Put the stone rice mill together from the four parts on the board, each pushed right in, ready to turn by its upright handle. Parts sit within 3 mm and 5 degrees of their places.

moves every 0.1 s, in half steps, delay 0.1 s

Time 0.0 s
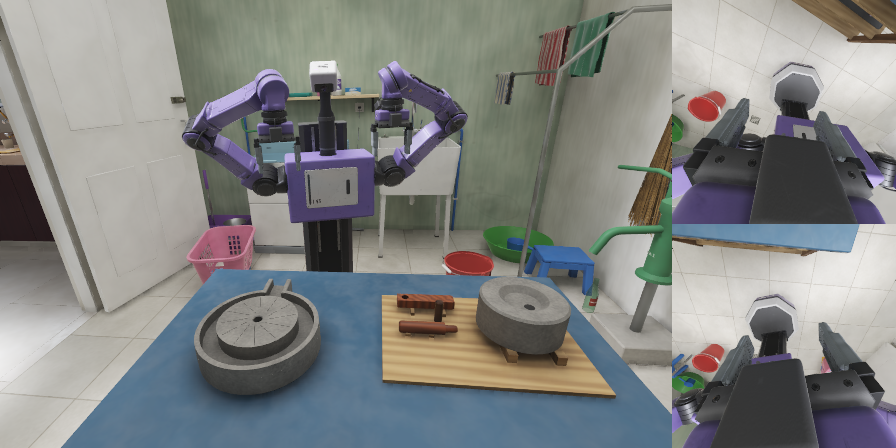C521 R455556488500600500401500484094e387531527 L538552519500600500401500484094e597530568

hold
R500496500 L500496500
R500486500e500486500 L500486500e500486500
R500470500e500470500 L500470500e500470500
R500452500e500454500 L500452500e500454500
R500438500e503442502 L499438502e496444502
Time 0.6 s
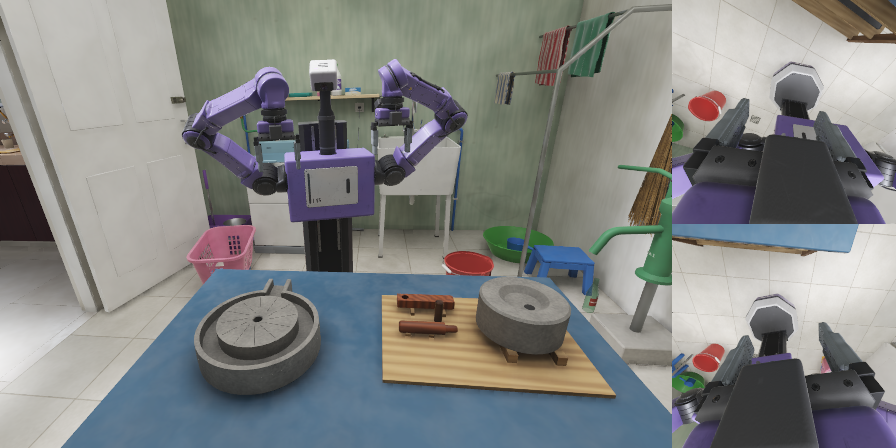C521 R455554488500600500401500484094e387529527 L538550519500600500401500484094e597528568

R500436500e505440504 L500436500e496442502
R500440500e503442502 L500440500e496444502
R499446502e500446500 L500446500e500446500
R500448500e498448499 L500448500e500446500
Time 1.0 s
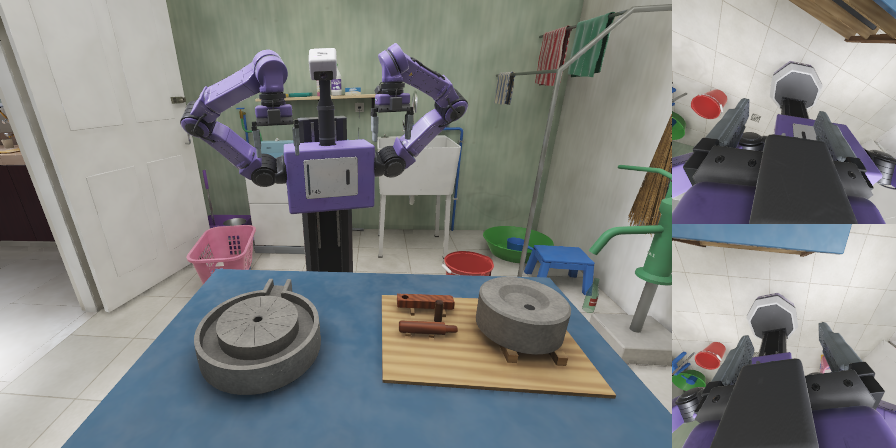C521 R455543488500600500401500484094e387520527 L538540519500600500401500484094e597519568

R500446500e500446500 L500446500e500446500
R500446500e500446500 L500448500e500448500
R500446500e500446500 L500448500e500448500
R500448500e500448500 L500448500e500448500
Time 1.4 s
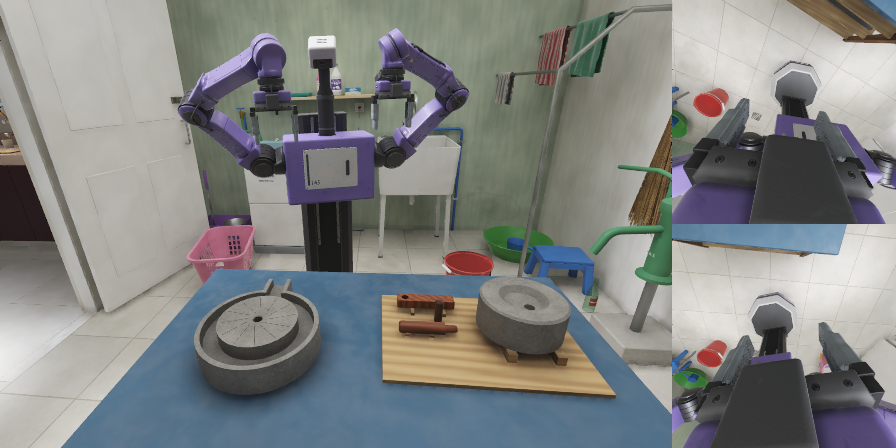C521 R455534488500600500401500484094e387511527 L538531519500600500401500484094e597510568

R500450500e500448500 L500448500e500448500
R500454500e497452498 L500452500e503450500
R500464500e494458495 L500464500e507456498
hold
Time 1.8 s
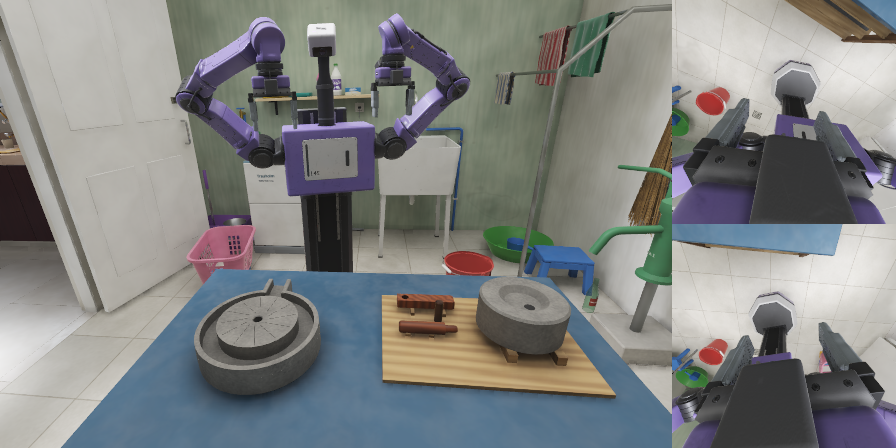C521 R455526488500600500401500484094e387502527 L538522519500600500401500484094e597501568

R500492500 L500492500
hold
hold
B500500501
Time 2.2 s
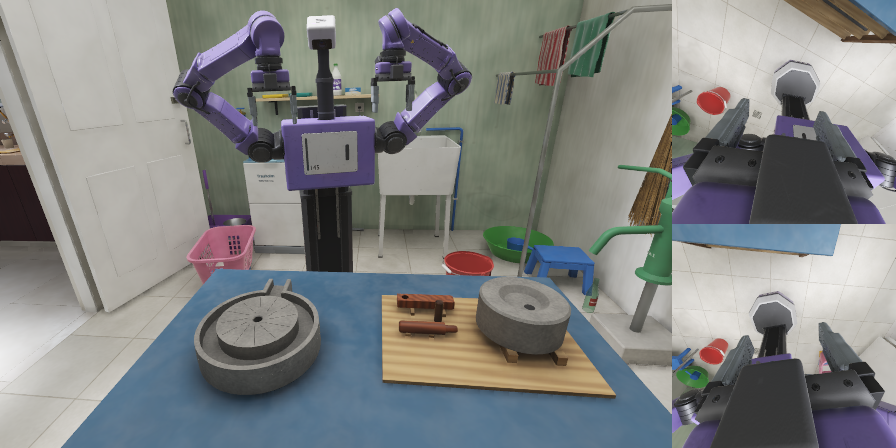C521 R455523488500600500401500484094e387499527 L538520519500600500401500484094e597498568

B500500508
B500500521
L502500501 B500500537
R504500501 B500500550
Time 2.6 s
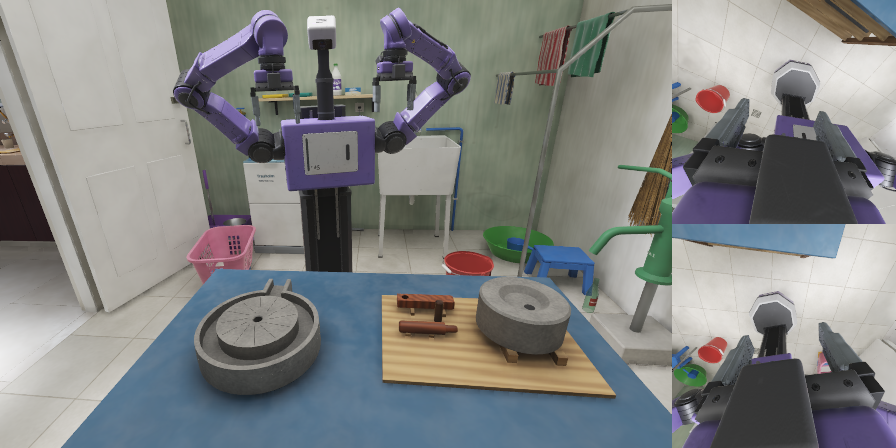C521 R458523487500600500402500480094e388499524 L540520521500600500402500480094e598498571

L505500504 B500500561
B500500569
R502498501 B500500574
B500500575
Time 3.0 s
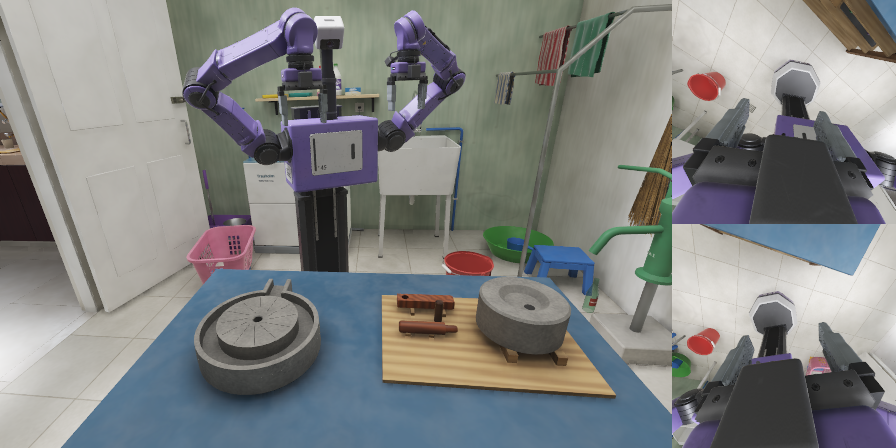C521 R478523485500600500407500463094e401499509 L552520533500600500407500463094e600498591

B500500572
B500500566
B500500557
B500500546
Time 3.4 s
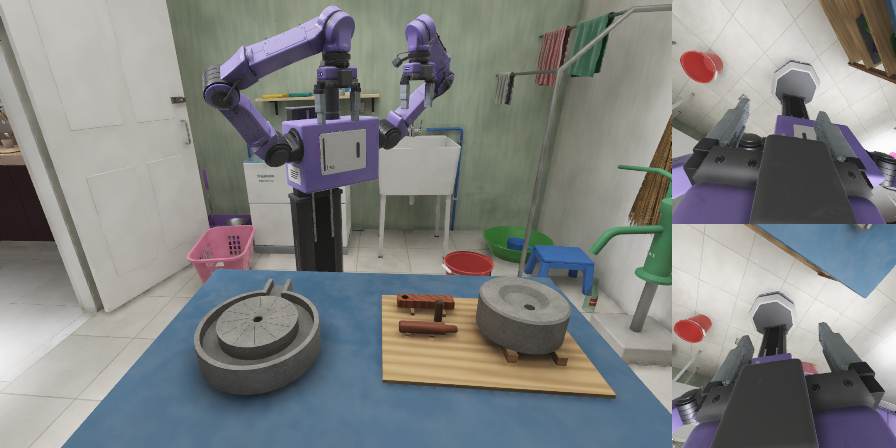C521 R500523486500600500417500444094e420499494 L563520548500600500417500445094e597498615

B500500532
B500500517
R496500499 L498498496 B503500504
B511500499
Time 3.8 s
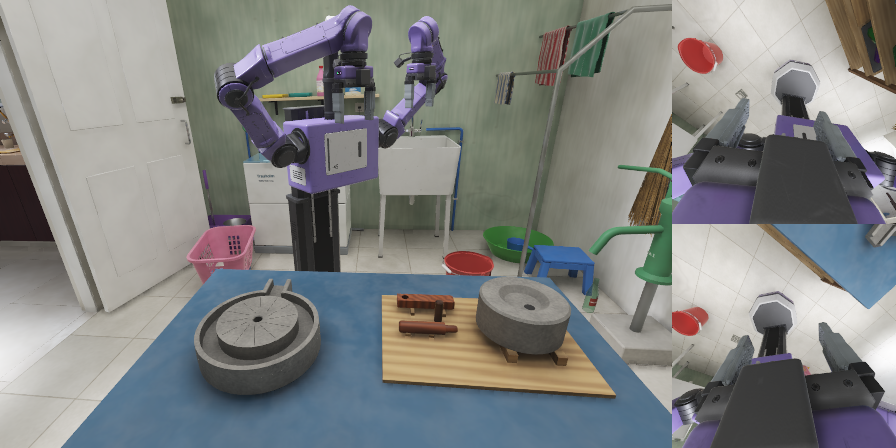C521 R509523488500600500422500438094e430499488 L566520555500600500422500438094e594498627

B523500499
B535500499
R509504492 B545500499
B553500500
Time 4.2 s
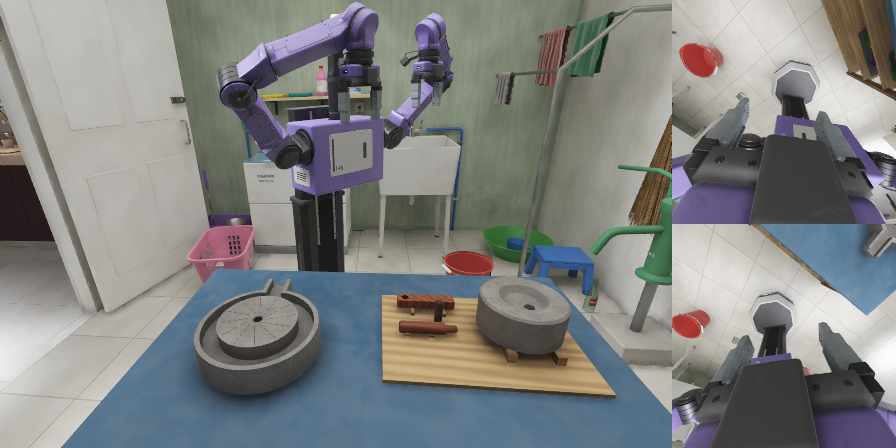C521 R514523479501600500422500438094e435499481 L572519546500600500421500438094e599498620

B560500500
B565500500
B568500500
B569500500
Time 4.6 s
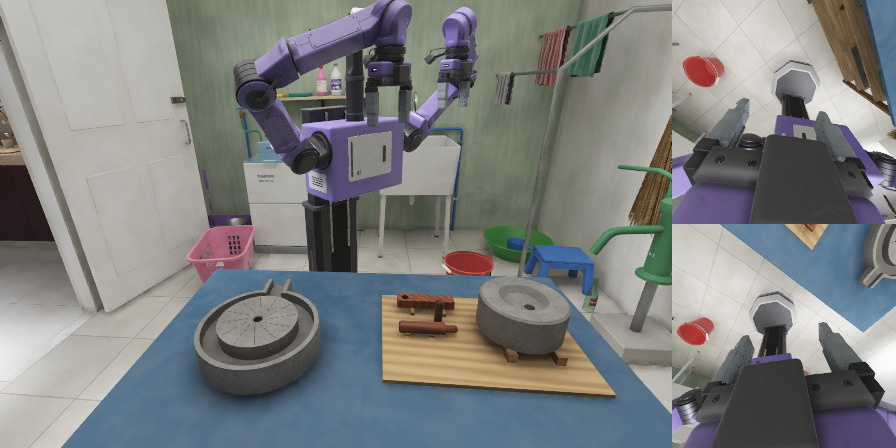C521 R530523459500600500422500438094e450499462 L588519526500600500421500438094e614498600

B567500500
B563500500
L498500503 B558500500
B551500500
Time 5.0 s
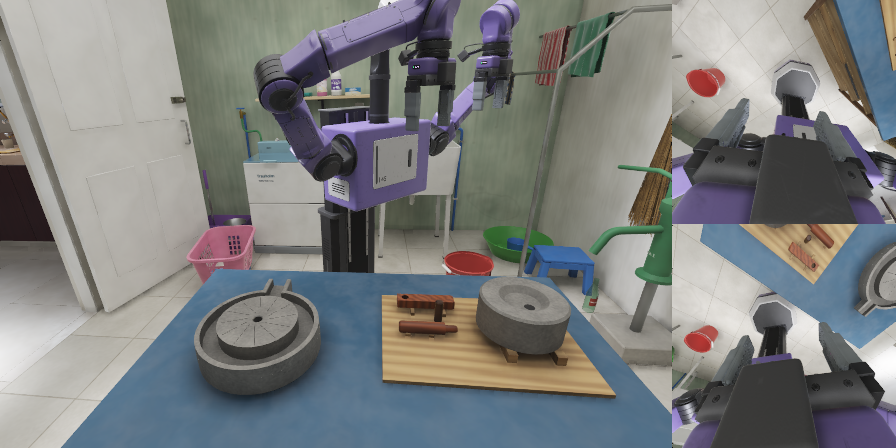C521 R548523436500600500422500438094e467499440 L606520503500600500421500438094e632498578

B542500500
B531500500
B519500500
B508500499
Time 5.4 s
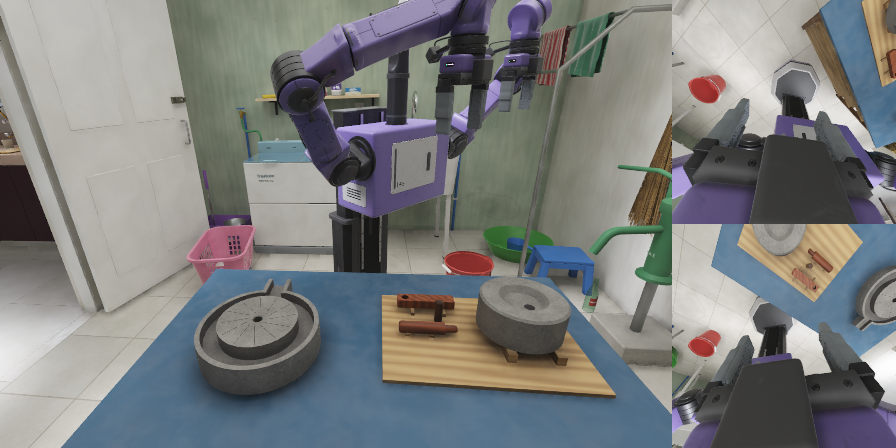C521 R558524423500600500422500438094e479499425 L616520490500600500421500438094e643498564

B501500494
B499500485
B500500472
R498502496 B500500461
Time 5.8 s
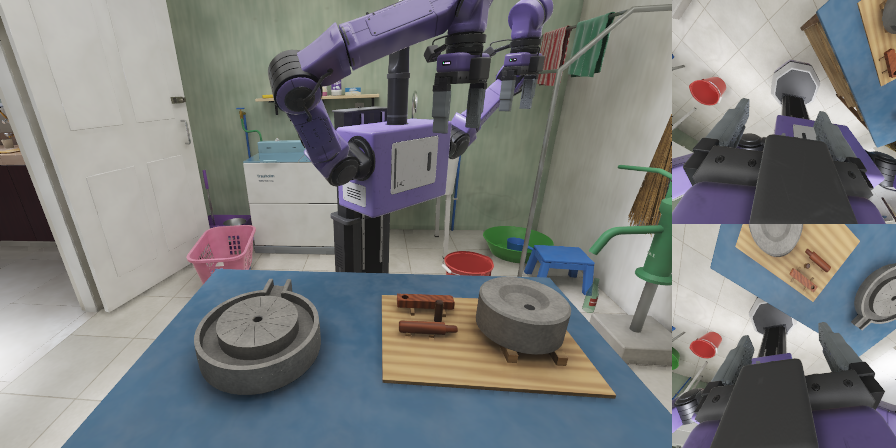C521 R555523423500600500420500440094e478499425 L615520489500600500420500440094e645498560

L499500494 B500500451
B500500442
R496498502 B500500434
B500500428
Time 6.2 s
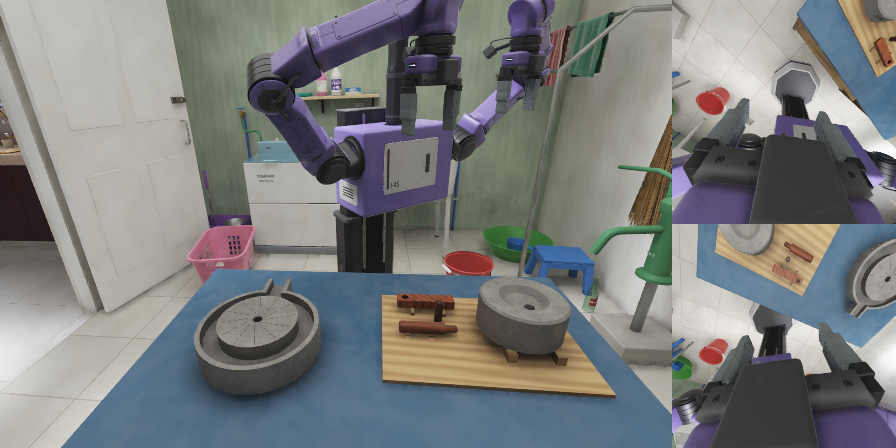C521 R539523420500600500412500453094e465499433 L608520476500600500412500453094e648498545

L498500499 B500500424
B500500420
B500500418
B500500418
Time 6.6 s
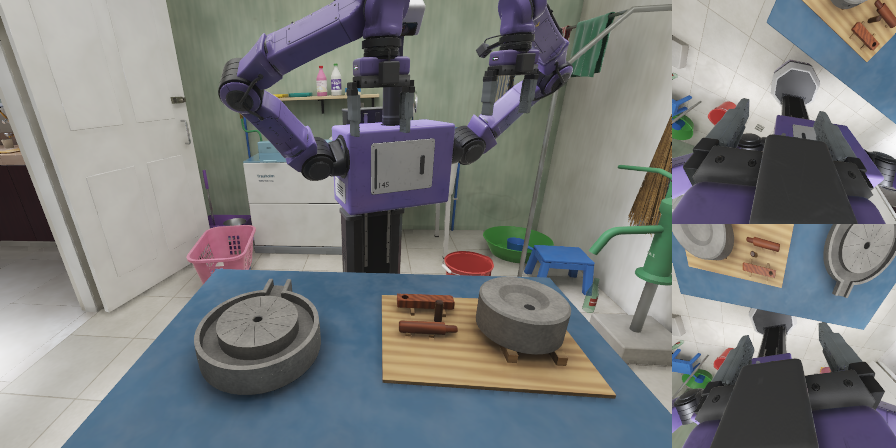C521 R515523422500600500403500474094e446499451 L595520461500600500403500474094e650498519

B500500421
B500500424
B500500429
B500500435
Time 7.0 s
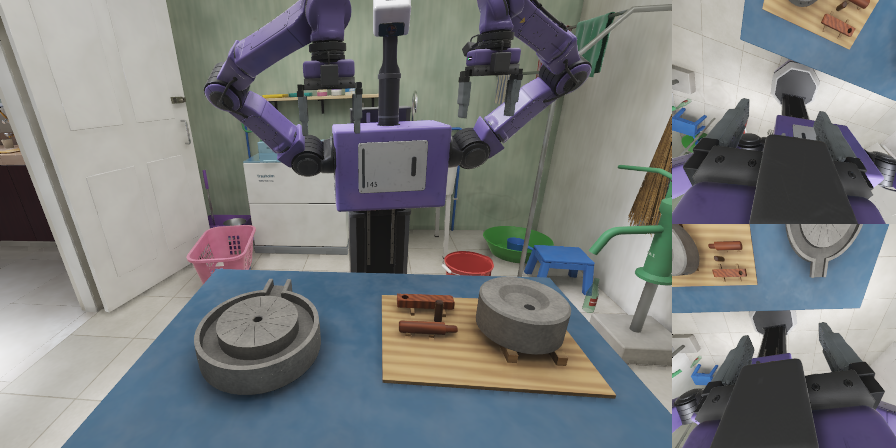C521 R492523429500600500400500497094e431499473 L578520448500600500400500497094e645498492

B500500444
B500500453
L503500500 B500500463
B500500474
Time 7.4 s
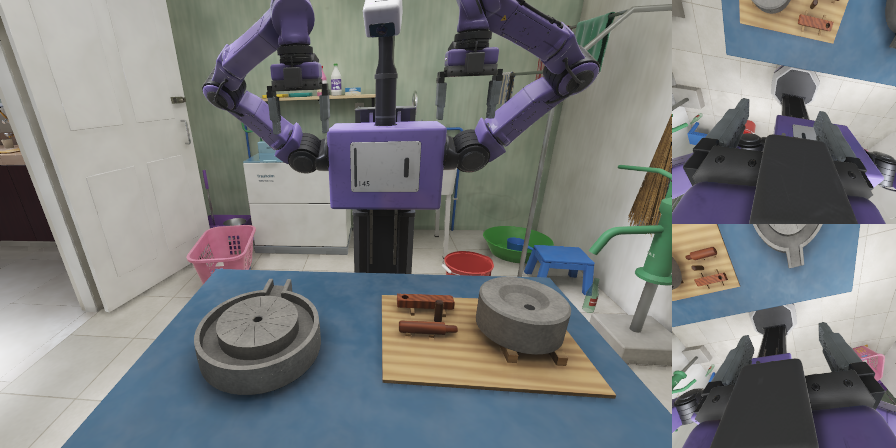C521 R477523437500600500401500512094e423499492 L565520443500600500401500513094e637498474

R503500500 B500500486
L504500501
hold
R503498500
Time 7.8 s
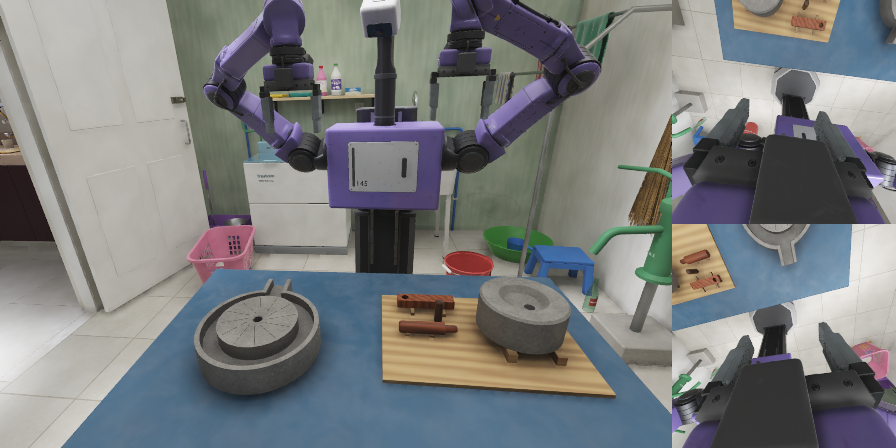C521 R474523439500600500401500516094e422499497 L562520441500600500401500516094e634498469

hold
hold
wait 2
L501500496499500502500
L498502486496498502500
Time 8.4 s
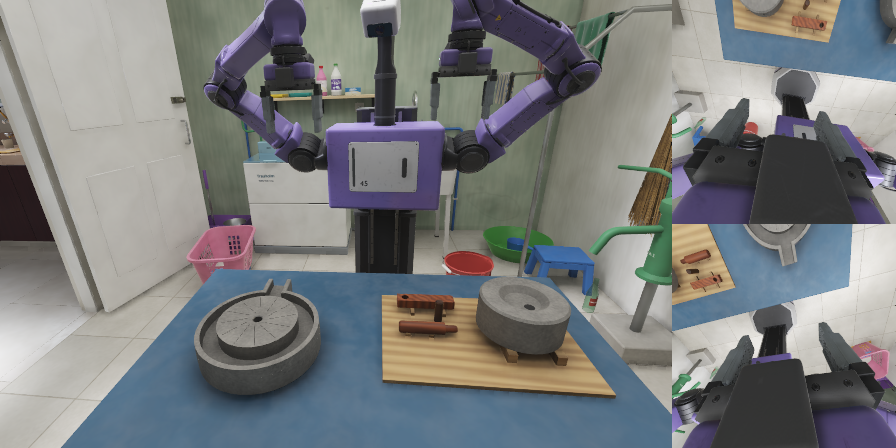C521 R474523439500600500401500516094e422499497 L563520441500600500401500516094e635498469

L497502475495498504500
L495504461491496506500
L494506448488496509500
L493508434484494511500e504510491
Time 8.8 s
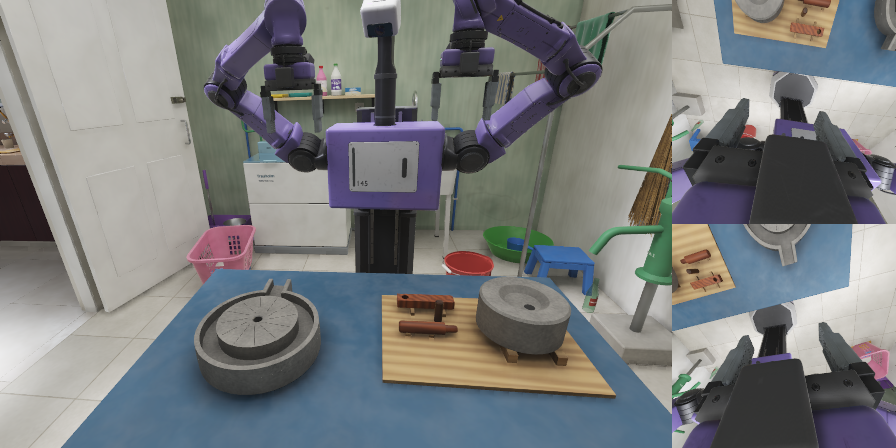C521 R474523439500600500401500516094e422499497 L562520438498600497401499515094e635498468

L492508421482492514500e504510491
L492508408478492516500e504512488
L490508397474490518500e507516485
L492510386471488521500e506518482
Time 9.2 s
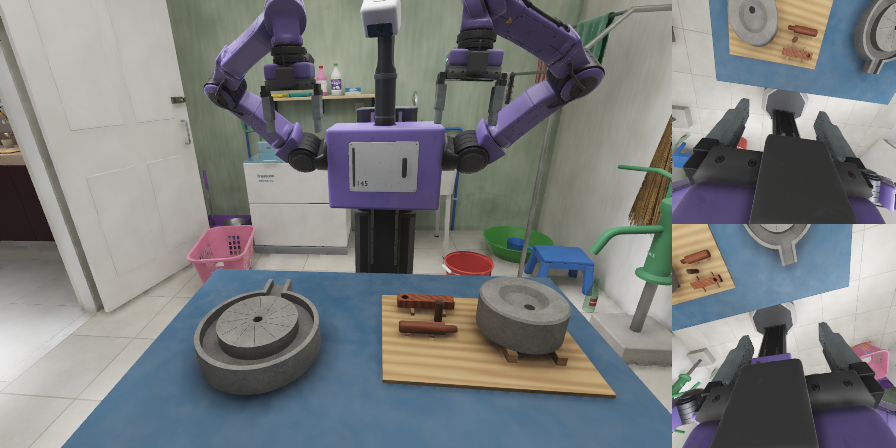C521 R474523439500600500401500516094e422499497 L561521426491599488401493512094e635500466

L493510374470486523500e507522480
L496508364468484526500e509524479
L499506356465482529500e509526479
L501506350463482529500e510528477
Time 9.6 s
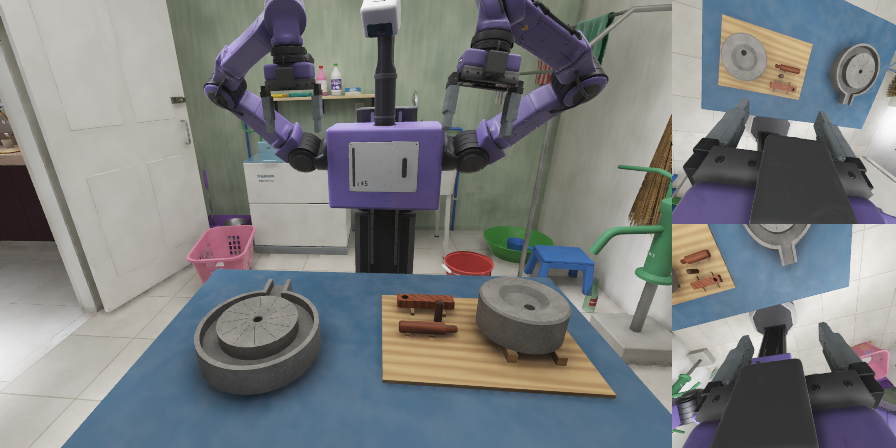C521 R474523439500600500401500516094e422499497 L560523406481594471402482506094e636503463

L506506344460480532500e510532477
L511504340459480534500e510534477
L520502339458480536500e511536478
L527500342456480537500e513538480
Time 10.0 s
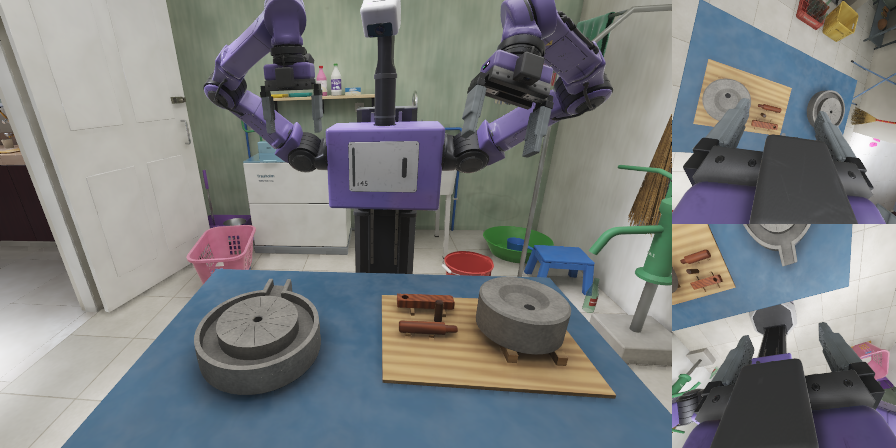C521 R474523439500600500401500516094e422499497 L560524380470581450406466501094e637508459

L535502345454480538500e513540480
L543502352452482539500e515542481
L550504359452484539500e513544480
L555504371452488536500e513544483
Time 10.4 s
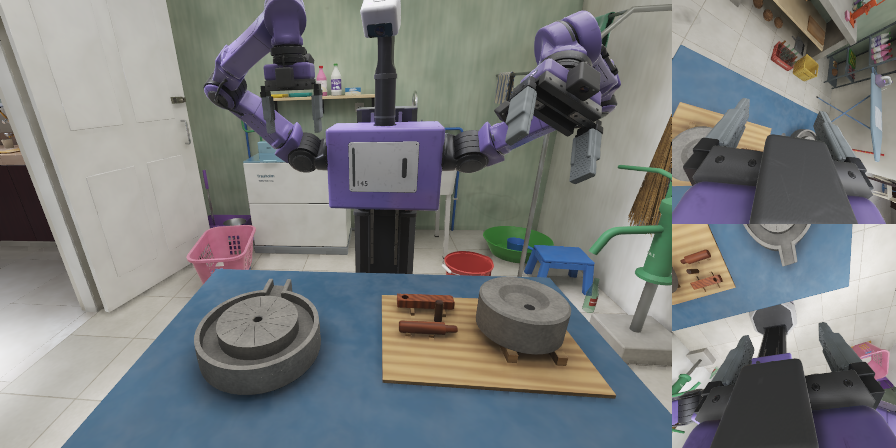C521 R474523439500600500401500516094e422499497 L565524354462558428415447502094e639514455

L559508386452492536500e514544485
L562512402452494534500e514546488
L565516419451500531500e513546487
L560518435451504525500e510542487
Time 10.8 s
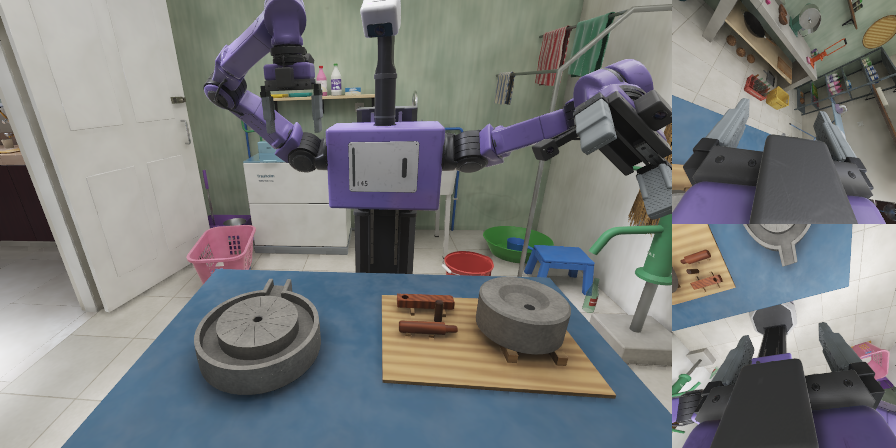C521 R474523439500600500401500516094e422499497 L574526334457529414427432513094e640521452

L546520450447512513500e499532484
L522520464445520496500e487520477
L499518479443528476500e475510471
L475518493439534461500e463500466
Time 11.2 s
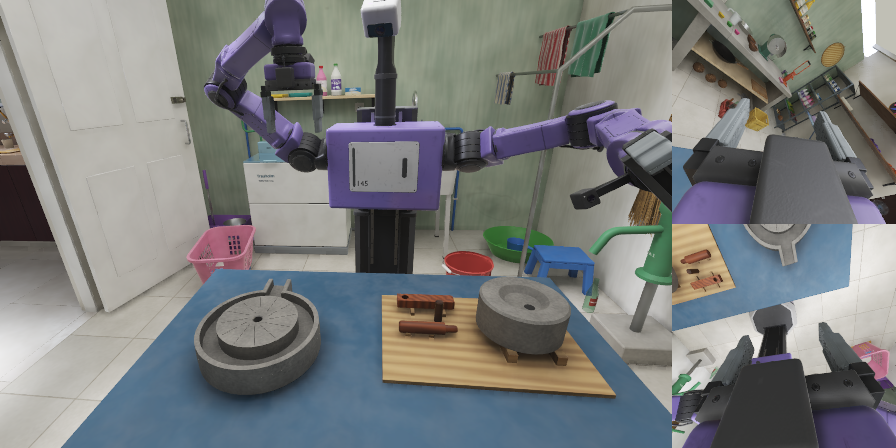C521 R474523439500600500401500516094e422499497 L582529324451499413435433537094e641526450

L454528510439540448500e455496463
L444534528441548442500e449492464
L439546544445552438500e447488464
L441558558449558436500e447492467
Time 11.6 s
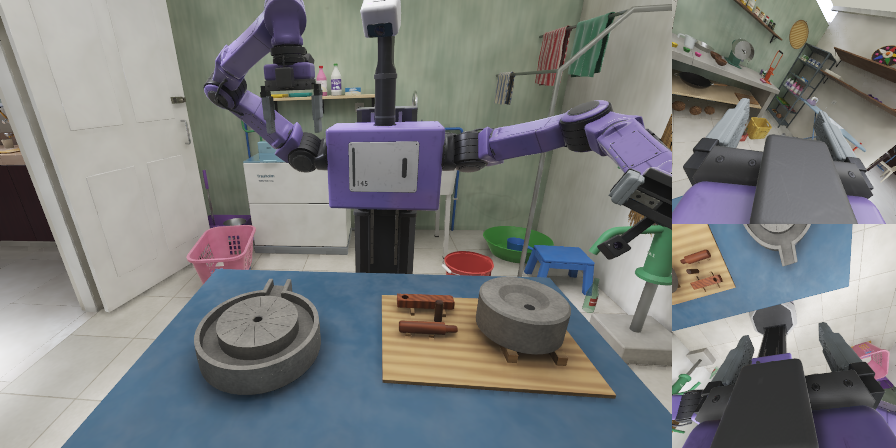C521 R474523439500600500401500516094e422499497 L577533324431486428434469569094e634526444

L449568570454562435500e447492470
L462576576461564432500e448492473
L475582582467566432500e447492474
L491586584472566431500e449494478
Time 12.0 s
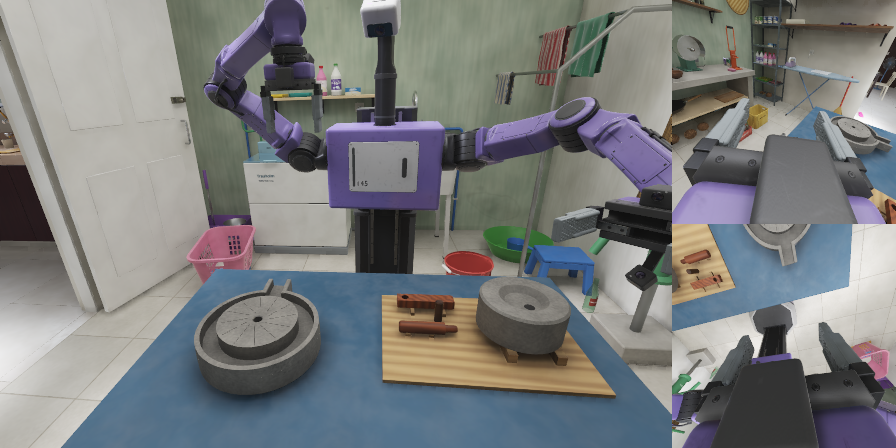C521 R474523439500600500401500516094e422499497 L568544335409501459459513590094e625525439

L506584585478566430500e450496480
L524580581484564432500e452498484
L537572576488562433500e454498485
L549564570491558436500e457498484
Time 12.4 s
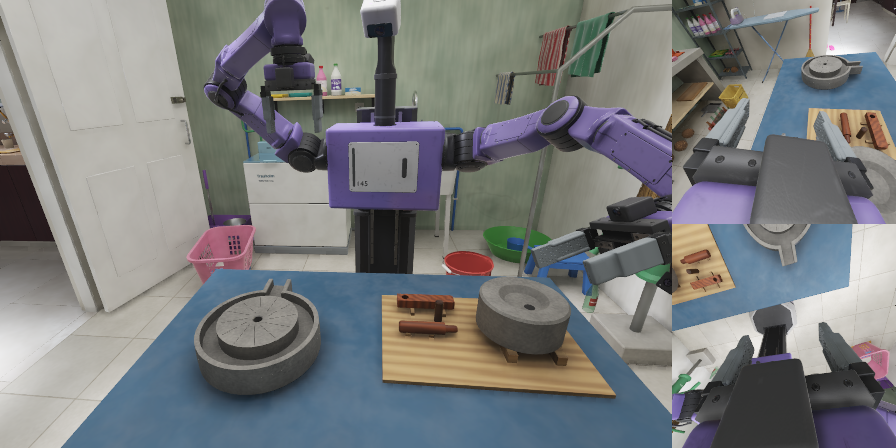C521 R474523439500600500401500516094e422499497 L568558348407535491504534594094e617523436

L557552564494554438500e460498487
L563540556496550442500e463500489
L566528548498546446500e463500492
L567520541500540450500
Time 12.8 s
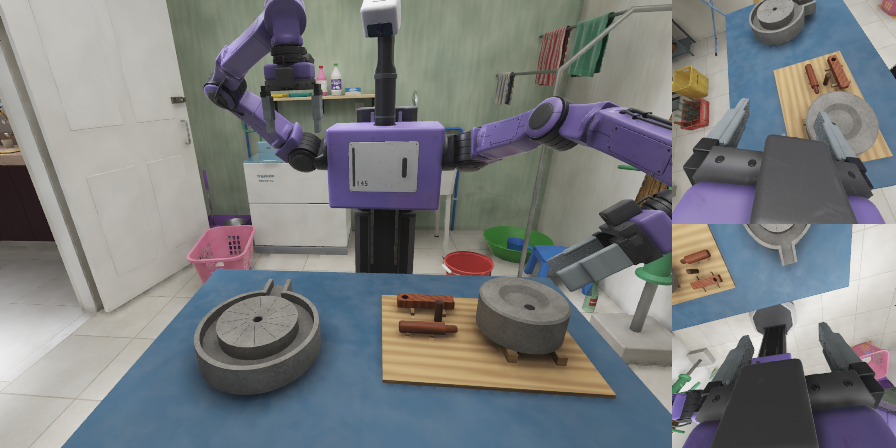C521 R474523439500600500401500516094e422499497 L577567359427566516545529584094e610523433

L563510533500536454500
L558504526500532460500
L551498522502526464500
L544496518503522470500
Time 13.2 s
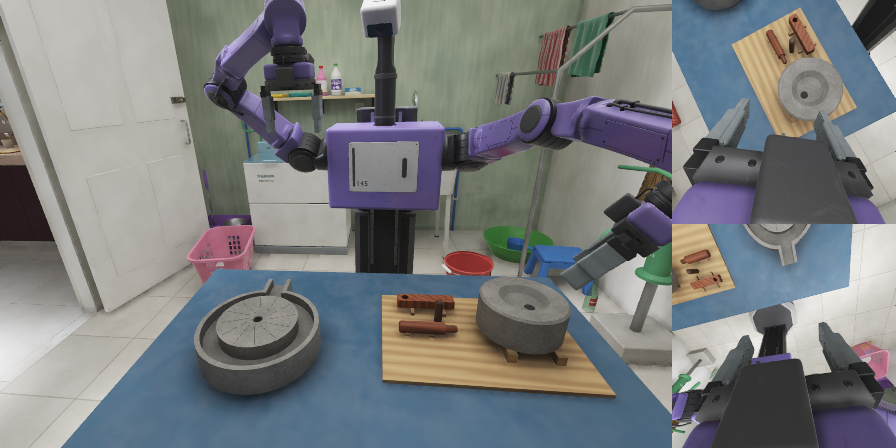C521 R474523439500600500401500516094e422499497 L588570365452583530568514572094e606523432

L533494513503516477500
L524496508501512483500
L516496505500508490500
hold
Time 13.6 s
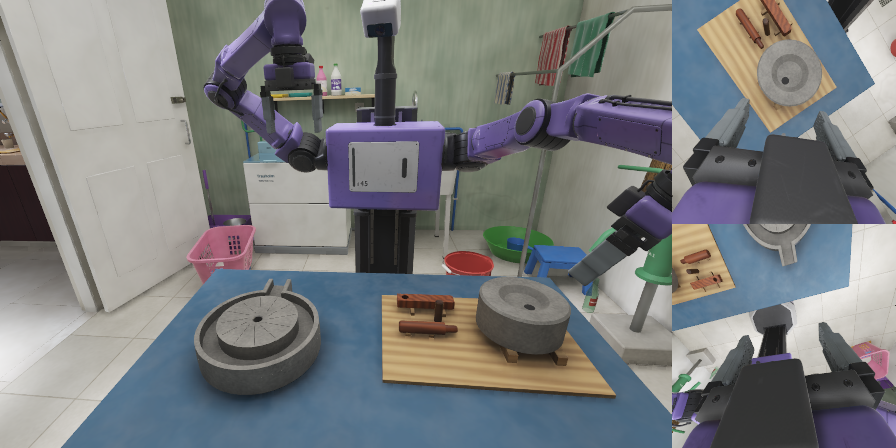C521 R474523439500600500401500516094e422499497 L594569367469588535577502564094e604523432

hold
hold
hold
R509510494
R523524487500498500496
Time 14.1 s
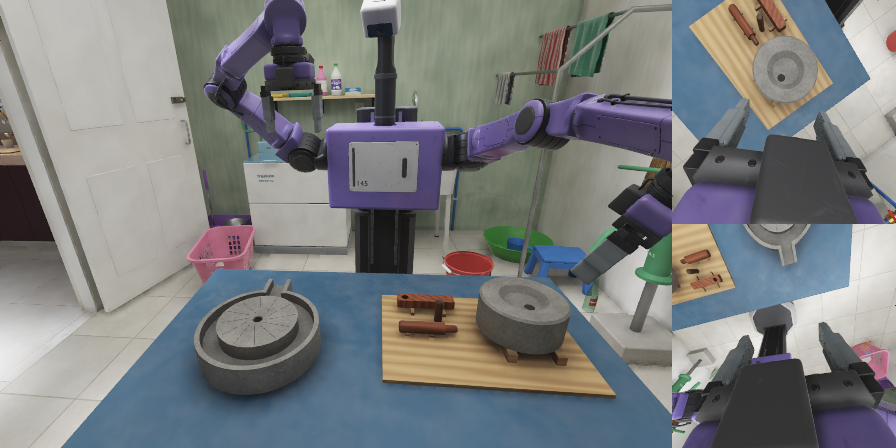C521 R474523439500600500401500516094e422499497 L595569368471589535578500562094e603523432

R548546474497496500500
R568566461494492501484
R584584449489488502500e522522429
R595594442486484502488e527530418
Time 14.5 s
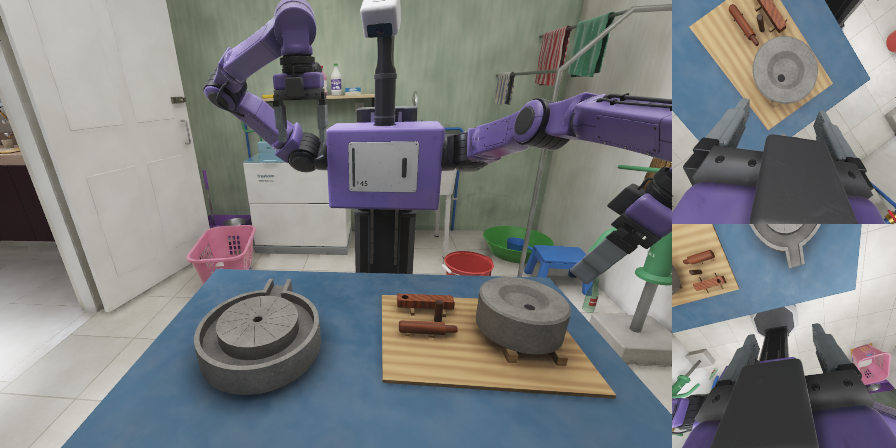C521 R480529435500600499401500514077e424500492 L595569368471589535578500562094e603523432

R603600438483480499500
R606602437483478499487
R607602436481478498500e549538416
R607604436481478498490e554544416
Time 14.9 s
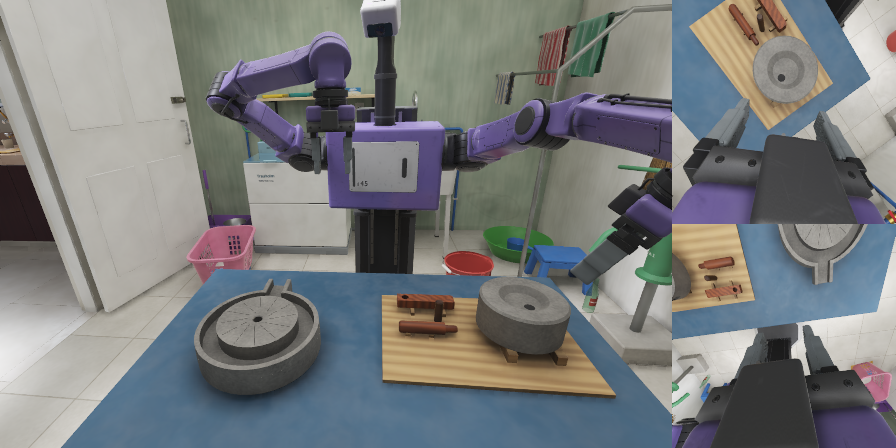C521 R497545425499600491400500504052e430504478 L595569368471589535578500562094e603523432

R607602436481478498500e559548419
R606602437481478498500e565552424
R606602437480478497500e569556429
R609602437481478495500e573560435
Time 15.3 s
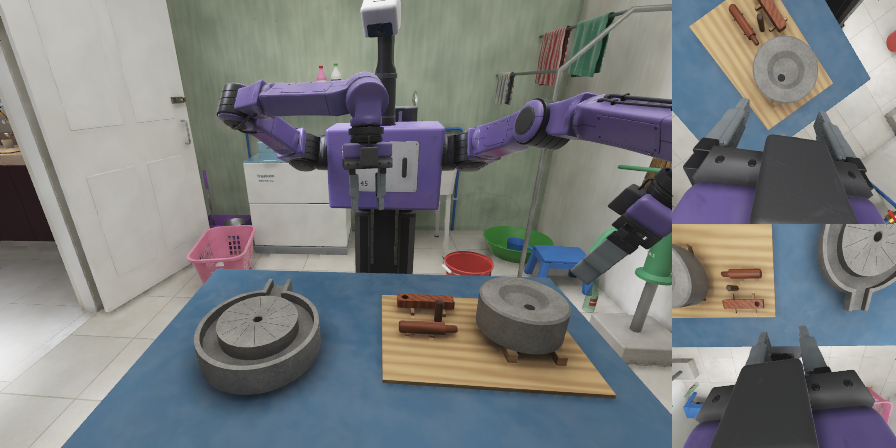C521 R514562414501598481400499492042e440511465 L595569368471589535578500562094e603523432

R609602437481478495500e576564440
R607600438484478495500e578566447
R600596441485482496500e580566455
R591588446488486496500e578562464
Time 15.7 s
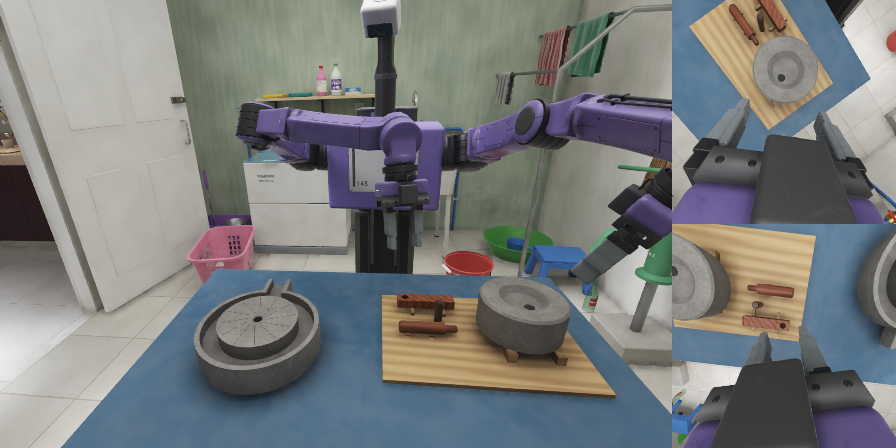C521 R532580404505596472402500480042e453521454 L595569368471589535578500562094e603523432

R572570459490492497500e564550476
R550550470
R528526483496498499500
hold
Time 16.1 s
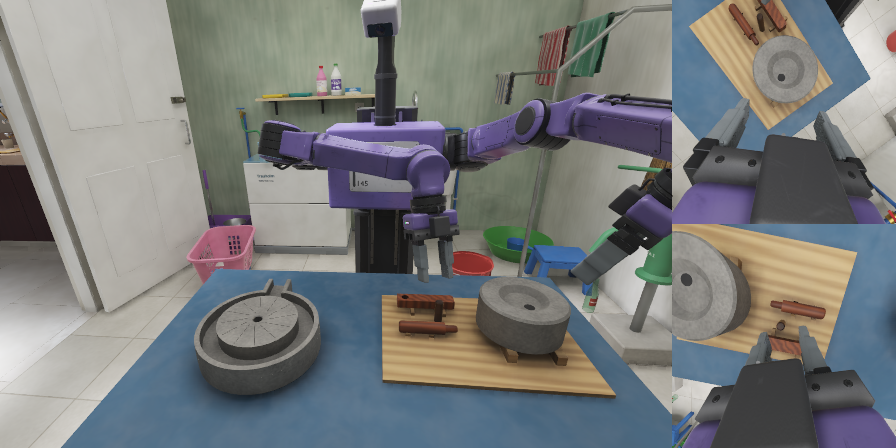C521 R545592397508594468404500474042e465530449 L595569368471589535578500562094e603523432

hold
hold
R500500500
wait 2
R500516497
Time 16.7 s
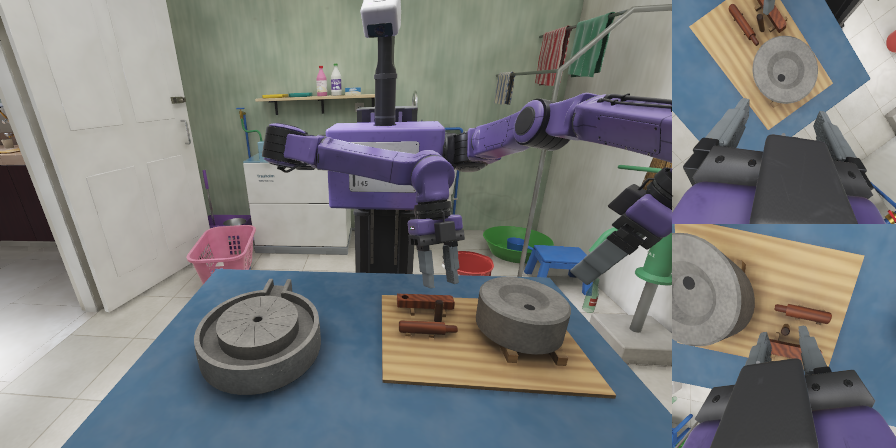C521 R547594395509594467404500473042e466531449 L595569368471589535578500562094e603523432

R501532496
R501554496
R501564496e502534494
R500560497e499536494
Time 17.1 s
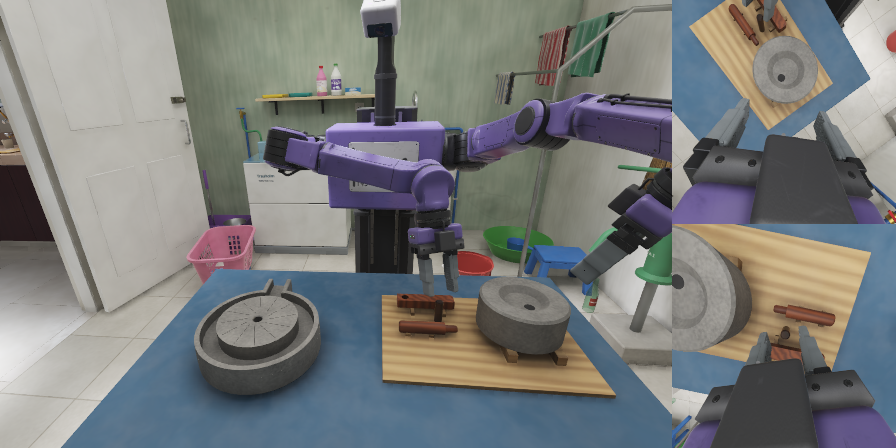C521 R547599395509594467404500473042e467533448 L595569368471589535578500562094e603523432

R498544499
R500524500
hold
hold
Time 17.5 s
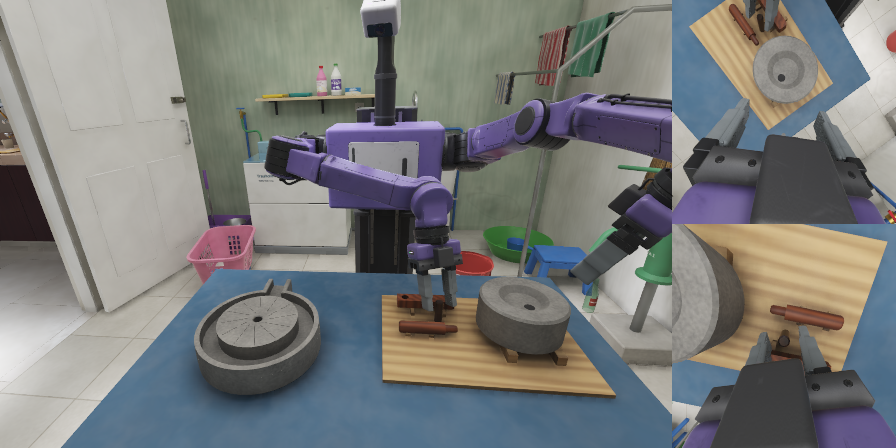C521 R547607394509594467404500473042e467538447 L595569368471589535578500562094e603523432

hold
R499500502500500500460
R499498502500500500460
R499498502500500500476
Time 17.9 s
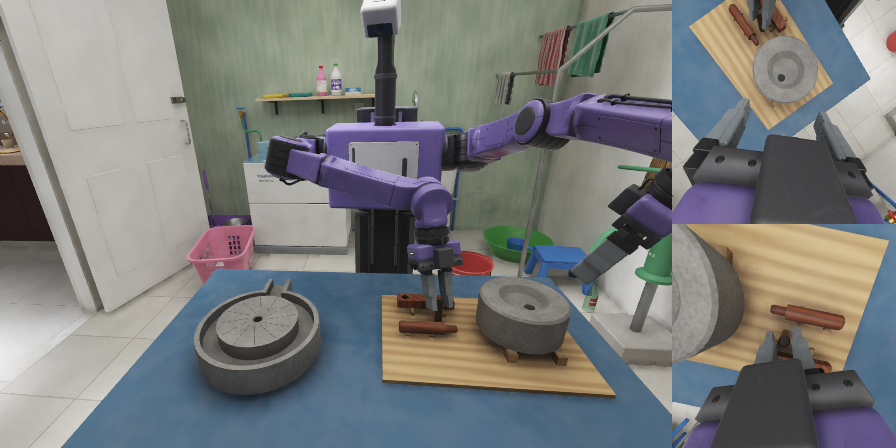C521 R547607395509594467404500473015e467538447 L595569368471589535578500562094e603523432

hold
R500500500
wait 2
R491488498
R478474496500498500500
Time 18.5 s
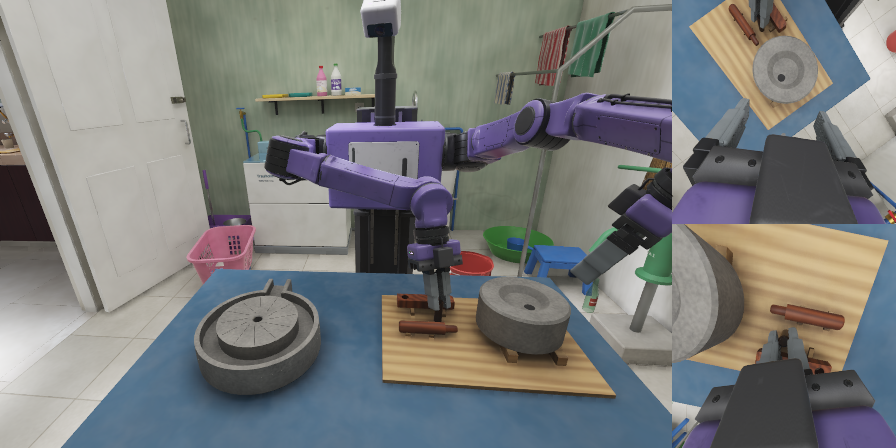C521 R547607395509594467404500473015e467538447 L595569368471589535578500562094e603523432

R449452491500496500500
R424440487500492500500e426474514
R392436483501488498500e401480520
R373440479500484500500e387490529
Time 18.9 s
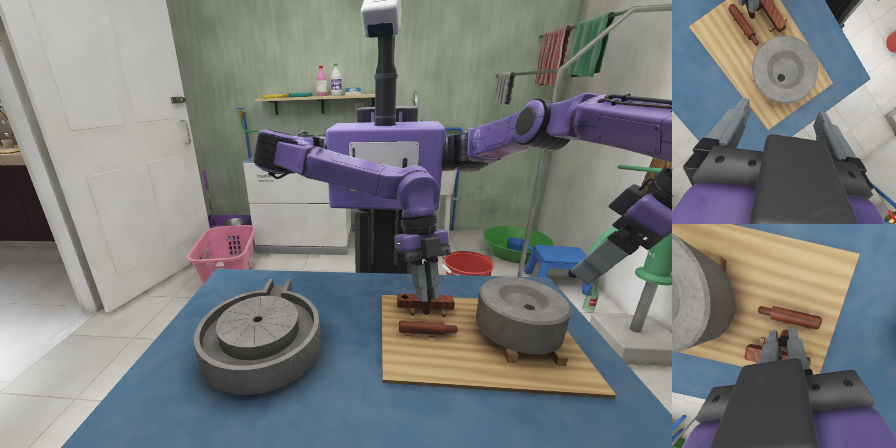C521 R538599393510594467405500470015e461535448 L595569368471589535578501562094e603523432

R357450476500482500500e380498539
R351458477500480500500e386504544
R347466476502480501500e391510550
R345472475502480501500e402514553
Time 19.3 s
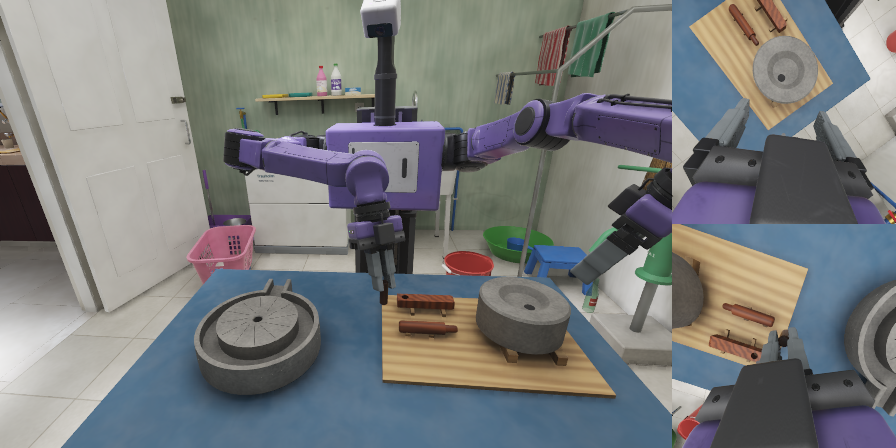C521 R515591389514594468408500460015e441534454 L595569368471589535578500562094e603523432

R344478474502482501500e410520555
R344482474500482500500e420522555
R343486476500482500500e430524552
R345492475500482500500e440520552
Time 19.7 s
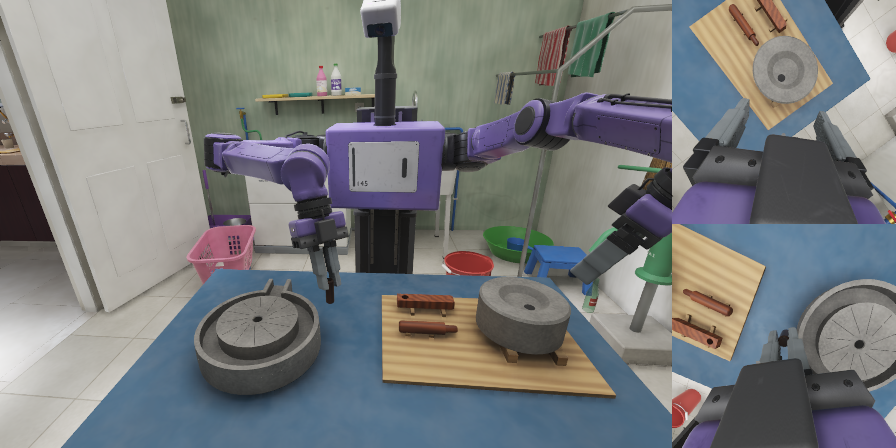C521 R489587385517594470413500450015e425537463 L595569368471589535578500562094e603523432

R354500477500484500500e454524540
R369508481500488500500
R398514485500492500500
R428514488
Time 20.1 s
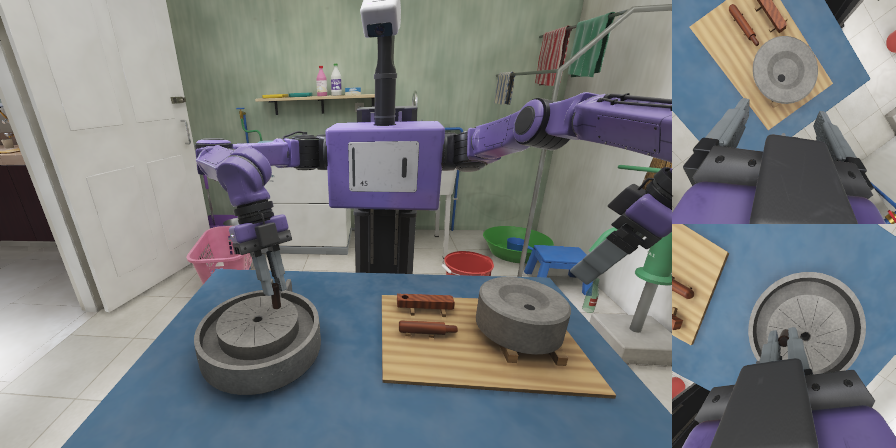C521 R465587381520594472418501443015e417540471 L595569368471589535578500562094e603523432

R460510492
R482504497
R496500499500500503500
hold
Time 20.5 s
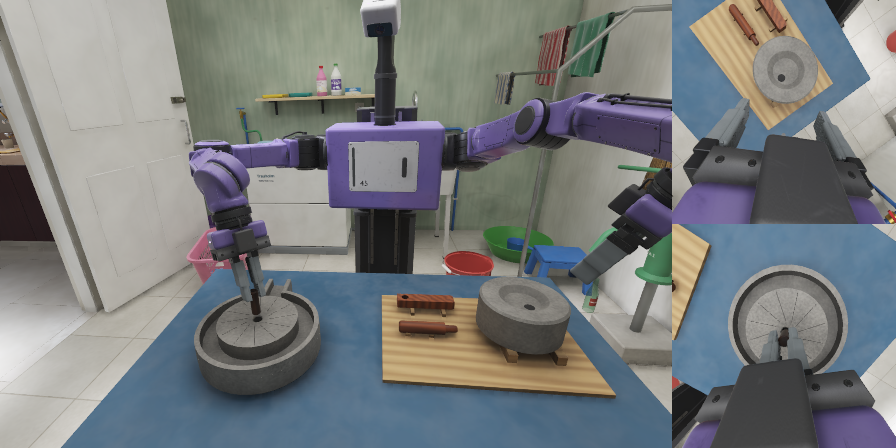C521 R458588380521594472419501442015e415542473 L595569368471589535578500562094e603523432

R502500501
hold
hold
R500502500
R500504500
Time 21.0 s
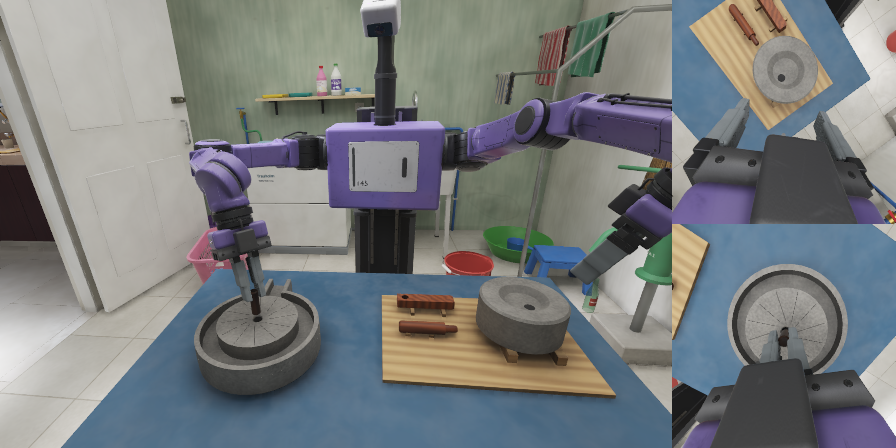C521 R458589380520594472419500442015e415542473 L595569368471589535578500562094e603523432

R500508500498500499500
R502512501
R502514501
R502514501
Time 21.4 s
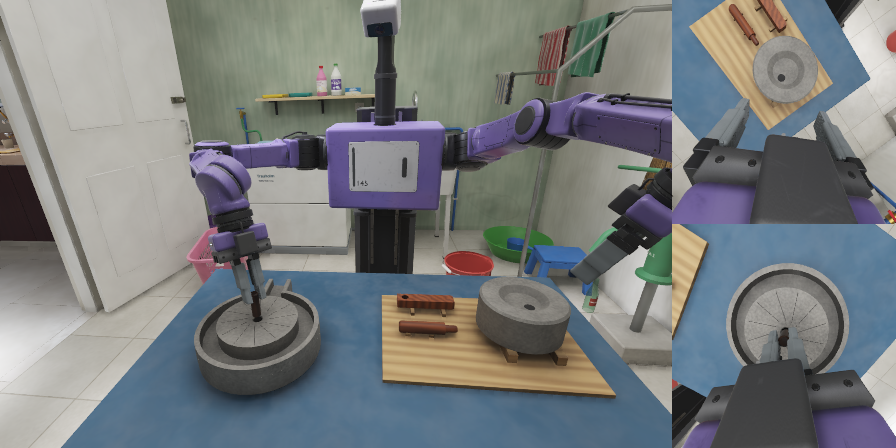C521 R458590380520594472419500442015e415542473 L595569368471589535578500562094e603523432

R500514500
R500514500
R500514500
R499514502
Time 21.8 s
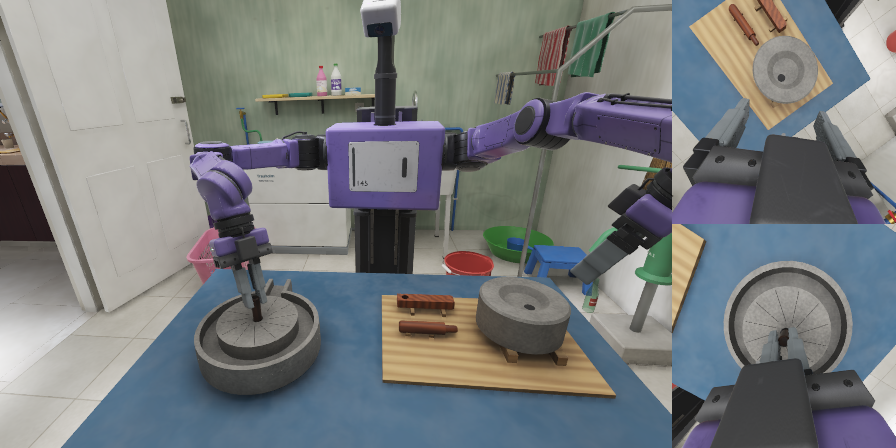C521 R458592380520594472419500442015e414543473 L595569368471589535578500562094e603523432

R499514502
R499514502
R499514502
R499514502
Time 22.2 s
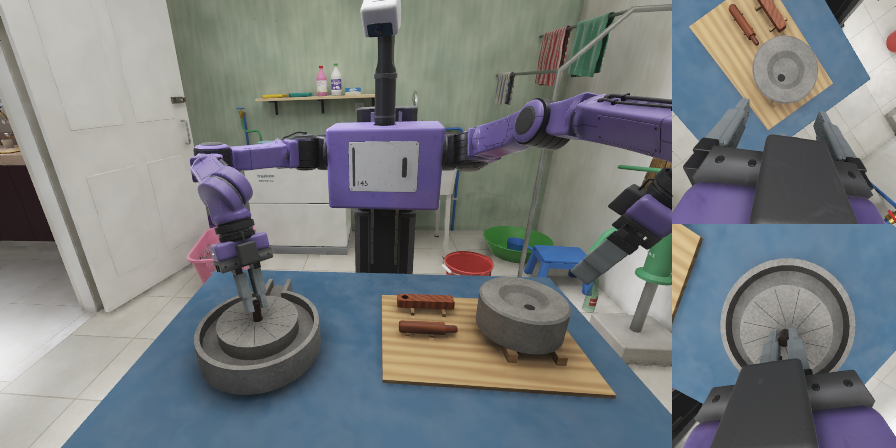C521 R458595380520594472419500442015e414544473 L595569368471589535578500562094e603523432

R499514502
R500514503
R500514503
R500514503e500510500
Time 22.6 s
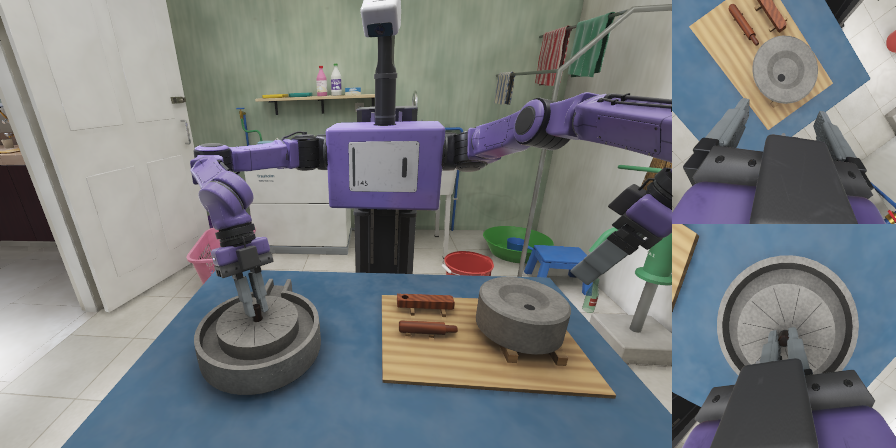C521 R458597380520594471419500442015e414544473 L595569368471589535578500562094e603523432

Re501512498 Le493500500
R499506502
hold
hold
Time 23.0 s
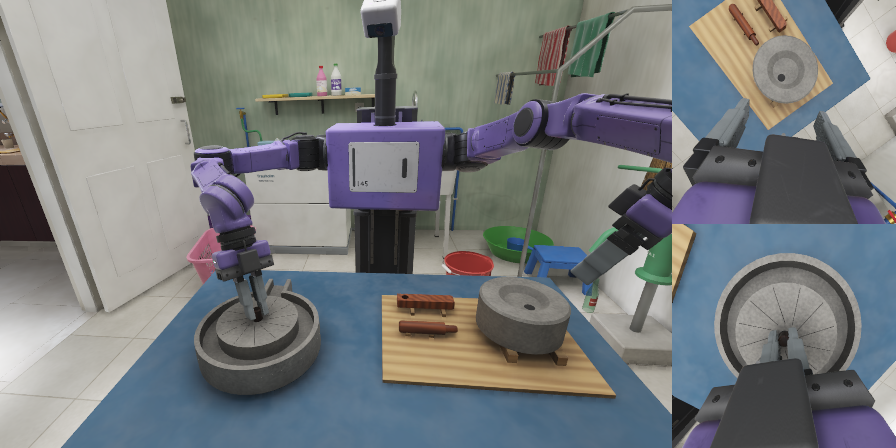C521 R458598380520594472419500442015e414546473 L595569368471589535578500562094e603523432

hold
hold
R499502502502500501523
hold
hold
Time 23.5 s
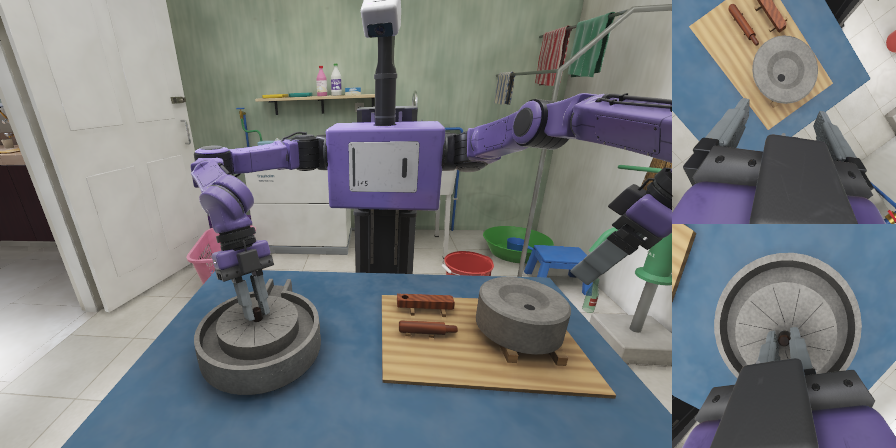C521 R458599380520594472419500442035e414546473 L595569368471589535578500562094e603523432

hold
hold
hold
hold
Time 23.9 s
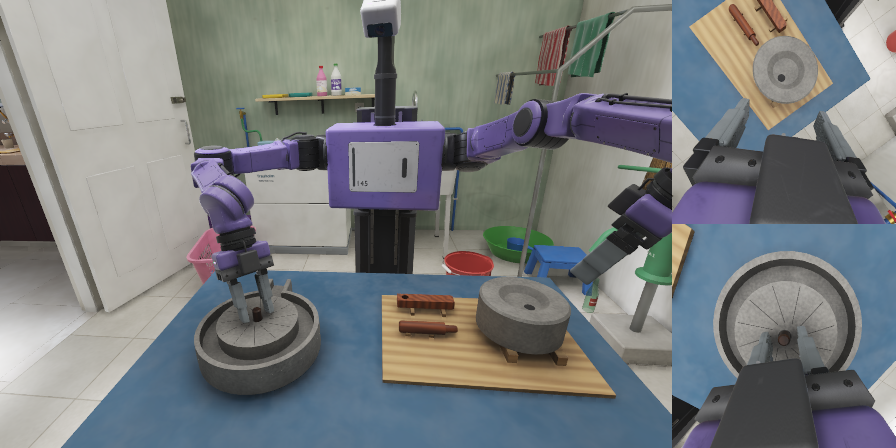C521 R458599380520594472419500442038e414546473 L595569368471589535578500562094e602523432

hold
R504490501 L500512500
R510478503 L500526500
R528460506 L500548500501500498500
R553448510498498499510 L501566498
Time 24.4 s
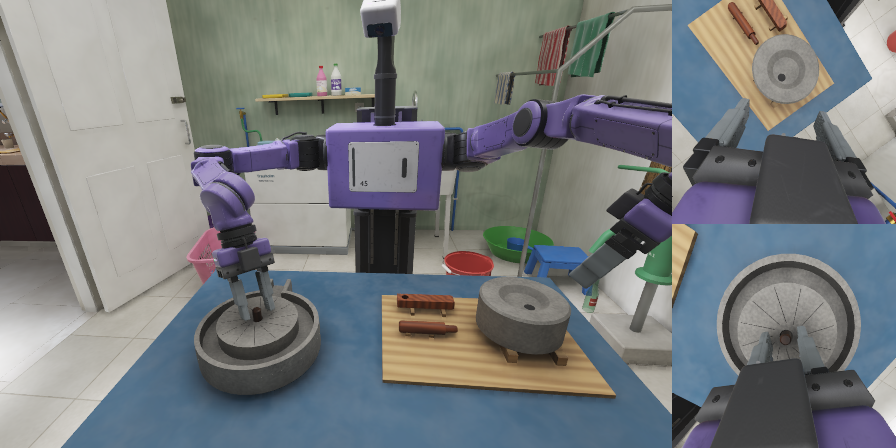C521 R459597380520594472419500442038e414545473 L595571368471589535578500562094e603523432

R585444517 L501580498
R613450523497498498513e524476475 L502582497
R635464527e530480470 L502570497
R647476529497498498513e542480462 L501552498
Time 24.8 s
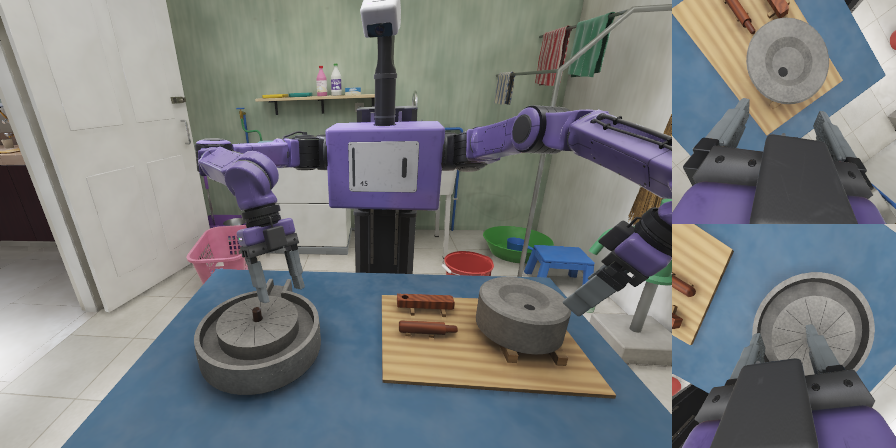C521 R473588383521593471419500441061e417541471 L595584367472589536578500562094e602525431

R651486530495498496500e550478458 L500528500
R653492531495496496513e557480455
R654496532496496495500e564484453 L500502500
R654498532496496495507e569488452
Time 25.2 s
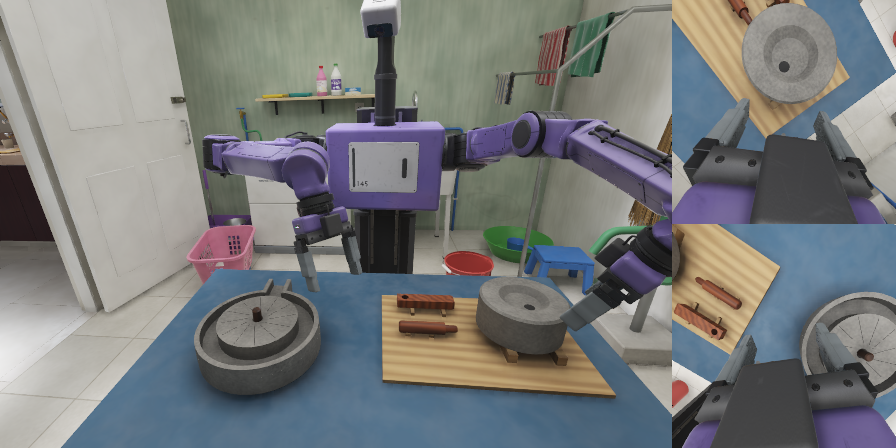C521 R498586388522592469420499440087e424537464 L595589367472589536578500562094e602528430

R654504532495498496500e579486452
R653506531495498496500e585490454
R653508531495498496500e593490458
R653506531494496495500e600492461
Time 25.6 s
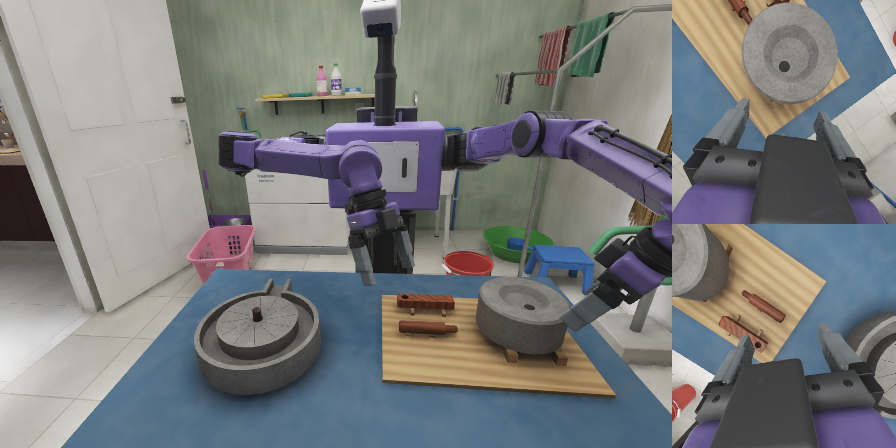C521 R524586393524591467421500439094e437535456 L595589367472589536578500562094e602527430

R653508531e607494466
R651508530495498496500e612496472
R644510529496498495500e613502478
R631510527e605500487
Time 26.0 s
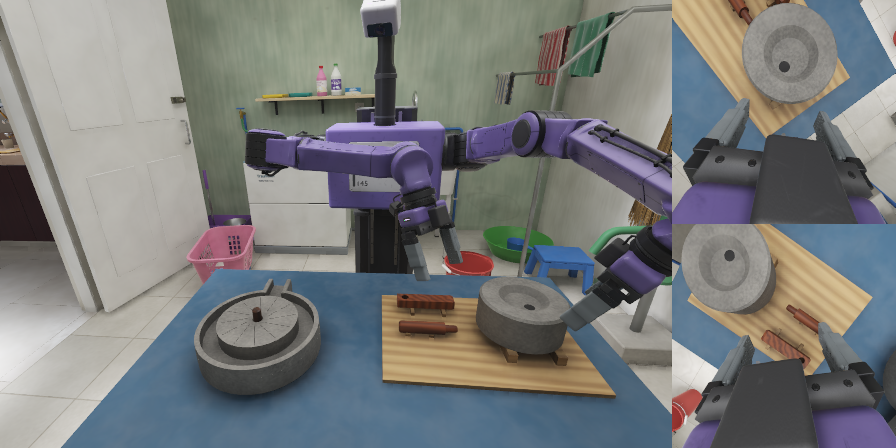C521 R550588398527590466421500438094e455534450 L595589367472589536578500562094e602527430

R603510520e585502494
R572506515e565506497
R540502508e536504499
R516500502
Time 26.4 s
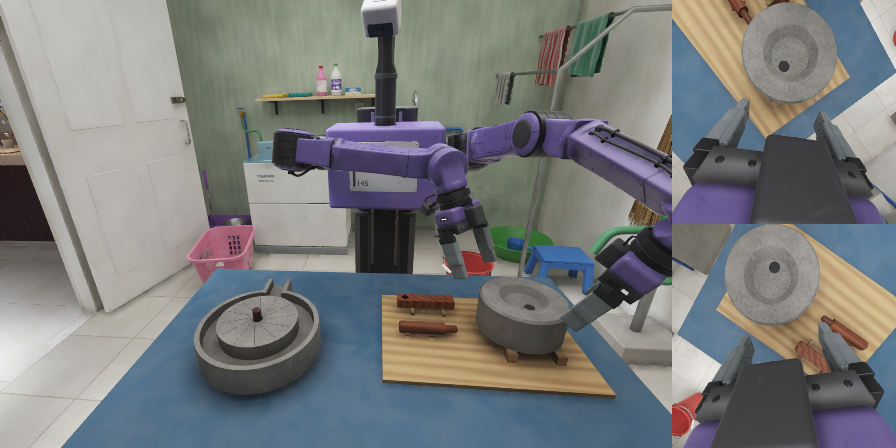C521 R567589402528589465422500438094e471534448 L596589367472589536578500562094e602527430

R503500500498500499500
hold
hold
hold
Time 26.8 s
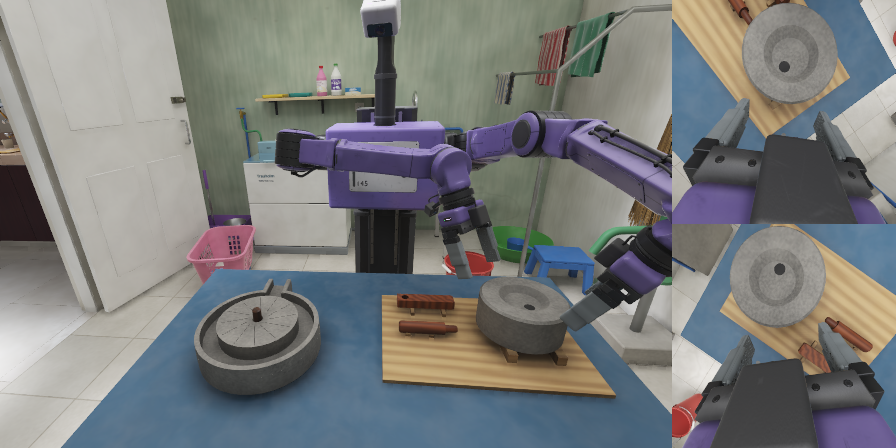C521 R568589402528589465422500438094e473534448 L595589367472589536578500562094e602527430

hold
R501512496 L499512502
R502528494 L496528505
R506554489 L493554510
R508572489e514538495 L490572510
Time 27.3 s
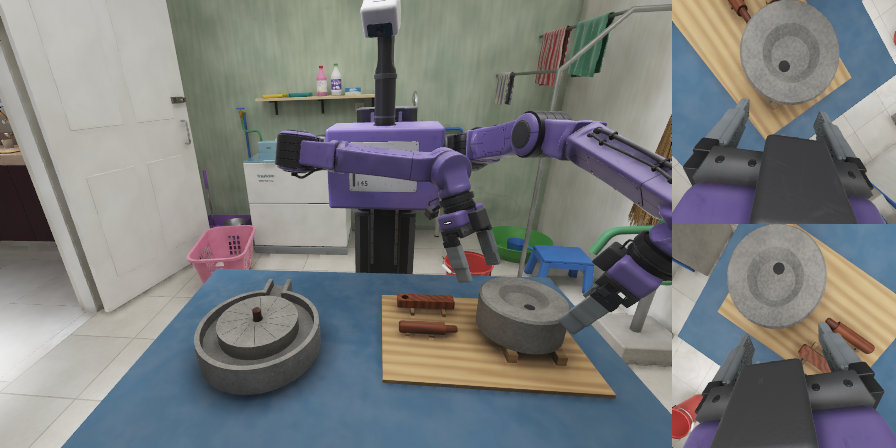C521 R568592401528589465422500438094e473535448 L595592368472589536578500562094e602528430

R508582489e518550493 L492582511
R508582489 L493582510
R506576492 L494576508
R505566494 L495566506
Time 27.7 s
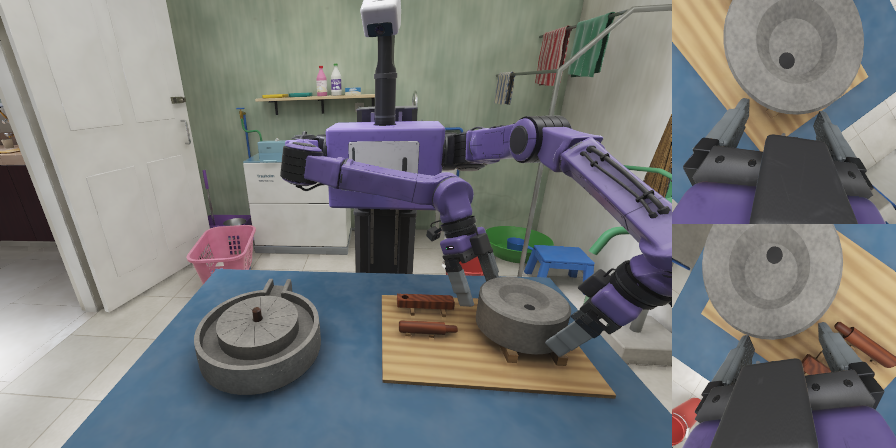C521 R570605399528589465422500438094e476542447 L594605369472589536578499562094e601530429

R502546497 L496546505
R501528498 L499528502
R500514500 L499514502
hold
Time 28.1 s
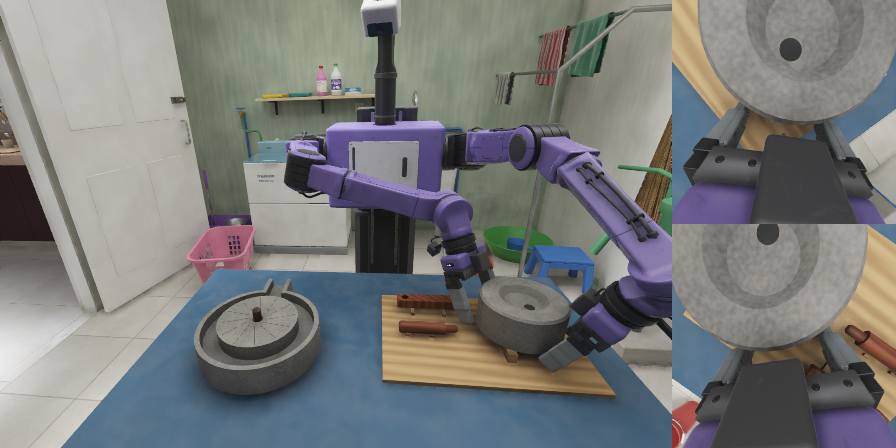C521 R570613398528589465422500438094e478546447 L593613370472589536578500562094e600533428

hold
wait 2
R502498497 L496500505
R508498489 L489500512
R514500485 L485500516
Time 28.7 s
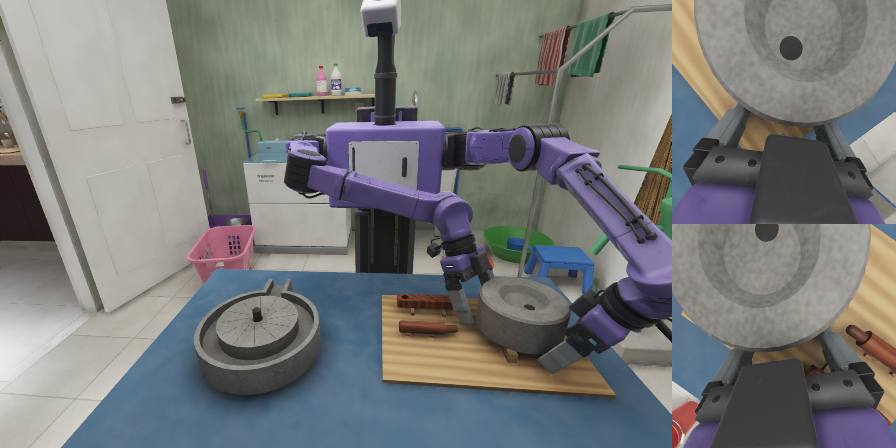C521 R570613398528589465422500438094e478546447 L593613370472589536578500562094e600534428

R512500484 L485498516
R511498483 L488498516
R509498484 L489498514
R508498486 L490498513
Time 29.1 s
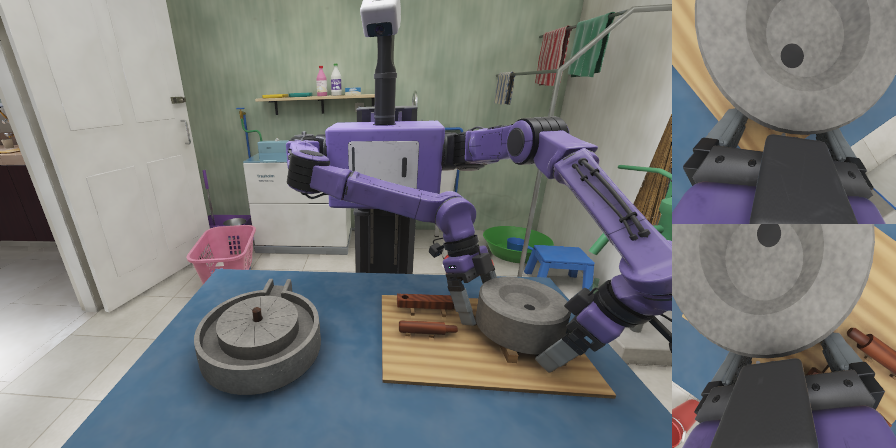C521 R571614398528590466422500437094e479547447 L592614371473590534577500563094e599530429

R507498488 L492500511
R507496488 L492496511
R507490488 L492492511
R507480488 L492480511
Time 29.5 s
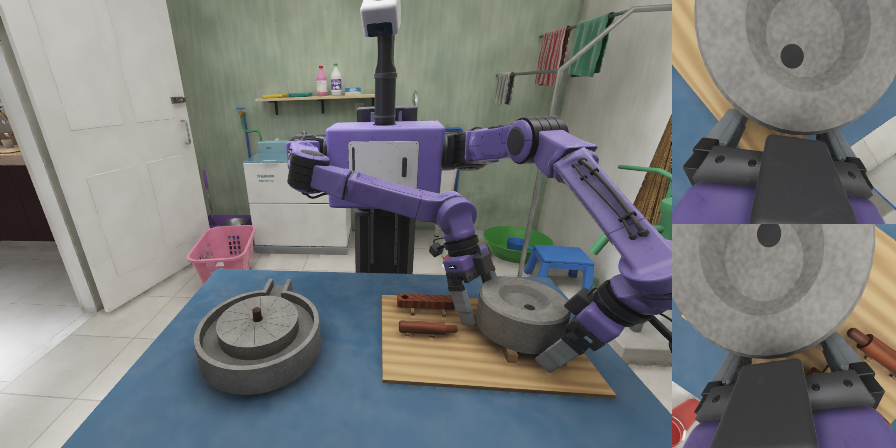C521 R571614398527590466422500437094e480547447 L592614371473590534577500563094e599530429

R507464488 L490466513
R507452488 L490452513
R504442491 L488448516
R503450492 L487456517
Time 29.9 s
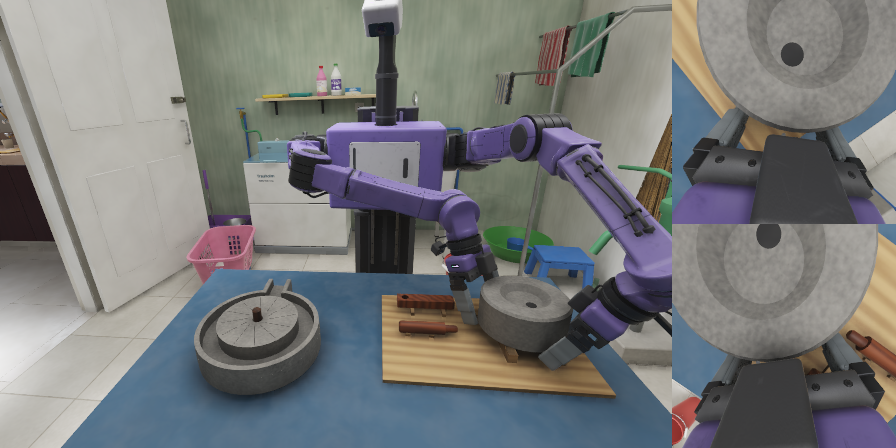C521 R572612397527591468422501437094e480545447 L593611370473590534577499564094e599528430

hold
R506474489 L486484515
hold
hold
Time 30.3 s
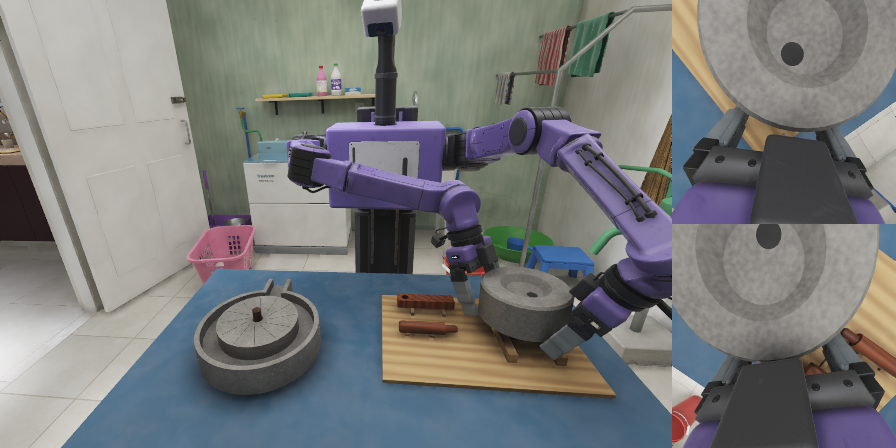C521 R571608398527591468422501437094e480543447 L593607371473590534577500564094e600525430

hold
hold
hold
hold
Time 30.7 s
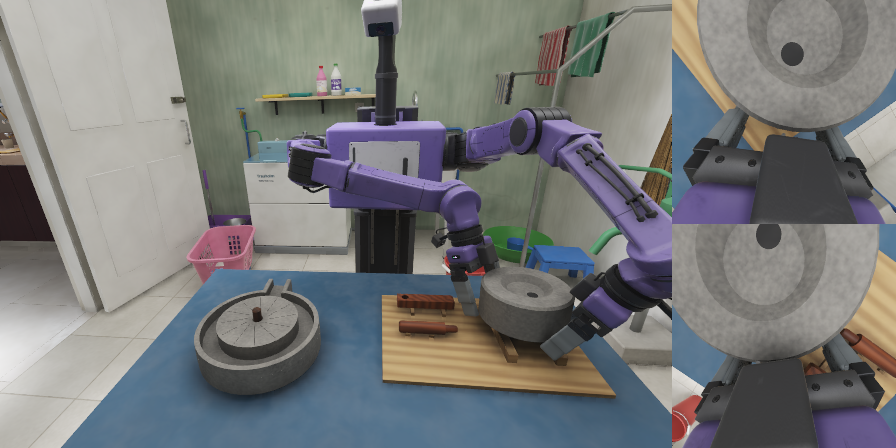C521 R571608397527591468422501437094e480543447 L593606371473590534577499563094e600525430

hold
Le516502502
L487490517e534504505
Le548508506
Le554512506
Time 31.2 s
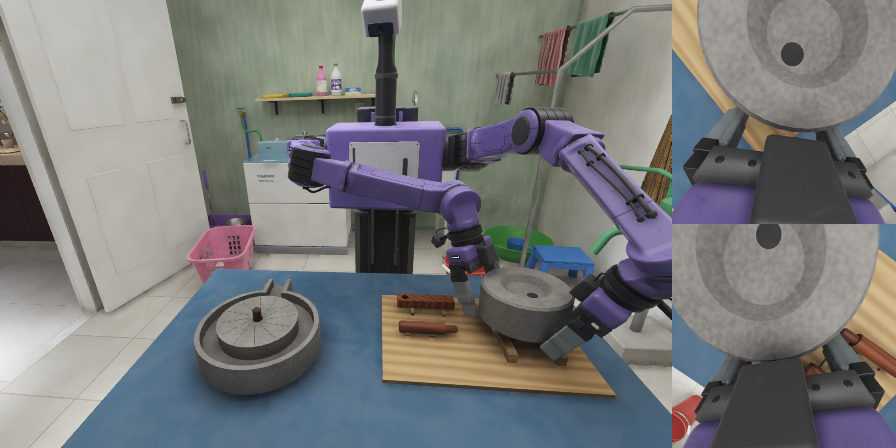C521 R571608397527591468422501437094e480543447 L593607370473590534577499563094e602526431

Le554516506
Le551520506
R503482490 Le548524506
L485490516e545530507
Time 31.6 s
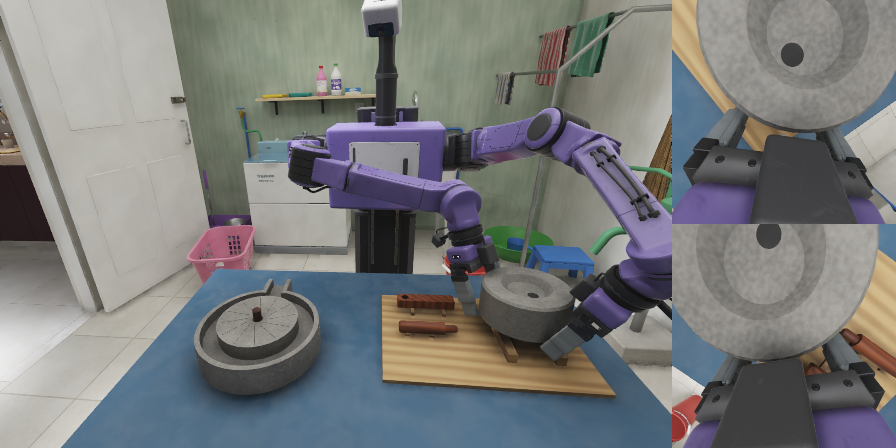C521 R572608397527591468422501437094e480543447 L593607370473590534577499563094e610528432

Le544536506
Le540536508
Le536540505
Le531538506
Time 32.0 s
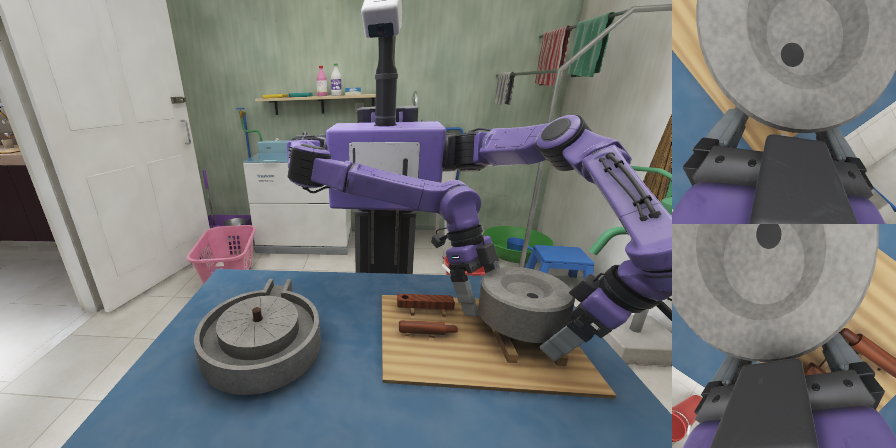C521 R571608397527591468422501437094e480543447 L593607370473590534577499563094e617533433

Le528542506
Le524542505
Le520548503
Le518546506
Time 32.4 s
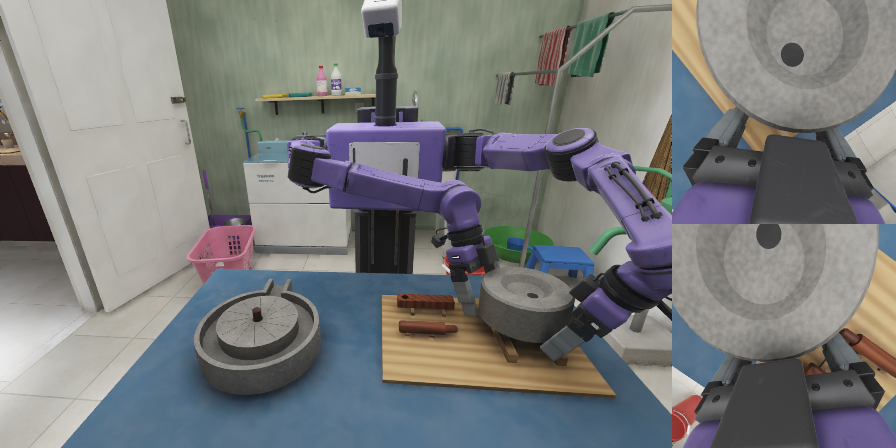C521 R571608398527591468422501437094e480543447 L593607371473590534577499563094e622539434

Le513548503
R500478490 L482486517
R493474490491498496500 L477482517504500505500
R480468490492496494500 L465476519504498505500e504504501
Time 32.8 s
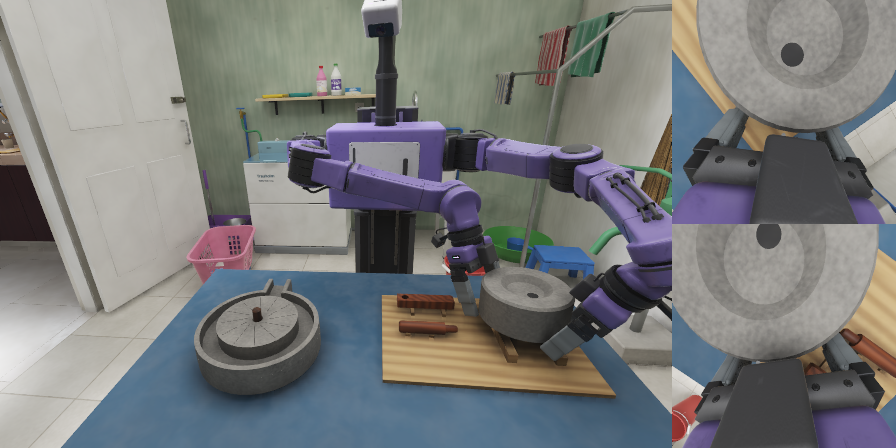C521 R571608398527591468422501437094e480543447 L593607371473590534577499564094e625547434

R464460491492492494500 L451468521504496505500e505500504
R449452491494490495500 L436460521505492504500
R433446492494486495500 L422454523504488505500
R418442493494484495500e405484506 L407448527504486505500
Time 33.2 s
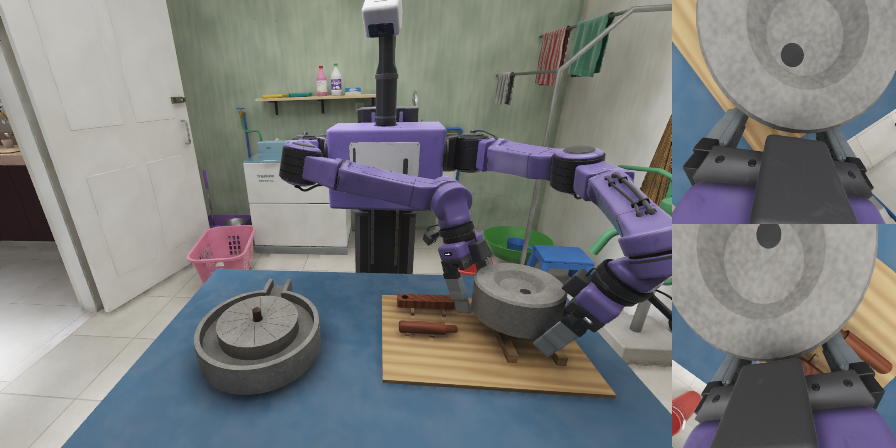C521 R566605397528591469425501434094e473541447 L589604371472590533575499567094e626547435

R406438494492480494500e393488512 L394444530504482505500
R396440494492478494500e384492520 L384442530502480507500
R391444495493476492500e388496525 L377446532502478507500
R390450496495476494500e390506532 L375452533502476507500
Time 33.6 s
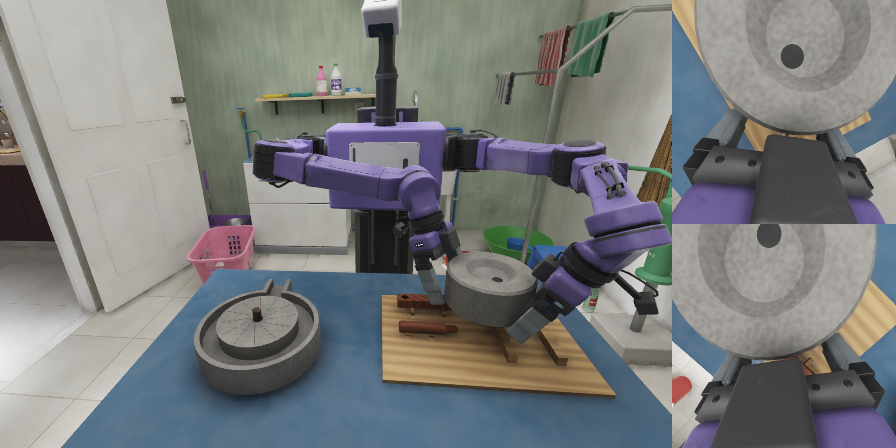C521 R550598397531591472433501426094e457539448 L575598374469590529567499574094e626543435

R391458498495476494500e397510537 L372460533502476507500
R393464499495474494500e404518540 L372466533503476510500
R393470499496474492500e408522545 L369470533503474510500
R394474500496474492500e416524547 L369474533503474510500
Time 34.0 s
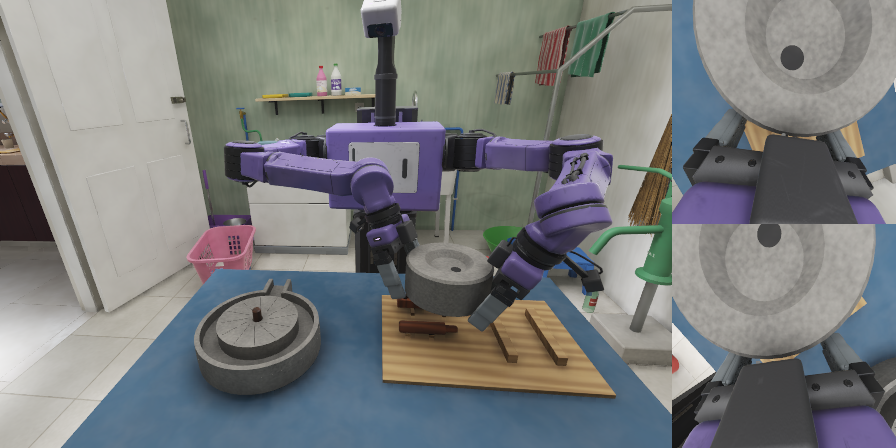C521 R529594396535591477444501417094e439541454 L558594377466591525556499583094e623541434

R394478500496474492500e426522547 L366476534501474508500
R397482500496474492500e434522547 L366478534500472510500
R400482499496472492500e443520545 L363478534502472511500
R403482499496472492500e448522546 L363478534502472511500
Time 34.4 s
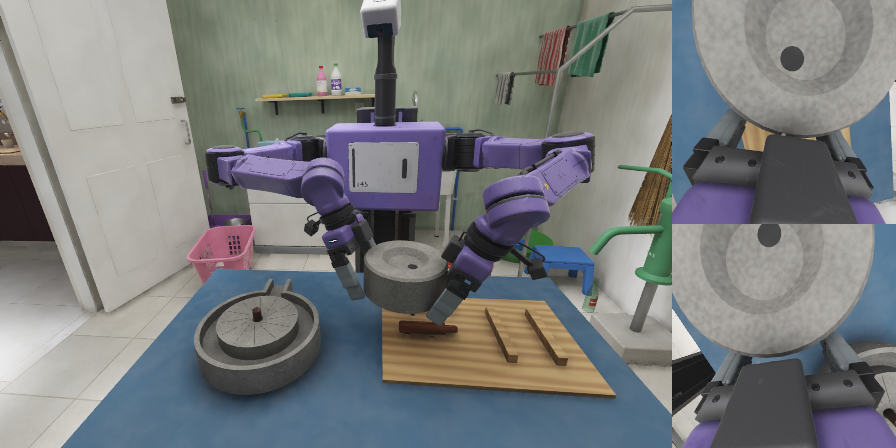C521 R509593396539591483456502410094e425544462 L540593380463591519543499590094e617539432

R404482500496472492500 L363478534502472511500
R407482500496472489500 L362478533502470511500
R407482500496472489500 L361476534502470511500e436490489
R410482499496472489500 L361476534500470513500
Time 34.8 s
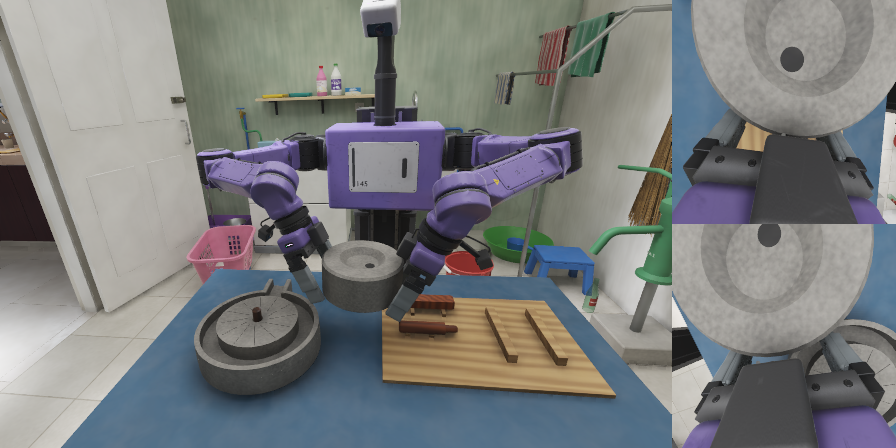C521 R488592394541590489470502405094e417547470 L521593384461591513529499596094e608536429

R411482498496472492500e484512521 L360474532500470513500
R414484497496472492500e488514516 L360476532500470513500
R415484496497470490500 L360474532500470513500
R415484496496470489500 L359476533500468513500
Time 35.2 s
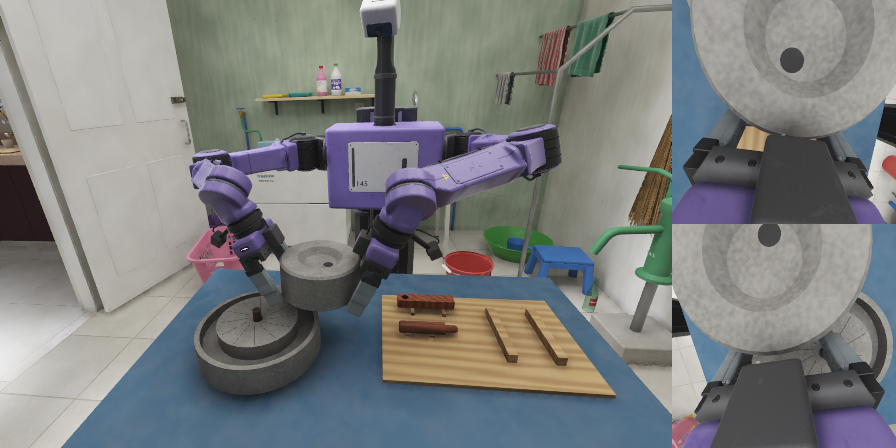C521 R468592393543590495485501401094e413548474 L502593388459591507515499599094e596534428

R416484494496470489500 L357474532500468513500
R418484495494472491500 L357474532499470514500
R419486494496472492500 L359474530499470514500e393500522
R422486493496474492500 L363474531499472514500
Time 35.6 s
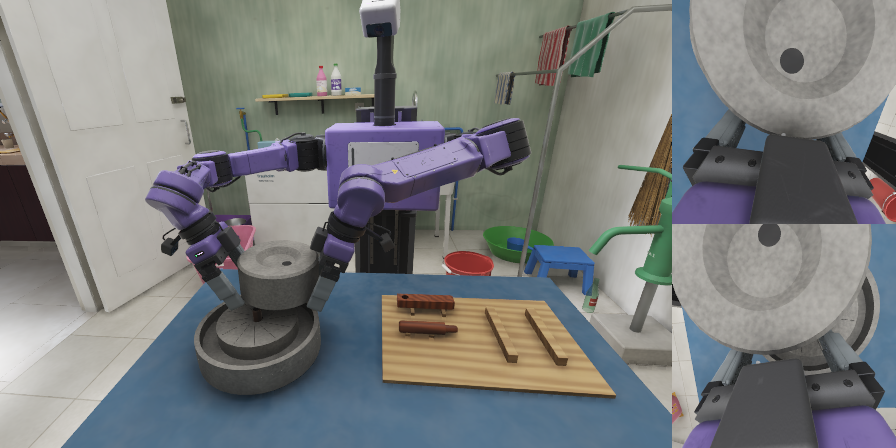C521 R448592392544590501501501400094e413548475 L482593392459591500499500600094e580531429

R430486492496474492500 L371476530502474514500
R442486494496478492500 L384476527502476514500e409518534
R458486493495482494500 L401480525500480513500e420522532
R475484493493486492500 L419480524500486513500
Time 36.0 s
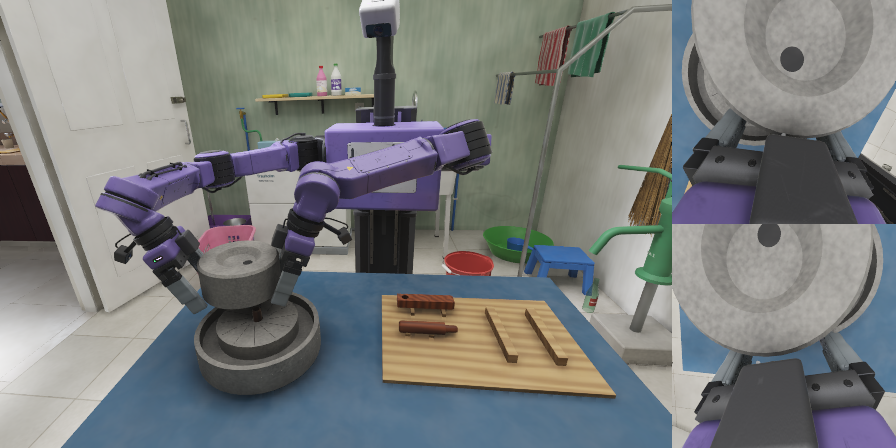C521 R430592390543590507515501401094e417548470 L464593395459591494484500599094e563532434

R491484496493490492500 L437482520500490513500
R507484498494494491500 L454482518
R520484497
hold
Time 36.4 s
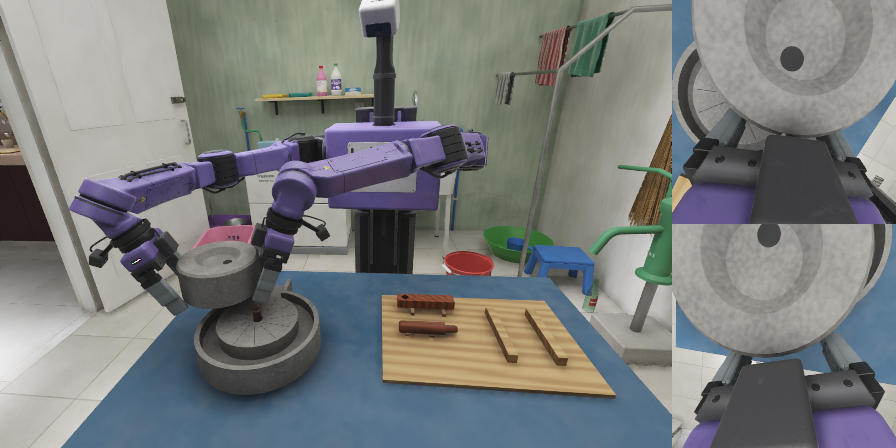C521 R422592390542590510522500402094e420547466 L455593397460591490477500597094e554535438

hold
hold
hold
hold
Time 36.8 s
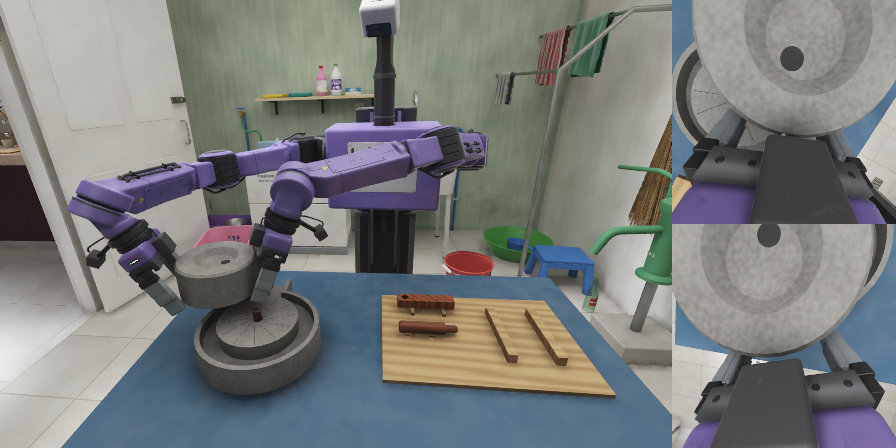C521 R421593390542590510523500403094e421547466 L455593397459591490477500597094e554535439

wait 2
B500500502
B500500505
B500500509
L483480509 B500500511
B500500513
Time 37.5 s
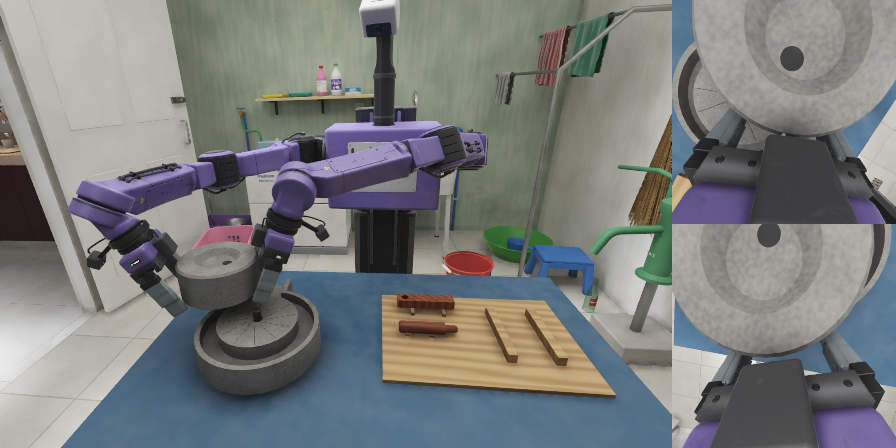C521 R422593388541590510524500403094e422547465 L456593397459591490476500597094e555535439

B500500515
B500500517
B500500517
B500500517
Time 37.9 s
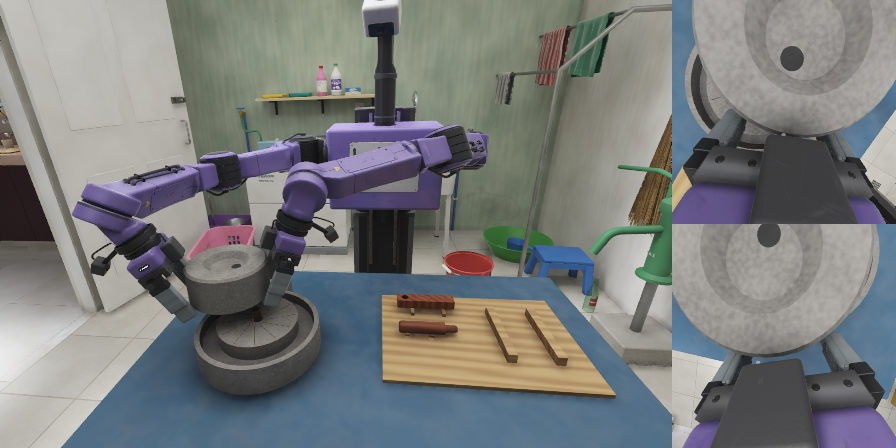C521 R428593384541590512528500404094e424547460 L462593393460591488472500596094e558535440

B500500517
B500500517
R533482500497500490500 B500500515
B500500513
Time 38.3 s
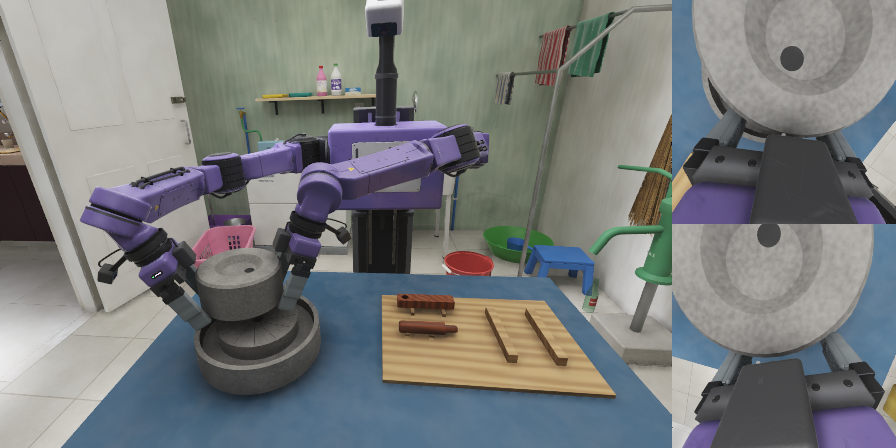C521 R436593379540590514533500405094e428547454 L468593390461591486467500594094e563535441

B500500512
R533484503 B500500510
B500500507
B500500504
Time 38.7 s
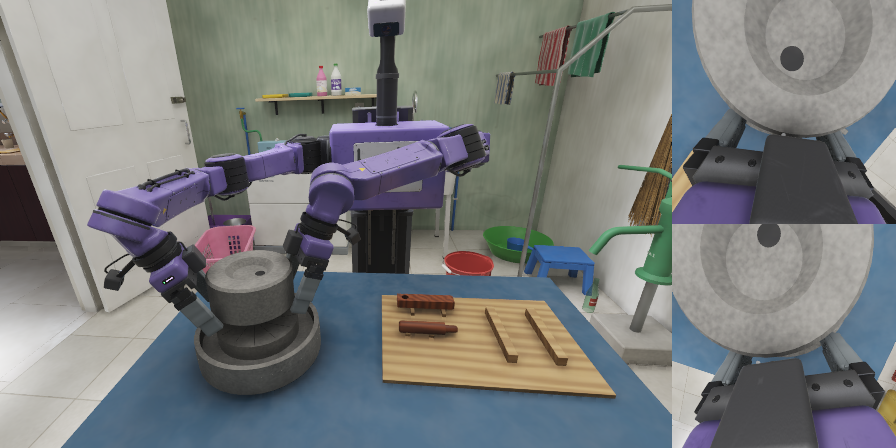C521 R441593375540590516536501407094e431547450 L473593387461591485463500593094e566535442

hold
hold
hold
R529488505497502490500 L482484507
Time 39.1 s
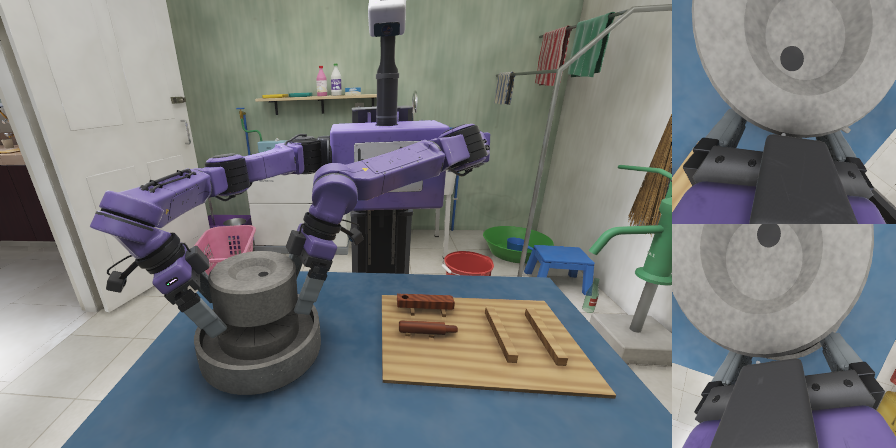C521 R442593374539590516537501407094e431547450 L474593387461591484463500593094e566535443

R526494505497504490500 L484488505500504510500
R522500504498506493500 L485492503
R519504505 L484496501500504510500
R518506503498504493500 L486500502
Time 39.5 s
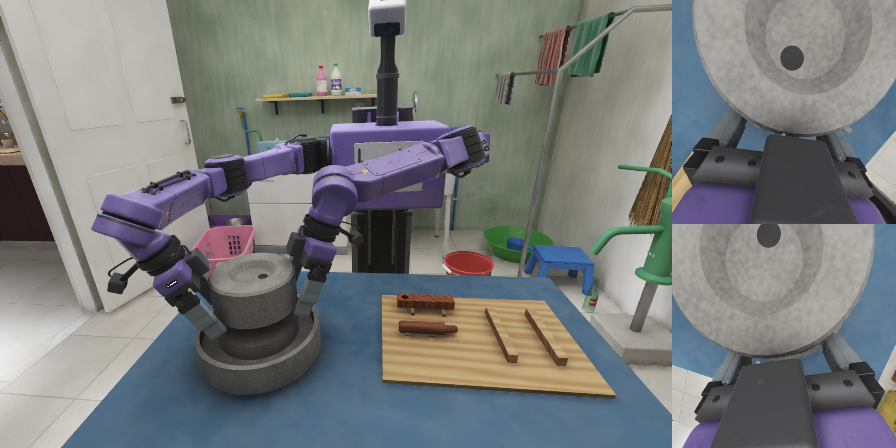C521 R442594375539591516535501407094e431547450 L474594387461591485464500593094e566536443

R519508505 L488504503498502509500
R519506505 L490504503
R519504505 L492504504
hold
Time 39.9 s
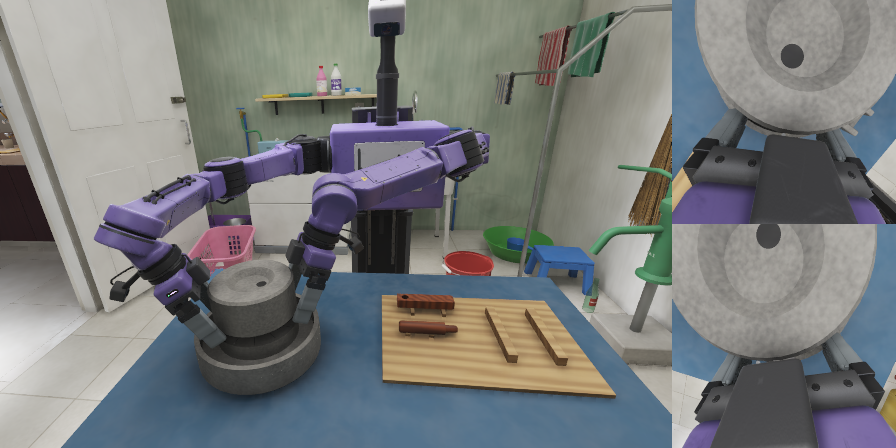C521 R441598375540591515534501406094e430549451 L474598386461591486465500594094e565538443

L492490504
R520484503
hold
hold
R523482503 L492484504
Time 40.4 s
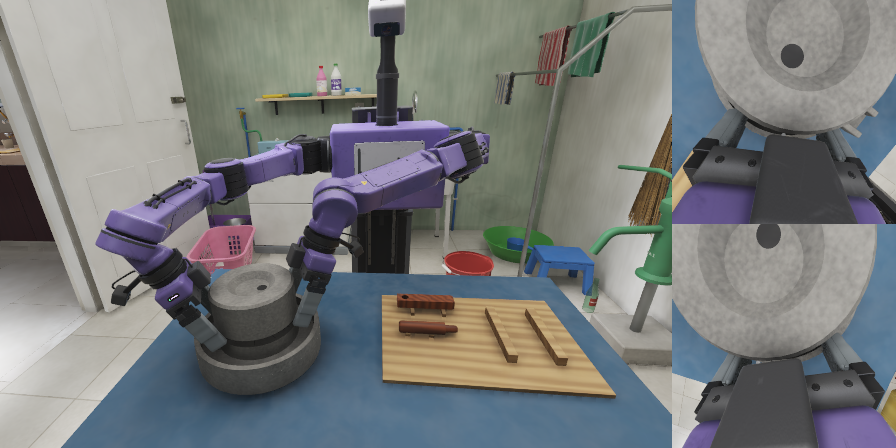C521 R442600375540591515534501406094e430550451 L474599386461591485465500594094e565539443

R526484502498498493500 L495488504498498509500
R526488502 L495492504
R523490503 L495492504
L492490504
R516488505499500494500 L492488504
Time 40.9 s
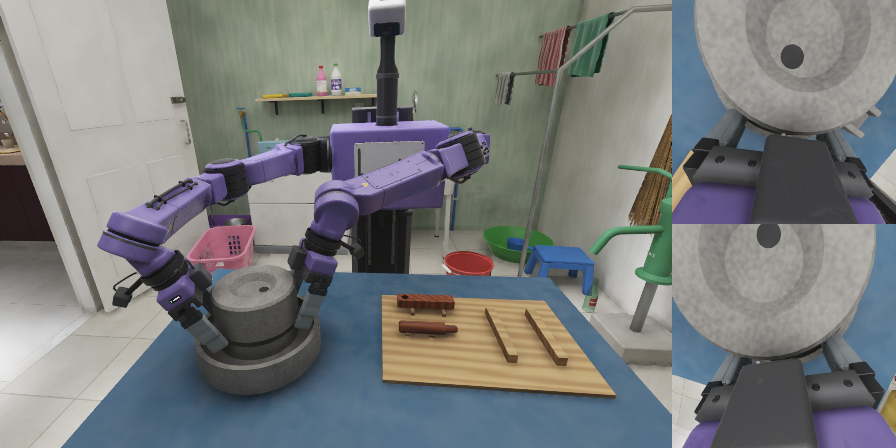C521 R442601375539591515535501406094e430550451 L474601386460591485465500594094e566539442

R514486505 L495486504
R512486504498500496500 L496486502
R508488506 L499486502499500504500
R505490506500500497500 L500488500
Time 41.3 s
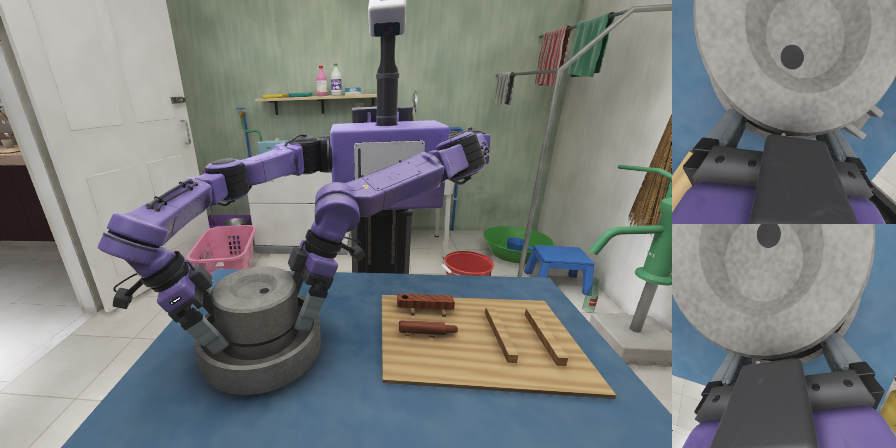C521 R442601375539591515535500406094e430550451 L474602386460590485465500594094e566539442

R501492506 L500490500500500503500
R498494506500500500500 L501492498499500502500
R498494506
hold
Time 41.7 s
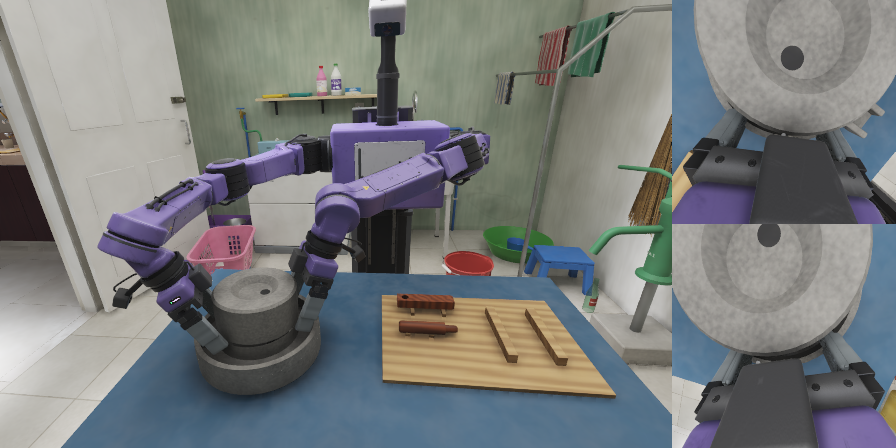C521 R442601375539591515534500406094e430550450 L475602386460591486466500594094e565540442

R501494506
hold
hold
R499496504 L503492500499498502500
R498496503500500500500 L506494502500500500500
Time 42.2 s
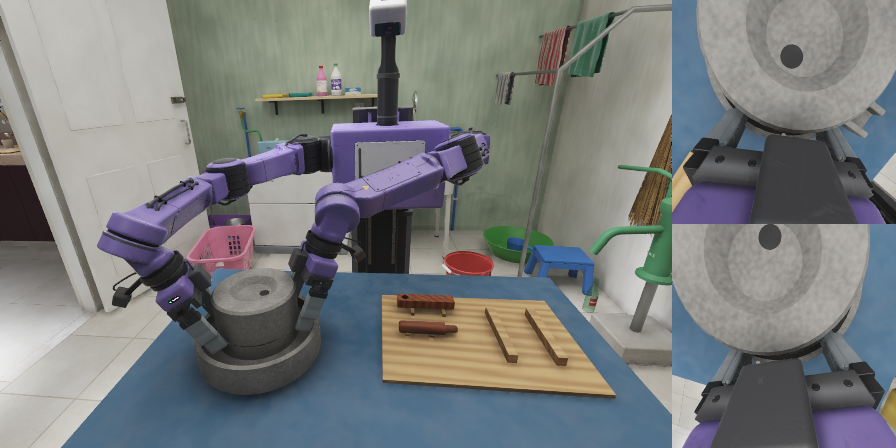C521 R442601375539591515534501406094e430550450 L475602386461591485466500594094e565540442

R496490502 L508490503
R494482501 L512486504
R490464497 L521472506
R488442496 L535456507
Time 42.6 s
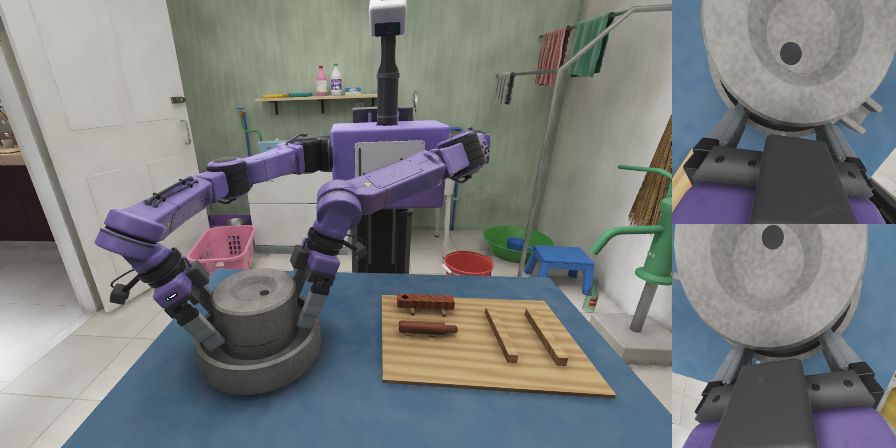C521 R441599375539591514533500406094e431550450 L476600387461591485466500594094e566539442

R495414496 L564442506501498498500e575448484
R507390500499502502497 L590436508501496498500e598442484
R533378510498506503500 L615440505501492498500
R557376518499508504493e475454523 L632446505502490497500
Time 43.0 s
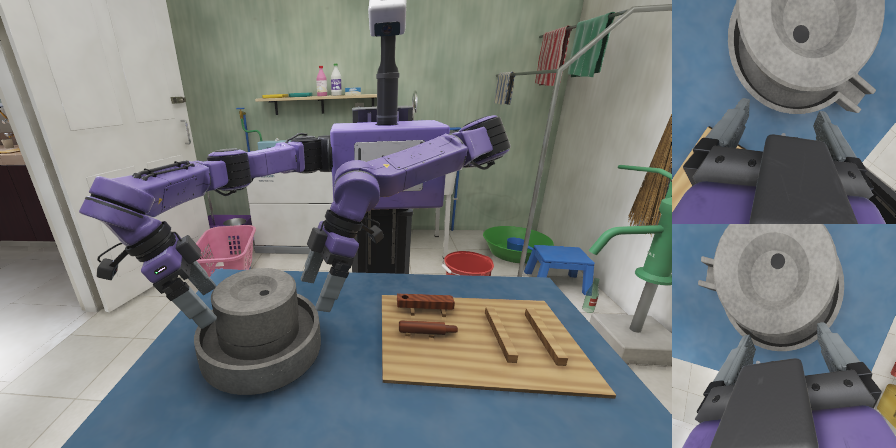C521 R440585374539591514533500406091e433544449 L487591388461591485465501594094e577531440

R579386528499512504500 L643454504502488497500
R597398534499514504494 L646460503504486495500e627452519
R611414539499516504500 L647464502504486495500e623462526
R623426543499514504493 L649468503504486495500e619470533
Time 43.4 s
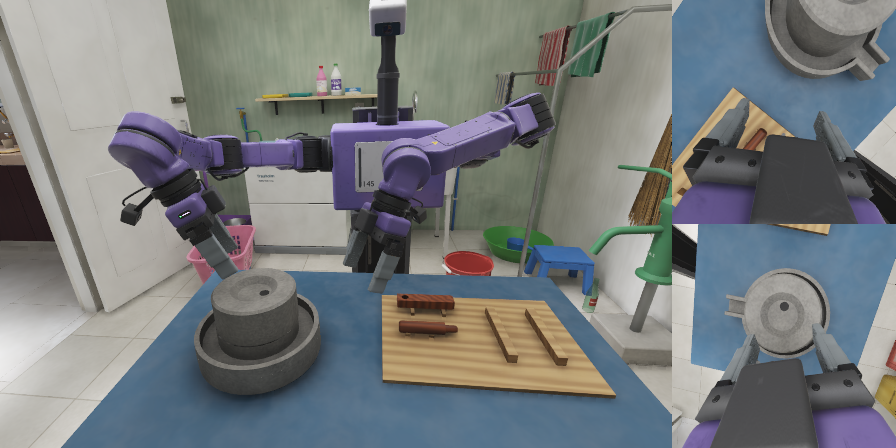C521 R453566379537592510526500404078e428537454 L510583388464592483458500591094e598521440

R630438547499514504500 L650468501504484495500e616476539
R635450547499514504493 L650470501504484495500e612482545
R639462548499516504500 L650472501504484495500e608488550
R642474548499516504493 L650474501504486495500e602494555
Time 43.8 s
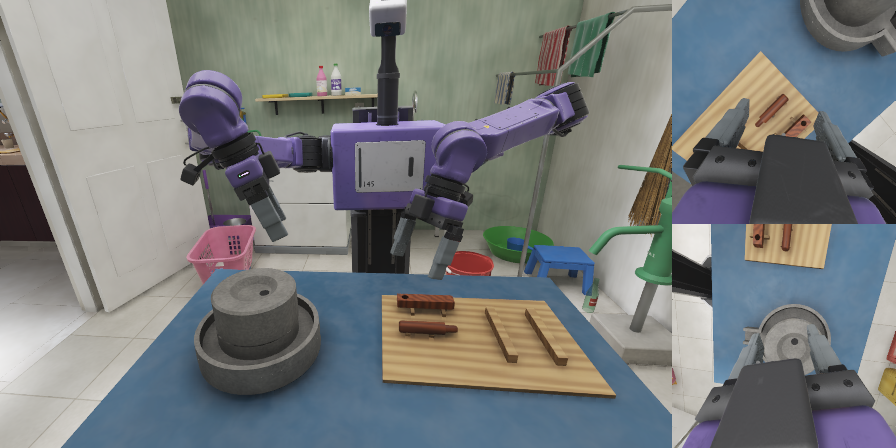C521 R475556386535594506518500402064e426531457 L534578388467592481450500587094e618517446

R643486546501516506500 L651474500504486495500e596500558
R642500548501514506495 L653474501504484495500e591504562
R642514548501514506500 L653474501504484495500e585510563
R639528548499514504500 L650476501504486495500e578514562
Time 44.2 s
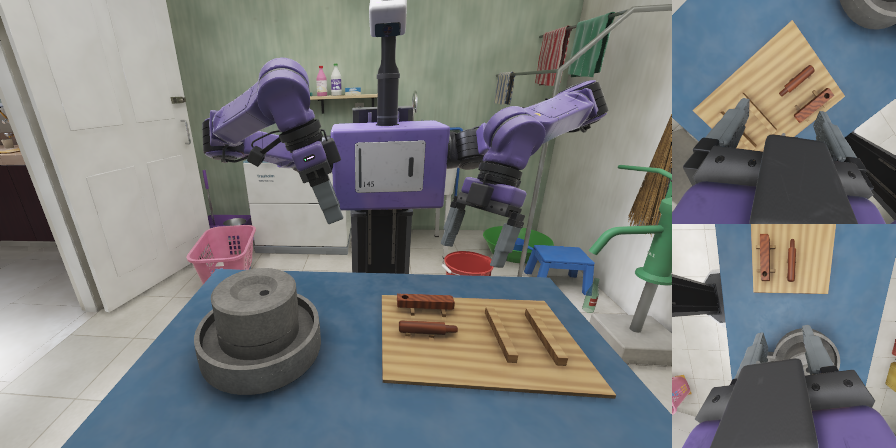C521 R498554394531595503509501400052e430527455 L559573389470593479443500582094e635516456

R633544546499514504500 L643478501502488497500e568516559
R627560544499514504500 L630480501502492497500e557518554
R615580540499514504500 L603486500502494497500e543516543
R602598535499514504500 L574490499e529516527
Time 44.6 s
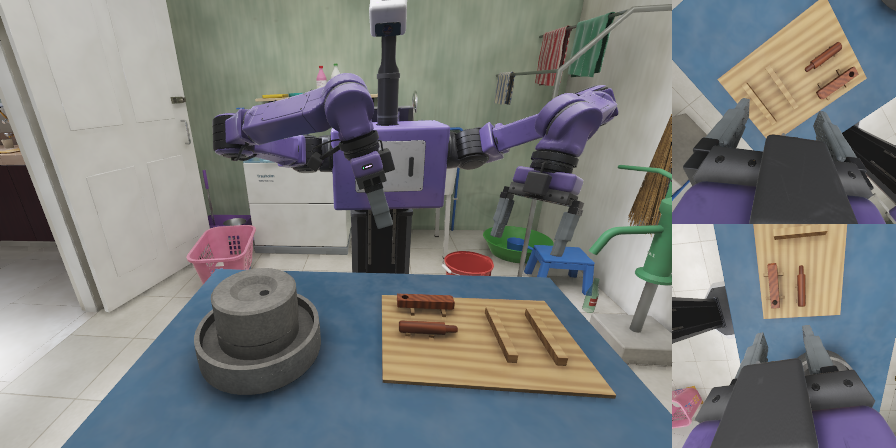C521 R521562402528596500500500400052e437525450 L582570389473594478438500578094e647519466

R584616529499514504500 L541496499
R566628523499514504500e540540470 L518498499
R548630516500510503500e529548475
R532622511500508503500e520552480
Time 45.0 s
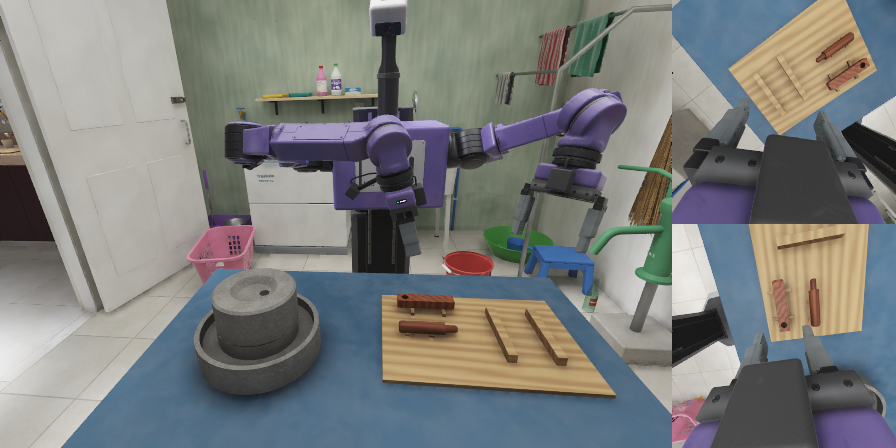C521 R535581406525597498492500400052e445529445 L589569389474594479437500578094e651521470

R518600506
R509572504
R504540501 L500498500
R502518501
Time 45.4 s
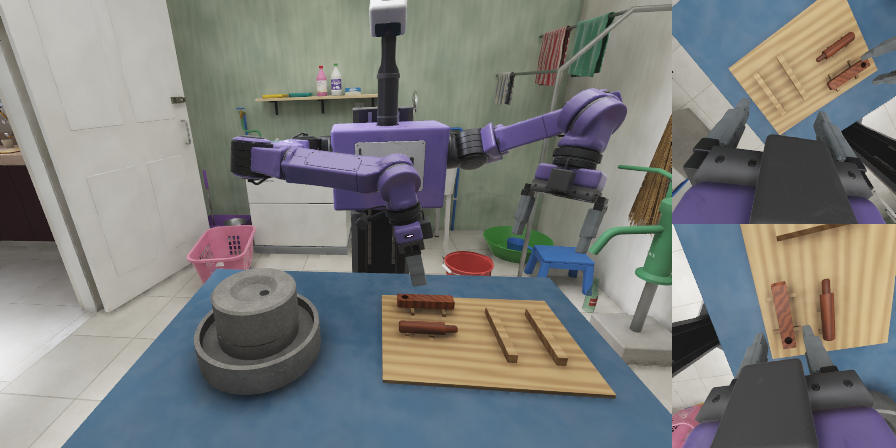C521 R538597408524597498490500401052e448536442 L589569389474594479437500578094e651521470

hold
hold
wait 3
R498516499
R500534497
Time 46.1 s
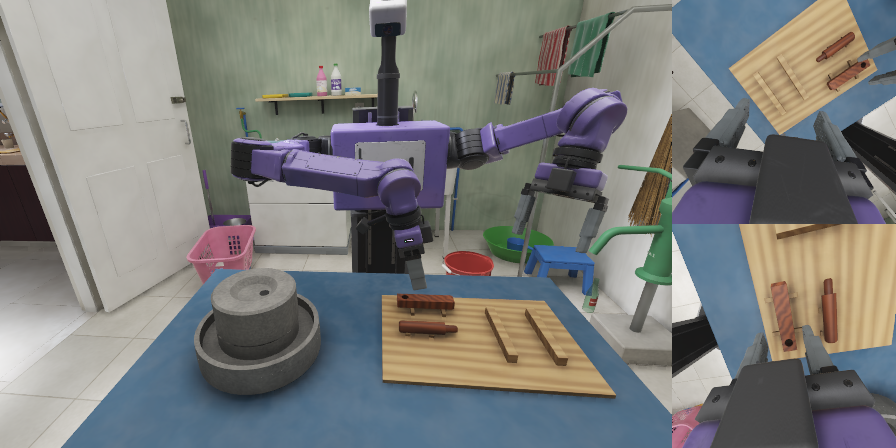C521 R538598408524597498490500401052e448537442 L589569389474594479437500578094e651521470

R498558496e501532496
R500572497e501538496
R500566497e504538495
R500548500
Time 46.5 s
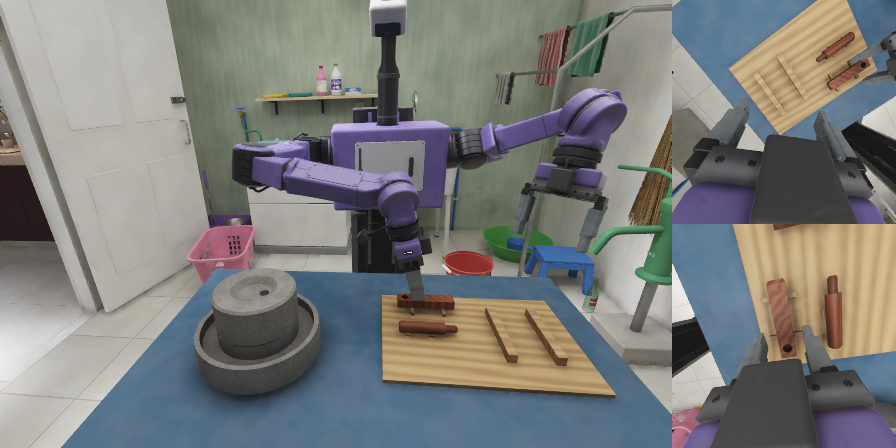C521 R538606407524597498490500401052e449541441 L589569389474594479437500578094e651521470

R500526500
hold
hold
hold
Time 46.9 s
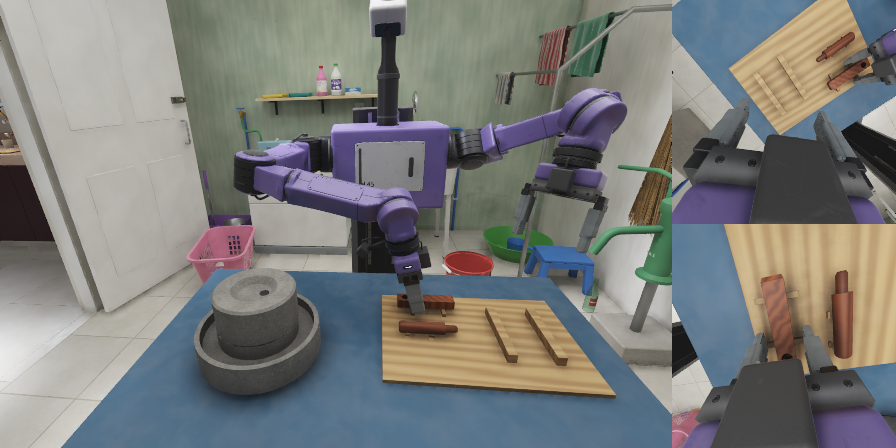C521 R538612407524597498490500401052e449545441 L589569389474594479437500578094e651521470

R500500500500500500460
R500500500500500500460
R500500500500500500463
hold
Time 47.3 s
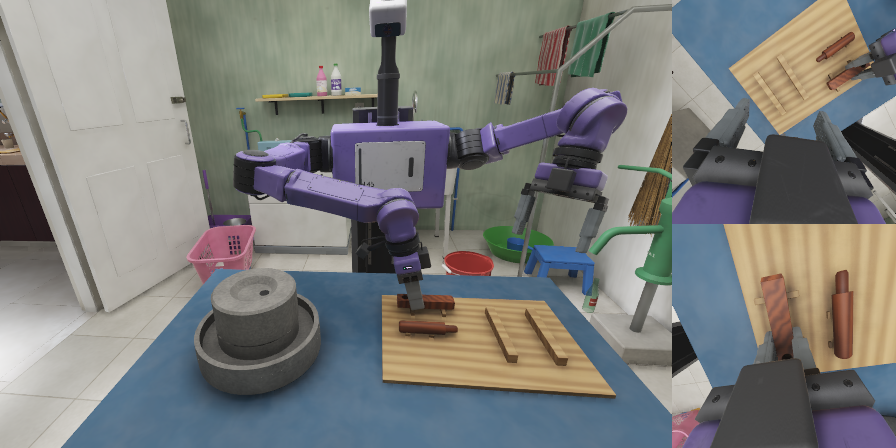C521 R538613407524597498490500401025e449545441 L589569389474594479437500578094e651521470

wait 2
R497484500
R493466500
R480436497
R464414498e468462516
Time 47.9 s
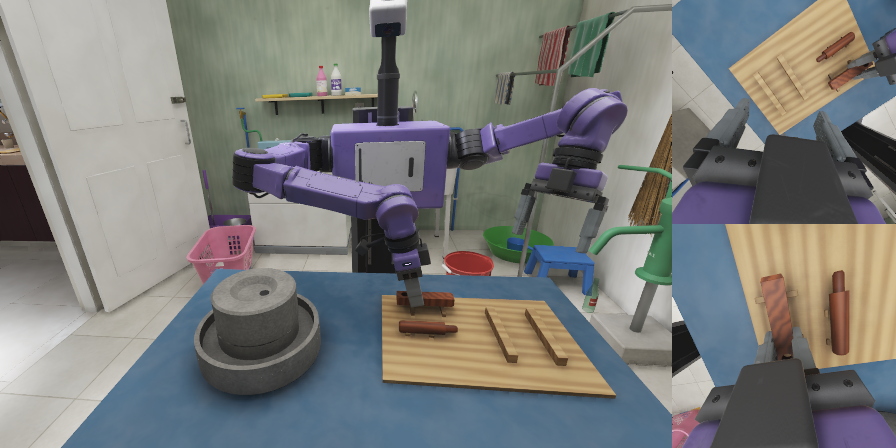C521 R538609407524597497490500401025e449544441 L589569388474594479437500578094e651521470

R442398494e451458525
R423394492e439460534
R403402489e430462542
R388410488e424470550
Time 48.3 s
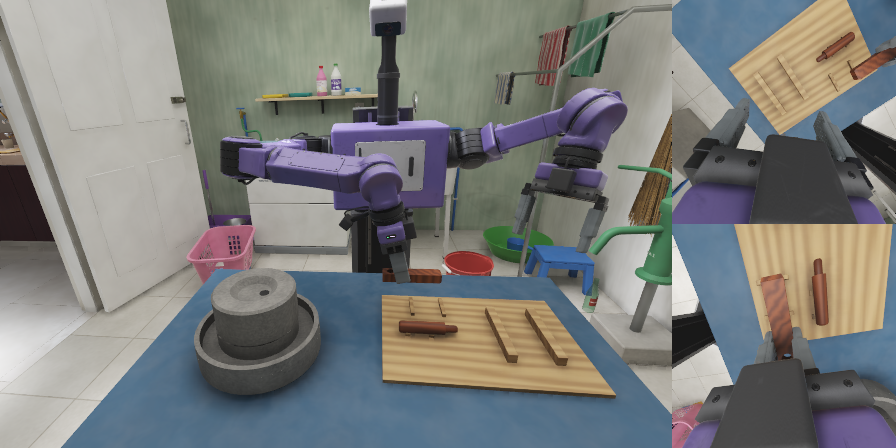C521 R528593406524597497490500401025e441537445 L590569389474594479437500578094e651521470

R377424487e423480555
R370434486e426486557
R364446484e431494558
R361454482502498501500e434498560
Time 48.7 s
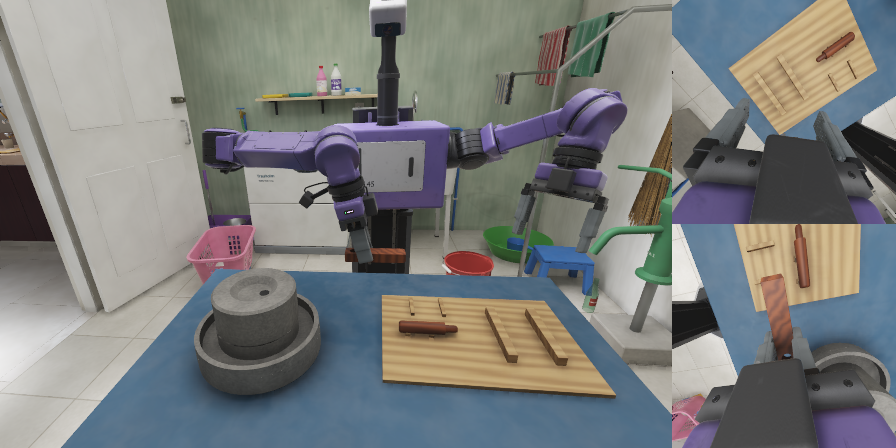C521 R508580403524597497490500401025e429533454 L589569389474594479437500578094e651521470

R358462482e440506560
R356468481e446508557
R353474481e453514552
R353480481
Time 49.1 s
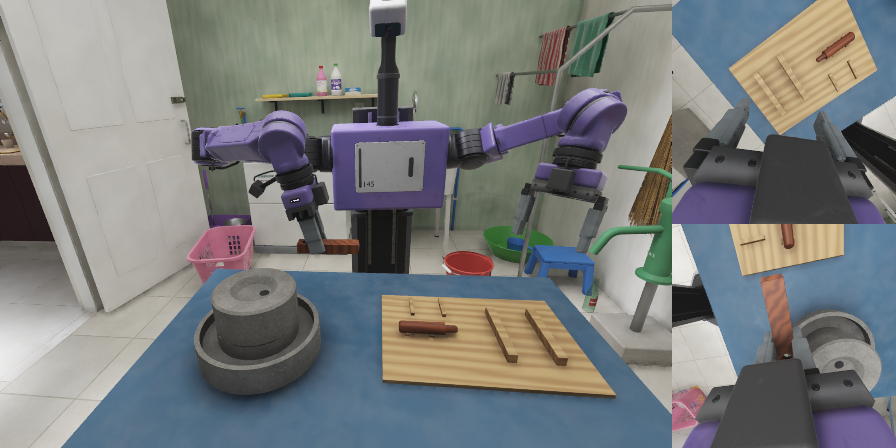C521 R484574400524597498490500400025e418533464 L589569389474594479437500578094e651521470

R352484480
R353488478
R353494478
R353498478
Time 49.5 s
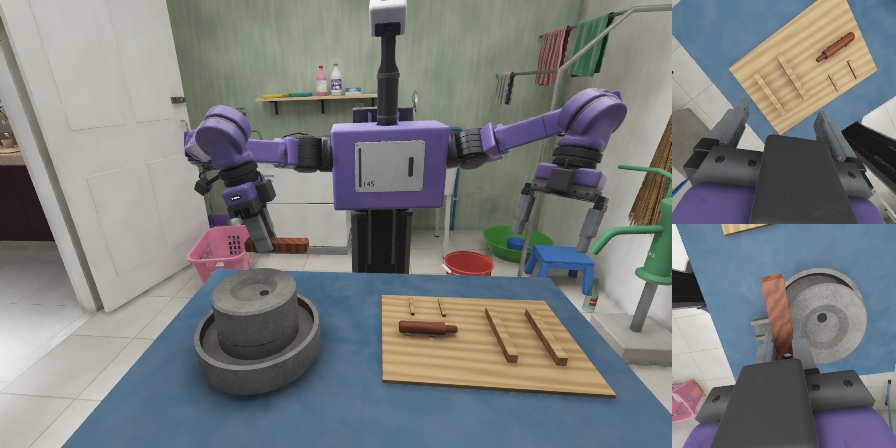C521 R460571397524597498491500400025e412535472 L589569389474594479437500578094e651521470

R353506478499498502500e487514517
R354510477e492516511
R355520475e497516500
R361530472e504514488
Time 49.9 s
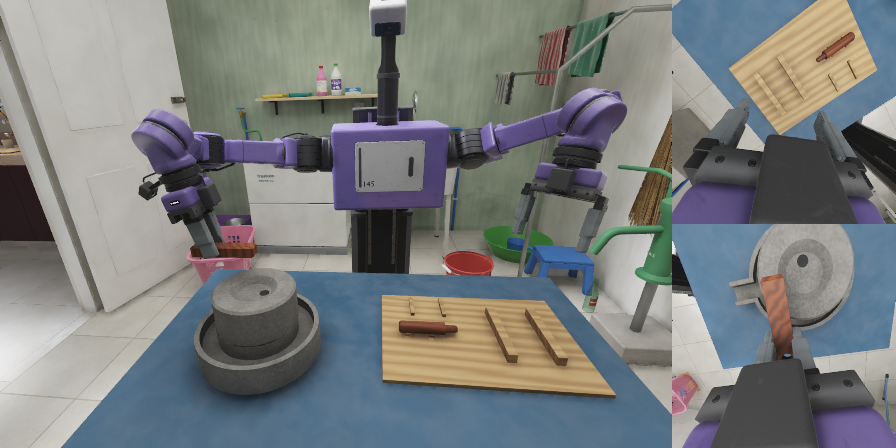C521 R435572393524597498491500400025e409537475 L589569389474594479437500578094e651521470

R377546469
R401562468
R441576468
R477580470
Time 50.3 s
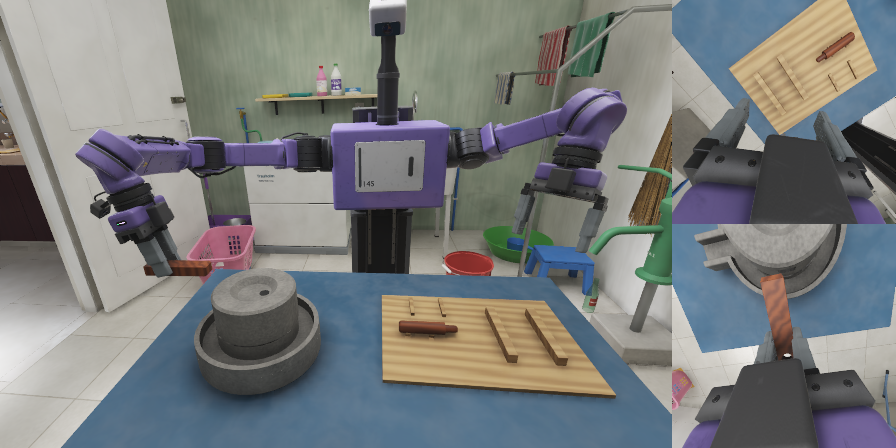C521 R416580388524597498492500400025e410539472 L589569389474594479437500578094e651521470

R508568476
R522550484
R519528492500500500500
hold
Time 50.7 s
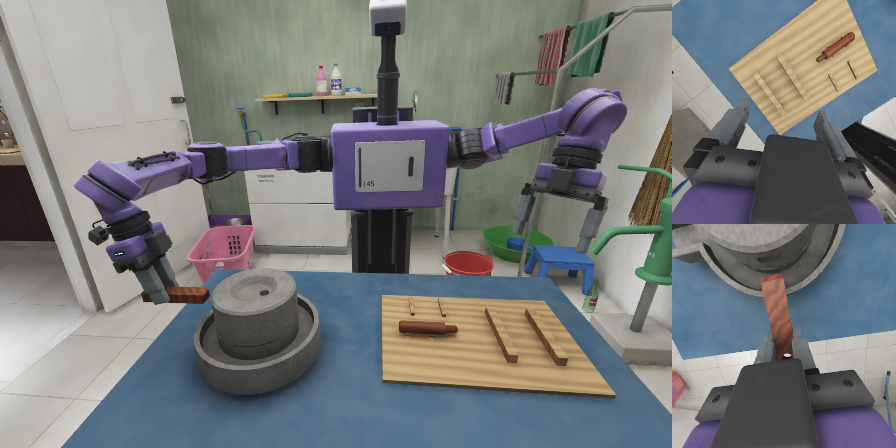C521 R416590384524597498492500400025e412542469 L589569388474594479437500578094e651521470

hold
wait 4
R502500501
R507500500
R510500500
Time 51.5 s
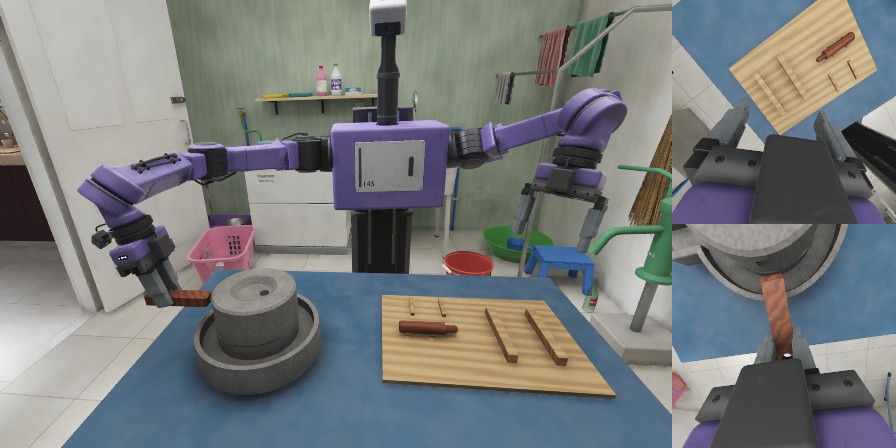C521 R417591384524597498492500400025e412543469 L589569389474594479437500578094e651521470

R513498500
R513498500
R516498499
R516500499
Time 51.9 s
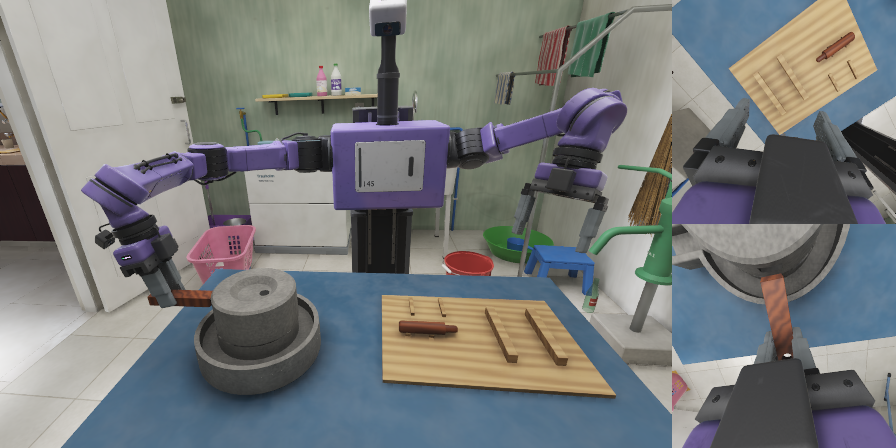C521 R419591384524597498492500400025e412543469 L589569389474594479437500578094e651521470

R516500499
R516500499
R516498499
R516498499
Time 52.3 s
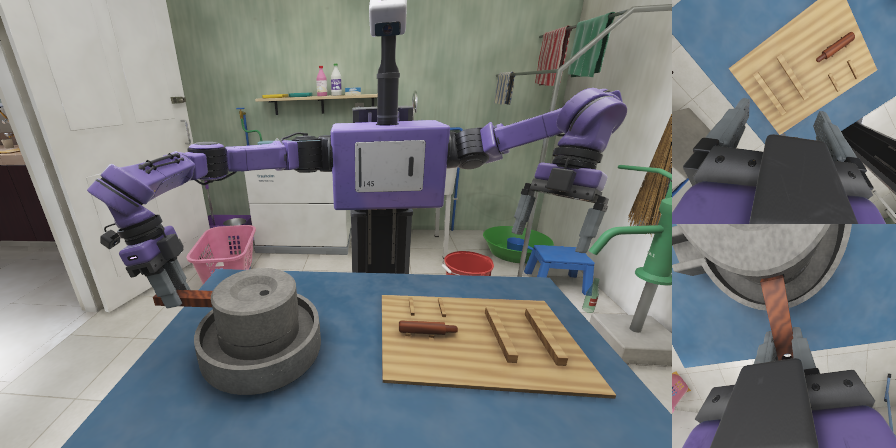C521 R421592384524597498491500400025e412543469 L589569389474594479437500578094e651521470

R514498498
R516500499
R516500499
R516500499
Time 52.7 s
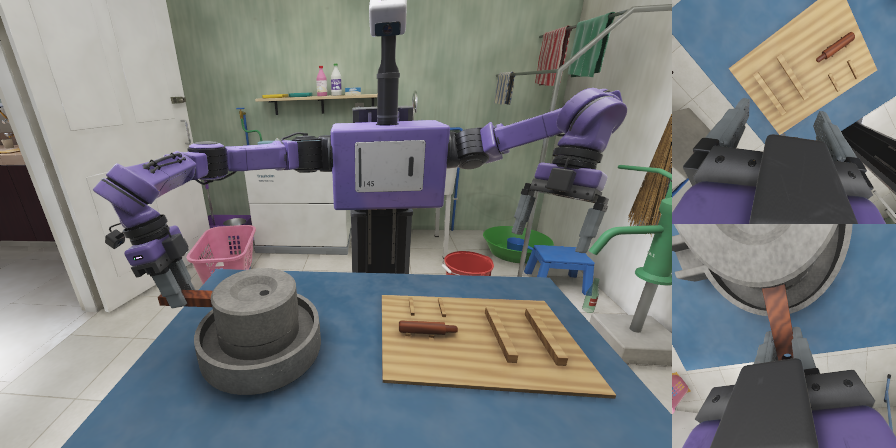C521 R424591384524597498491500400025e413542469 L589569389474594479437500578094e651521470

R516498499
R516498499
R516498499
R516500499
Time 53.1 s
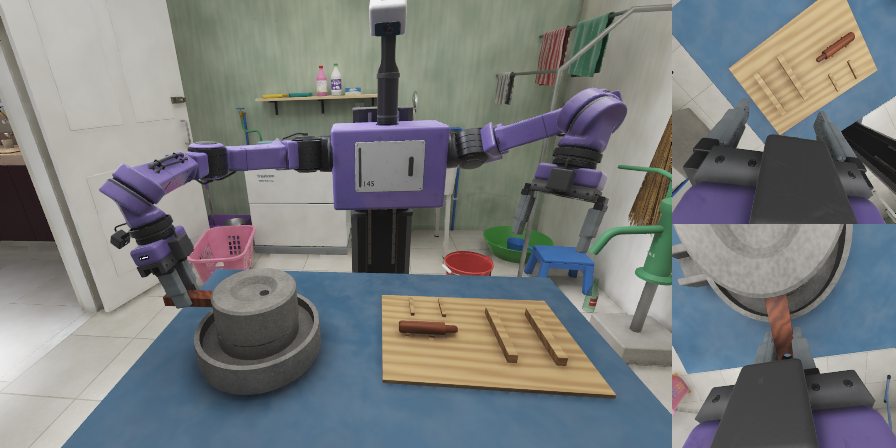C521 R426591383524597498491500400025e413542468 L589569389474594479437500578094e651521470

R516500499
R516500499
R516498499e501508498
R514498501
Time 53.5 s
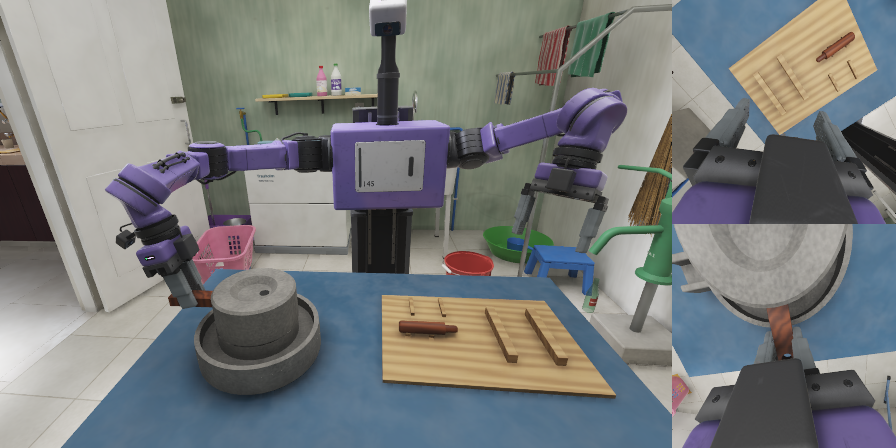C521 R429591383524597498491500400025e413542468 L589569389474594479437500578094e651521470

R513500500
R510500500
hold
R504498501
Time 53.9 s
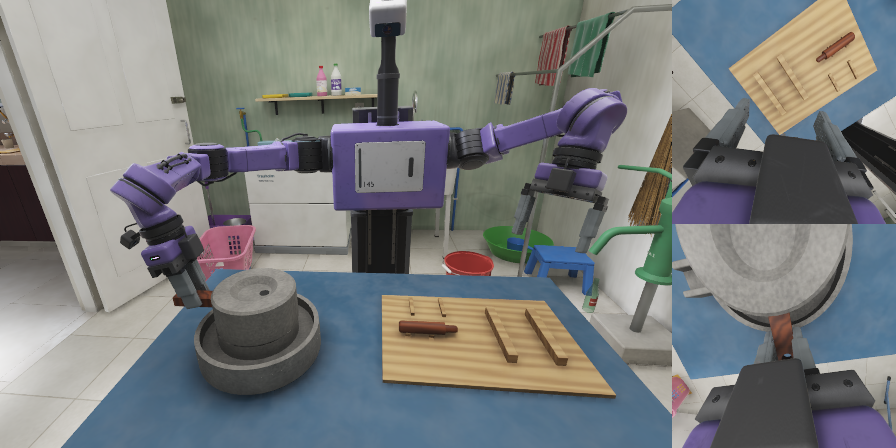C521 R431591383524597498491500400025e413543468 L589569389474594479437500578094e651521470

hold
hold
R506498499500498500523
L502500501
hold
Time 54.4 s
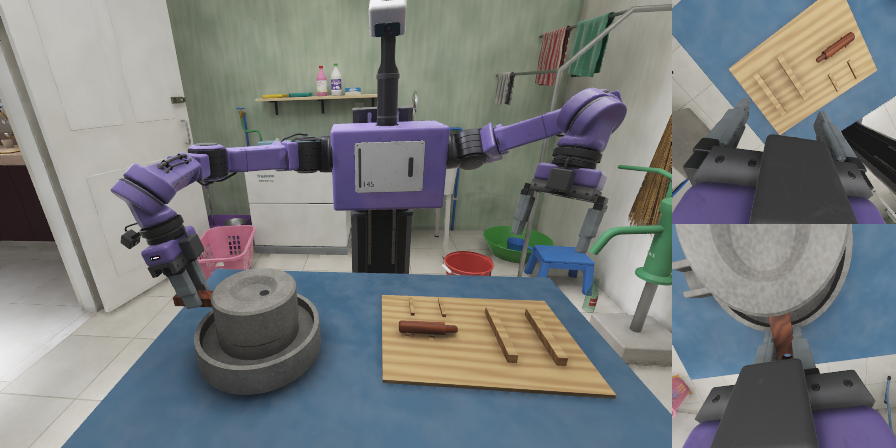C521 R431591383524597498491500400029e413543468 L589569388474594479437500578094e651521470

hold
R499500502
hold
R499500502
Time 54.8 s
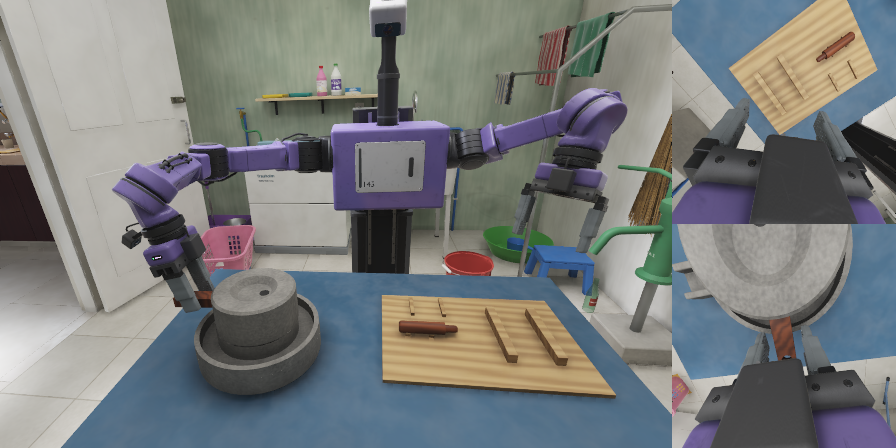C521 R432591383524597498492500400048e413543468 L590569389474594479437500578094e651521470

hold
hold
R500490500
R504476501
R517454501
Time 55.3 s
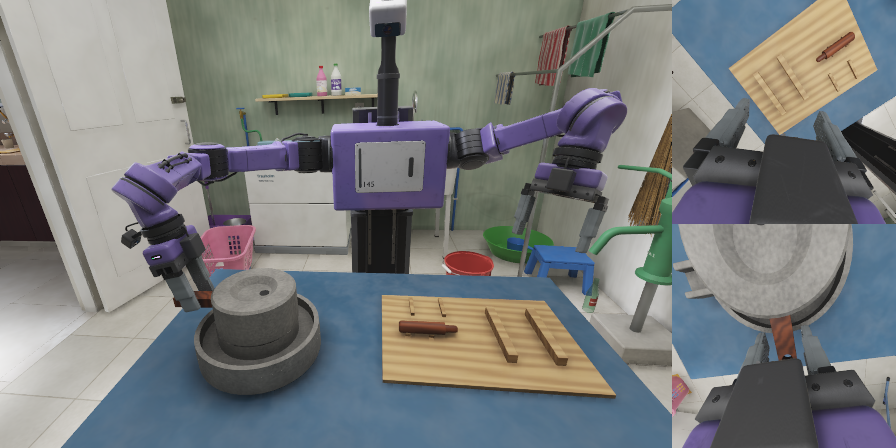C521 R431591383524597498492500400048e413543468 L589569389474594479437500578094e651521470

R536434502500500497500
R566426503499500494500
R595428504498502489500
R626446506499502484500e511484488
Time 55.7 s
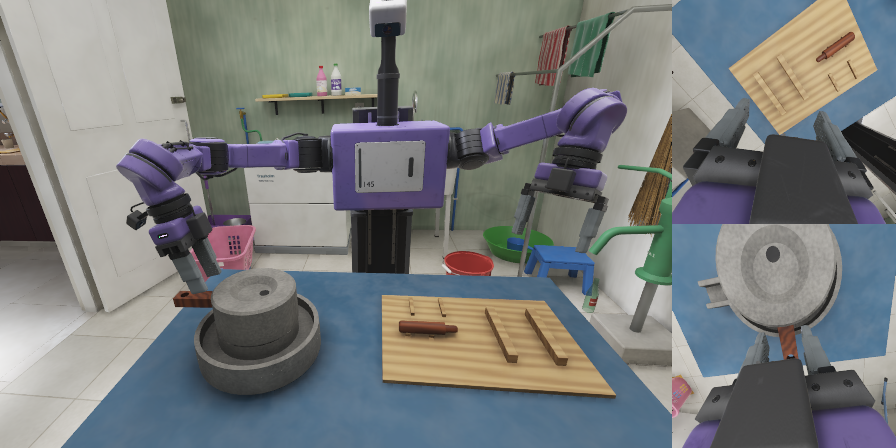C521 R438580383526597498492500400048e414539467 L589569389474594479437500578094e651521470

R645464508499502482500e513494483
R656486506499500479500
R659498506497500478503
R661510507498500476500
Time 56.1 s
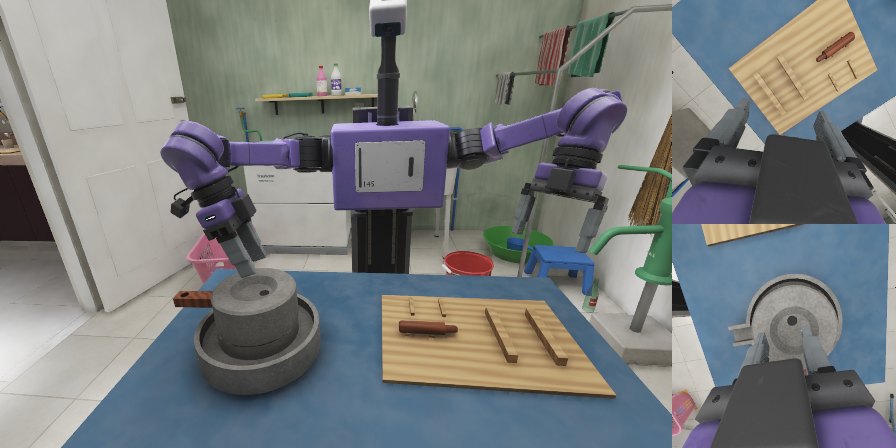C521 R462575384535594497491500400048e416537465 L589569389474594479437500578094e651521470

R661518507498500476500e525514467
R661526507500502477500e529520465
R661530507497502478500e534522463
R658536507497502478500e538524461
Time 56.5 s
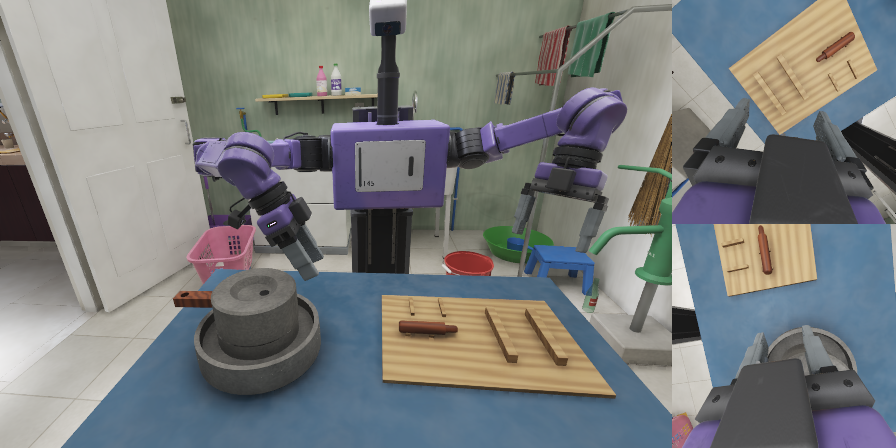C521 R489578385547588496490500400051e420539460 L589569389474594479437500578094e651521470

R656542506497500478500e540530460
R654550506497500478500
R648558504497502478500
R633564503497502480500
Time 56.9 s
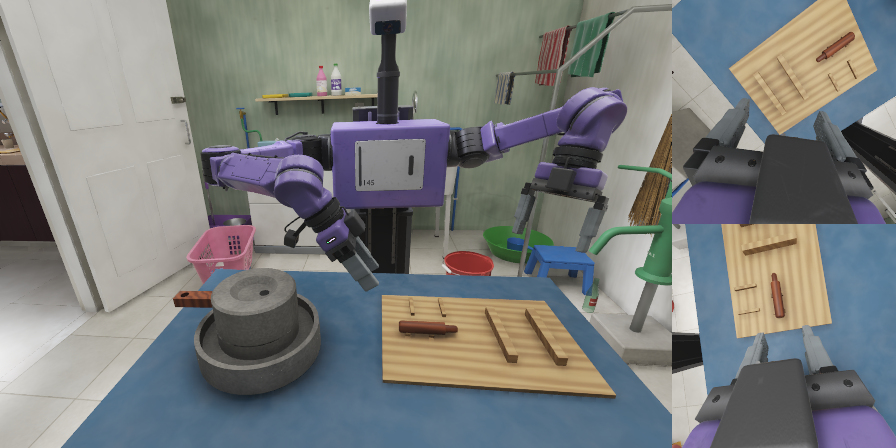C521 R515584386557582495490500400051e427543453 L589569389474594479437500578094e651520470

R615568505498502486500e551538466
R585560504497500490500e542540474
R556548502e532532481
R528528499e517518491
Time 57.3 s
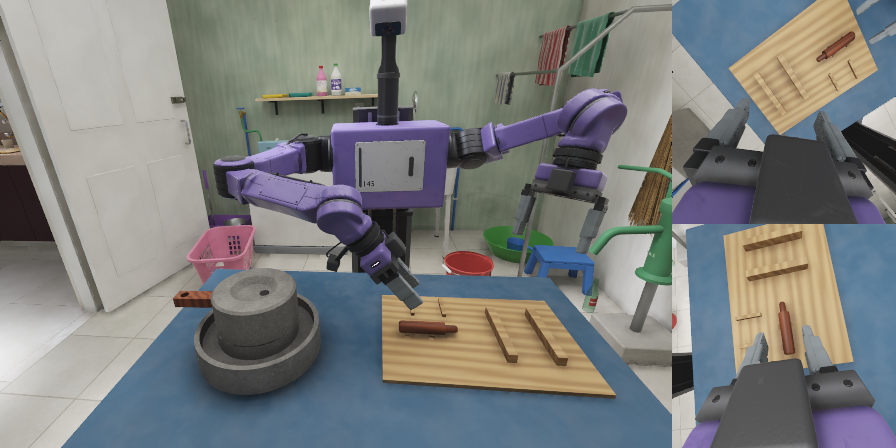C521 R534595387563577494490501401051e436549447 L590569389474594479437500578094e651521470

hold
R503506500
R500502500
hold
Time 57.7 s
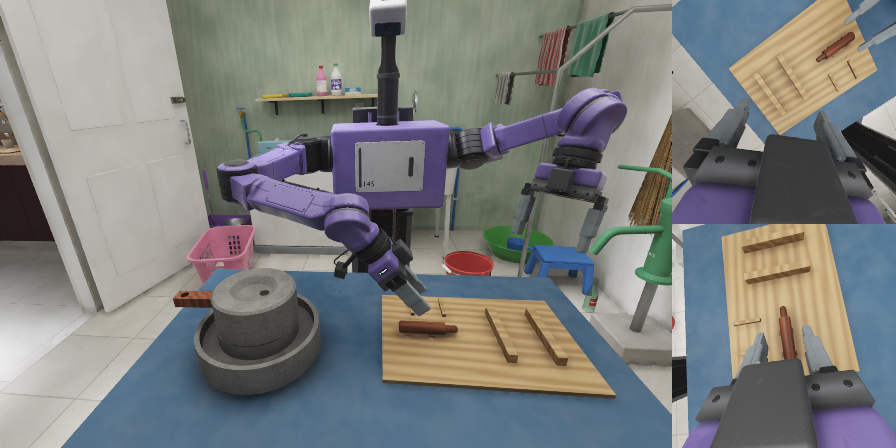C521 R536598387564577493490500401051e438551446 L589569389474594479437500578094e651521470

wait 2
R500510500
R500524500
R500544500
R498558499
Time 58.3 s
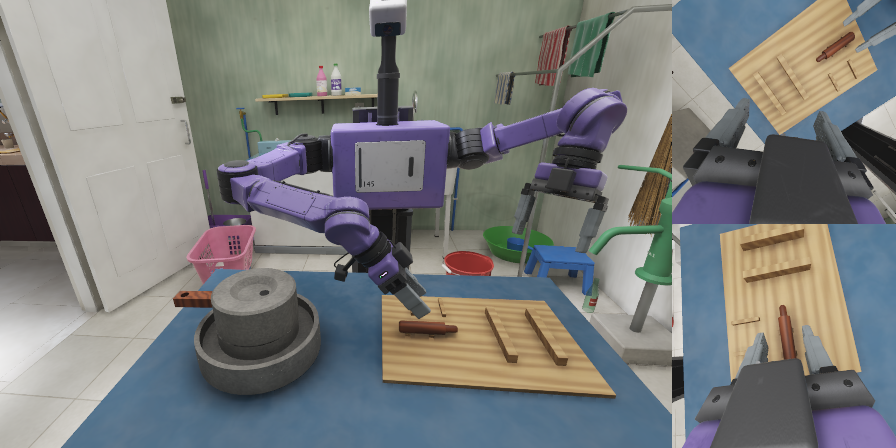C521 R536600387564577493490500401051e438551446 L590569389474594479437500578094e651521470

R498564499
R500558500
R500544500
R500528503
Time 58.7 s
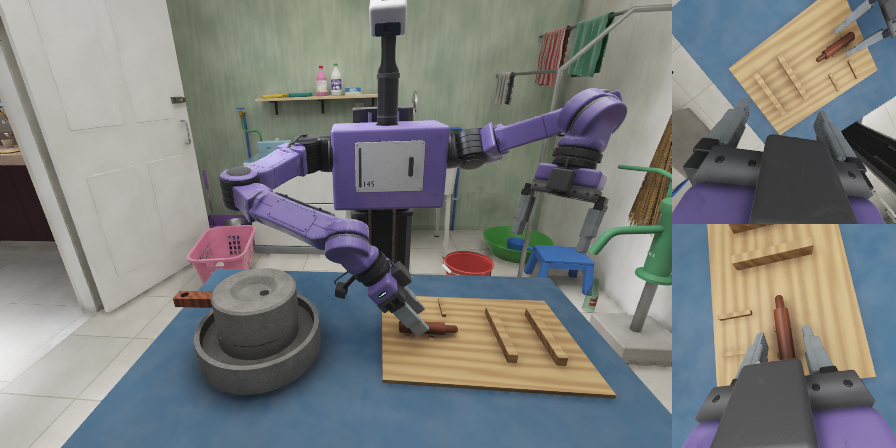C521 R536610387564577493490500401051e439555446 L589569389474594479437500578094e651521470

R499514502
hold
R500502500
R500500500500500500460
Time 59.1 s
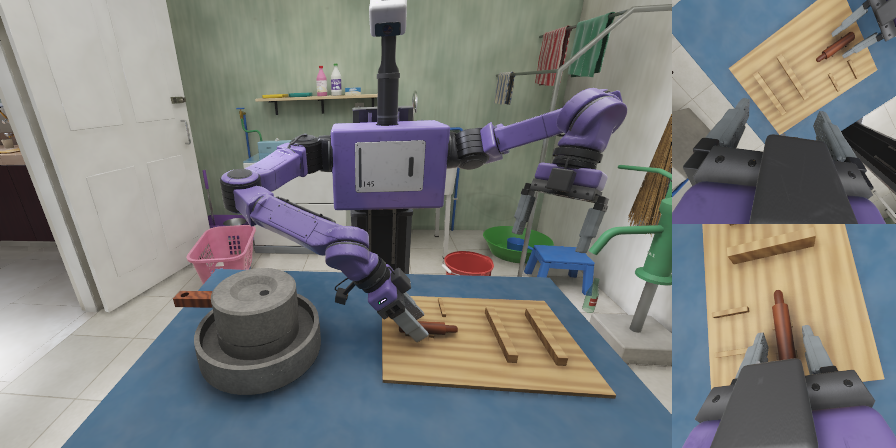C521 R536613387564577493490500401051e439557446 L589569389474594479437500578094e651521470

R500500500500500500460
R500500500500500500466
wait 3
R498484499e495500504
R496464499
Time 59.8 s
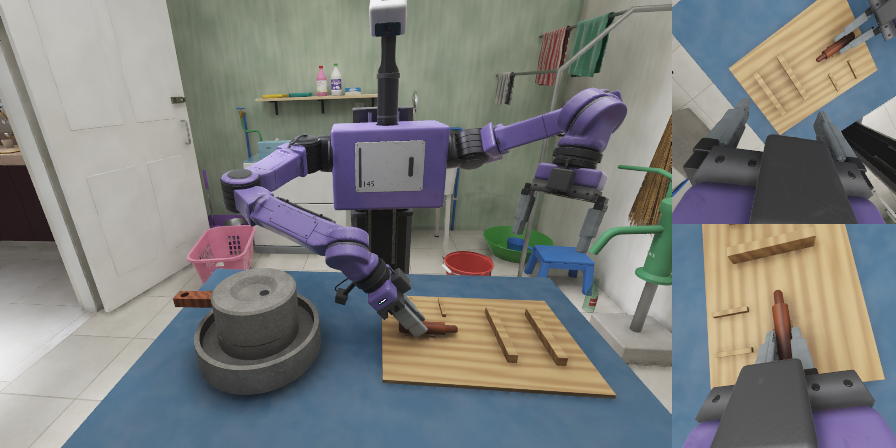C521 R536613387564577493490500401023e439557446 L589569389474594479437500578094e651521470

R486432499502500504500
R473404499502500511500
R453384499503500522500e490420503
R433376499503500535500e492410507
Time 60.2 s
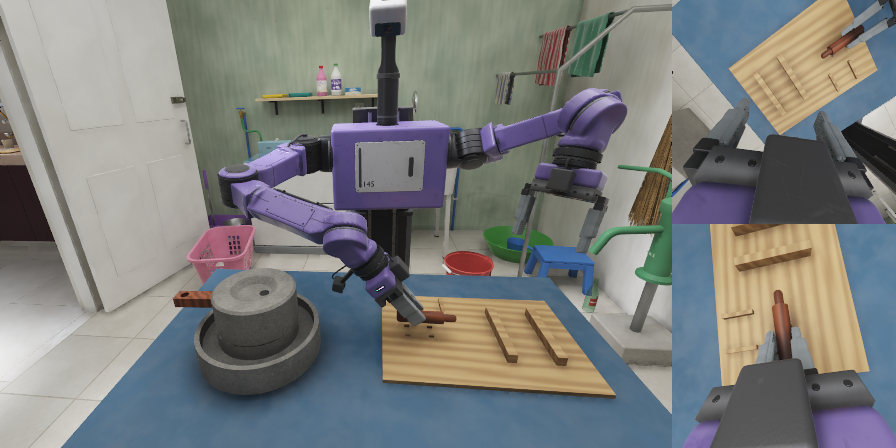C521 R534604387562578493490500401023e437552446 L589569389474594479437500578094e651521470

R410380499505500549500e502404507
R391386498506500558500
R374398497509500564500
R362406496507500566500
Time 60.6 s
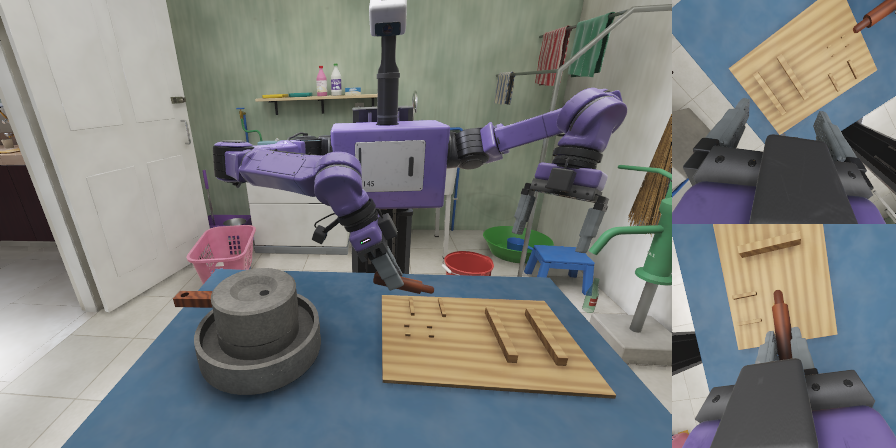C521 R521584387542591495489500401023e437537447 L589569389474594479437500578094e651521470

R352416496508500569500e522416517
R345422495508500569500e521428519
R340432496508500569500e517442518
R335440495508500569500
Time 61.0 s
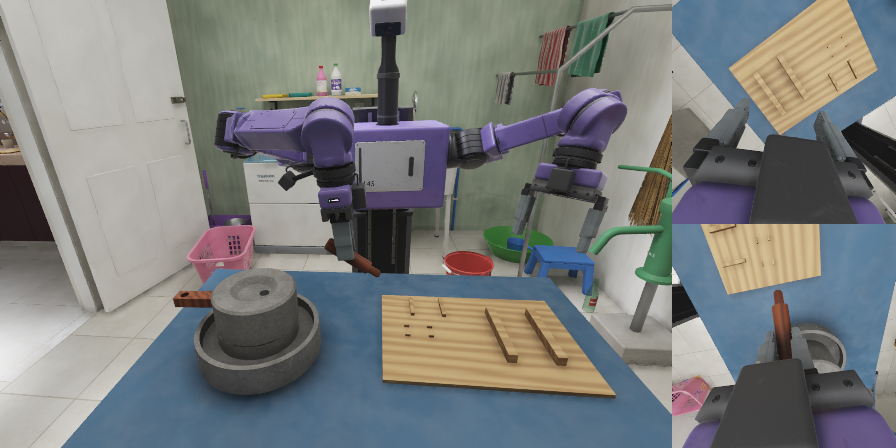C521 R497569386506600499490500401023e440522450 L590569389474594479437500578094e651521470

R332450495508500569500
R330456496508500569500
R327466496508500569500e493480515
R325476495506500568500
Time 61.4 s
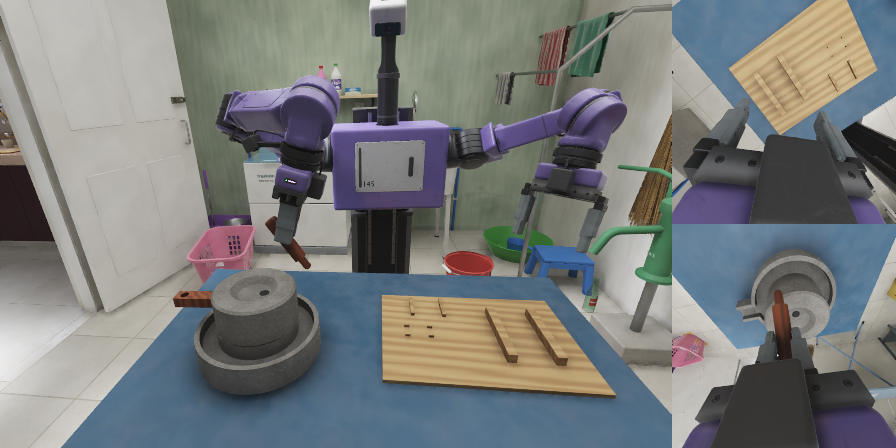C521 R470561385468595503490500401023e441514453 L589569389474594479437500578094e651521470

R330492496506500565500e480500513
R338508495505500559500
R357530496505500546500
R380544496505500534500
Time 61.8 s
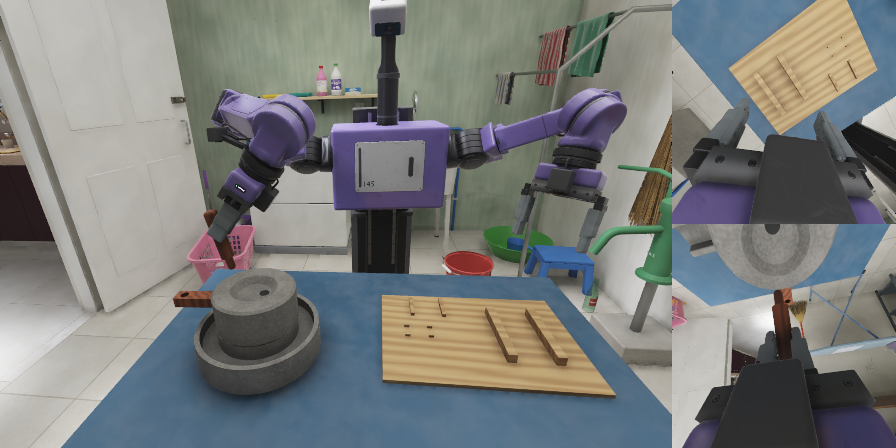C521 R442558384436577506489499401023e438514456 L589569389474594479437500578094e651521470

R414552497503498520500
R444546498
R473530499
hold
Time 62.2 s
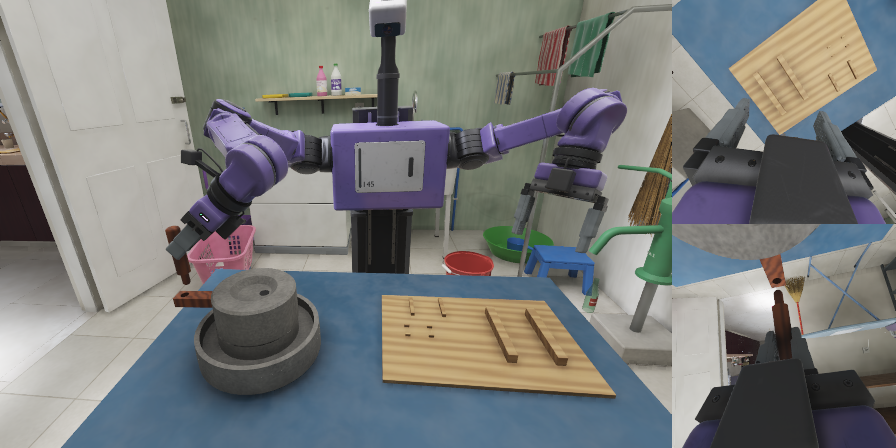C521 R425566384426567507490500401023e433519456 L589569389474594479437500578094e651521470

hold
R500500500
hold
hold
hold
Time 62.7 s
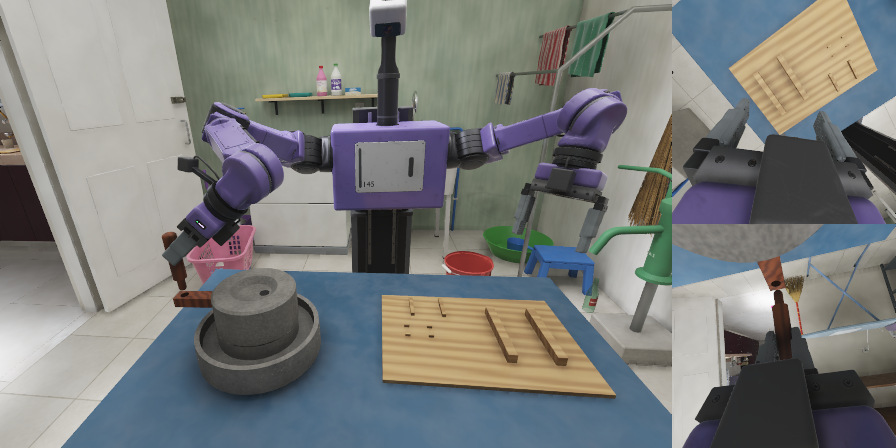C521 R424568384425566507490500400023e432520456 L589569389474594479437500578094e651521470

hold
R500502500
R500506500
R500510500
R502514501502500501500
R502514501
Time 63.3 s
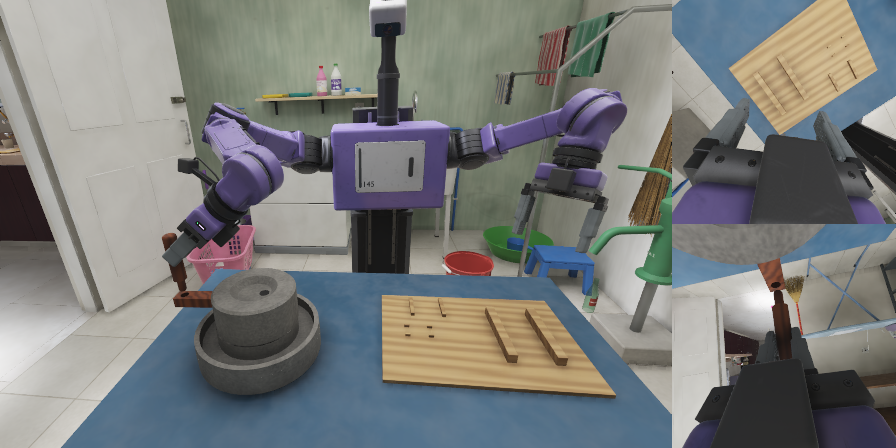C521 R424568384425566507490500400023e432521456 L589569389474594479437500578094e651521470

R502514501
R502514501
R502514501e495512496
R502514501
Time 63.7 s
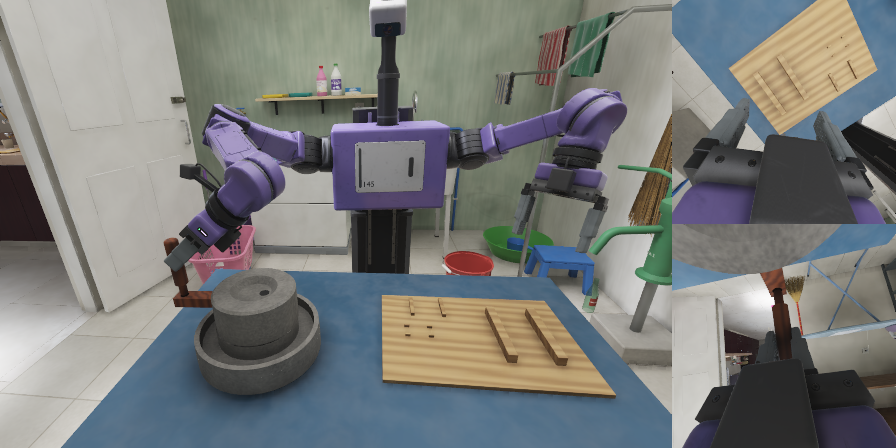C521 R424571384425566508490500400023e432521456 L589569389474594479437500578094e651521470

R500514500
R500514500
R500514500
R503514500
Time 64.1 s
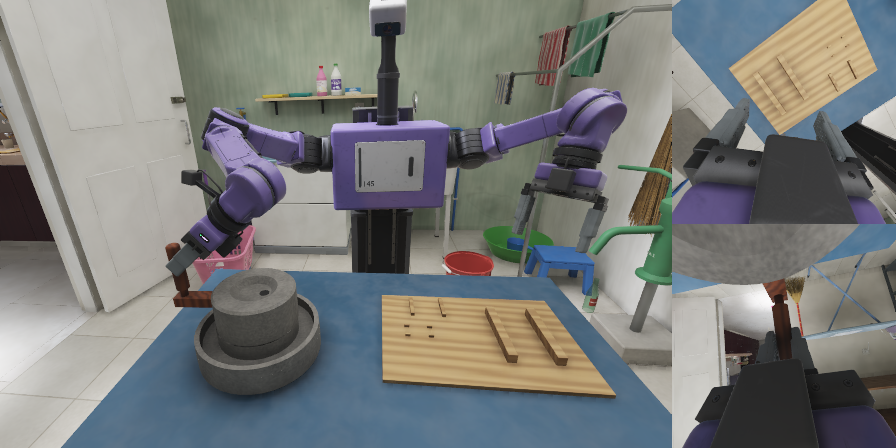C521 R424573384425566508490500400023e431523455 L589569389474594479437500578094e651521470

R503514500
R503512500
R502512501
hold
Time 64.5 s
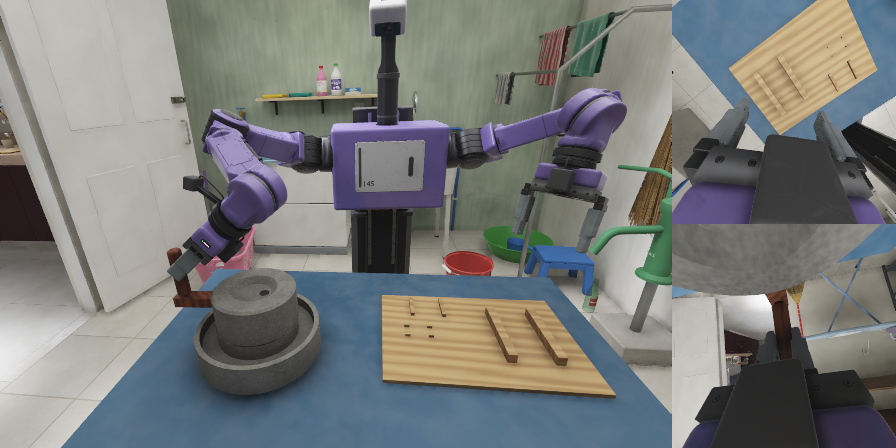C521 R424576384425566508490500400023e431524455 L589569389474594479437500578094e651521470

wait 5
R503498500
hold
hold
R503500500498500499509
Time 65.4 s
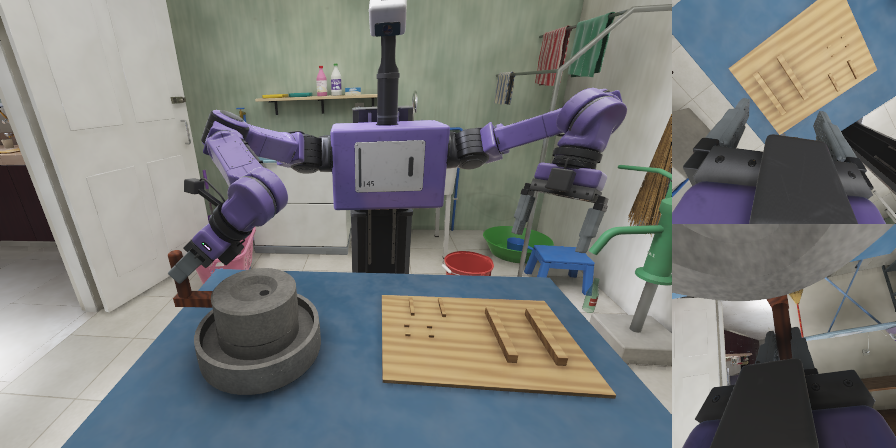C521 R424577384425566508490500400023e431524455 L589569389474594479437500578094e651521470

R503502500
R501504498
R500506500
R500508500500500500509
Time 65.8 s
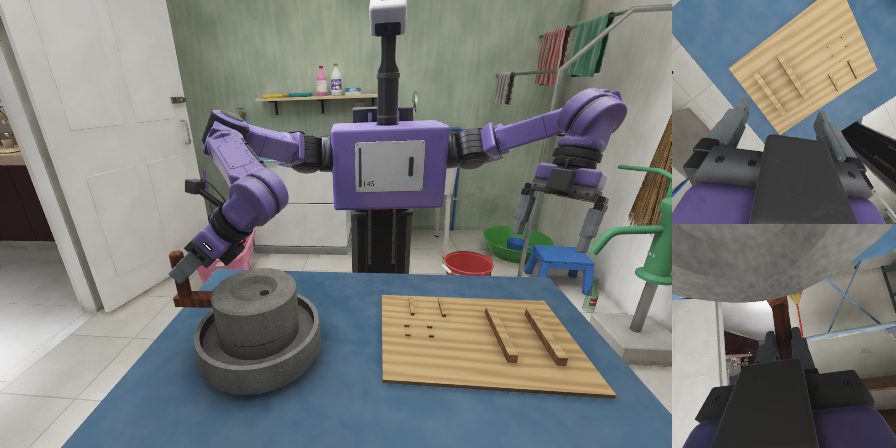C521 R425577384425566507490500400023e431524455 L590569389474594479437500578094e651521470

R500510500
R500510500
R500510500
hold
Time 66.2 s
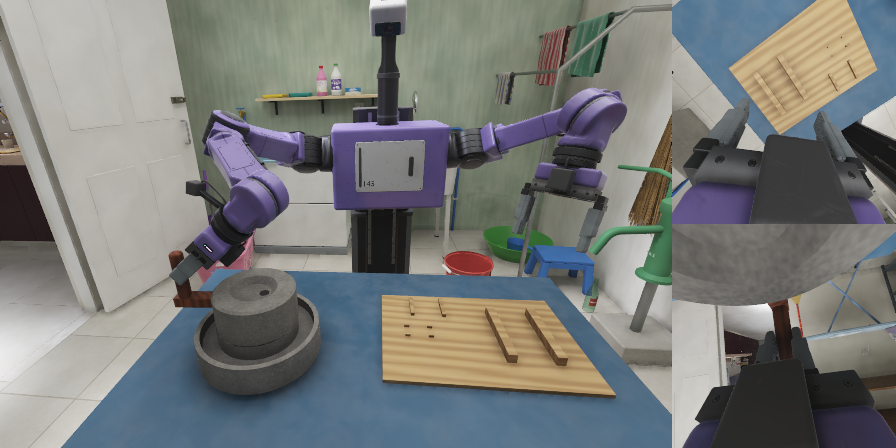C521 R425577384425565507490500400024e431524454 L590569389474594479437500578094e651521470

hold
hold
R500502500
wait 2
R500502500501502498528
hold
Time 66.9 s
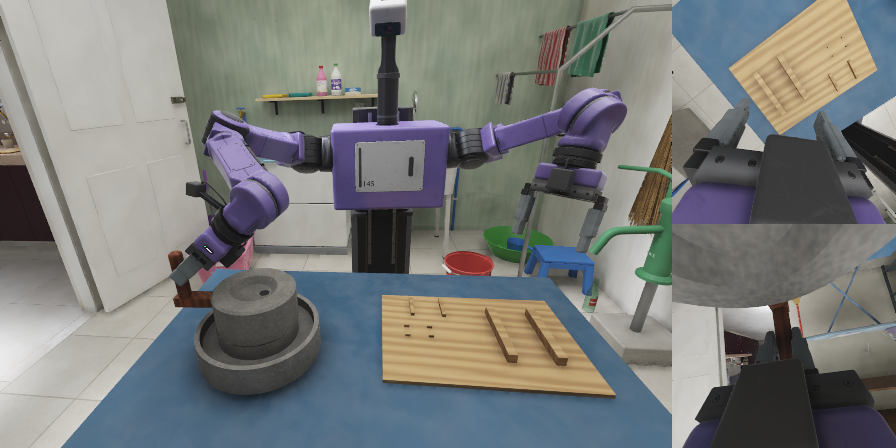C521 R425578384425566507490500400023e431525454 L589569389474594479437500578094e651521470

hold
hold
hold
hold
R507494500
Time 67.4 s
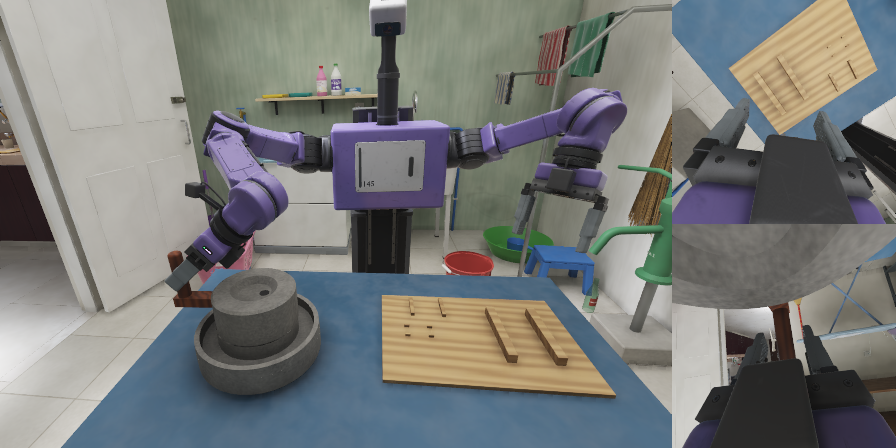C521 R425578384425566508489500401051e432525454 L590569389474594479437500578094e651521470

R517486498
R534470495
R546454495
R558438494e537470491
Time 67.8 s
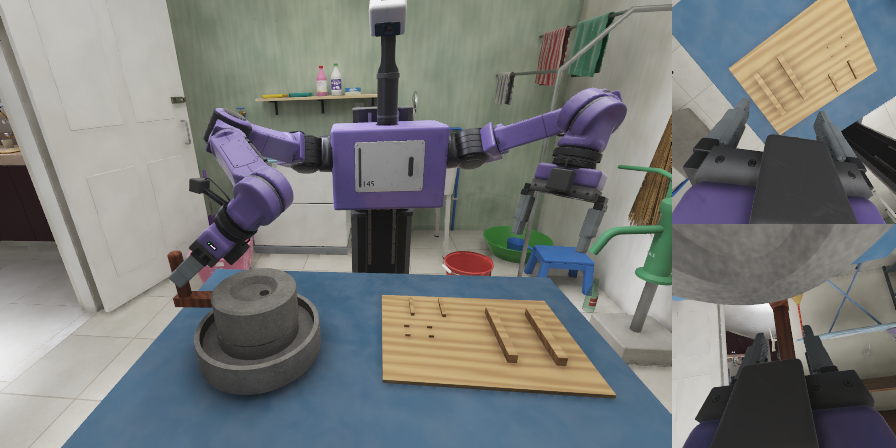C521 R428575383425566508489500401051e433523454 L589569389474594479437500578094e651521470

R565426494
R568420494
R566420493
R554432496e557454501
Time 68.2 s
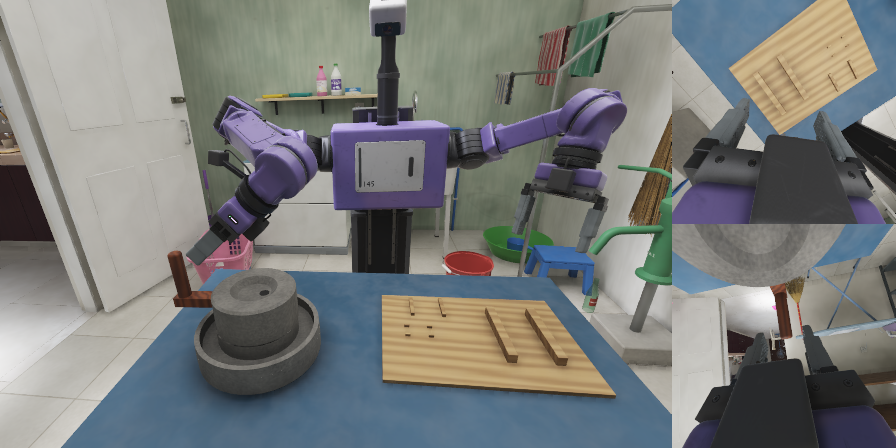C521 R439563382425566508489500401051e440517452 L589569389474594479437500578094e651521470

R538450496e546464502
R521472499
hold
hold
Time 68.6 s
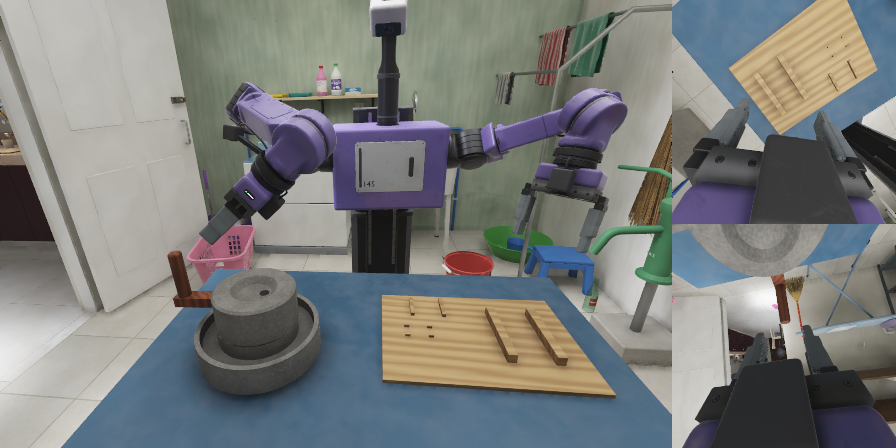C521 R445555382425566508489500401051e449511452 L590569389474594479437500578094e651521470

hold
R500498500
hold
hold
R500500500
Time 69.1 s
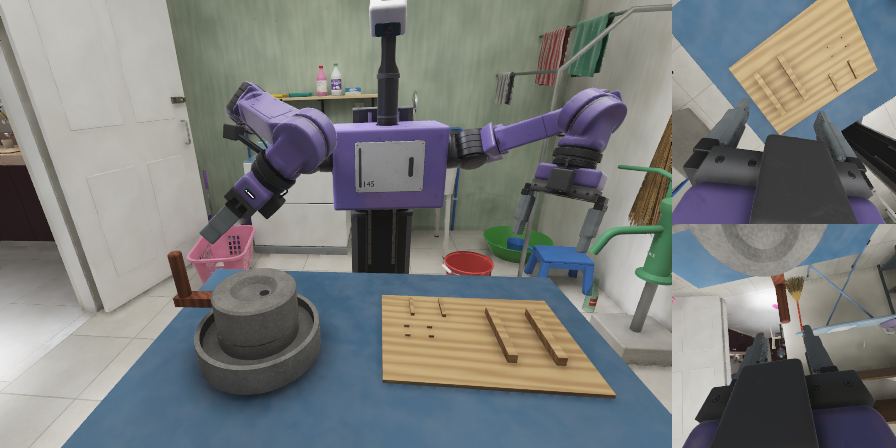C521 R445555382425566508489500401051e449510452 L590569389474594479437500578094e651521470

hold
hold
hold
hold
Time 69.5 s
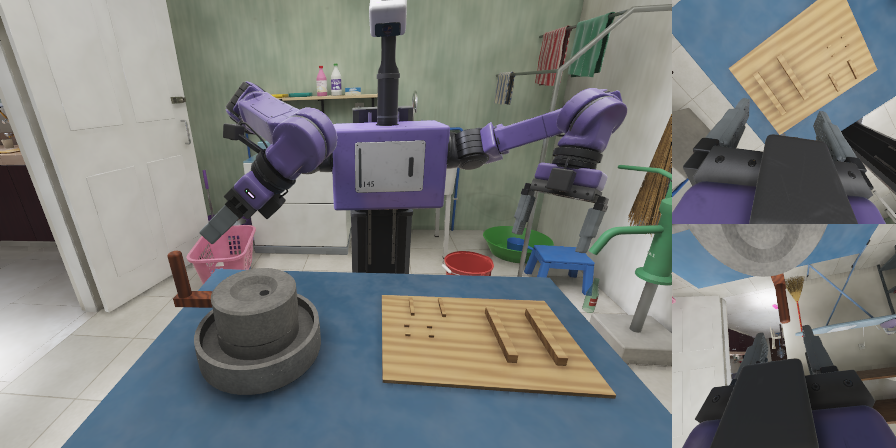C521 R445555382425566508489500401051e449510452 L589569389474594479437500578094e651521470

hold
hold
hold
hold
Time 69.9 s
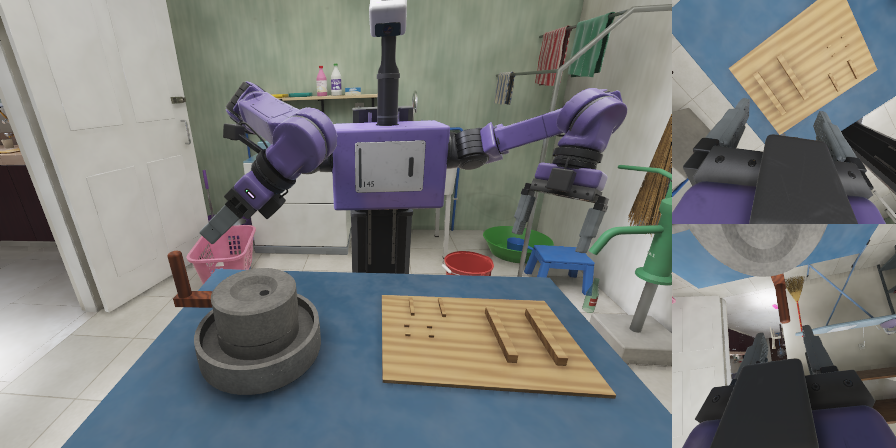C521 R445555382425566508489500401051e449510452 L590569389474594479437500578094e651521470

done
